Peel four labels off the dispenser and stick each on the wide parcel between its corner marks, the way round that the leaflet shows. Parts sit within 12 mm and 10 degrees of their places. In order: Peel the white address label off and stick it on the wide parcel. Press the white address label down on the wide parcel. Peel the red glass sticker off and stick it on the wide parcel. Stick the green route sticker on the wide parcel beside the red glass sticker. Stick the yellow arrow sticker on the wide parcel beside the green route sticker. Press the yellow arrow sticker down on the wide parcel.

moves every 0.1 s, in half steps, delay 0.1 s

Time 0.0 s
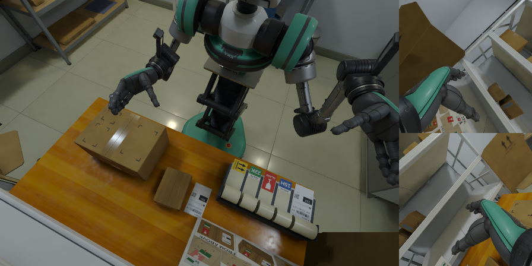C562 R458604327515506401401498485096t515488623i521606624m504606625r487607622l472604602e459668431 L576572280427505432432505573096t515512623i521394624m504394625r487393622l472396602e614653345

hold
B499498500
B497491499
B495481498
B492472497
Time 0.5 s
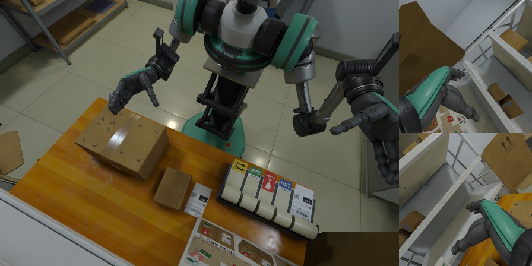C562 R457604328515507401401498485096t515488623i521606624m504606625r487607622l472604602e458668432 L575572280427505432432505573096t515512623i521394624m504394625r487393622l472396602e613653346

L490494508 B489463496
B486456495
B485450494
B484447494
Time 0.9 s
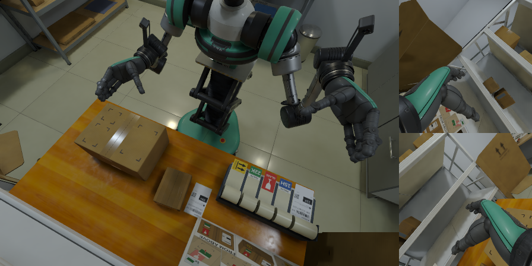C562 R444604341513506401401498486096t515488623i521606624m504606625r487607622l472604602e448668443 L562572292426505433433505574096t515512623i521394624m504394625r487393622l472396602e602653355

B484445494
B483445494
B483446494
R502498500 B484449494
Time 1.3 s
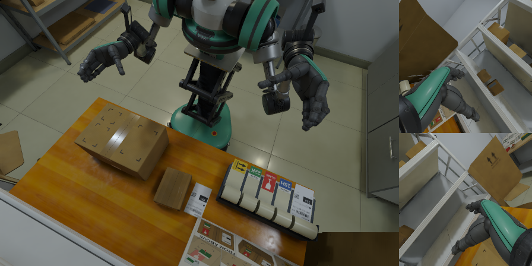C562 R426604359512506401401498488096t515488623i521606624m504606625r487607622l472604602e433668460 L543572308425505434434505575096t515512623i521394624m504394625r487393622l472396602e585653370

B486453495
B488460496
B491468497
B493477497
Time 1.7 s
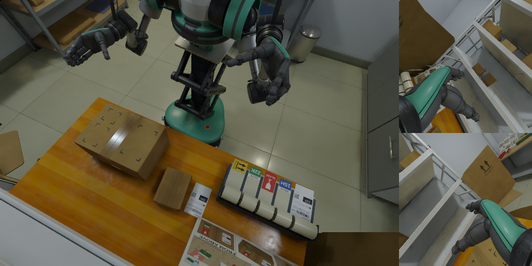C562 R412604375511506401401498489096t515488623i521606624m504606625r487607622l472604602e419668477 L528571323424505435435505576096t515512623i521394624m504394625r487393622l472396602e571653384

B496486498
hold
hold
hold
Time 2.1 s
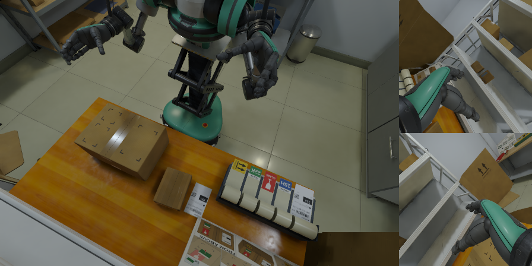C562 R408604379510506401401498490096t515488623i521606624m504606625r487607622l472604602e414668482 L524571326424505435436505576096t515512623i521394624m504394625r487393622l472396602e565653389

hold
hold
hold
hold
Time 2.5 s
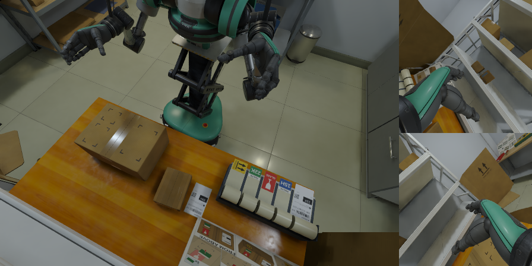C562 R409604379510506401401498490096t515488623i521606624m504606625r487607622l472604602e415668482 L524572326424505436436505576096t515512623i521394624m504394625r487393622l472396602e566653389

hold
hold
Rt511507502i500505498m500502500
Rt543532499i502515493m500510498r500506498l499501499
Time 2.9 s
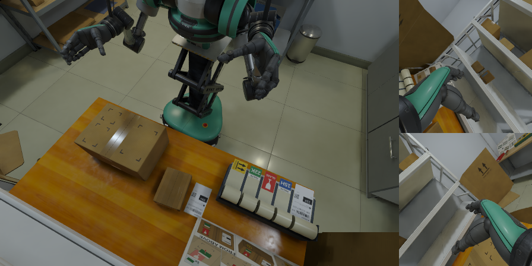C562 R409604379510506401401498490096t515488623i521606624m504606625r487607622l472604602e415668482 L524572326424505436436505576096t515512623i521394624m504394625r487393622l472396602e566653389

Rt559563483i504530481m500524494r498514495l496506496
Rt544585463i505529479m500538483r496527485l492513490
Rt500585453i504523479m501534480r496529480l491515487
Rt482554468i502510489m501516488l492512488
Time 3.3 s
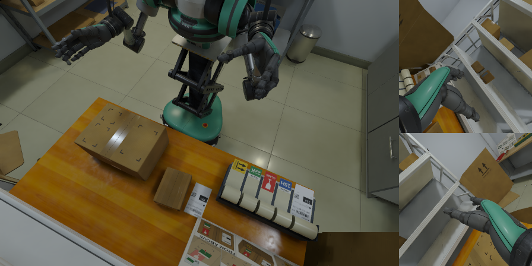C562 R409604379510506401401498490061t580563599i526637605m504640614r485628612l466612597e415668482 L524572326424505436436505576096t515512623i521394624m504394625r487393622l472396602e566653389

Rt484523486i501503496m500507493r499508493
Rt491505498i498494506m500499501r499502498
Rt495491507i492469522m499471517r500488510l499500499
Rt490477512i491436526m500418513r503437519l503470514
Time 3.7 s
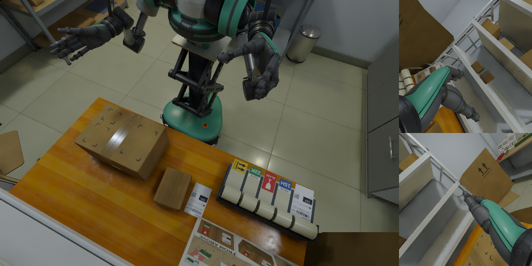C562 R409604379510506401401498490027t559600577i525636606m504649607r483641601l461618591e415668482 L524572326424505436436505576096t515512623i521394624m504394625r487393622l472396602e566653389

Rt481463509i494428516m501401474r506405490l512432502
Rt469456497i498447502m502431451r506420455l515426472
Rt473466493r503463450l509454457
Rt483480494i500494499l506488468
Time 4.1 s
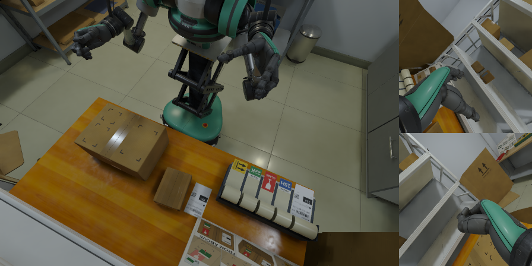C562 R409604379510506401401498490000t533558585i517555627m505545583r489542582l473542582e415668482 L524572326424505436436505576096t515512623i521394624m504394625r487393622l472396602e566653389

Rt494494498i500496499m501499496r501500491l503500487
Rt499498499
Rt498499499m500500499 Li499500500m500504500
Rt499499499 Li498500500m500524497r500516501l500505502
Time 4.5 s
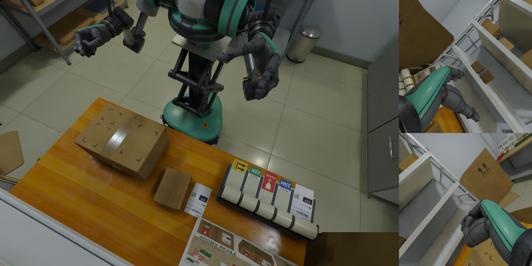C562 R409604379510506401401498490000t523545582i517549625m507543575r490541566l477538560e415668482 L524572326424505436436505576096t515512623i521394624m504394625r487393622l472396602e566653389

Rt498499499 Li496500500m501550480r500543492l502529507
Ri500499500 Li495500500m502554456r502562465l506558491
Lm502533457r503547448l507558463
Lm501512474l505531455
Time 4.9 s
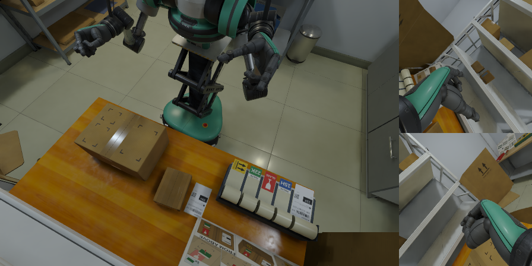C562 R409604379510506401401498490000t521544580i517548625m506544574r490541566l478538560e415668482 L524572326424505436436505576074t515512623i516395624m505451593r489451600l475444603e566653389

Ll501507468
Lm500501495l500500490
Lt500499500i500502500r500499496l500500495
R500500498506498503500 L506502499503502494500t500493501i500507501r500499496
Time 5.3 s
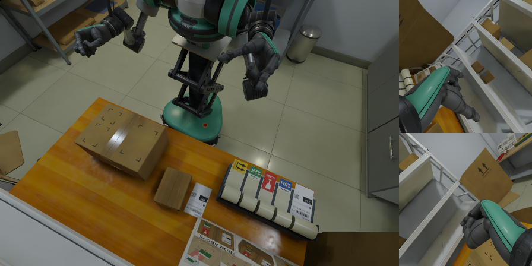C562 R409604379510506401401498490000t521544580i517548624m506544574r490541566l478538560e415668482 L524572326424505436436505576071t515512623i515397624m506456576r490461570l479462562e566653389

R501500494513494508500 L513508496506502487500t500488501i500511500
R502500490520492514500 L523514494510504477500t500485501i500508499
R500502488525490517500 L528520493514504470500t500487500
R503502486531486520500 L532522492517506464500t500487500i500507499
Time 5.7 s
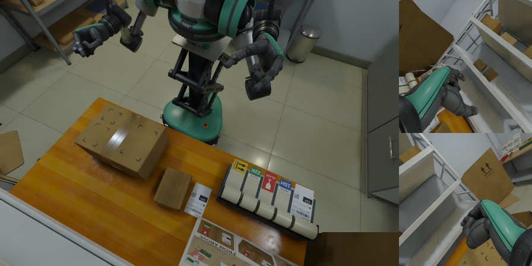C562 R409605377513516402401493486000t521544580i517548624m506544574r490541566l478538560e412665481 L527574325424516438438508578050t515498624i515410626m506456574r490460566l478461560e568651389

R503502486533486520500 L534522490517506462500t500487500i500511500
R503502484531486520500 L536522490517506464500t500497500i500503500
R503502482531486520500e465456479 L538524491517508464500t501485498i501515499m500500498r500500498l501499499
R501504482531484522500e465456481 L541528489515508464500t500499500i500504500m500501500r499500500l501500500
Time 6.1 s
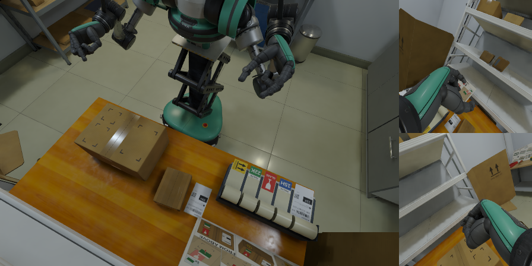C562 R410606374518539410405484474000t521544580i517548624m506544574r490541566l478538560e405658477 L534580323428541444444514582035t515487624i515418625m506456574r490460566l478461559e576645388

R503504482529482521500 L545532488513510464500t499498500i499504500m500500501r500500501
R504506480527480521500 L550540485511512463500m500500501r500500501l500500501
R504504478526480523500 L558544482509516463500
R504506478524478523500 L569554480506518465500
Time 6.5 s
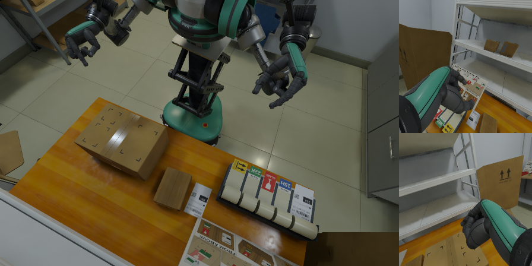C562 R410608371521559422412477459000t521544580i517548624m506544574r490541566l478538560e399650473 L544588321438563453455520587028t515483624i515424625m506457574r490460566l479461560e583641390

R504508478522476522500 L577560479504520468500
R504508476520474522500 L581566478499520471500
R505510474518474524500 L583568479494520475500
R507510473514472523500 L585570479490520478500
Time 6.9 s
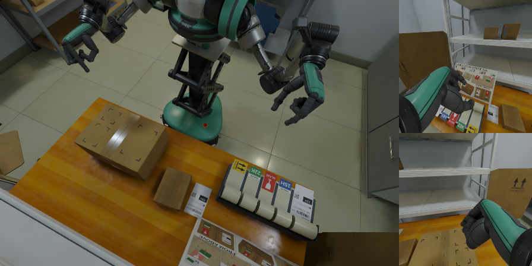C562 R411611367522574436425471441000t521544580i517548624m506544574r490541566l478538560e396644470 L560601317447576462472526592028t515483624i515424625m506457574r490460566l479461560e586645395

R507512473510470522500 L585570479487520481500
R505512472507468520500 L587572479485520483500
R505516470505466519500 L587572479482518485500
R506516469501466518500 L585570479481518484500
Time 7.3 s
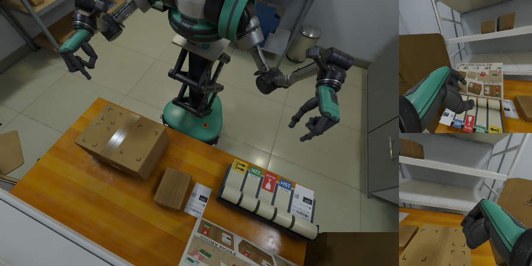C562 R412614362523581447444466425000t521544580i517548624m506544574r490541566l478538560e395640468 L578615312451579462488537592028t515483624i515424625m506457574r490460566l479461560e585653401

R508518469495464517500 L585570479481516484500
R508518469491464517500 L585570479479516484500
R506520469489464516500 L585572481477514482500
R506520469485466514500 L585572481476514477500
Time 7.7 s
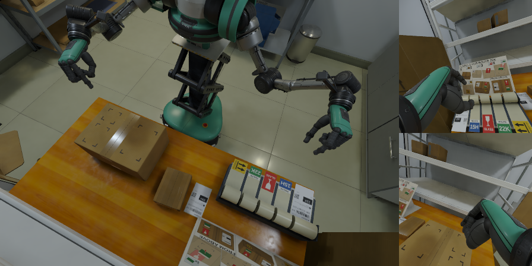C562 R414617355525583450468458415000t521544580i517548624m506544574r490541566l478538560e395639467 L595630308455578456503550586028t515483624i515424625m506457574r490460566l479461560e584656405

R506522469483466513500 L585570481476512475500
R508522469481468515500 L585568481477512471500
R508520467481468515500 L583566481479510470500
R508520467481470517500 L570556484481508472500
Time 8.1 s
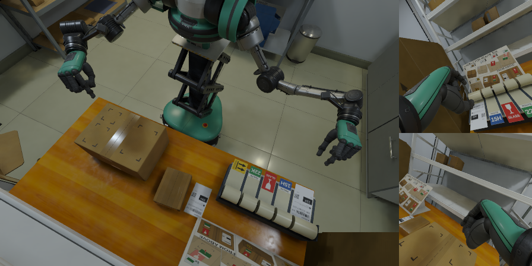C562 R415622349529580448493447415000t521544580i517548624m506544574r490541566l478538560e396640466 L612644304464577447520561577028t515483624i515424625m506457574r490460566l479461560e587655405

R506520465482470519500 L553544487486506479500
R506520467484472521500 L534530492491504484500
R508520467486472522500 L519514495494502491500
R507518471490476523500 L508508499
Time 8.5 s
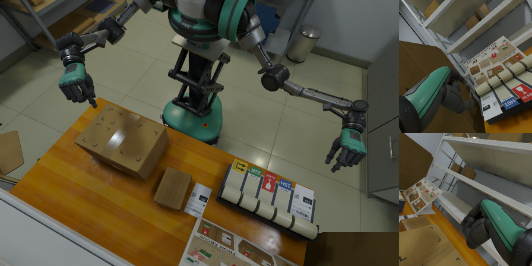C562 R417625341530578445517439423000t521544580i517548624m506544574r490541566l478538560e398640462 L622653301472577442531564570028t515483624i515424625m506457574r490460566l479461560e590650403

R506514477492482519500
R504508487496490513500 L502500500
R503504492497494508500
hold
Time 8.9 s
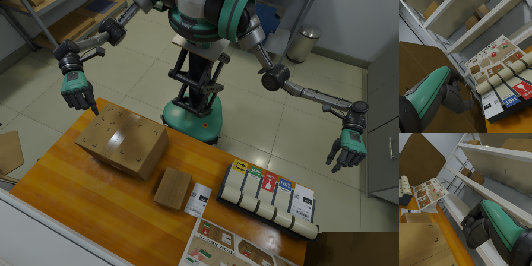C562 R418628337527579444533438429000t521544580i517548624m506544574r490541566l478538560e401638457 L623653301473576441531565569028t515483624i515424625m506457574r490460566l479461560e590649403

hold
hold
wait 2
R498510500e500508498 L500508500500500498500e500508500
R498526500502500500500e503532492 L500522500e498524498
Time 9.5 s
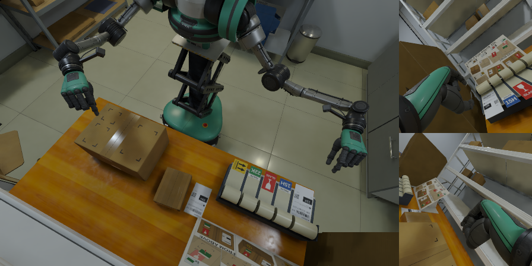C562 R418628337527579444534438429000t521544580i517548624m506544574r490541566l478538560e402638456 L623653301473576441531565570028t515483624i515424625m506457574r490460566l479461560e590649403

R498546498e506558489 L498542500502500498500e497544495
R501558496e506574489 L498556498e495556493
R501562496e504576491 L498560498e493558493
R500554500500500498500e499570492 L500554500e495556493
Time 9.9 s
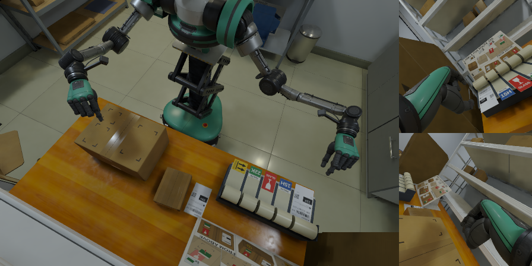C562 R418638336527579445534439429000t521544580i517548624m506544574r490541566l478538560e403648455 L623663301474577442532563570028t515483624i515424625m506457574r490460566l479461560e590656402

R500546502e498566491 L500546502e495554493
R500538502500500500500e494562491 L500540502e497552493
R500540500e494562491 L498540500e495552493
R500534500e492560488 L500538500e498552491
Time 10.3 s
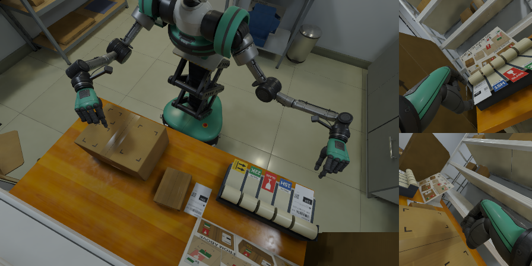C562 R417648336527579445534439428000t521544580i517548624m506544574r490541566l478538560e402662453 L623672301474577442532564570028t515483624i515424625m506457574r490460566l479461560e589667401

R502524502e490558486 L502528500e498550489
R503504505498500502500e494536489 L502508502498500502500e499532492
hold
hold
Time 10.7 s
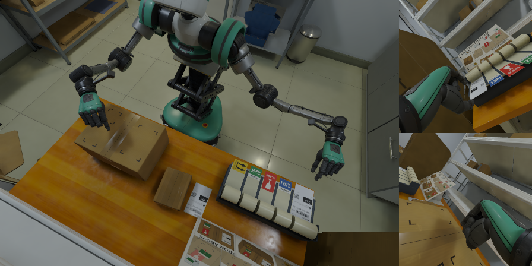C562 R417652337526579445534439429000t521544580i517548624m506544574r490541566l478538560e401673451 L623677301473577441532564570028t515483624i515424625m506457574r490460566l479461560e588677399

hold
hold
hold
L494522489492496509500t500495500i500505500
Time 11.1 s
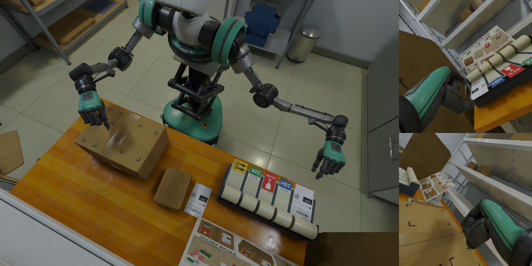C562 R418652337526579444534438429000t521544580i517548624m506544574r490541566l478538560e401672451 L623676301473576441532565569028t515483624i515424625m506457574r490460566l479461560e588677399

L490542478483490517500
L485558471478488522500t500495500i500505500
R500500500 L485556469478486522500t500496500i500505500
L486554467477488524500t500496500i500505500
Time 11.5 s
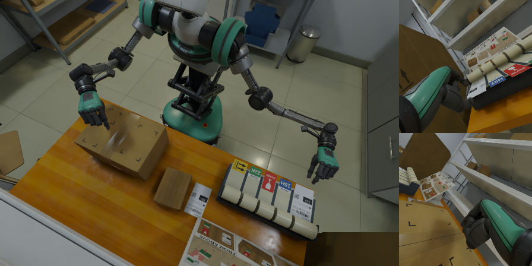C562 R418652337526579444534439429000t521544580i517548624m506544574r490541566l478538560e401672451 L621684297469566432520575564020t515478624i515428625m506457574r490460566l479461560e583681398

L484550465480488523500i500505500
L484532463485492514500t500496500i500505500
R500500500 L484516465493496507500t500496500i500505500
L490496476498498502500t500496500i500505500
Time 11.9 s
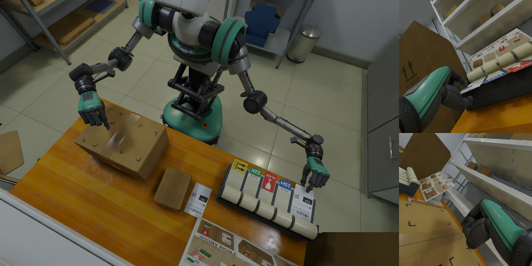C562 R418652337526579444534439429000t521544580i517548624m506544574r490541566l478538560e401672451 L617693289467554422506583555013t515473624i515434625m506457574r490460566l479461560e576683394

L496492491t500496500i500505500
L500488500t500496500i501505500
L500488502t500496500i501505500
L500488500t500496500i501505500
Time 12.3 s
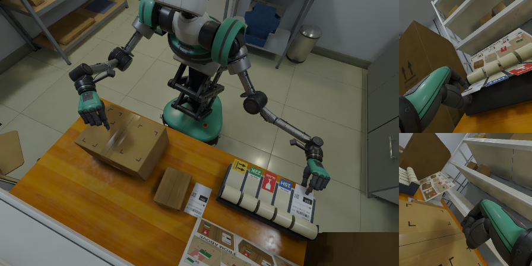C562 R418652337526579444534438429000t521544580i517548624m506544574r490541566l478538560e401672451 L616691287467553422505584555005t515468624i516440626m506457574r490460566l479461560e576682393

L498488500t500496500i500505500
L500488500t500496500i500505500
L500488500t500496500i501505500
L500488500t500496500
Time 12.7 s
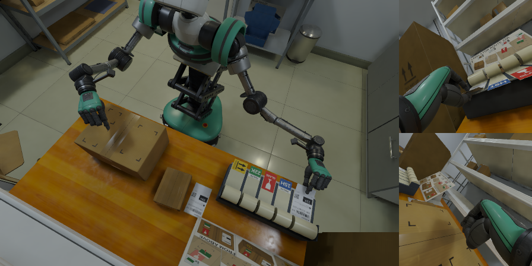C562 R418652337526579444534439429000t521544580i517548624m506544574r490541566l478538560e401672451 L616689287467553422505583555000t515464624i516446626m506457574r490460566l479461560e576682393

L500488500t500496500
Lt500495500
Lt500498499i500504499
Lt501493497i501509497m500500498r500500498l500500498
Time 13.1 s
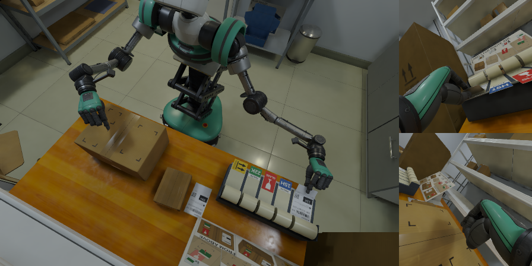C562 R418652337526579444534439429000t521544580i517548624m506544574r490541566l478538560e401672451 L616687287467553422505583555000t515461625i517447626m506457574r490460566l479461560e576682393

Lt501489496i502514495m500500497r500500497
Lt501487495i502514495m500500497r500500497l501500497
Lt501486495m500500497r500500497
Lm500500497r500500497l501499497
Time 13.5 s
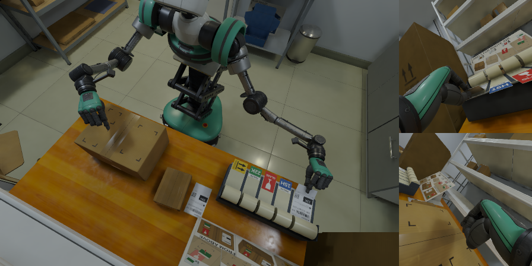C562 R418652337526579444534439429000t521544580i517548624m506544574r490541566l478538560e401672451 L616687287467553422505584555000t515461624i517450625m506456571r490460563l479461557e576682393

Lm500500497r500500497
Lm500500497r500500497l500500498
L498488498m500500497r500500497l500500498
L495472493m500500497l500500498
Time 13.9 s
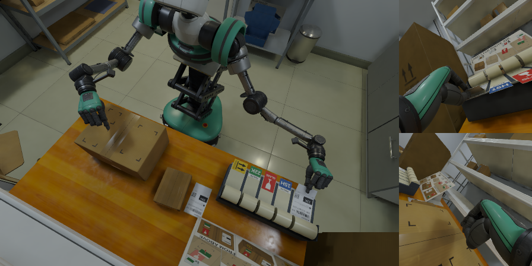C562 R418652337526579444534439429000t521544580i517548624m506544574r490541566l478538560e401672451 L616687287467553422505584555000t515461624i517450625m506456567r490460560l479460554e576682393

L494454489
L494444489m500499497r500499498l500499498
L498432498
L504422513
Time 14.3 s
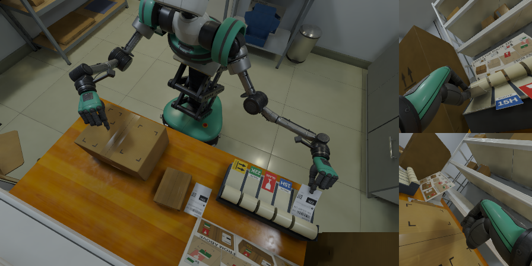C562 R418652337526579444534439429000t521544580i517548624m506544574r490541566l478538560e401672451 L615678285467553422505584555000t515460624i517450625m506456564r490459557l479459552e576681391

L506424521t502487495r499499499l500499499
L508434524
L507456518
L504478509r500498500
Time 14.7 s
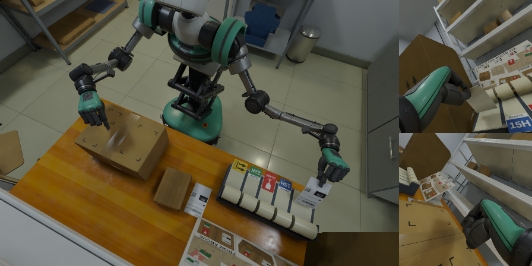C562 R418652337526579444534438429000t521544580i517548624m506544574r490541566l478538560e401672451 L617664288467553422505584554000t515460624i517450625m506455563r490459556l478458551e578680392

hold
hold
L475494506507500497500t502488496i502511496
L447488511515500495500t502489496i502510496
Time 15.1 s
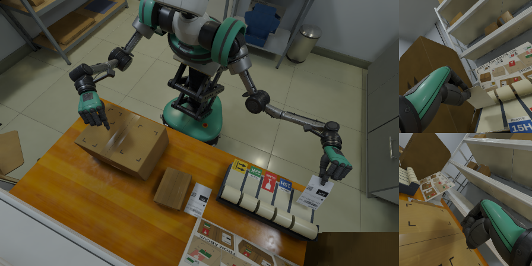C562 R418652337526579444534439429000t521544580i517548624m506544574r490541566l478538560e401672451 L617662289467553422505584555000t515460624i517450625m506455563r490457556l478458551e578680392

L416482515524500492500t502490497
L401476520528500491500t501490497i501509497
L388474522528500491500t501490497i501506498
L386476524526500491500e489518516
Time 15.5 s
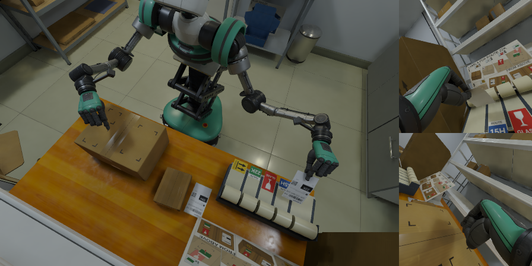C562 R418652337526579444534439429000t521544580i517548624m506544574r490541566l478538560e401672451 L600659293470567431509573567000t515462624i517452625m506455563r490457556l478458551e576686397

L386478524524502492500i501506498e488514510
L388476524520502493500
L388478524517500497500
L387478526513500498500
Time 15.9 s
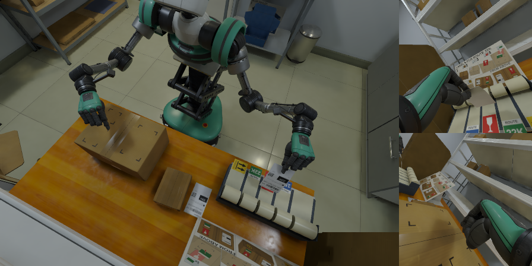C562 R418652337526579444534439429000t521544580i517548624m506544574r490541566l478538560e401672451 L577654298474578442513562577000t515461624i517450625m506455563r490457556l478458551e574689400

L387480526511500498500
L387480526509500498500
L386482524509500498500e482502487
L388482524
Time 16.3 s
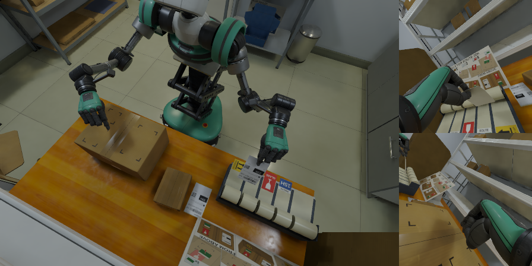C562 R418652337526579444534439429000t521544580i517548624m506544574r490541566l478538560e401672451 L555650303476582448514556582000t515461624i517450625m506455563r490457556l478458551e571690400

L387482526
L387484526502502500500
L387484526
L387484526
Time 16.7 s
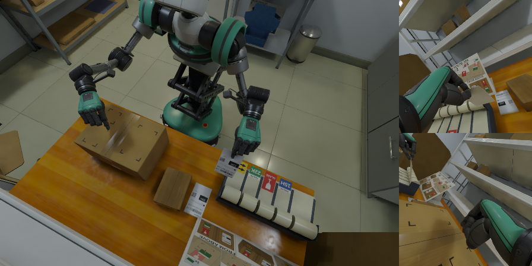C562 R418652337526579444534439429000t521544580i517548624m506544574r490541566l478538560e401672451 L532647308476583450515554583000t515461624i517450625m506455563r490457556l478458551e567690396

L387486526500500502500
L387486526498500502500
L387486526496500501500
L387486526494500501500
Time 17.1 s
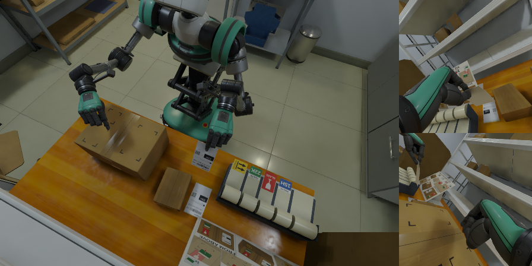C562 R418652337526579444534439429000t521544580i517548624m506544574r490541566l478538560e401672451 L509644313476583449515555582000t515461624i517450625m506455563r490457556l478458551e562688390

L387488526493500503500
L387490526493500503500
L387490526493500503500
L387490526493500503500
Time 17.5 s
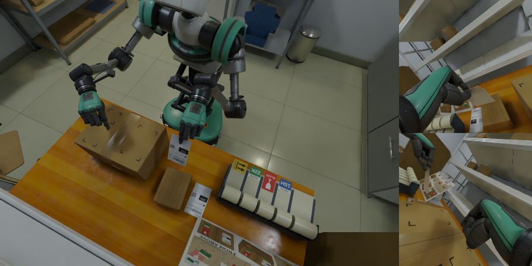C562 R418652337526579444534439429000t521544580i517548624m506544574r490541566l478538560e401672451 L486642318475580446514558580000t515461624i517450625m506455563r490457556l478458551e551686385

L387492526491500502500t502492497i501505498
L387492528489500502500t501495498i500503499m500500501r500501501l501500501
L387492528487500504500t501495499m500500503r500501502l501501502
L391492527489500504500m500501504r500501503l501501503
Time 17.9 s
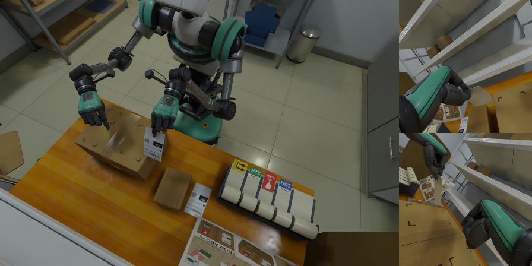C562 R418652337526579444534439429000t521544580i517548624m506544574r490541566l478538560e401672451 L463640324474576441513563576000t515462624i517451625m506455563r490457557l478458551e536684382

L409496522489500504500i500502499
L430496516491502502500
L455498510493502503500
L477496506
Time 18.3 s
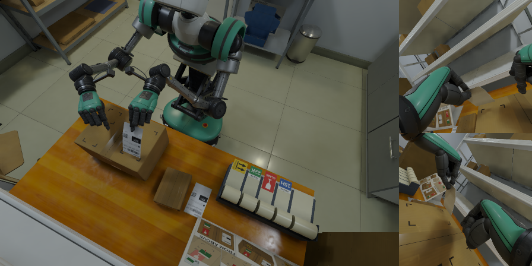C562 R418652337526579444534439429000t521544580i517548624m506544574r490541566l478538560e401672451 L446639328473572436512569572000t515462625i517450625m506456567r490458559l479459554e524682383

L491498502
hold
hold
hold
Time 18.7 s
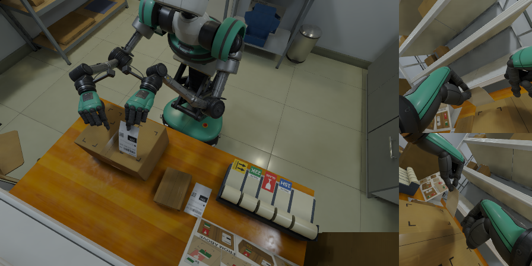C562 R418652337526579444534439429000t521544580i517548624m506544574r490541566l478538560e401672451 L444639328472571435512569571000t515462625i517450625m506456567r490458559l479459554e521681383

R511504496498494500500 L502518500500502500500
R524510492498490500500 L504538503500506500500
R539518485496484499500 L506550509500506498500
R550522481496480499500 L511548516500506498500
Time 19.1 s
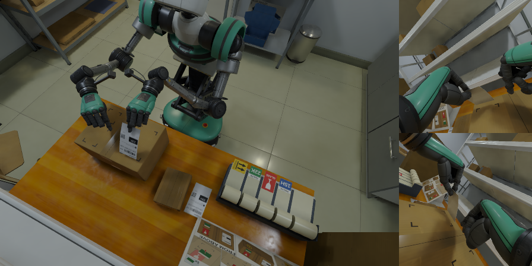C562 R421653336529578445537438431000t521544580i517548624m506544574r490541566l478538560e402672450 L444644328471571436514569571000t515462625i517450625m506456567r490458559l479459554e524683384

R554524481496478499500e518498481 L514544525e538526517
R550526485496482499500e506494487 L517544531e537524519
R541526489498488500500e496494497 L515544531e535524521
R534524492498494500500e493496503 L513546527
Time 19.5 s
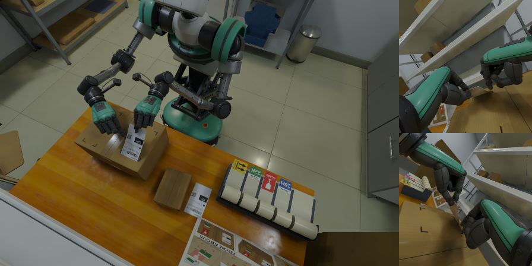C562 R431658332537577447546436438000t521544580i517548624m506544574r490541566l478538560e405672447 L447653334470571437515569571000t515462625i517450625m506456567r490458559l479459554e531689388

R527524495e497502504 L509546520500500500500
R525524496 L508544514
R523522498 L503538507
R523520498 L501530504
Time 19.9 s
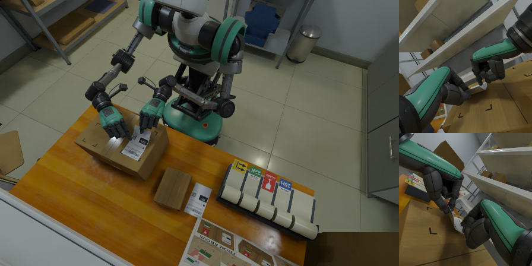C562 R437663331537577448547436439000t521544580i517548624m506544574r490541566l478538560e405672447 L449662337470571437515569570000t515462625i517450625m506456567r490458559l479459554e537693392

R523520498
R523522498e501506504 L502506500
R514522499e495500505
R506520499e493498507
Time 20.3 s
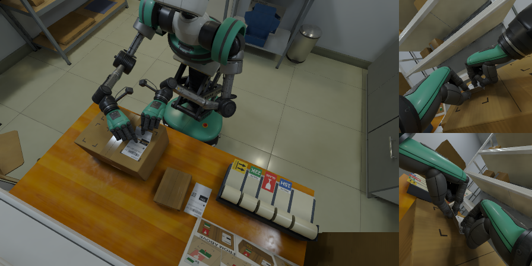C562 R441668331538576448547436439000t521544580i517548624m506544574r490541566l478538560e406674447 L449665338470571437516569570000t515462625i517450625m506456567r490458559l479459554e539694394

Re495500503 Lt501492497m500500501r500501501l500500501
R502514498
R502512498 Lt501493498
hold
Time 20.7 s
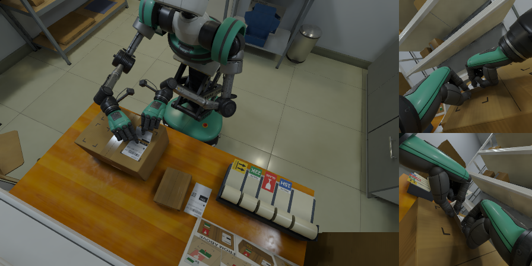C562 R441668331538576447546435440000t521544580i517549625m506544574r490541566l478538560e405674448 L449665338470571437516569570000t515462624i517450625m506456568r490459560l479459555e539694394

Ri500497499
Lt501497499i500501500
L498498498t500500499i500499500
Ri501496499 L499498496t500501500
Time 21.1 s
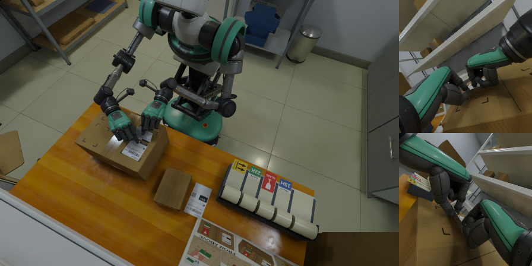C562 R441668331538576447546435440000t521544580i517550625m506544574r490541566l478538560e405674448 L449665338470571437516569570000t515462625i517450625m506456568r490459560l478459555e539694394

L499496496t500502500i500498501
L499494494t500502500i499496501
Ri501496499 L498494491t500502500i499495502
Ri500496498 L499494494t501508500i498487501m500500502r500500502l500500502
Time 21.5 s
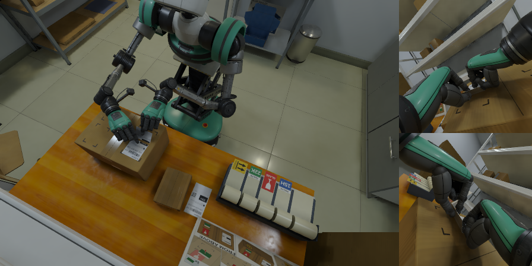C562 R442668331538576447546435440000t521544580i517549625m506544574r490541566l478538560e405674448 L449664337470571437515569570000t514465625i517450625m506456568r490459560l478459555e539694394

Ri500495498 L500496498t501510499m500500504r500501503l500502503
L502496500t501509499m500500502r500501504
Ri501493498 L501496504t501506499i500497499m500500502l501501503
Ri501495498 L503494507t501502500m500500502r500500502
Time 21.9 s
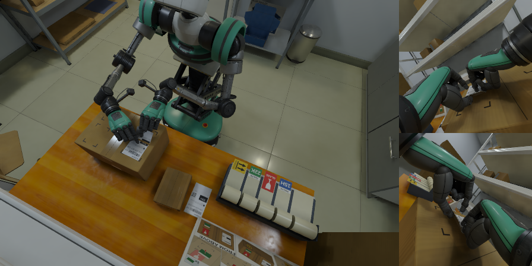C562 R442668331538576447546435440000t521544580i517549625m506544574r490541566l478538560e405674448 L449664336470571437516569570012t515475624i515439626m506456571r490460564l478461558e538694393

Ri501494498 L502494511
L504494511t501499500m500500502r500500501
Ri501494498 L504494513t501497500
Ri501496499 L504492513
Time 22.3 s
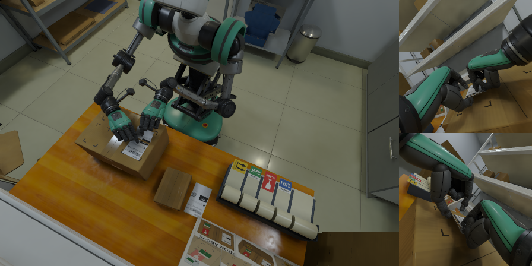C562 R442668331538576447546435440000t521544580i517547624m506544574r490541566l478538560e405674448 L449664337470571437515569570014t515476624i516438625m506456574r490460566l479461559e539694394

L504492513t500497500
Ri500498499 L504492511t500497499
Ri500498499 L502492509t499497499
Lt499497499
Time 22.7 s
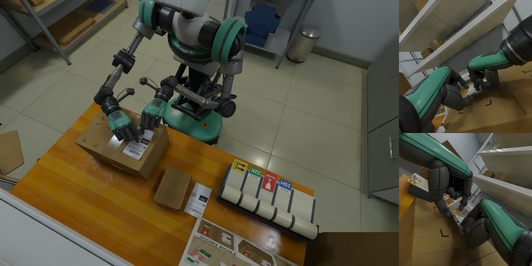C562 R442668331538576447546435440000t521544580i518546624m506544574r490541566l478538560e405674448 L450663339470571437516569570011t516473625i516438625m506456574r490460566l479461559e539694394

Rt500501500 Lt499498500
Ri500498499 Lt500498500
Lt500498500
Lt500497500
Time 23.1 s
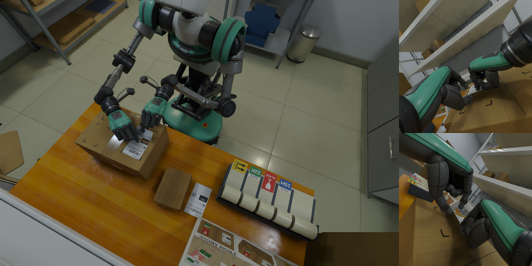C562 R442668331538576447546435440000t521544580i518546624m506544574r490541566l478538560e405674448 L450662339470571437515569570008t515471624i516438625m506456574r490460566l479461559e539694394

hold
L498502498
hold
hold
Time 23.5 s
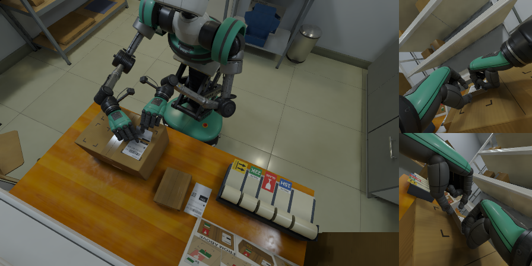C562 R442668331538576447546435440000t521544580i518546624m506544574r490541566l478538560e405674448 L450662339470571437515569570006t515468624i516438625m506456574r490460566l479461559e539694394

hold
R498512498i500499500 L509490518t499507500i499493500
R498510498 L523480533t499513500i499487500
Ri499500500 L549480523505504497500t500513500i500487500e535498498
Ri500501500 L574492493509508494500t500509500i500492500e566492494
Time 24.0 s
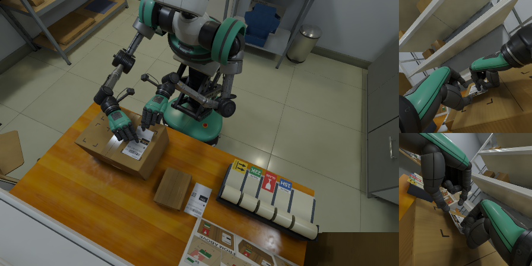C562 R442668331538576447546435440000t521544580i517546624m506544574r490541566l478538560e405674448 L452660343470571437515569570015t515474624i515432625m506456574r490460566l479461559e539695395

L594504462514510490500e592486495
L600512443514512490500e604480499
Ri499501500 L603516437512514490500
Ri499500500 L605518440510514490500
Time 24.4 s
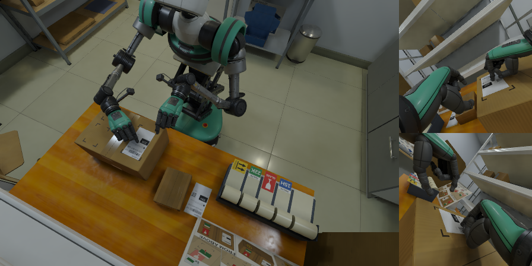C562 R442668331538576447546435440000t521544580i517547624m506544574r490541566l478538560e405674448 L469660337470577444523563574027t515483624i515424625m506456574r490460566l479461559e555692394

R499498494 L606518444510514492500
R495488485i499502501 L605518446507512493500
R484486454i499501500 L607518448505512495500
R476492431 L610518453503514494500
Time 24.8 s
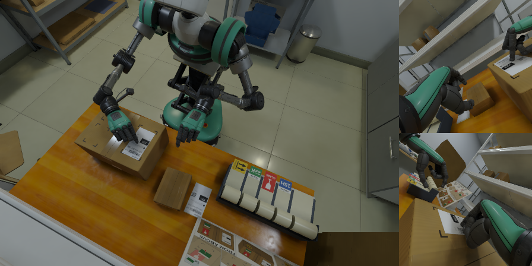C562 R441667329538576448547435439000t521544580i517547624m506544574r490541566l478538560e405673447 L490664326469582452534557575028t515483624i515424625m506456574r490460566l479461559e577686399

R480508441i500501500 L611518457503514496500
R489518470i500499500 L613518462503514496500
R495518493i500500501 L614518466500514498500
R500508502i500501501 L615516470500516498500
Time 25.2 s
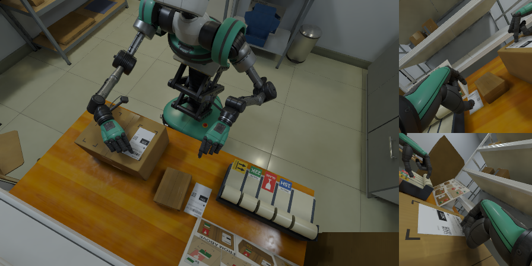C562 R438668319538576448547436439000t521544580i517549625m506544574r490541566l478538560e411666438 L512668317467584456542554573028t515483624i515424625m506456574r490460566l479461559e591680409

R502498509i500499500 L617518473498516500500
R509486520 L616518475498516500500
R523486551i500497499 L617520481496514499500
R534492579 L616516487496514501500
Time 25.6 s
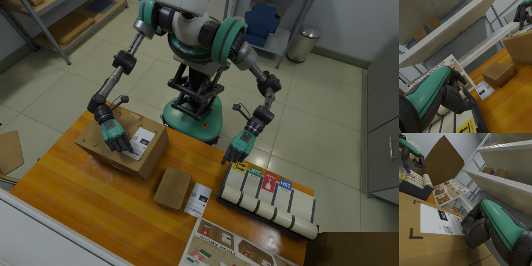C562 R438667321538576448547436439000t521544580i517548625m506544574r490541566l478538560e410667440 L536671311464584459549555567028t515483624i515424625m506456574r490460566l479461559e597678417

R543500597e458546576 L617516493496516501500
R542500595i500501500 L619516495496516501500
R530512569 L620518498493514503500
R518520538 L622518500493514503500
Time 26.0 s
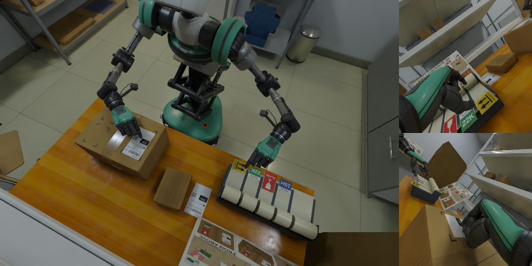C562 R446666338537576447546435439000t521544580i517547624m506544574r490541566l478538560e402676453 L560675309459582460555557561028t515483624i515424625m506456574r490460566l479461559e596679419

R508518514 L621518504493514503500
Ri500501500 L617516505493514503500
R502498502i500501500 L601516506493510505500
R500484502 L578510506495508503500
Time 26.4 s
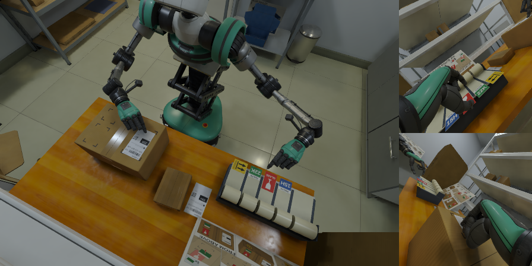C562 R448668343537576447546435440000t521544580i517548624m506544574r490541566l478538560e401678457 L584679310453579460559561553028t515483624i515424625m506456574r490460566l479461559e596677414

R485466505 L550508505498506502500
R466452510i500501500 L528502503
R441458510500504500500i500501500 L512500502
R424470506500508500500
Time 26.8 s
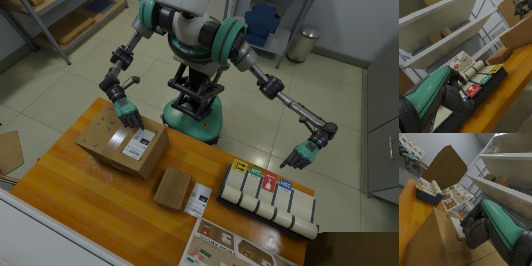C562 R445663344537577448547436439000t521544580i518546624m506544574r490541566l478538560e399676457 L596681311449577460559564548028t515483624i515424625m506456574r490460566l479461559e597674410

R412484502502510498500i500501500
R411490500502512498500
R411492500502512500500i500501500
R411492500502512500500 L500500500
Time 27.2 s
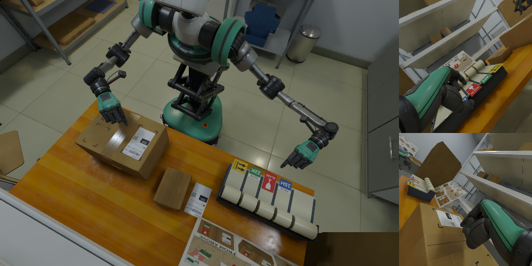C562 R429659344535577446542436436000t521544580i518545624m506544574r490541566l478538560e395673460 L596680311450577460560564549028t515483624i515424625m506456574r490460566l479461559e597673410

R411490500502510500500i500501500
R411492500502510500500
R413492500502512500500
R411492500502512500500
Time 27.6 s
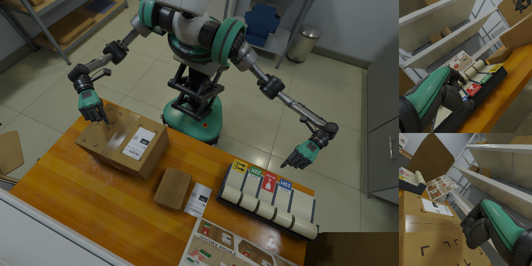C562 R411657344531577445537437432000t521544580i518545624m506544574r490541566l478538560e392670462 L596681311450577460560564549028t515483624i515424625m506456574r490460566l479461559e597673410

R411492500502512500500i499500500
R411492500502512500500
R413492500502512500500i500502501e486474499
R414490501500510502500i500502501e486472497 L500500500
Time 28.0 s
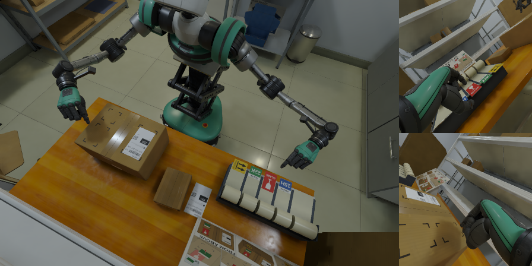C562 R393656344526578443532438428000t521544580i518545624m506544574r490541566l478538560e389667462 L596681311450577460560564549028t515483624i515424625m506456574r490460566l479461559e597673410

R427492501500508502500i500502501
R441494499502508500500
R464498499502506500500
R480498500
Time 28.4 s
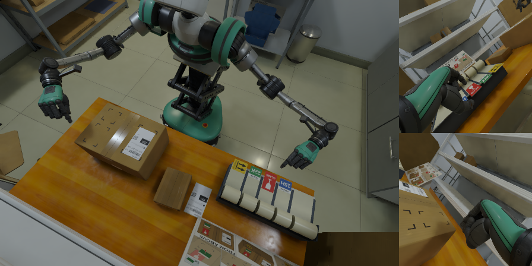C562 R378654344522579442527438426000t521544580i518547624m506544574r490541566l478538560e387662461 L596681311450577460560564549028t515483624i515424625m506456574r490460566l479461559e597673410

R492500501
hold
hold
hold
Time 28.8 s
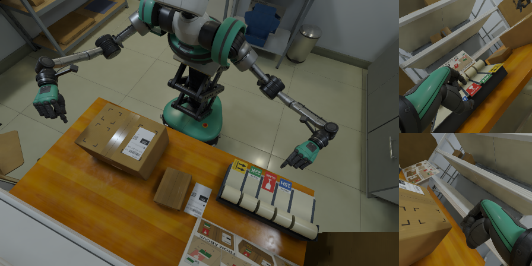C562 R375654344521579442527438426000t521544580i518547624m506544574r490541566l478538560e387661460 L596681311450577460560564549028t515483624i515424625m506456574r490460566l479461559e597673410

hold
hold
L502498502
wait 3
R524502500500498500500
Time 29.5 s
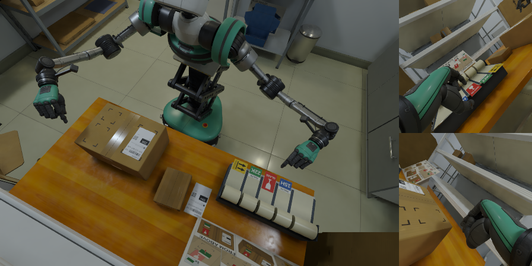C562 R375654344521579442527439426000t521544580i518547624m506544574r490541566l478538560e387661460 L596680311450577460560564549028t515483624i515424625m506456574r490460566l479461559e597673410

R553504500500494500500
R584508499498490500500
R602508498498488500500
R616512497498486500500
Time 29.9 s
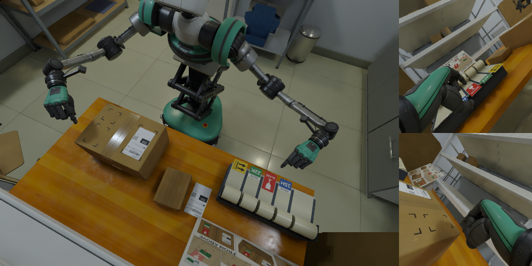C562 R387655344524579443530438427000t521544580i518547624m506544574r490541566l478538560e388664461 L596681311450577460560564549028t515483624i515424625m506456574r490460566l479461559e597673410

R618510497498486500500
R618512497498484500500
R616510497498484500500e516518493
R616512497498484500500
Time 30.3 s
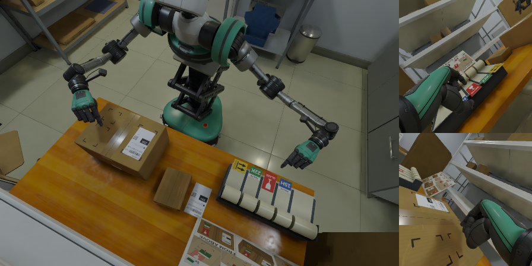C562 R410658343529578445537437432000t521544580i518547624m506544574r490541566l478538560e391670461 L596681311450577460560564549028t515483624i515424625m506456574r490460566l479461559e597673410

R616510497498486500500
R618512499498486500500
R614512498498486500500
R602518498498486500500
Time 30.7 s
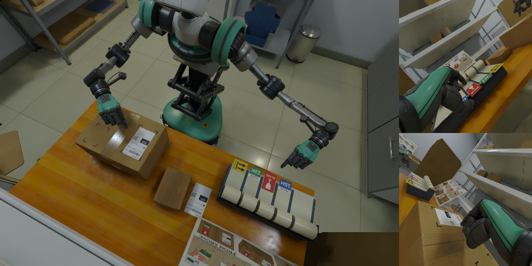C562 R434660343535577447544437436000t521544580i518547624m506544574r490541566l478538560e395673458 L596680311450577460560564549028t515483624i515424625m506456574r490460566l479461559e597673410

R584524497498490500500
R551532499498494500500
R520536500
R502536500
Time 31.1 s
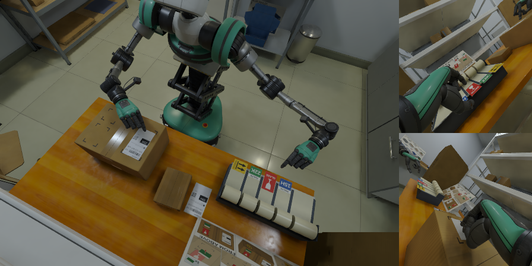C562 R448665342538577448548436440000t521544580i518547624m506544574r490541566l478538560e401677456 L596681311450577460560564549028t515483624i515424625m506456574r490460566l479461559e597673410

R498532500
R500524502
R500518500
R500506498i500497499
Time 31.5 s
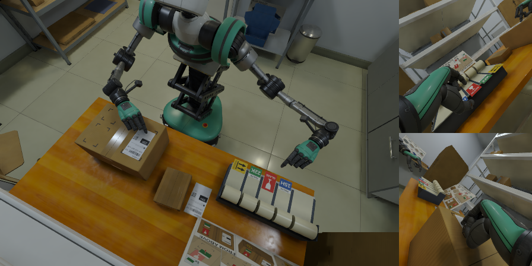C562 R448669343538576447547435441000t521544580i517552626m506544574r490541566l478538560e402679457 L596680312450577460560564549028t515483624i515424625m506456574r490460566l479461559e597673410

R501490496
R494466497i500496499
R484446499502502500500i500496499
R449448503500506500500
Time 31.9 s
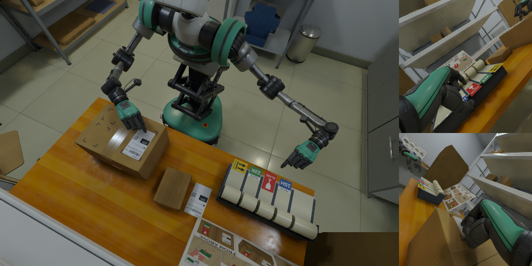C562 R448665342538577448547436440000t521544580i517548625m506544574r490541566l478538560e401678456 L596681311450577460560564549028t515483624i515424625m506456574r490460566l479461559e597674410

R416468505502510500500i500499500
R394484503502512500500i500501500e467480523
R388488502502514500500
R388490502502514500500
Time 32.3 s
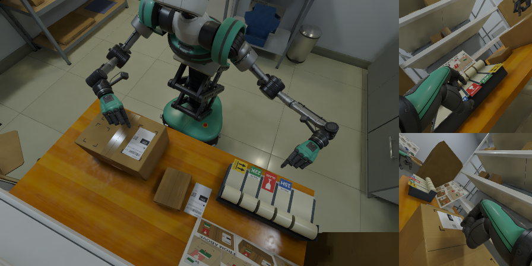C562 R431659343534577447543437436000t521544580i518546624m506544574r490541566l478538560e396673458 L596680311450577460560564549028t515483624i515424625m506456574r490460566l479461559e597673410

R389490504502514500500
R391488505502514500500
R392490503502514500500i500502501
R392490503502514500500
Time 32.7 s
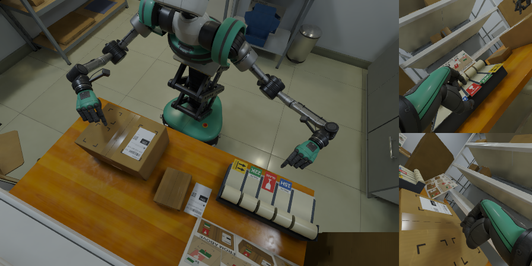C562 R409657344529578444537437431000t521544580i518546624m506544574r490541566l478538560e392670461 L596680311450577460560564549028t515483624i515424625m506456574r490460566l479461559e597673410

R392490503502514500500
R394488503500514500500
R400490504502512500500
R416492503502510500500
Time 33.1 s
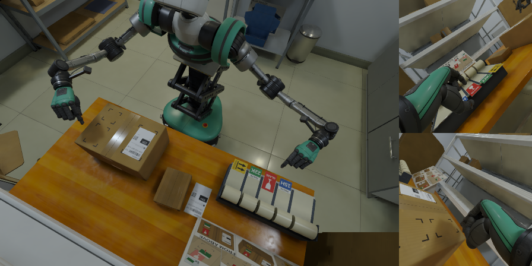C562 R387655344524578443530438428000t521544580i518548625m506544574r490541566l478538560e389666461 L596680311450577460560564549028t515483624i515424625m506456574r490460566l479461559e597673410

R436494503502508500500
R461496501500506500500
R478496500
hold
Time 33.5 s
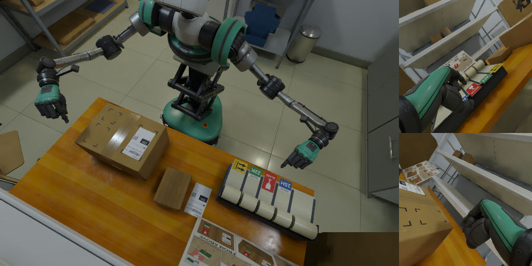C562 R376654344522579442527438426000t521544580i518548625m506544574r490541566l478538560e388662460 L596681311450577460560564549028t515483624i515424625m506456574r490460566l479461559e597673410

hold
hold
L494508497500494512500t501496500i500502500
L491516492502488523500t501494500i500504500
L488524490504486531500t500495500
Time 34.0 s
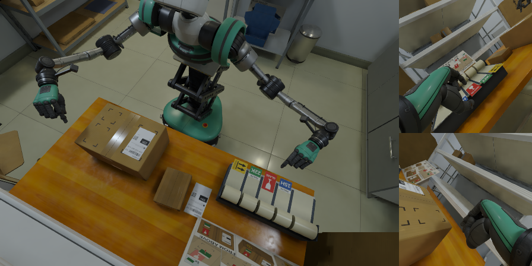C562 R375654344521579442527438426000t521544580i518548625m506544574r490541566l478538560e388661460 L596681311449576460558565549027t515482624i515424625m506456574r490460566l479461559e597674410

L488524490506486532500t500496500i500504500
L485524491506484534500t500496500i500504500
L485524491504484531500e475534514
L486524489504484531500t500497500i500503500e473532513
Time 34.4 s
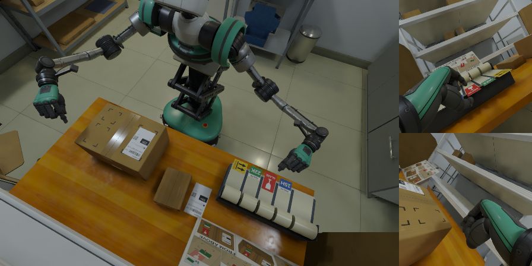C562 R375654344521579442527438426000t521544580i518548625m506544574r490541566l478538560e388661460 L593685309438565457537574557018t515476624i515429625m506456574r490460566l479461559e592681412

L486524489504484531500t500497500i500503500e472532511
L484524489504484531500t500496500i500504500
L482522487505484529500
L480514478502490521500t499496500i499504500
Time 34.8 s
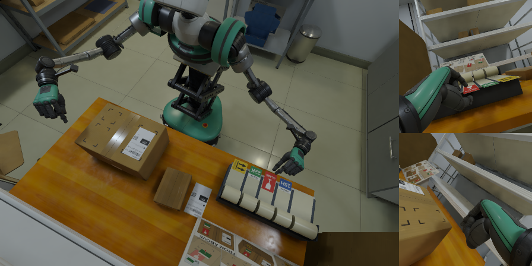C562 R375654344521579442527438426000t521544580i518548625m506544574r490541566l478538560e387662460 L590690307430552451514577562012t516472624i516433625m506456574r490460566l479461559e586687414

L477504471500494512500t500496500i500504500
L484496477499498504500t500496500i500504500
L492492490t500496500i501504500
R500500502 L500490500t499496500i500504500
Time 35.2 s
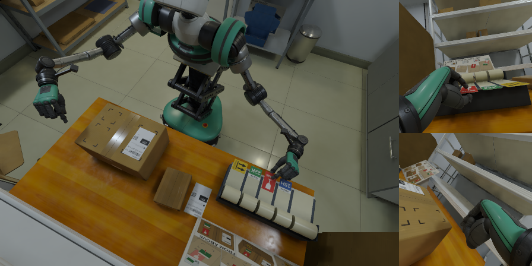C562 R375654344521579442527438426000t521544580i518548625m506544574r490541566l478538560e387662460 L585692302427545448502577563005t515467624i515437625m506456574r490460566l479461559e582690412

L500488502t499496500i500504500
L500490500t500496500i500504500
L500490500t500496500i500504500
L500492500t500496500i500505500
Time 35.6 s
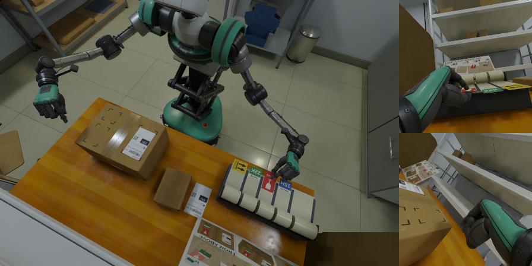C562 R375654344521579442527438426000t521544580i518548625m506544574r490541566l478538560e387662460 L585690302428545448502577563000t515463624i516442625m506456574r490460566l479461559e582690412

Lt500496500i500505500
hold
Lt501495498i501505498
Lt501490496i502510496m500500497r500500497l500500498
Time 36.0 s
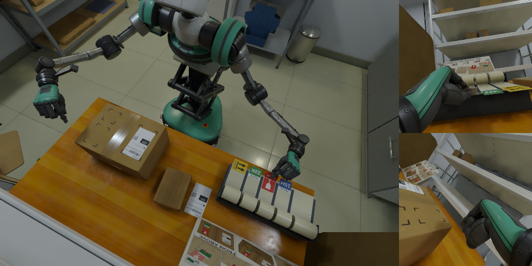C562 R375654344521579442527438426000t521544580i518548625m506544574r490541566l478538560e387662460 L585689302428545448503577563000t515460625i516446626m506456574r490460566l479461559e582690412

Lt501487495i502512495
Lm500500497r500500497l501500497
Li502512495m500500497r500500497
Lm500500497r500500497l501499497
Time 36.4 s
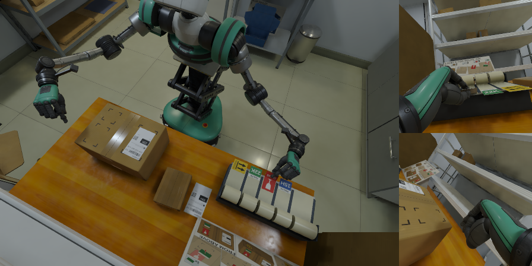C562 R375654344521579442527438426000t521544580i518548625m506544574r490541566l478538560e387662460 L585689302428545448503577563000t515458624i516447625m506456571r490460563l479461557e582690412

L498490498m500500497r500500497
L497472493t502488496m500500497r500500497l500500498
L497450495m500500497r500499497l500500498
L501432504i502511496m500500497l500500498
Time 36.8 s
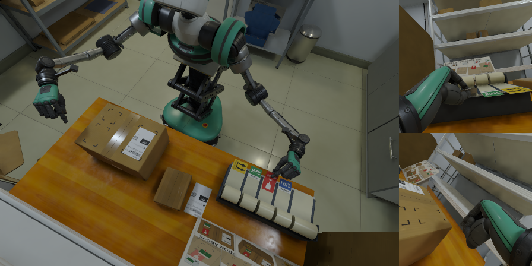C562 R375654344521579442527438426000t521544580i518548625m506544574r490541566l478538560e387662460 L585687301428545448502577563000t515458624i517448625m506456567r490460559l479460554e583689412

L503426515
L507432520502500500500m500499498r499499499l500499499e525486519
L505454515
L503476507
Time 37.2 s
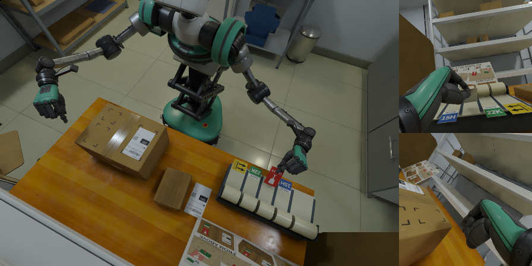C562 R375654344521579442527438426000t521544580i518548625m506544574r490541566l478538560e387662460 L586673303428545448502577564000t515458624i517448625m506456564r490459557l479460552e586687414

Lm500500499r500499499l500499499
hold
hold
L477494506503500496500
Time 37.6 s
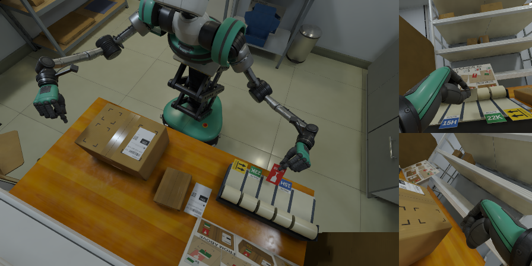C562 R375654344521579442527438426000t521544580i518548625m506544574r490541566l478538560e388662460 L586670304428545448502577564000t515458624i517448625m506455563r490458556l478459551e587686415

L450488509507500493500t501490496i501510496r500499499
L416480513514500488500i501509497
L397476516517498487500t502491497i502508497
L387472518517498487500e530480536
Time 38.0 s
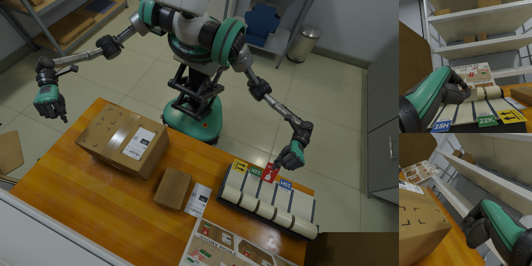C562 R375654344521579442527438426000t521544580i518548625m506544574r490541566l478538560e388662460 L577668305430551450505574568000t515458624i516448625m506455563r490457556l478458551e588687419

L387474518516498489500t501492497i501508497
L385474518514500488500t501492497
R500500500 L385478518514500492500i501507497
L387478518511498494500
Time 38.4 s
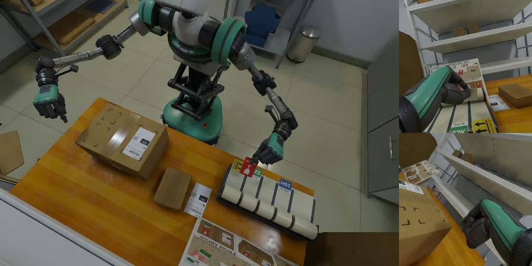C562 R375654345521579442527438426000t521544580i518548625m506544574r490541566l478538560e388661460 L555663309435562456511565575000t515458624i517448625m506455563r490457555l478458551e595682424

L387478518509498496500
L387478518507498497500
L389480518508498499500
L389480518506498499500
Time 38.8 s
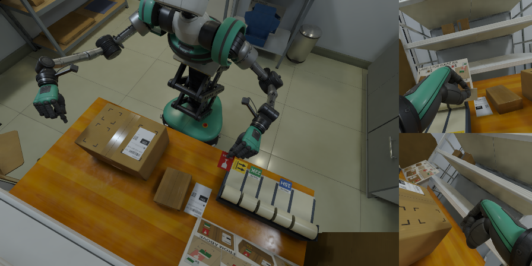C562 R375654344521579442527438426000t521544580i518548625m506544574r490541566l478538560e388661460 L532659312437567460513560579000t515458624i517447625m506455563r490457555l478458551e599676420

L389480516506498499500
L389482516504498501500
L389482516504498501500
L387484518504498503500
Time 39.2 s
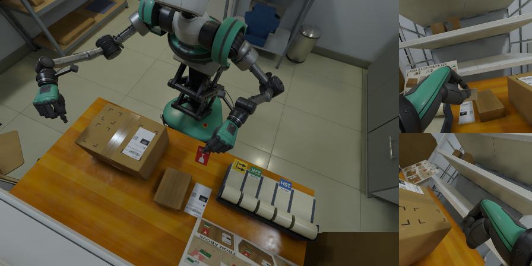C562 R375654344521579442527438426000t521544580i518548625m506544574r490541566l478538560e388661460 L509655316438569463513556581000t515458624i517447625m506455563r490457555l478458551e596673408

L387484518504498503500
L387486518e428512426
L387486516504500503500
L385488518
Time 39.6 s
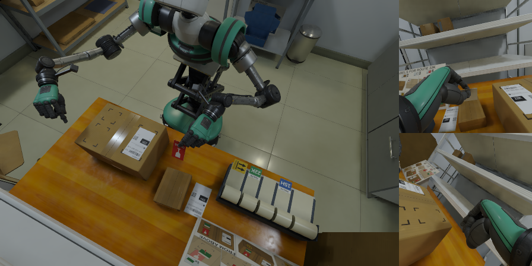C562 R375654344521579442527438426000t521544580i518548625m506544574r490541566l478538560e388661460 L486652320437569464512555583000t515458624i517447625m506455563r490457555l478458551e586673393

L385490518504500503500
L385490520
L385490520501502504500
L385492520502502502500
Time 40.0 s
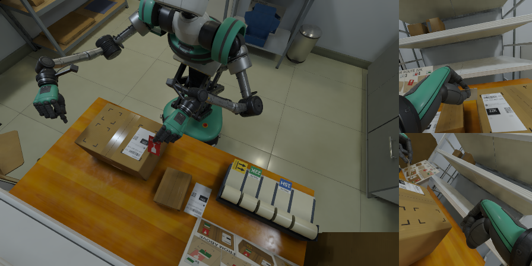C562 R375654344521579442527438426000t521544580i518548625m506544574r490541566l478538560e388661460 L462651323436569466512553584000t515458624i517447625m506455563r490457555l478458551e564678382

L385494520504502503500
L385494520e391494484
L385494518e396488489
L385494518502500500500e397482495
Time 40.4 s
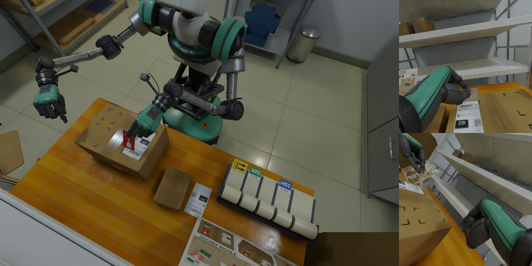C562 R375654344521579442527438426000t521544580i518548625m506544574r490541566l478538560e388661460 L439649327435569468512551585000t515458624i517447625m506455563r490457555l478458551e541679378

L385496518504502499500e398476502
L387498518504502499500e404468505
L391500517504502499500e422452494
L408500514504502499500e444442484
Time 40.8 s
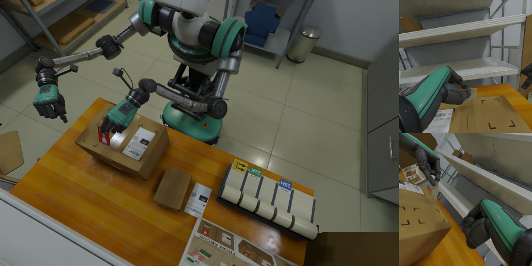C562 R375654344521579442527438426000t521544580i518548625m506544574r490541566l478538560e387661460 L415649331436570470514549586000t515458624i517447625m506455563r490457555l478458551e521675378

L431500508e460448487
L457500502t502493498
L477500502502500500500
L492500501
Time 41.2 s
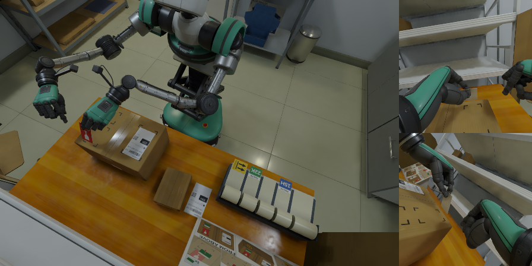C562 R375654344521579442527438426000t521544580i518548625m506544574r490541566l478538560e388661460 L400649334436572472515547587000t515458624i517447625m506455563r490457555l478458551e511665376

hold
hold
hold
R513504484498492500500 L505520505494504497500
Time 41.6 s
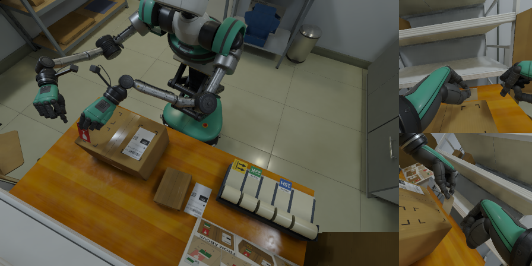C562 R375654344521579442526438426000t521544580i518548625m506544574r490541566l478538560e388661460 L399649334436572472515547587000t515458624i517447625m506455563r490457555l478458551e510665377

R529512465496482499500 L508540510491506494500
R548524448496476501500 L513554519493506495500
R554530447494474501500 L514550525
R552534461496482501500 L515548531
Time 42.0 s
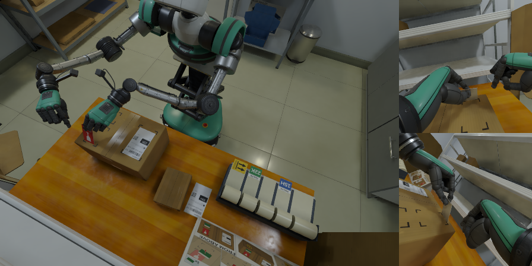C562 R380656339527578443534437430000t521544580i518548625m506544574r490541566l478538560e391659453 L400655336437572471519550585000t516458624i517447625m506455563r490457555l478458551e513668377

R544534480498492500500 L513546529t502492497e523526508
R536532492500498500500 L509540520e517520505
R533530498 L504532511e511514504
R529528497 L501520504500500500500
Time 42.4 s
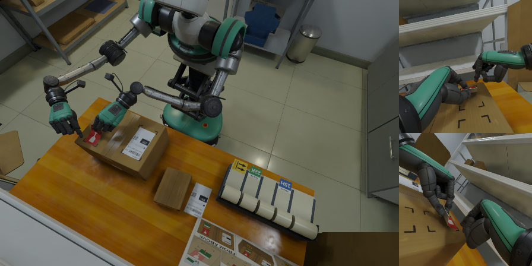C562 R389663333532577444539436434000t521544580i518548625m506544574r490541566l478538560e396661447 L403665341437572471519550584000t516458624i517447625m506455563r490457555l478458551e518674379

R525524498e502518511
R516520499e501512508
R508520501
Ri499500500
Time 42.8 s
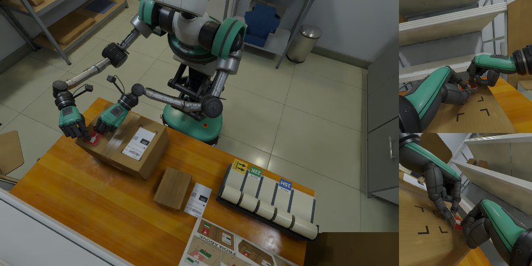C562 R394668332532577444540436434000t521544580i518548625m506544574r490541566l478538560e397664449 L403667341437572471519550584000t515458624i517447625m506455563r490457555l478458551e518675379

R502514498
R502514498i500498499
hold
Ri500497499
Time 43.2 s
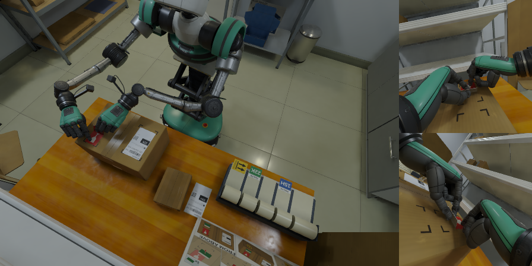C562 R394668333532576443539435435000t521544580i517550625m506544574r490541566l478538560e397665449 L403667341437572471519550584000t515458624i517447625m506455563r490457555l478458551e518675379

Lt501496499i500504499
L498498498t501500500i500501500
L499498496t500501500i500499500
Ri501495498 L497498493t500502500i500498500
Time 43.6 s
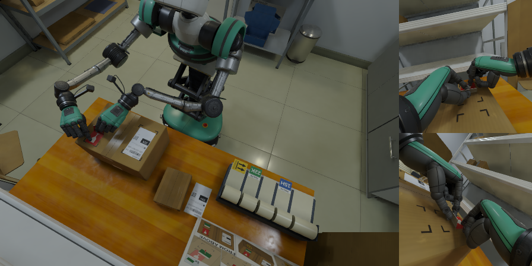C562 R394668333532576443539435435000t521544580i517550625m506544574r490541566l478538560e397665449 L403667341437572471519550584000t515459624i517446626m506455563r490457555l478458551e518675379

L498496491t501502500i500497500
L498496491t501503500i500497500
Ri501494498 L499496494t501507500i499495500m500501504r500501504l500501503
Ri501493498 Lt501508500i499495500
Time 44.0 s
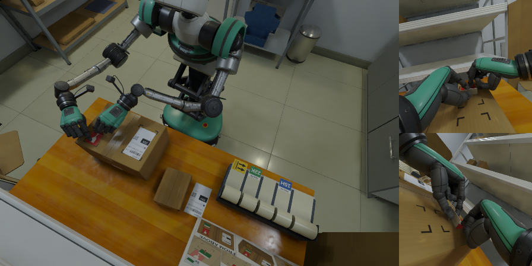C562 R394668333532576443539435435000t521544580i517550625m506544574r490541566l478538560e397665449 L403666340437572471519550584000t514462624i517444625m506455563r490457556l478458551e518675379

L500496498t501507500i499496500m500501508r500502507l501502506
Ri501494498 L502498502t502505500r500501503
Ri501493497 L503496505m500499504r500500502l500500503
L502496509m500500502r500500502l500500502
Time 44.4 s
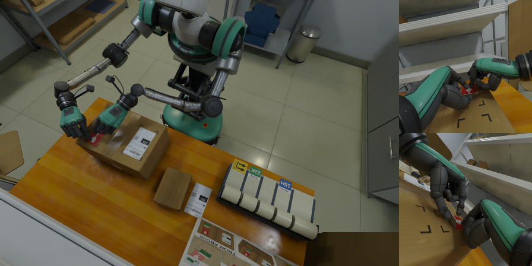C562 R395668333532576443539435435000t521544580i517549625m506544574r490541566l478538560e397665449 L403666340437572471519550584007t514470624i516439625m506457571r490459562l479461557e518674379

Ri501495498 L504496509t502501500m500500502
L504494511t502500500m500500502r500500502
L504494511t502499500m500500502r500500502l500500501
L504492513
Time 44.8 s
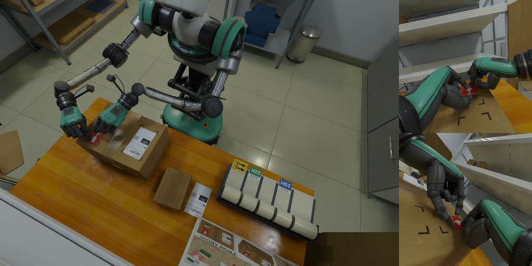C562 R395668332532576443539435435000t521544580i518546624m506544574r490541566l478538560e397665449 L403666341437572471519550584008t514471624i516439625m506456573r490459564l478461558e518675379

L504492511t503498500
Lt503498500r500501501
Ri500497499 Lt500498500
hold
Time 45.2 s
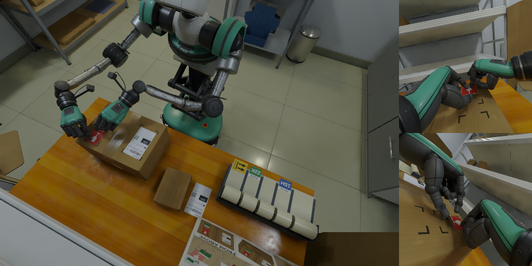C562 R395668333532576443539435435000t521544580i518546624m506544574r490541566l478538560e397665449 L404664343437572471519550584006t517469624i516439625m506457574r490460566l478461559e519675379

Ri500497499 Lt498499500
hold
hold
L496502497
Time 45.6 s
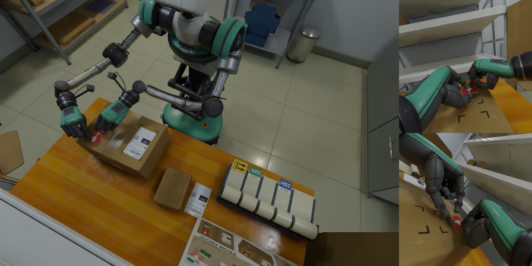C562 R395668333532576443539435435000t521544580i517547624m506544574r490541566l478538560e397665449 L404665343437572471519550584005t515468624i516439625m506457574r490460566l478461559e519675379

hold
L496502497
L498502498
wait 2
R498514498 L509492518t500506500i499494500
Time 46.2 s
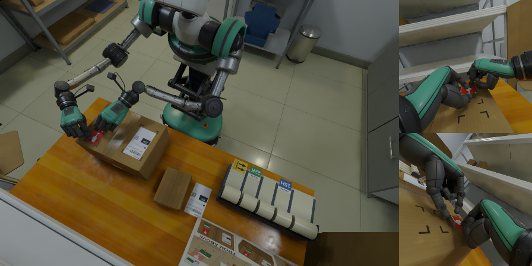C562 R395668333532576443539435435000t521544580i517548624m506544574r490541566l478538560e397665449 L404665343437572471519550584005t515468624i516439625m506457574r490460566l478461559e518675379

R498512498i500497499 L522480535500500498500t500512500i499488500
L548470537502502490500t500514500i499486500e526496489
L573470522503504482500e543486477
R500500500 L596470499507504475500e559478468
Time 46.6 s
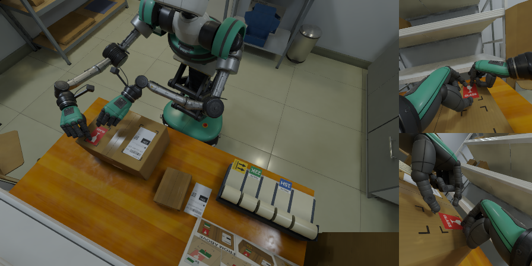C562 R395668333532576444539435435000t521544580i517548625m506544574r490541566l478538560e397665449 L408661348438573471520550584020t515478624i515428625m506456574r490460566l478461559e521676379

R501490504 L609474483508506469500e565472467
R507488518 L614476476508508469500e572470471
R515494531 L616480476507508471500e580472476
R515508529i500501500 L618482479505508474500
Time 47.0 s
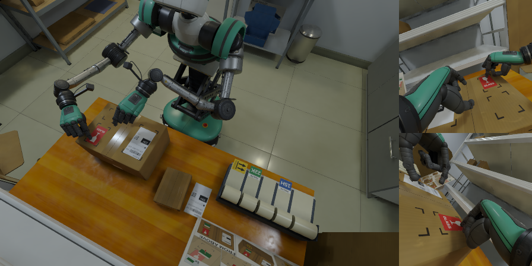C562 R395667334532577444539436434000t521544580i518546624m506544574r490541566l478538560e396666451 L429656346452584477532542585027t515482624i515424625m506456574r490460566l478461559e533671373

R507520516i500502501 L618484479504508478500
R501518504 L618490475504508480500
Ri500502501 L618494475503506482500
R502500502 L618496475503508486500
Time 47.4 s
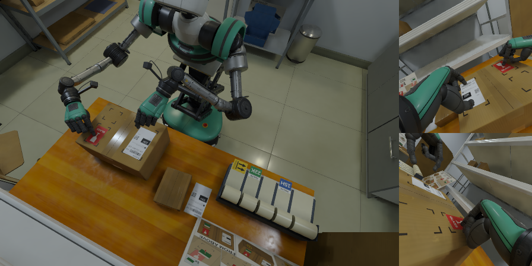C562 R397668338532576444539435435000t521544580i517548625m506544574r490541566l478538560e395669455 L453653342463591481542535584027t515482624i515424625m506456574r490460566l478461559e551667371

R505490507i500499500 L618500475500508488500e621470530
R516488525i500498499 L620504475500508490500
R523494543 L618504479499508492500
R517506540 L609504483499508494500
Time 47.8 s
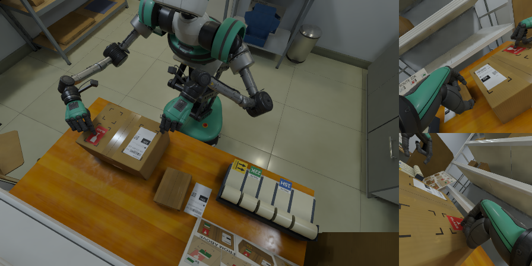C562 R398667340532577444539436434000t521544580i517547624m506544574r490541566l478538560e394670457 L477653337470594482549531582027t515482624i515424625m506456574r490460566l478461559e575662376

R509516520 L596506485499508496500e583482566
R501518504i500502501 L593508482498508498500e545536565
R500516500 L604516478498508498500e518580568
R500506498i500502501 L614518476496508499500
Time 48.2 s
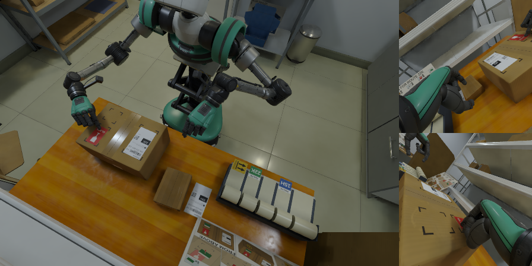C562 R401668345532576444539435435000t521544580i517547624m506544574r490541566l478538560e393674463 L497654333471594482554531578027t515482624i515424625m506456574r490460566l478461559e592659389

R502494498i500499500 L618522475494506499500
R494476501 L618524475494506501500
R480456511 L618528477494508501500
R466448530500504500500 L618530479491508502500
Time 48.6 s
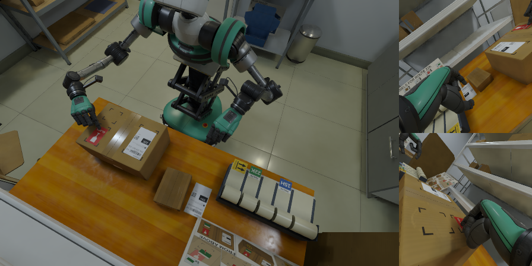C562 R400667345532577444539436434000t521544580i517548625m506544574r490541566l478538560e393673463 L520658328471593479557534574027t515482624i515424625m506456574r490460566l478461559e593675403

R460456554502508500500 L618534479491508504500
R456466571504512501500e467492567 L615536480489506506500
R457472578504514501500e468492577 L615538480489506506500
R462476572504512501500e472492574 L613540480486508508500
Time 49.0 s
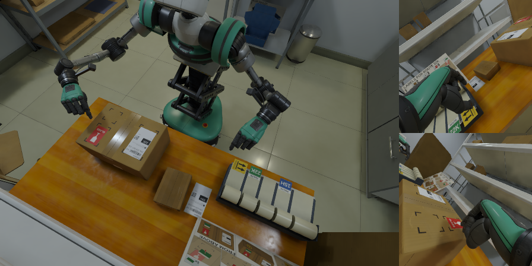C562 R393658355529577444536437432000t521544580i517548625m506544574r490541566l478538560e388671470 L544664324466591475560541569027t515482624i515424625m506456574r490460566l478461559e590684413

R468484561504510499500 L613542480484508509500
R478488545502508498500 L611544480482506511500
R487492528 L611546480480506511500
R494496513 L601542482480506511500
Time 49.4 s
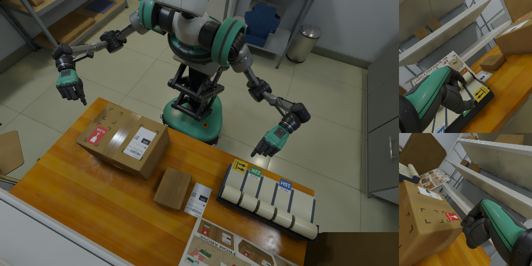C562 R386654367524579443530438428000t521544580i517548625m506544574r490541566l478538560e383669483 L567672320460585467560552561027t515482624i515424625m506456574r490460566l478461559e587688417

R497498504502500500500 L582534485482504509500
L557524490489502506500
L534514494493502503500
L515506497
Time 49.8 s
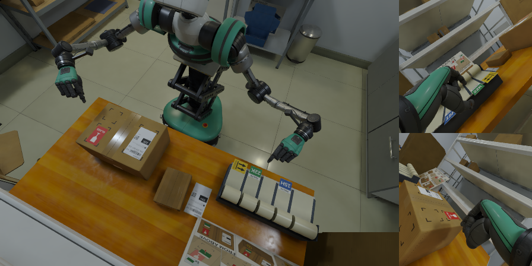C562 R386654369524579444530439427000t521544580i517548625m506544574r490541566l478538560e383669484 L583679316453578458557563553027t515482624i515424625m506456574r490460566l478461559e586687414

hold
L500500500500500500500
hold
hold
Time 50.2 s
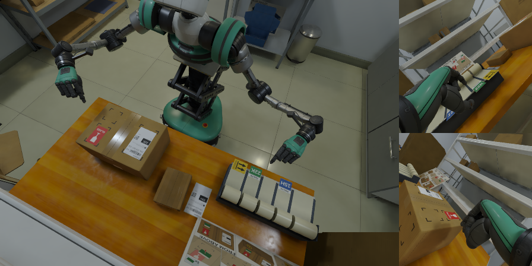C562 R385654369524579444530439427000t521544580i517548625m506544574r490541566l478538560e383669484 L585680316452577458557564551027t515482624i515424625m506456574r490460566l478461559e586687413

hold
L500498502
L502496502
hold
hold
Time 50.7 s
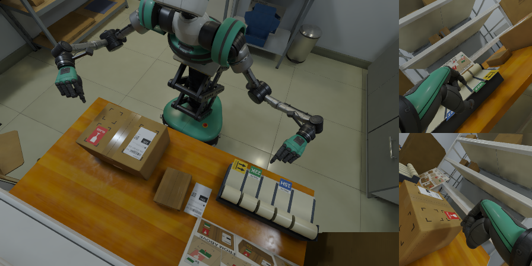C562 R386654369524579444530439427000t521544580i517548625m506544574r490541566l478538560e383669484 L585680316452577458557564551027t515482624i515424625m506456574r490460566l478461559e586687413

hold
L495512495501492514500t500496500i500503500
L488522490503486527500t500494500i500505500
L482530487503482537500t500494500i500505500
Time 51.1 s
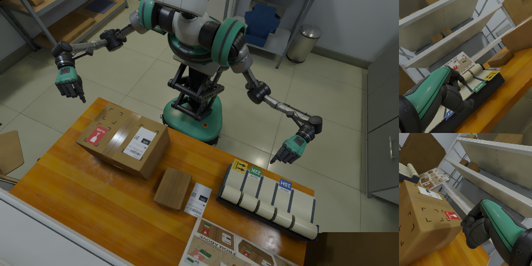C562 R386654369524579444530439427000t521544580i517548625m506544574r490541566l478538560e383669484 L585681316449574457552567554025t515481624i515425625m506456574r490460566l478461559e586688414

L482528487501482537500t500495500i500505500
L482530487503482537500t500496500i500505500
L482530485503482537500t500496500i500505500
L481530484503482537500t500496500i500505500
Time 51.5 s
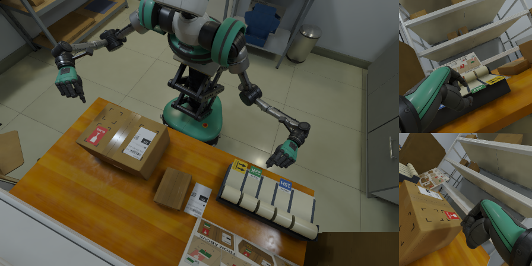C562 R386654369524579444530439427000t521544580i517548625m506544574r490541566l478538560e383669484 L581687313437561451527575560015t515474624i515431625m506457574r490460566l478461559e577695416

L479530484502484535500t500496500i500505500
L474520475502488525500t500496500i500505500
L474510467501492514500t500496500i501505500
L480500474t500496500i501505500
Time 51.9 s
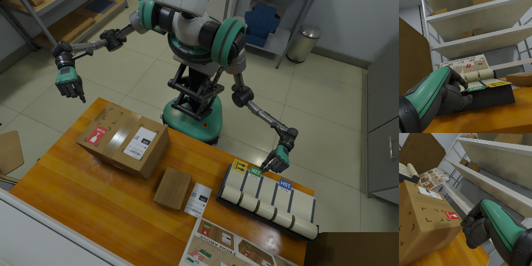C562 R386654369524579444530439427000t521544580i517548625m506544574r490541566l478538560e383669484 L576691308431548446504578563008t515470624i515437626m506457574r490460566l478461559e567699416

Lt500496500i501505500
L500496500500500500500t500496500i500505500
L502494502t500496500i500505500
Lt500495500i501506500
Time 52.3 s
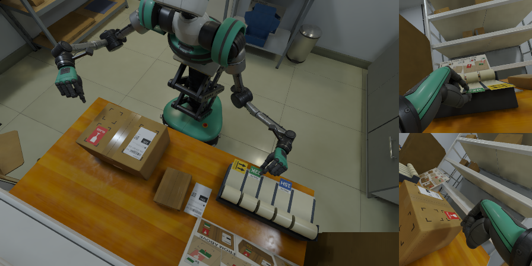C562 R386654369524579444530439427000t521544580i517548625m506544574r490541566l478538560e383669484 L574691306431547445503577563000t515465624i516443626m506457574r490460566l478461559e565700414

L500496500t500495500i501505500
L500496500t500495500
L500494500t500499499i500503499
Lt501494497i501507497m500500499r500500499
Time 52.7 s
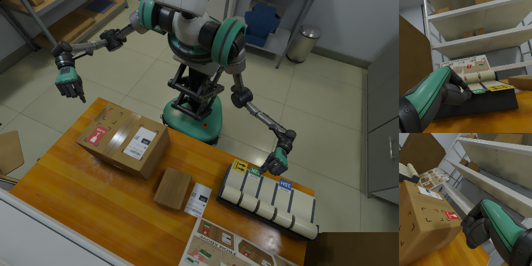C562 R386654369524579444530439427000t521544580i517548625m506544574r490541566l478538560e383669484 L574690306431547445503577563000t515461625i517447626m506457574r490460566l478461559e566699415

Lt501489496i502512496m500500497r500500497l501500497
Lt501485495i502512495
Lm500500497r500500497
Lm500500497r500500497l501500498
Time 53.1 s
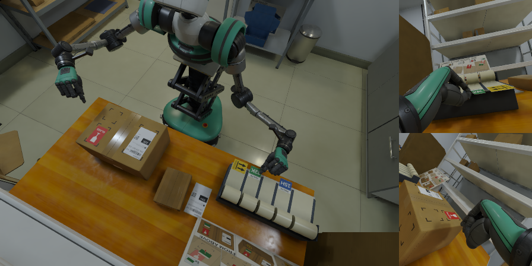C562 R385654369524579444530439427000t521544580i517548625m506544574r490541566l478538560e383669484 L574690306431547445503577563000t515461624i517450625m506456572r490460563l479461557e566699414

Lt502487495m500500497r500500497l501499498
Li502512496m500500497r500500497l500500498
Lm500500497r500500497l500500498
hold
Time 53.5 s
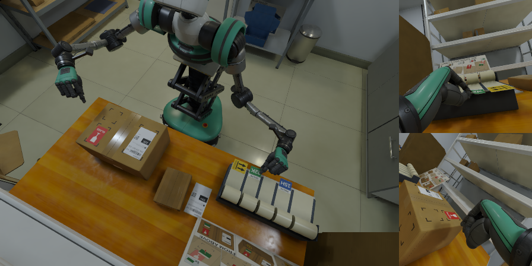C562 R385654369524579444530439427000t521544580i517548625m506544574r490541566l478538560e383669484 L574690306431547445503578563000t515460624i517450625m507456568r491460560l479460554e566699414

L500496502497500493500m500500497r500499498l500499498
L495490503491500482500
L491482504487500471500
L486476508486500467500m500499498r499499499l500499499
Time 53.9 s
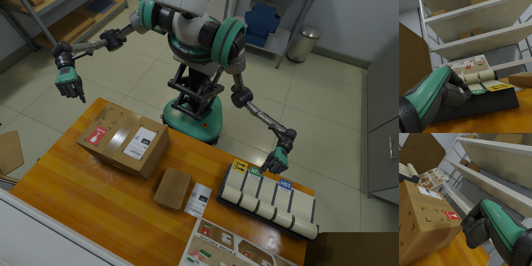C562 R386654369524579444530439427000t521544580i517548625m506544574r490541566l478538560e383669484 L574689306435550443509579560000t515460624i517450625m507456565r491460558l479459552e566699415

L482462509487500469500
L480442511488500475500
L480426511491500482500r500499499
L480428511494500489500
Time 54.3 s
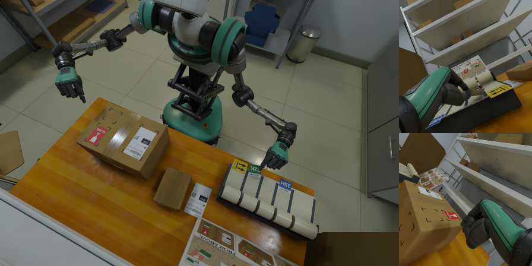C562 R386654369524579444530439427000t521544580i517548625m506544574r490541566l478538560e383669484 L571680307445557439525581553000t515460624i517450625m507455563r490459557l478458551e567699417

L484448507497500493500
L493474505
hold
hold
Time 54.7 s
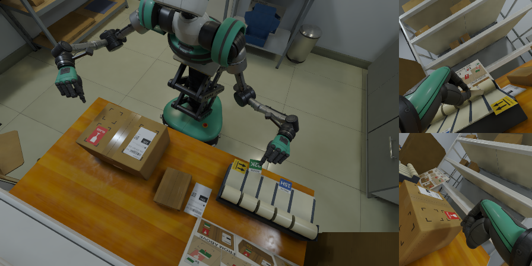C562 R385654369524579444530439427000t521544580i517548625m506544574r490541566l478538560e383669484 L568671309448558438528581552000t515460624i517450625m507455563r490458556l478458551e570698416

hold
L477490504507500497500t503489496i502510496r500499499
L453480512513500494500t502489497i501509497
L425468519520500489500t502490497i501508497
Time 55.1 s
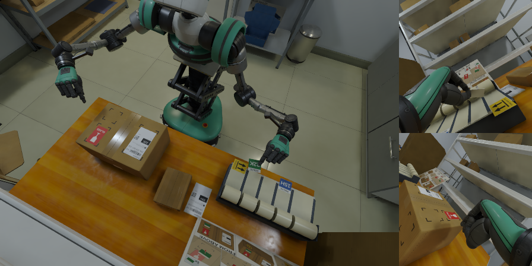C562 R386654369524579444530439427000t521544580i517548625m506544574r490541566l478538560e383669484 L566670309449560439529579554000t515461624i517450625m507455563r490458556l478458551e570698417

L408464524523500488500
L396460526525500488500t502491497
L393462527523500488500
L393462527520498491500i501508497
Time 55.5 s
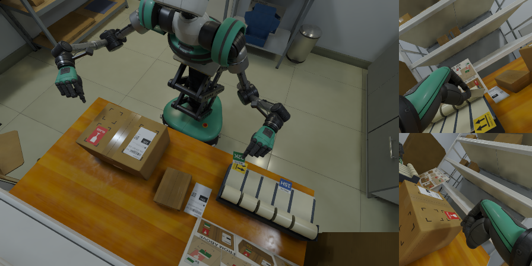C562 R385654369524579444530439427000t521544580i517548625m506544574r490541566l478538560e383669484 L547663314454573450535567565000t515460624i517450625m507455563r490457556l478458551e574697418

L395466530518498493500
L395468530515498495500
L395470530515498497500t502492497e498482455
L393472531513498498500e489484449
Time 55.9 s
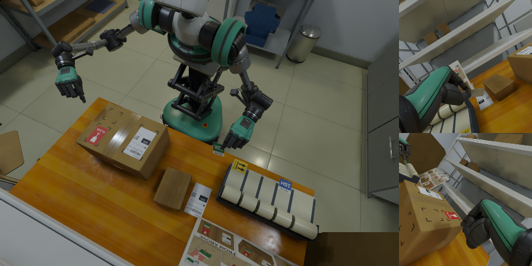C562 R386654369524579444530439427000t521544580i517548625m506544574r490541566l478538560e383669484 L526657320458581458538557573000t515460624i517450625m507455563r490457556l478458551e577693412

L393476531510498500500
L393480531508498501500
L393480531508496503500
L392484533506496503500
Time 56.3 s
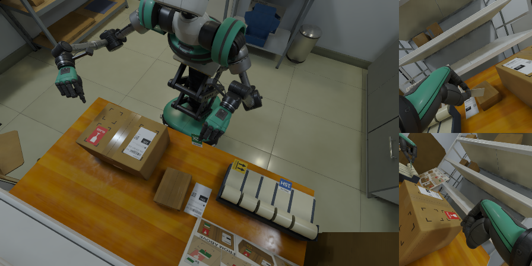C562 R386654369524579444530439427000t521544580i517548625m506544574r490541566l478538560e383669484 L504653326459583463537552577000t515461624i517450625m507455563r490457556l478458551e575689402

L392486535506496503500
L392490535505498505500
L392490535505498507500
L392496537502498509500e417504466
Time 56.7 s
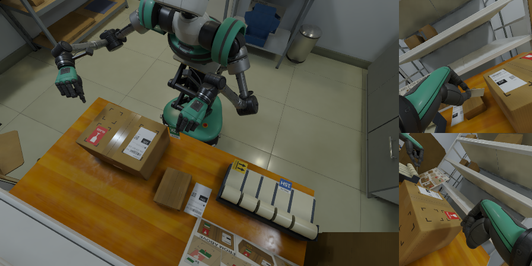C562 R386654369524579444530439427000t521544580i517548625m506544574r490541566l478538560e383669484 L482650333458584466534550580000t515461624i517450625m507455563r490457556l478458551e566685390

L392498537502496509500e411506478
L392502537502496511500e409508487
L392502537500496510500e414506494
L393508539500496512500e416510503
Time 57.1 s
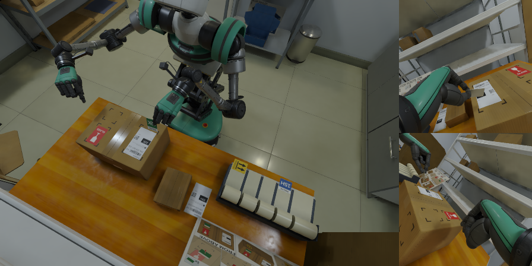C562 R385654369524579444530439427000t521544580i517548625m506544574r490541566l478538560e383669484 L460650341454582466529550582000t515461624i517450625m507455563r490457556l478458551e549686385

L394508537499496514500e421508510
L393512539499496516500e426510517
L395516540497496518500
L397518540496496520500e444504516
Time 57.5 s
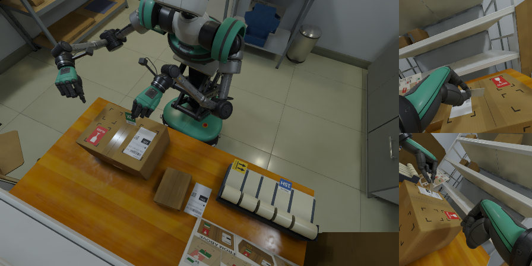C562 R385654369524579444530439427000t521544580i517548625m506544574r490541566l478538560e383669484 L438652349447577464522553582000t515461624i517450625m507455563r490457556l478458551e532687386

L402520537496496520500e462486497
L417518532497498518500e475476483
L439514523497498516500e481478484
L463510516498500510500e488486488
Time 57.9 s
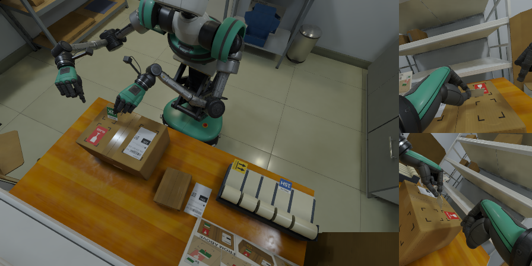C562 R385654369524579444530439427000t521544580i517548625m506544574r490541566l478538560e383669484 L419656356439569461513557581000t515461624i517450625m507455563r490457556l478458551e523685387

L479504506499500506500e494488489
L491502502e499492492
hold
hold
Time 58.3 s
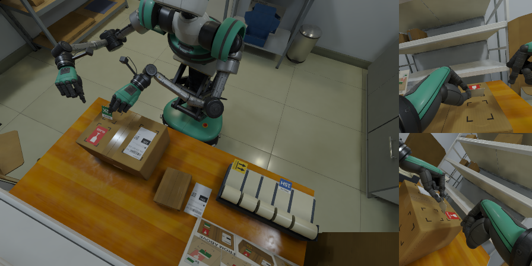C562 R385654369524579444530439427000t521544580i517548625m506544574r490541566l478538560e383669484 L415657357437567461511558581000t515461624i517450625m507455563r490457556l478458551e521683385

hold
R513502498498496500500 L496512497499512504500
R527504497498492500500 L495526495499522508500
R546508492496486499500 L500538500501518508500
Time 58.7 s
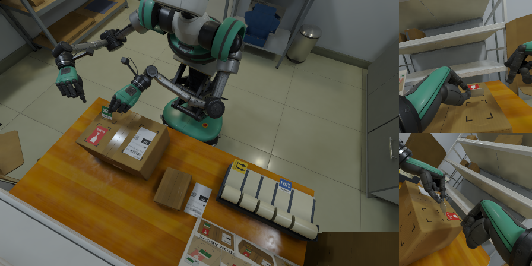C562 R387654369525579443531438428000t521544580i517548625m506544574r490541566l478538560e383669484 L414658357434566464514558580000t515461624i517450625m507455563r490457556l478458551e523683384

R557508490496482501500 L504538509500510502500
R559512490496482501500 L503532515494504489500
R555516490496484499500 L501520514486504477500
R547524488498488500500 L498508512483504469500e489476480
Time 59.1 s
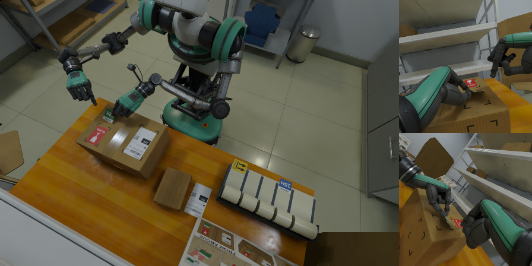C562 R398656367531577444539437433000t521544580i517548625m506544574r490541566l478538560e385672481 L415665359433566466521560577000t515461624i517450625m507455563r490457556l478458551e529686385

R535526488498492500500 L496506509482504464500e484470477
R525524488 L495502505482502464500e480470478
R518526489 L495504507482504464500
R516526491 L495502507482504466500
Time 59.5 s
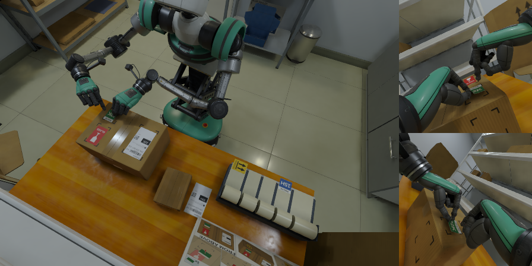C562 R404661364534577445542436436000t521544580i517548625m506544574r490541566l478538560e388675479 L415667360449575459537563569000t515461624i517450625m507455563r490457556l478458551e526681382

R516524491 L497502508483504470500
R518524491 L499504504489502482500
R516524491 L500504502
R512526492 L500502500500500498500
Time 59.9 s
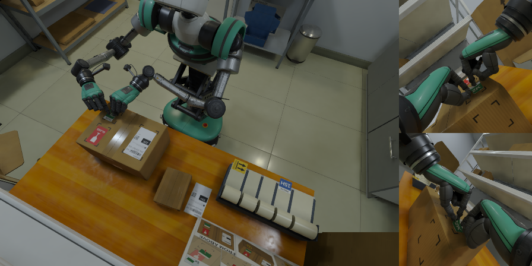C562 R408666362534576445542436436000t521544580i517548625m506544574r490541566l478538560e390677479 L414667361461579452549562562000t515459624i517449625m507455563r490457556l478458551e523677380

R507524495
R502518498
hold
hold
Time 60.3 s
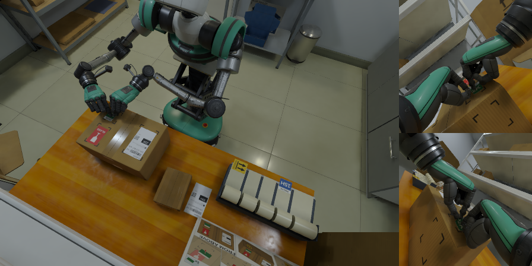C562 R409668362534576444542435437000t521544580i517550625m506544574r490541566l478538560e391679479 L415667361462579452549561562000t515459623i517449625m507455563r490457556l478458551e522677379

Ri500498499
hold
Ri500497499 Lt500501500i500498501l501500500
Ri499500500 Lt500501500
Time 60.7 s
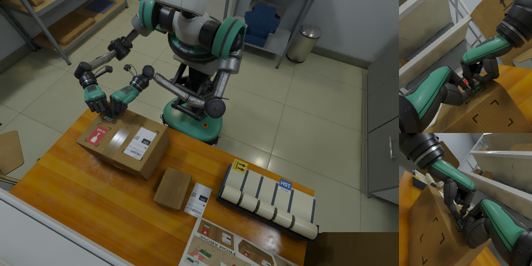C562 R409668362534576444542435437000t521544580i517550625m506544574r490541566l478538560e391679479 L415667361461579452549561562000t515459623i517449626m507455563r490457556l478458551e522677379

Ri500499500 Lt500501500i500498500
Ri500498499 Li500498500
Ri500496499 Lt501500500
hold
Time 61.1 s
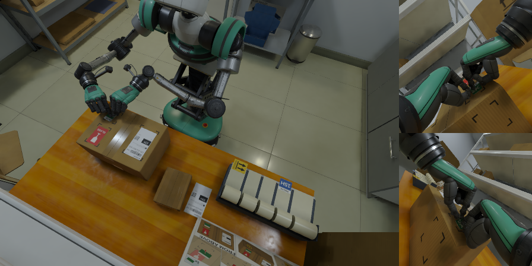C562 R409669362534576444542435437000t521544580i517551625m506544574r490541566l478538560e391679479 L415667361461579452549561562000t514459623i517447626m507455563r490457556l479458551e522677380

Ri501493498 Li501498500
Ri501494498
Ri501493497
Li499498500
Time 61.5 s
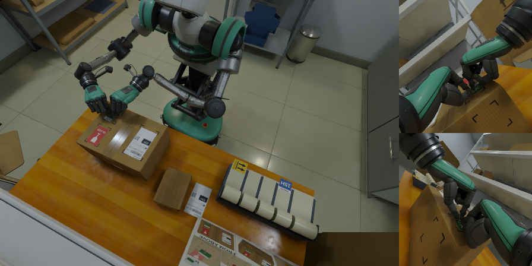C562 R409669362534576444542435437000t521544580i517550625m506544574r490541566l478538560e391679479 L415667361461579452549561562000t514459623i518447626m507455563r490457556l479458551e522677380

hold
Ri501494498
hold
hold
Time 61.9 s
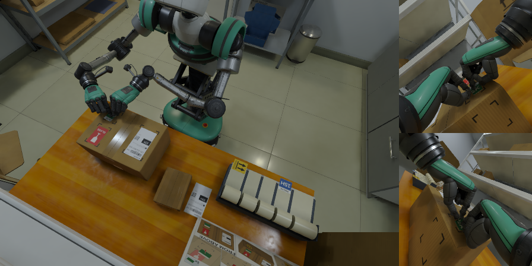C562 R409668361534576444542435437000t521544580i517549625m506544574r490541566l478538560e391679478 L415667361461579452549561562000t514460623i517448626m507455563r490457556l479458551e522677380

Ri501495498
L498502498
hold
Ri501494498 L498504498
hold
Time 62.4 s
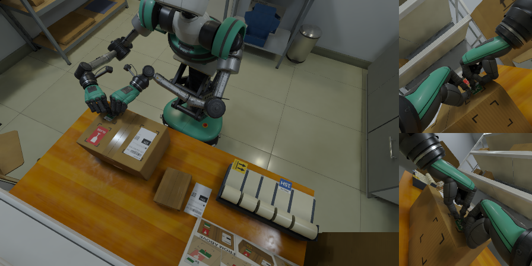C562 R409668361534576444542435437000t521544580i517548625m506544574r490541566l478538560e391679479 L415667361461579452549561562000t514460623i517448626m507455563r490457556l479458551e522677380

Ri501495498
hold
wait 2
L500502498
L502502498
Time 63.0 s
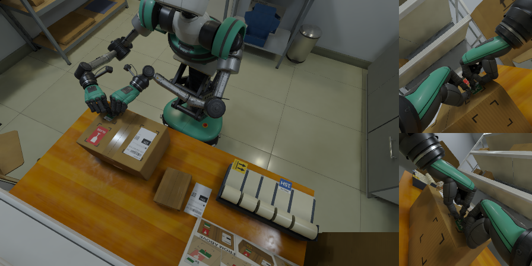C562 R409668361534576444542435437000t521544580i517548624m506544574r490541566l478538560e391679479 L415667361461579452549561562000t514459623i517448626m507455563r490457556l479458551e522677380

L504502499
L504502499
L504500499
Ri500496498 L504500499
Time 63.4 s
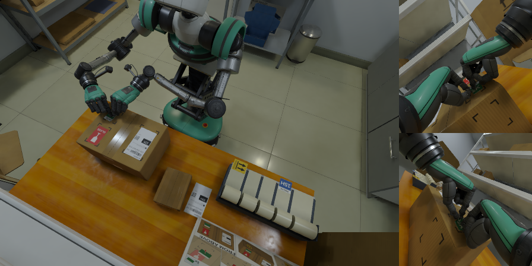C562 R409668361534576444542435437000t521544580i517548624m506544574r490541566l478538560e391679479 L415667361461579452549561562000t515459623i517447626m507455563r490457556l479458551e523678380

L506500499
L506500499
L506500499
L506500501i500498500
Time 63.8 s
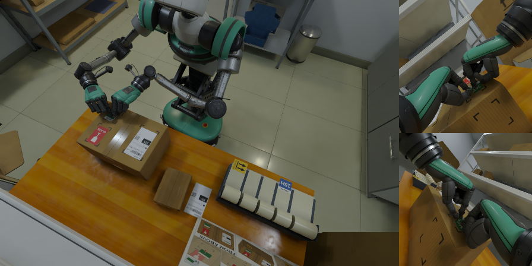C562 R409668362534576444542435437000t521544580i517548624m506544574r490541566l478538560e391679479 L416667361461579452549561562000t516459623i517447626m507455563r490457556l479458551e524678379

L508500501
L508498501
Ri500497499 L508498501t498501500i500498500
L510498502
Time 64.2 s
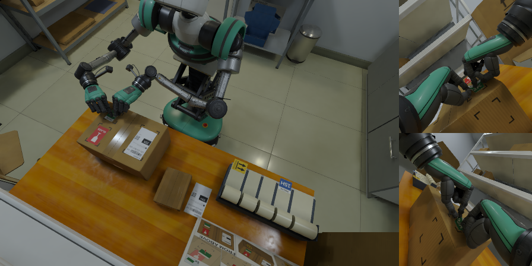C562 R409668362534576444542435437000t521544580i517548624m506544574r490541566l478538560e391679479 L417667361461579452549561562000t517459623i517446626m507455563r490457556l479458551e525678379

L510498502i499498500
Ri500498499 L508498501t498500500
hold
hold
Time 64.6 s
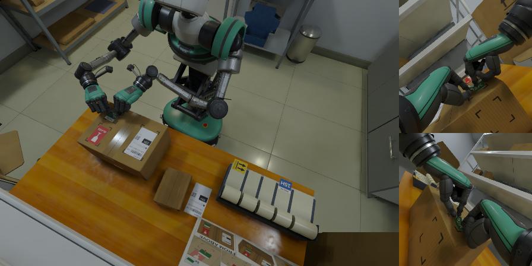C562 R409668362534576444542435437000t521544580i517548625m506544574r490541566l478538560e391679479 L418667362461579452549562562000t517459623i517445626m507455563r490457556l479458551e526678379

Ri500497498
Li500498501
L502498500
Ri500498499 L504498501
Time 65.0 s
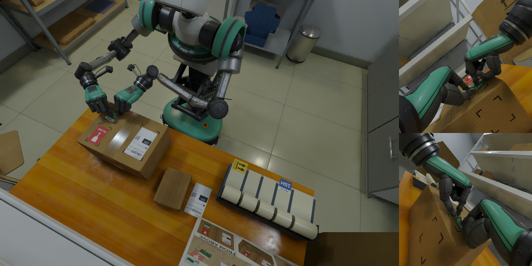C562 R409668362534576444542435437000t521544580i517548624m506544574r490541566l478538560e391679479 L419667362461579452549561562000t517459623i516445626m507455563r490457556l479458551e526678379

L506496501i500498500
Ri500499499
Li501498500
Ri500500499 Li501498500
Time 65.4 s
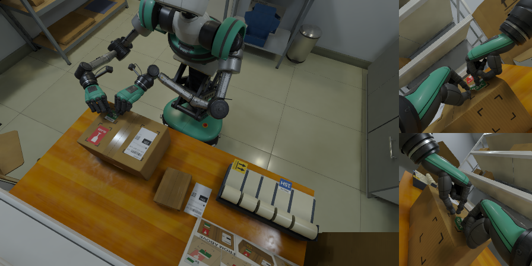C562 R409668362534576444542435437000t521544580i517548625m506544574r490541566l478538560e391679479 L420666362461579452549562562000t515459623i516443627m507455563r490457556l479458551e526678379

Li501498500
Ri499500499 L500500500t500505501i499500499m500501511r500502510l500502508
R498512498i499500499 L516492501t500511501i498496499l501502508
Ri499501500 L538480503t500515501i498490499e526492489
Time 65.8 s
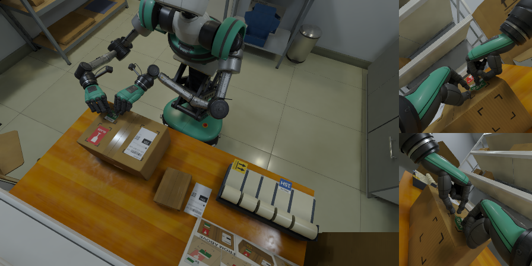C562 R409668362534576444542435437000t521544580i517549625m506544574r490541566l478538560e391679479 L420666362461579452549561562000t515460623i517441626m507456565r490458558l479459553e526678379

L562468493505500495500t500517500i499485499l500500502e544486480
R498510498 L579464478510502492500t500514500i499486500l500500501e557480476
R498500500i499501500 L592466462515504486500
R496488499 L598468453517504485500
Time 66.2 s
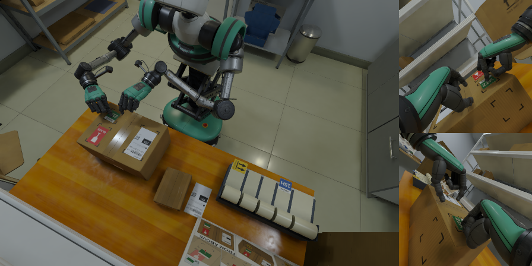C562 R409668362534576444542435437000t521544580i517549625m506544574r490541566l478538560e391679479 L431661361463581455551559563021t515478624i515428625m507456574r490459566l479461559e534676376

R485486503i499502500 L600470451517504485500
R474492507 L602474454517504487500t500501500
R478508510i500501500 L606478456512504488500e596468499
R489518506 L606484456510504490500e604466509
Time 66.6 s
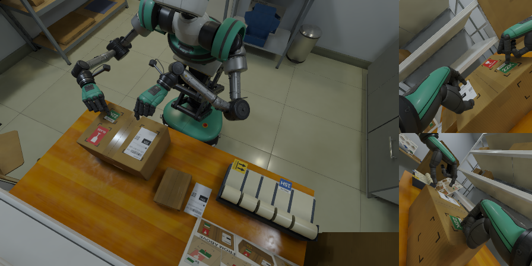C562 R406667362534577445542436436000t521544580i517548624m506544574r490541566l478538560e390678478 L451655351470589465557546568027t515482624i515424626m507456574r490459566l479461559e550671373

R496518501i500501500 L608490457510504492500
L607494459509504494500
R502502498 L608500463507504495500
R509490496 L608504463505504495500
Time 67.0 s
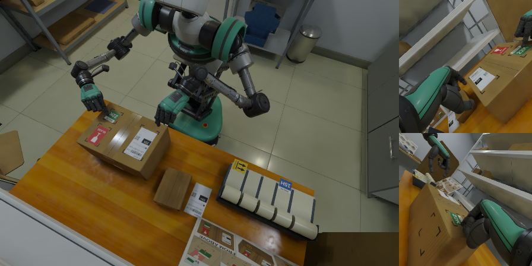C562 R405668363534576445542435437000t521544580i517548624m506544574r490541566l478538560e390678479 L473653343474592472562539569027t515483624i515424626m507456574r490459566l479461559e572665377

R529488487 L603506468503504496500e596476566
R551492479 L599506471502504498500e561514566
R550504481i500501500 L600512474500504500500e532554569
R528518489 L607516471500504502500
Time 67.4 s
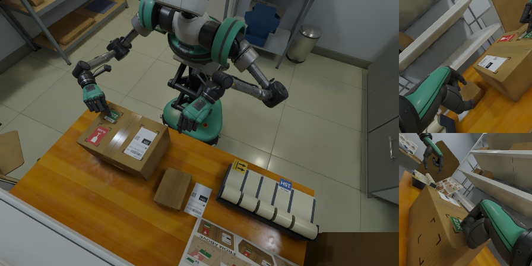C562 R410667361534576445542436436000t521544580i518546624m506544574r490541566l478538560e391678477 L494654336475593474564536568027t515483624i515424626m507456574r490459566l479461559e591661389

R509520496i500501500 L611520471498504502500
Ri500501500 L613524474497504504500
R502506498 L612532476495502503500
R502492498e494490501 L612536476495502505500
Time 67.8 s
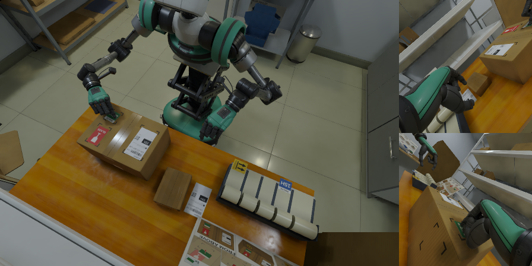C562 R413668359534576444542435437000t521544580i518546624m506544574r490541566l478538560e392679476 L515657331472592473565539565027t515483624i515424626m507456574r490459566l479461559e592675403

R493472507 L609540479495504507500
R478452518498502498500 L609542481492504509500
R472446544491508494500i500501500 L608544485490504510500
R477456571481514491500 L606544487488504512500
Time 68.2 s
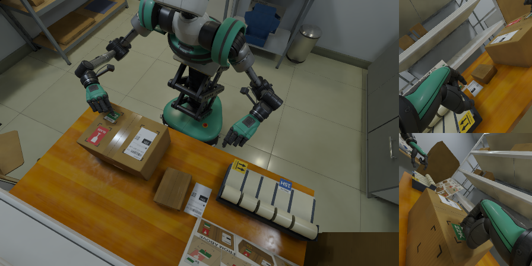C562 R412663360534576445542435436000t521544580i518545624m506544574r490541566l478538560e390677477 L538665326467589469564545562027t515483624i515424626m507456574r490459566l479461559e589685416

R484478587474520487500 L606548489487504514500
R488498587473522483500 L603550490485504516500
R492520580473522481500i499500500 L589544492485502516500
R491536572473522481500 L570536493488502512500
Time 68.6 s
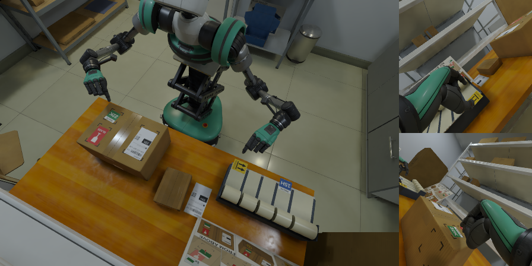C562 R408657375532564430528423443000t521544580i518545624m506544574r490541566l478538560e391682497 L559674324458582462561557556027t515483624i515424626m507456574r490459566l479461559e584691423

R489552563473524481500i500502501 L545524496493502507500
R487564559475524481500i500502501 L527514497497502504500
R486578554475524479500i500502501 L513506498498500502500
R487586548477524480500
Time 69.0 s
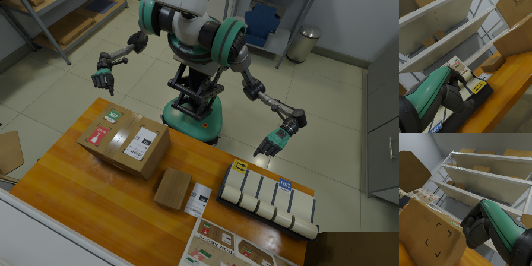C562 R406665388527546415510411455000t521544580i518546624m506544574r490541566l478538560e411694513 L569679323452577458557564551027t515483624i515424626m507456574r490459566l479461559e582693423

R491582539481522482500
R493568529484518487500e610520500
R494548519489514492500e565506502
R496532511493508495500e528500505
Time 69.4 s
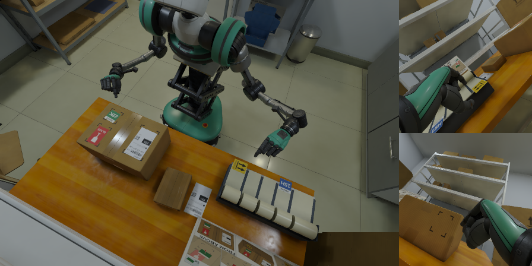C562 R404679396518530406493405468000t521544580i518547624m506544574r490541566l478538560e440703515 L570680323452577457557564551027t515483624i515424626m507456574r490459566l479461559e582693423

hold
hold
hold
hold
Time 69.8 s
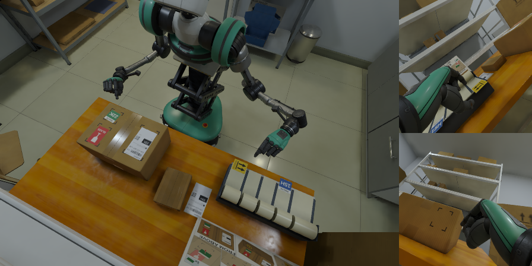C562 R403683397515527405490405472000t521544580i518547624m506544574r490541566l478538560e444703516 L570680323452577457557564551027t515483624i515424626m507456574r490459566l479461559e582693423

R500500500
L502498502
hold
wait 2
L493512495501494514500t500496500i500504500
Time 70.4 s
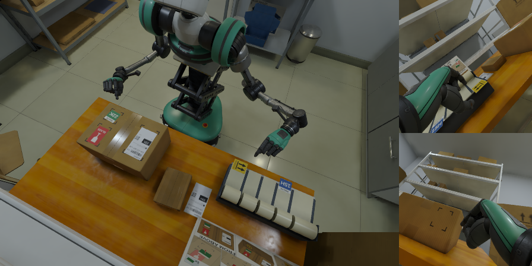C562 R403683397515527405490405472000t521544580i518547624m506544574r490541566l478538560e444703516 L570679323452577457557564551027t515483624i515424626m507456574r490459566l479461559e582693423

L488522490503488527500t500495500i500506500
L482532487504484535500t500495500
L482530487503482537500t500496500i500506500
L482530487503482537500t500496500i500506500
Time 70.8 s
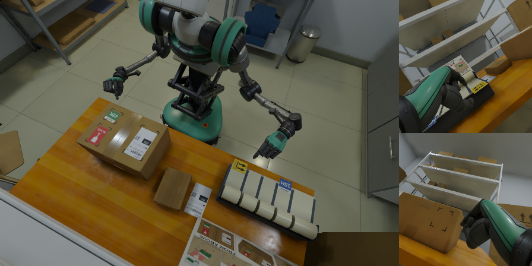C562 R403683397515527405490405472000t521544580i518547624m506544574r490541566l478538560e444703516 L568683321444570455544571556021t515478624i515429626m507456574r490459566l479461559e577697424

L482530487503482537500t500496500i500506500
L482530485503482537500t500496500i501506500
L481530484504482535500t500496500i501506500
L476520475502488525500t500496500i501506500
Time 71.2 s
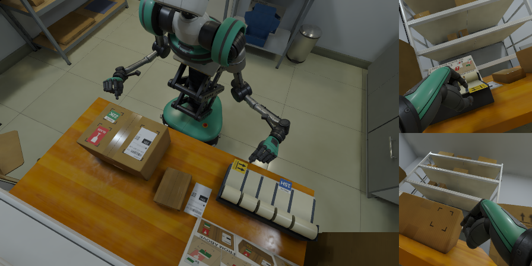C562 R403683397515527405490405472000t521544580i518547624m506544574r490541566l478538560e444703516 L564689318434555449517577561013t515474624i515436626m507456574r490459566l479461559e565702427

L473510469501492514500t500496500i500506500
L482500474501496506500t499496500i500506500
L492498488t499496500i500506500
Lt500495500i501506499
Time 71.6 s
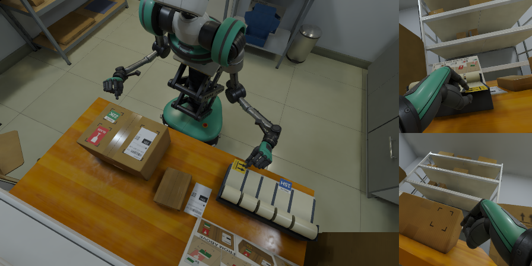C562 R403683397515527405490405472000t521544580i518547624m506544574r490541566l478538560e444703516 L559692313431547445503577563004t515469624i516443626m507456574r490459566l479461559e559704426

L500494502t500495500i500503500
Lt500495500i500501500
L500496500t500495500
L500496500t500495500
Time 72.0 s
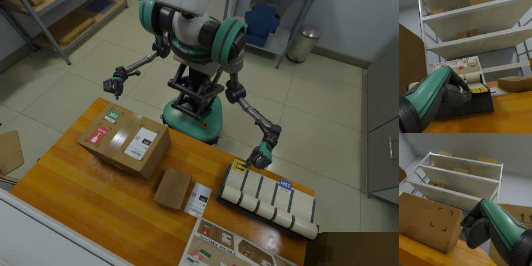C562 R403683397515527405490405472000t521544580i518547624m506544574r490541566l478538560e444703516 L559691313431547445503577563000t515463624i516447626m507456574r490459566l479461559e559704425

Lt500495500
L500496500t500496498i501507498
L500498500t501491496i502512496m500500498r500500498l500500498
Lt502487494i503515494m500500497r500500497
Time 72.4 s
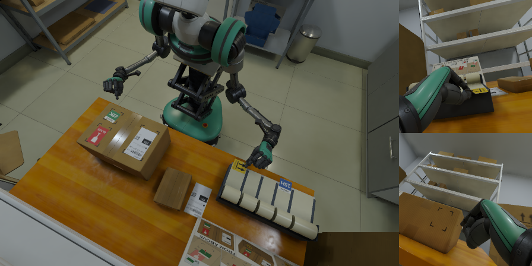C562 R403683397515527405490405472000t521544580i518547624m506544574r490541566l478538560e444703516 L559690313431547445503577563000t515461625i516448626m507456574r490459566l479461559e559704425

Li502512495m500500497l501500497
Lt502485495i502512495m500500497r500500497
Lt501486495m500500497r500500497l501500498
Lt502487496m500500497l500500498
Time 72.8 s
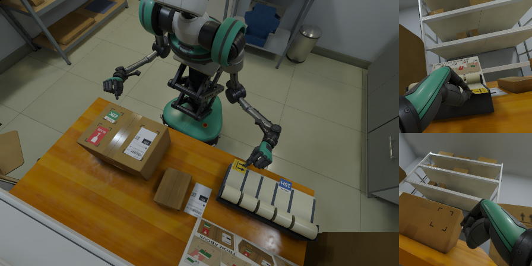C562 R403683397515527405490405472000t521544580i518547624m506544574r490541566l478538560e444703516 L559690313431547445503578563000t515460624i517450625m507456570r490459562l479461557e559704425

Li501513495m500500497r500500497l500500498
Lm500500497l500500498
L500496502495500493500
L495490503491500482500m500500497r499499498l500499498
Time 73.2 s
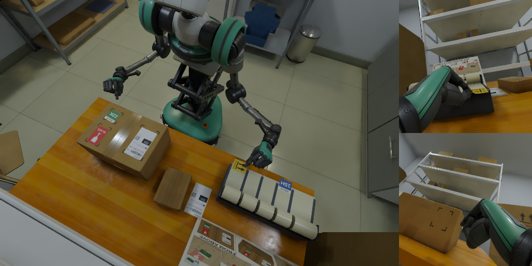C562 R403683397515527405490405472000t521544580i518547624m506544574r490541566l478538560e444703516 L559690313431547445503577563000t515460624i518450625m507456566r491460559l479460554e559704425

L491482504487500471500
L486476508486500467500
L482460509487500469500t503487495i501512495m500499499r500499499l500499499
L480440511488500475500
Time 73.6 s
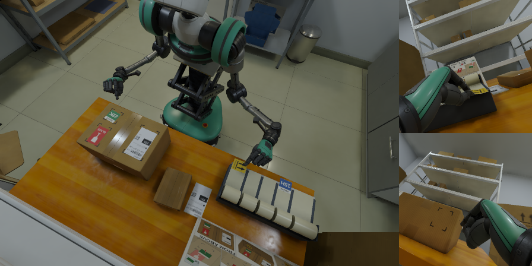C562 R403683397515527405490405472000t521544580i518547624m506544574r490541566l478538560e444703516 L558687313439554441516581557000t515460624i518451625m507456563r490459557l479459552e560704426

L480428511491500482500
L480430509494500489500r500499499
L484446507497500493500
hold
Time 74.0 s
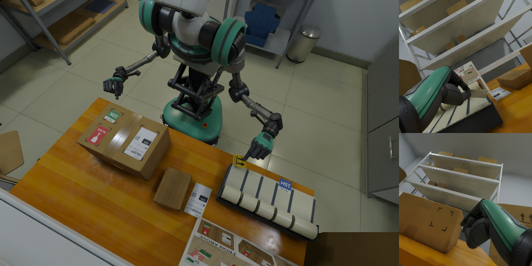C562 R403683397515527405490405472000t521544580i518547624m506544574r490541566l478538560e444703516 L554675315447558438527581552000t515460624i518450625m507455563r490458556l478459551e564703426

hold
hold
hold
L482494511499508496500t504488496i502512496
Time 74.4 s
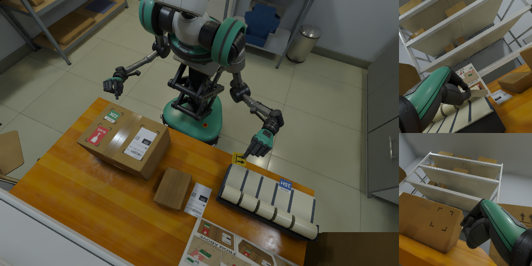C562 R403683397515527405490405472000t521544580i518547624m506544574r490541566l478538560e444703516 L553672315448558438528581552000t515460624i518450625m507455563r490457556l478459551e565702426

L459488525496516491500t504489496i501510496
L434480539492524486500t503490497
L418478548490530486500i500508497
L409476554489534484500t503489497i500506498
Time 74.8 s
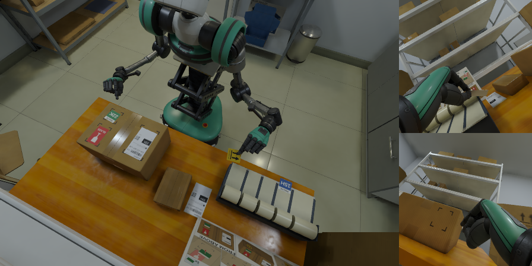C562 R403683397515527405490405472000t521544580i518547624m506544574r490541566l478538560e444703516 L546670320445559441537581547000t515461624i518452625m507455563r490457556l478459551e566702427

L404480556487534483500
L404482556484534485500
L404484556484536485500t504490497
L404486556482536487500
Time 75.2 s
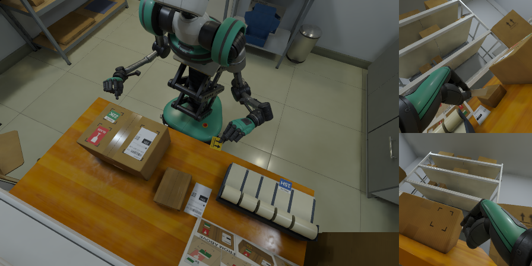C562 R403683397515527405490405472000t521544580i518547624m506544574r490541566l478538560e444703516 L527665331440561449555579529000t515461625i517450625m507455563r490457556l478459551e566702428

L404490556482534487500
L404494558480534488500i501507498e488504490
L402496557480534488500e486504485
L402498557479534490500
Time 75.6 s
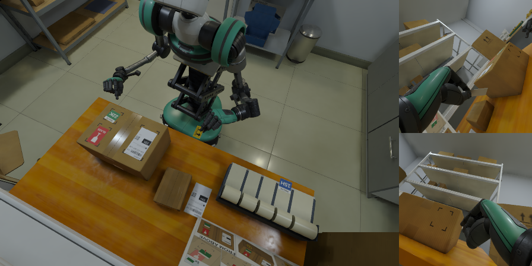C562 R403683397515527405490405472000t521544580i518547624m506544574r490541566l478538560e444703516 L507663342434561456566575505000t515461625i517450625m507455563r490457556l478459551e566702426

L402500555477532490500
L402504557475530491500
L402508557475530491500
L402510557475530493500
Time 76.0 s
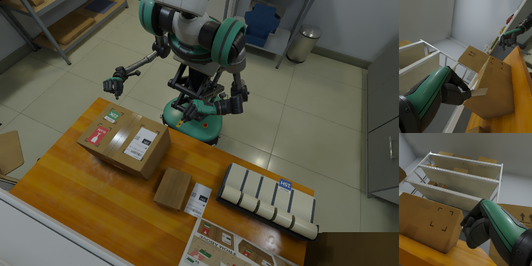C562 R403683397515527405490405472000t521544580i518547624m506544574r490541566l478538560e444703516 L487663354430560462570568478000t515461625i517450625m507455563r490457556l478459551e563702423

L402514557473528493500e474502477
L400516555472528495500e467504478
L400518555472526495500e465502477
L402522555472524497500e465502479
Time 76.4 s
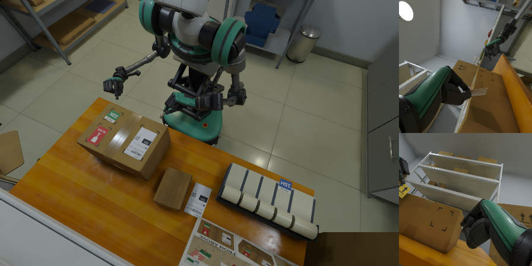C562 R403683397515527405490405472000t521544580i518547624m506544574r490541566l478538560e444703516 L467666365426557465566558453000t515461625i517450625m507455563r490457556l478459551e559703418

L402526555470524497500e463502481
L402530555470522499500e459504482
L402530555468520498500e456502486
L405534554467518500500e455504492
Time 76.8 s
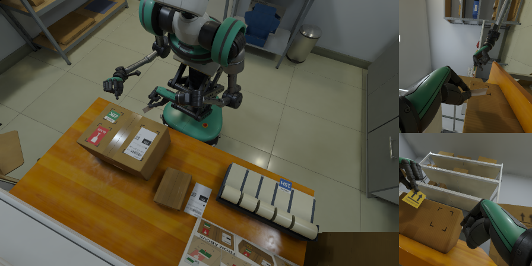C562 R403683397515527405490405472000t521544580i518547624m506544574r490541566l478538560e444703516 L447671377421552467558545432000t515461625i517450625m507455563r490457556l478459551e551703414

L407532550467518502500e454500494
L423530543473514503500
L441524534479510502500
L464516520487506502500
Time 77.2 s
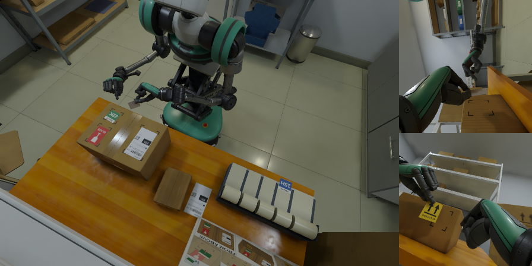C562 R403683397515527405490405472000t521544580i518547624m506544574r490541566l478538560e444703516 L429677387417545466550528418000t515461625i517450625m507455563r490457556l478459551e543703413

L478508510492504501500e497496485
hold
L498502502
hold
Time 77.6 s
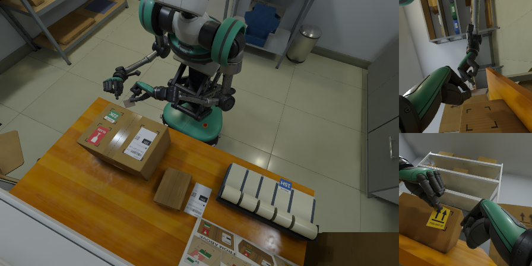C562 R403683397515527405490405472000t521544580i518547624m506544574r490541566l478538560e444703516 L423679390416542465547523415000t515461625i517450625m507455563r490457556l478459551e541703411

hold
R507506497496500497500 L494496479503496492500
R514510490493500495500e514504490 L487494459505494485500
R523516484487498492500e519506485 L481494446506494481500e470476444
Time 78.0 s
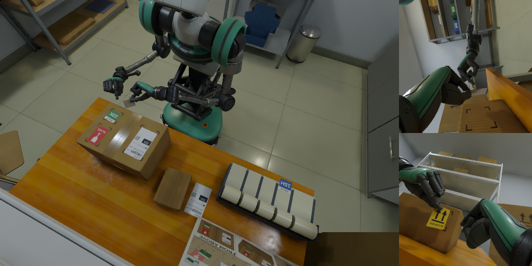C562 R403684397515526405489404472000t521544580i518547624m506544574r490541566l478538560e445703516 L423679389417543465548523415000t515461625i517450625m507455563r490457556l478459551e540702410

R528520481486498489500e527508476 L483498446505494485500e483470438
R534524480482498489500e541508463 L493498452499496494500e498476453
R537524476482498489500e547508456 L503500464492500501500
R536518470484498489500e537506456 L506502479480502507500
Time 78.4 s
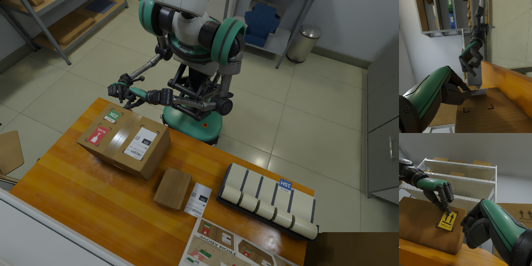C562 R408687393518515403483403482000t521544580i518547624m506544574r490541566l478538560e450704511 L420679379423552463553520418000t515461625i517450625m507455563r490457556l478459551e536697399

R530512467487498492500e517506464 L504504489472502509500
R520502467491498494500e496504477 L501506496468502510500
R514496470e489504482 L500508498465504512500
R509490471e491502484 L500506498465504512500
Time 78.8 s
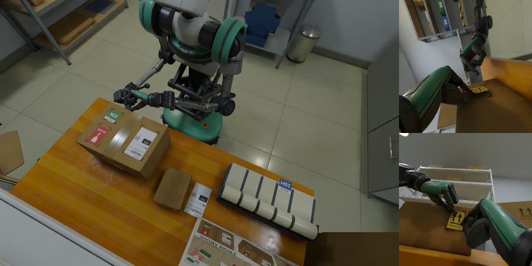C562 R415689387520504402477403491000t521544580i518547624m506544574r490541566l478538560e455706504 L421679375420541456551509415000t515461625i517450625m507455563r490457556l478459551e539697399

R507490473 L503508496465502512500
R505490474 L501506494468502510500
R505490474 L501506494472502509500
R507490475e486502487 L499504494480502507500
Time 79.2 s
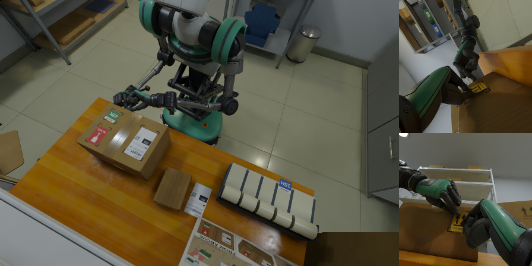C562 R416687382520504402477403491000t521544580i518547624m506544574r490541566l478538560e453706500 L421680375417524450549492413000t516460624i517450625m507455563r490457556l478459551e544698400

R507490473e477502492 L499500494
R502492476e479502492 L498500491
R499494482
R498498489 L499498494
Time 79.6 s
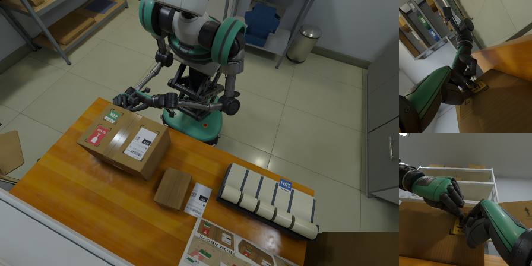C562 R417686376520504402477403491000t521544580i518547624m506544574r490541566l478538560e450707498 L421680374416517449549486414000t516459624i517449625m507455563r490457556l478459551e546698400

Ri499502501
hold
Ri499504501
hold
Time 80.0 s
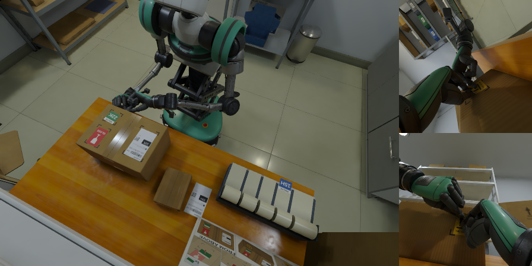C562 R417685375520504402477403491000t521544580i518546624m506544574r490541566l478538560e449707497 L421680374416517449549486414000t516460624i517450625m507455563r490457556l478459551e545698400

Lt500499500i500498501l501500500
Lt500499500
Ri499504501
Li500498501
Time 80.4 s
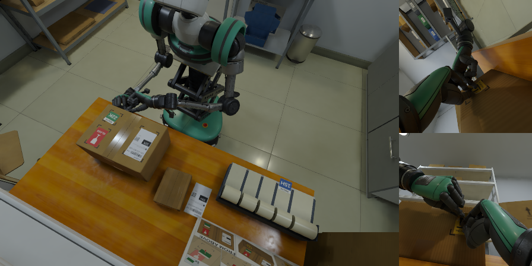C562 R417685375520504402477403491000t521544580i518546624m506544574r490541566l478538560e449707497 L421680374416517449549486414000t516460625i517448626m507455563r490457556l479458551e545698400

Ri499505502 Lt500499500
Li500498501
Ri499506502
R500498498 Li500498500
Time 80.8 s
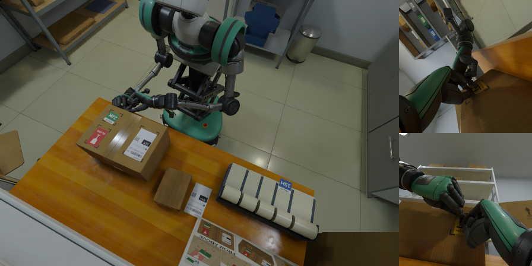C562 R417686375520504402477403491000t521544580i517547624m506544574r490541566l478538560e449707497 L421680374416517449549486414000t516460625i517446626m507455563r490457556l479458551e545698400

hold
R500498498
Li501498500
hold
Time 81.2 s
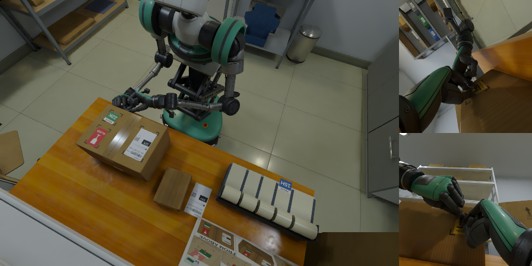C562 R417686375520504402477403491000t521544580i517547624m506544574r490541566l478538560e449707497 L421680374416517449549486414000t516461625i517447626m507455563r490457556l479458551e545698400

hold
hold
L502498500
L502496498
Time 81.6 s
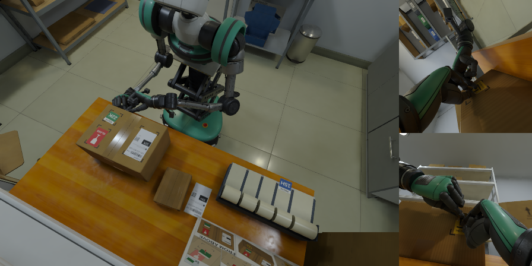C562 R417686375520504402477403491000t521544580i517547624m506544574r490541566l478538560e449707497 L421680374416517449549486414000t516461625i518448626m507455563r490457556l479458551e545698400

Ri499506502
R499498496 L504494499
Li499498501
L504494501
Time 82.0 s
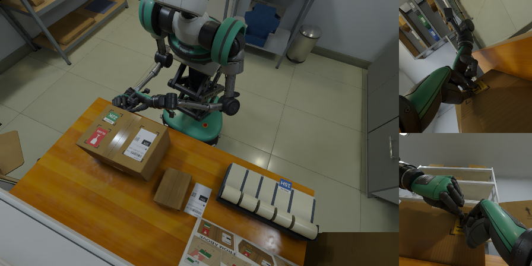C562 R417686375520504402477403491000t521544580i517547624m506544574r490541566l478538560e449707497 L421680374416517449549486414000t516461625i518448626m507455563r490457556l479458551e545697400

hold
Ri498507502 Li500498501
R500500500 L500500500
L500500500i501498501
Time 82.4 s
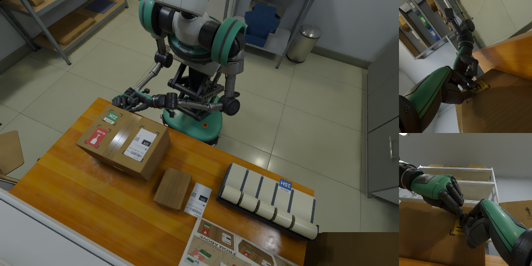C562 R417685375520504402477403491000t521544580i517547624m506544574r490541566l478538560e449707497 L421679373416517449549486414000t517461625i517445627m507455563r490457556l479458551e546697399

Ri498507502
hold
Li499498501
hold
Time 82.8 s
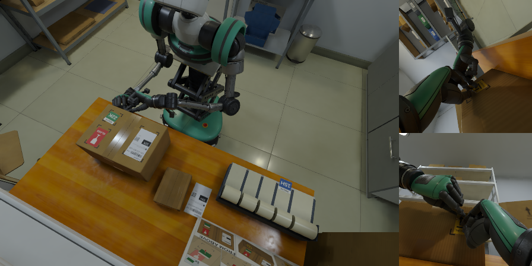C562 R417686375520504402477403491000t521544580i517548625m506544574r490541566l478538560e449707497 L421679373416517449549486414000t516460625i518443627m507455563r490457556l479458551e546697399

R501496496 L502498500i499498501
R499494494 L506494501
R499492494 L508494501
Ri499506502 L506492503i500498500
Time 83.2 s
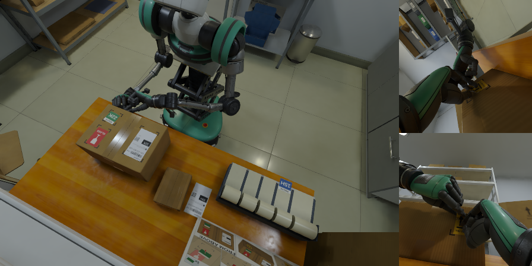C562 R417685375520504402477403491000t521544580i517547624m506544574r490541566l478538560e449707497 L422679373416517449549486414000t517461625i517441627m507455563r490457556l479458551e546697399

L506492503i500498500
Ri498508502 L506492501i500499500
R501498494 L508492501i500501500
Ri498509503 L508490501i501500500
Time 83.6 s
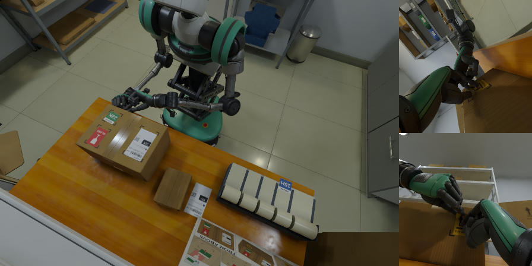C562 R417685375520504402477403491000t521544580i518546624m506544574r490541566l478538560e449707497 L422678374416517449549486414000t516460625i517439627m507455563r490457556l479458551e546697399

Ri498511503 L504494499i501498500
Ri498511503 L505494497i501498500
Ri498511503 Li501498500
Ri498507502 L502496500i501498500
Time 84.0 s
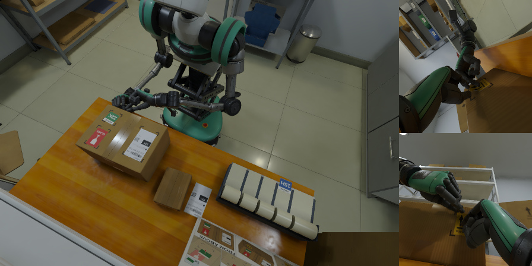C562 R417685375520504402477403491000t521544580i517549624m506544574r490541566l478538560e449707496 L424677373416517449549486414000t516460625i518438627m507455563r490457556l479458551e547697399

Li501498500
Ri499505501 Li501498500
Ri499504501 Li501498500
Ri499502501 L502498500t499506499i497505498m500501508r500502507l500502506
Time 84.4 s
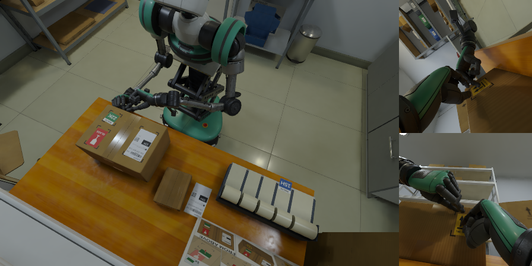C562 R417685375520504402477403491000t521544580i517550624m506544574r490541566l478538560e449707496 L424676373416517449549486414000t516460625i520436627m507455563r490457556l479458551e547697399

R499498496i500501500 L509488504t500511499i497500498
Ri500499500 L519480508t500516500i497493499
Ri500499500 L528472511498502500500t500516500i498487500m500500505r500500502
R500500500i500498500 L532468512498504500500r500500502l500500502
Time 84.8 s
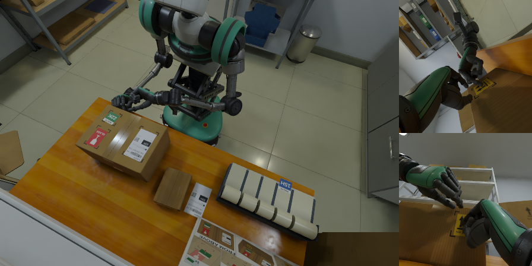C562 R417685374520504402477403491000t521544580i517549624m506544574r490541566l478538560e449707496 L426674375416517449549486414013t515472624i517433626m507456571r490459563l478461557e548697398

R504502509i499501500 L538466513500508500500r500500502
R507508516i500497499 L541468511500512498500r500500502
R506524513i500499500 L545470510500516500500r500500502l501500501
R500532502 L545470510500518500500e526486491
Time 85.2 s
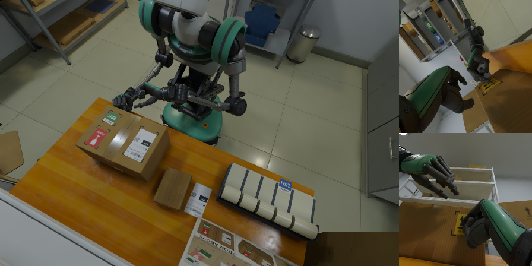C562 R418686376520504402477403491000t521544580i517547624m506544574r490541566l478538560e450707497 L434667377413517454543485411024t515480624i515426626m507456574r490459565l478461559e553694396

R494526489 L543472508500518500500
R491510482i500501500 L539474507500516500500
R494502487 L533478506500514500500
R498498498 L523484506500510500500
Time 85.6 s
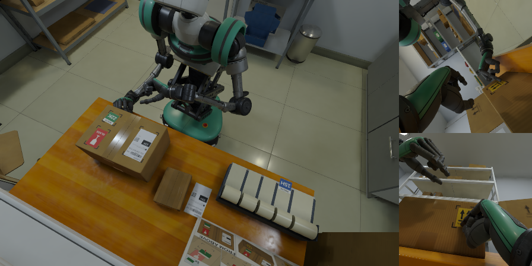C562 R416690374520504402477403491000t521544580i517547624m506544574r490541566l478538560e450707495 L442662379408517465533485407024t515480624i515426626m507456574r490460566l479461559e559692394

R504494509 L512490502
R505482515i499503501
R504452511i500500501e492500519
R500432500e481500513
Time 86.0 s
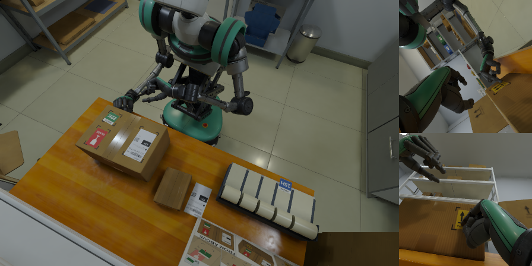C562 R417688376520504402477403491000t521544580i517549625m506544574r490541566l478538560e451707496 L444660380407517468530485406024t515480624i515426626m507456574r490460566l479461559e561691394

R496444489e480502496
R493474484e486502487
R494494487e492502488
R499498496e499500496
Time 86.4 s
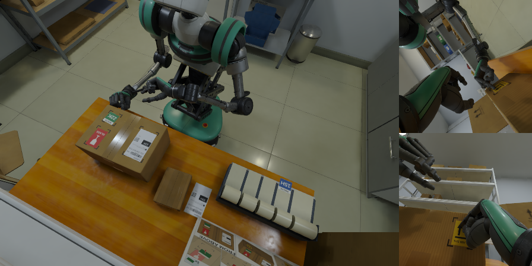C562 R416679374520504402477403491000t521544580i518546624m506544574r490541566l478538560e448707496 L444660380407517468530485406024t515480624i515426626m507456574r490460566l479461559e560691394

R504500509e506498509
R506500525e510498524
R495500548500500502500e507496542
R478498565504502503500e494494558
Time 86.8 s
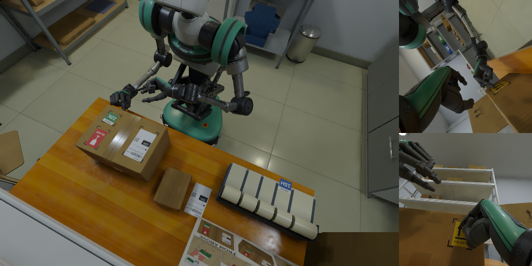C562 R417679377520504402477403491000t521544580i518547624m506544574r490541566l478538560e448707498 L444660379407517467530485406024t515480624i515426626m507456574r490460566l479461559e560691394

R458494574511504508500e470488574
R443490577520506514500
R435488576525506519500
R436488570525506519500
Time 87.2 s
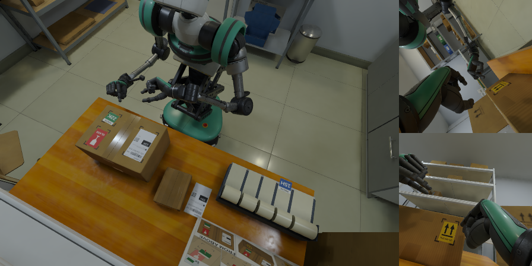C562 R408678391516515402483403482000t521544580i518547624m506544574r490541566l478538560e443704512 L444660380407517468530485406024t515480624i515426626m507456574r490460566l479461559e560691394

R447488555521504516500
R463492538516504511500e458468549
R480496519e477480526
hold
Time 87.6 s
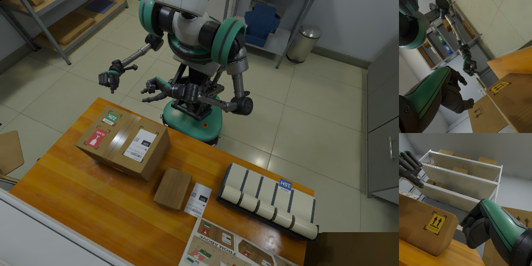C562 R398677402511530405492405469000t521544580i518547624m506544574r490541566l478538560e432697526 L444660380407517468530485406024t515480624i515426626m507456574r490460566l479461559e560691394

hold
hold
hold
hold
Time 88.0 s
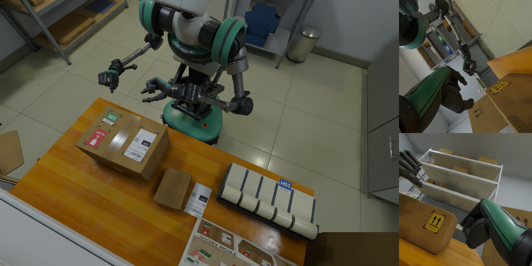C562 R398677402511530405492405469000t521544580i518547624m506544574r490541566l478538560e431696527 L444660379407517467530485406024t515480624i515426626m507456574r490460566l479461559e561691394

hold
hold
hold
hold
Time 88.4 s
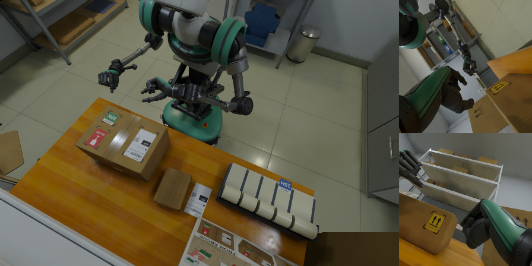C562 R398677402511530405492405469000t521544580i518547624m506544574r490541566l478538560e432696527 L444660380407517467530485406024t515480624i515426626m507456574r490460566l479461559e561691394

hold
hold
hold
hold
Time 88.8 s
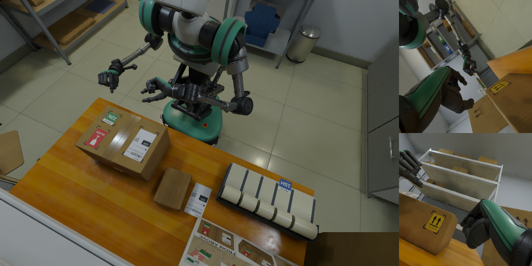C562 R398677402511530405492405469000t521544580i518547624m506544574r490541566l478538560e431696527 L444660380407517467530485406024t515480624i515426626m507456574r490460566l479461559e561691394

done
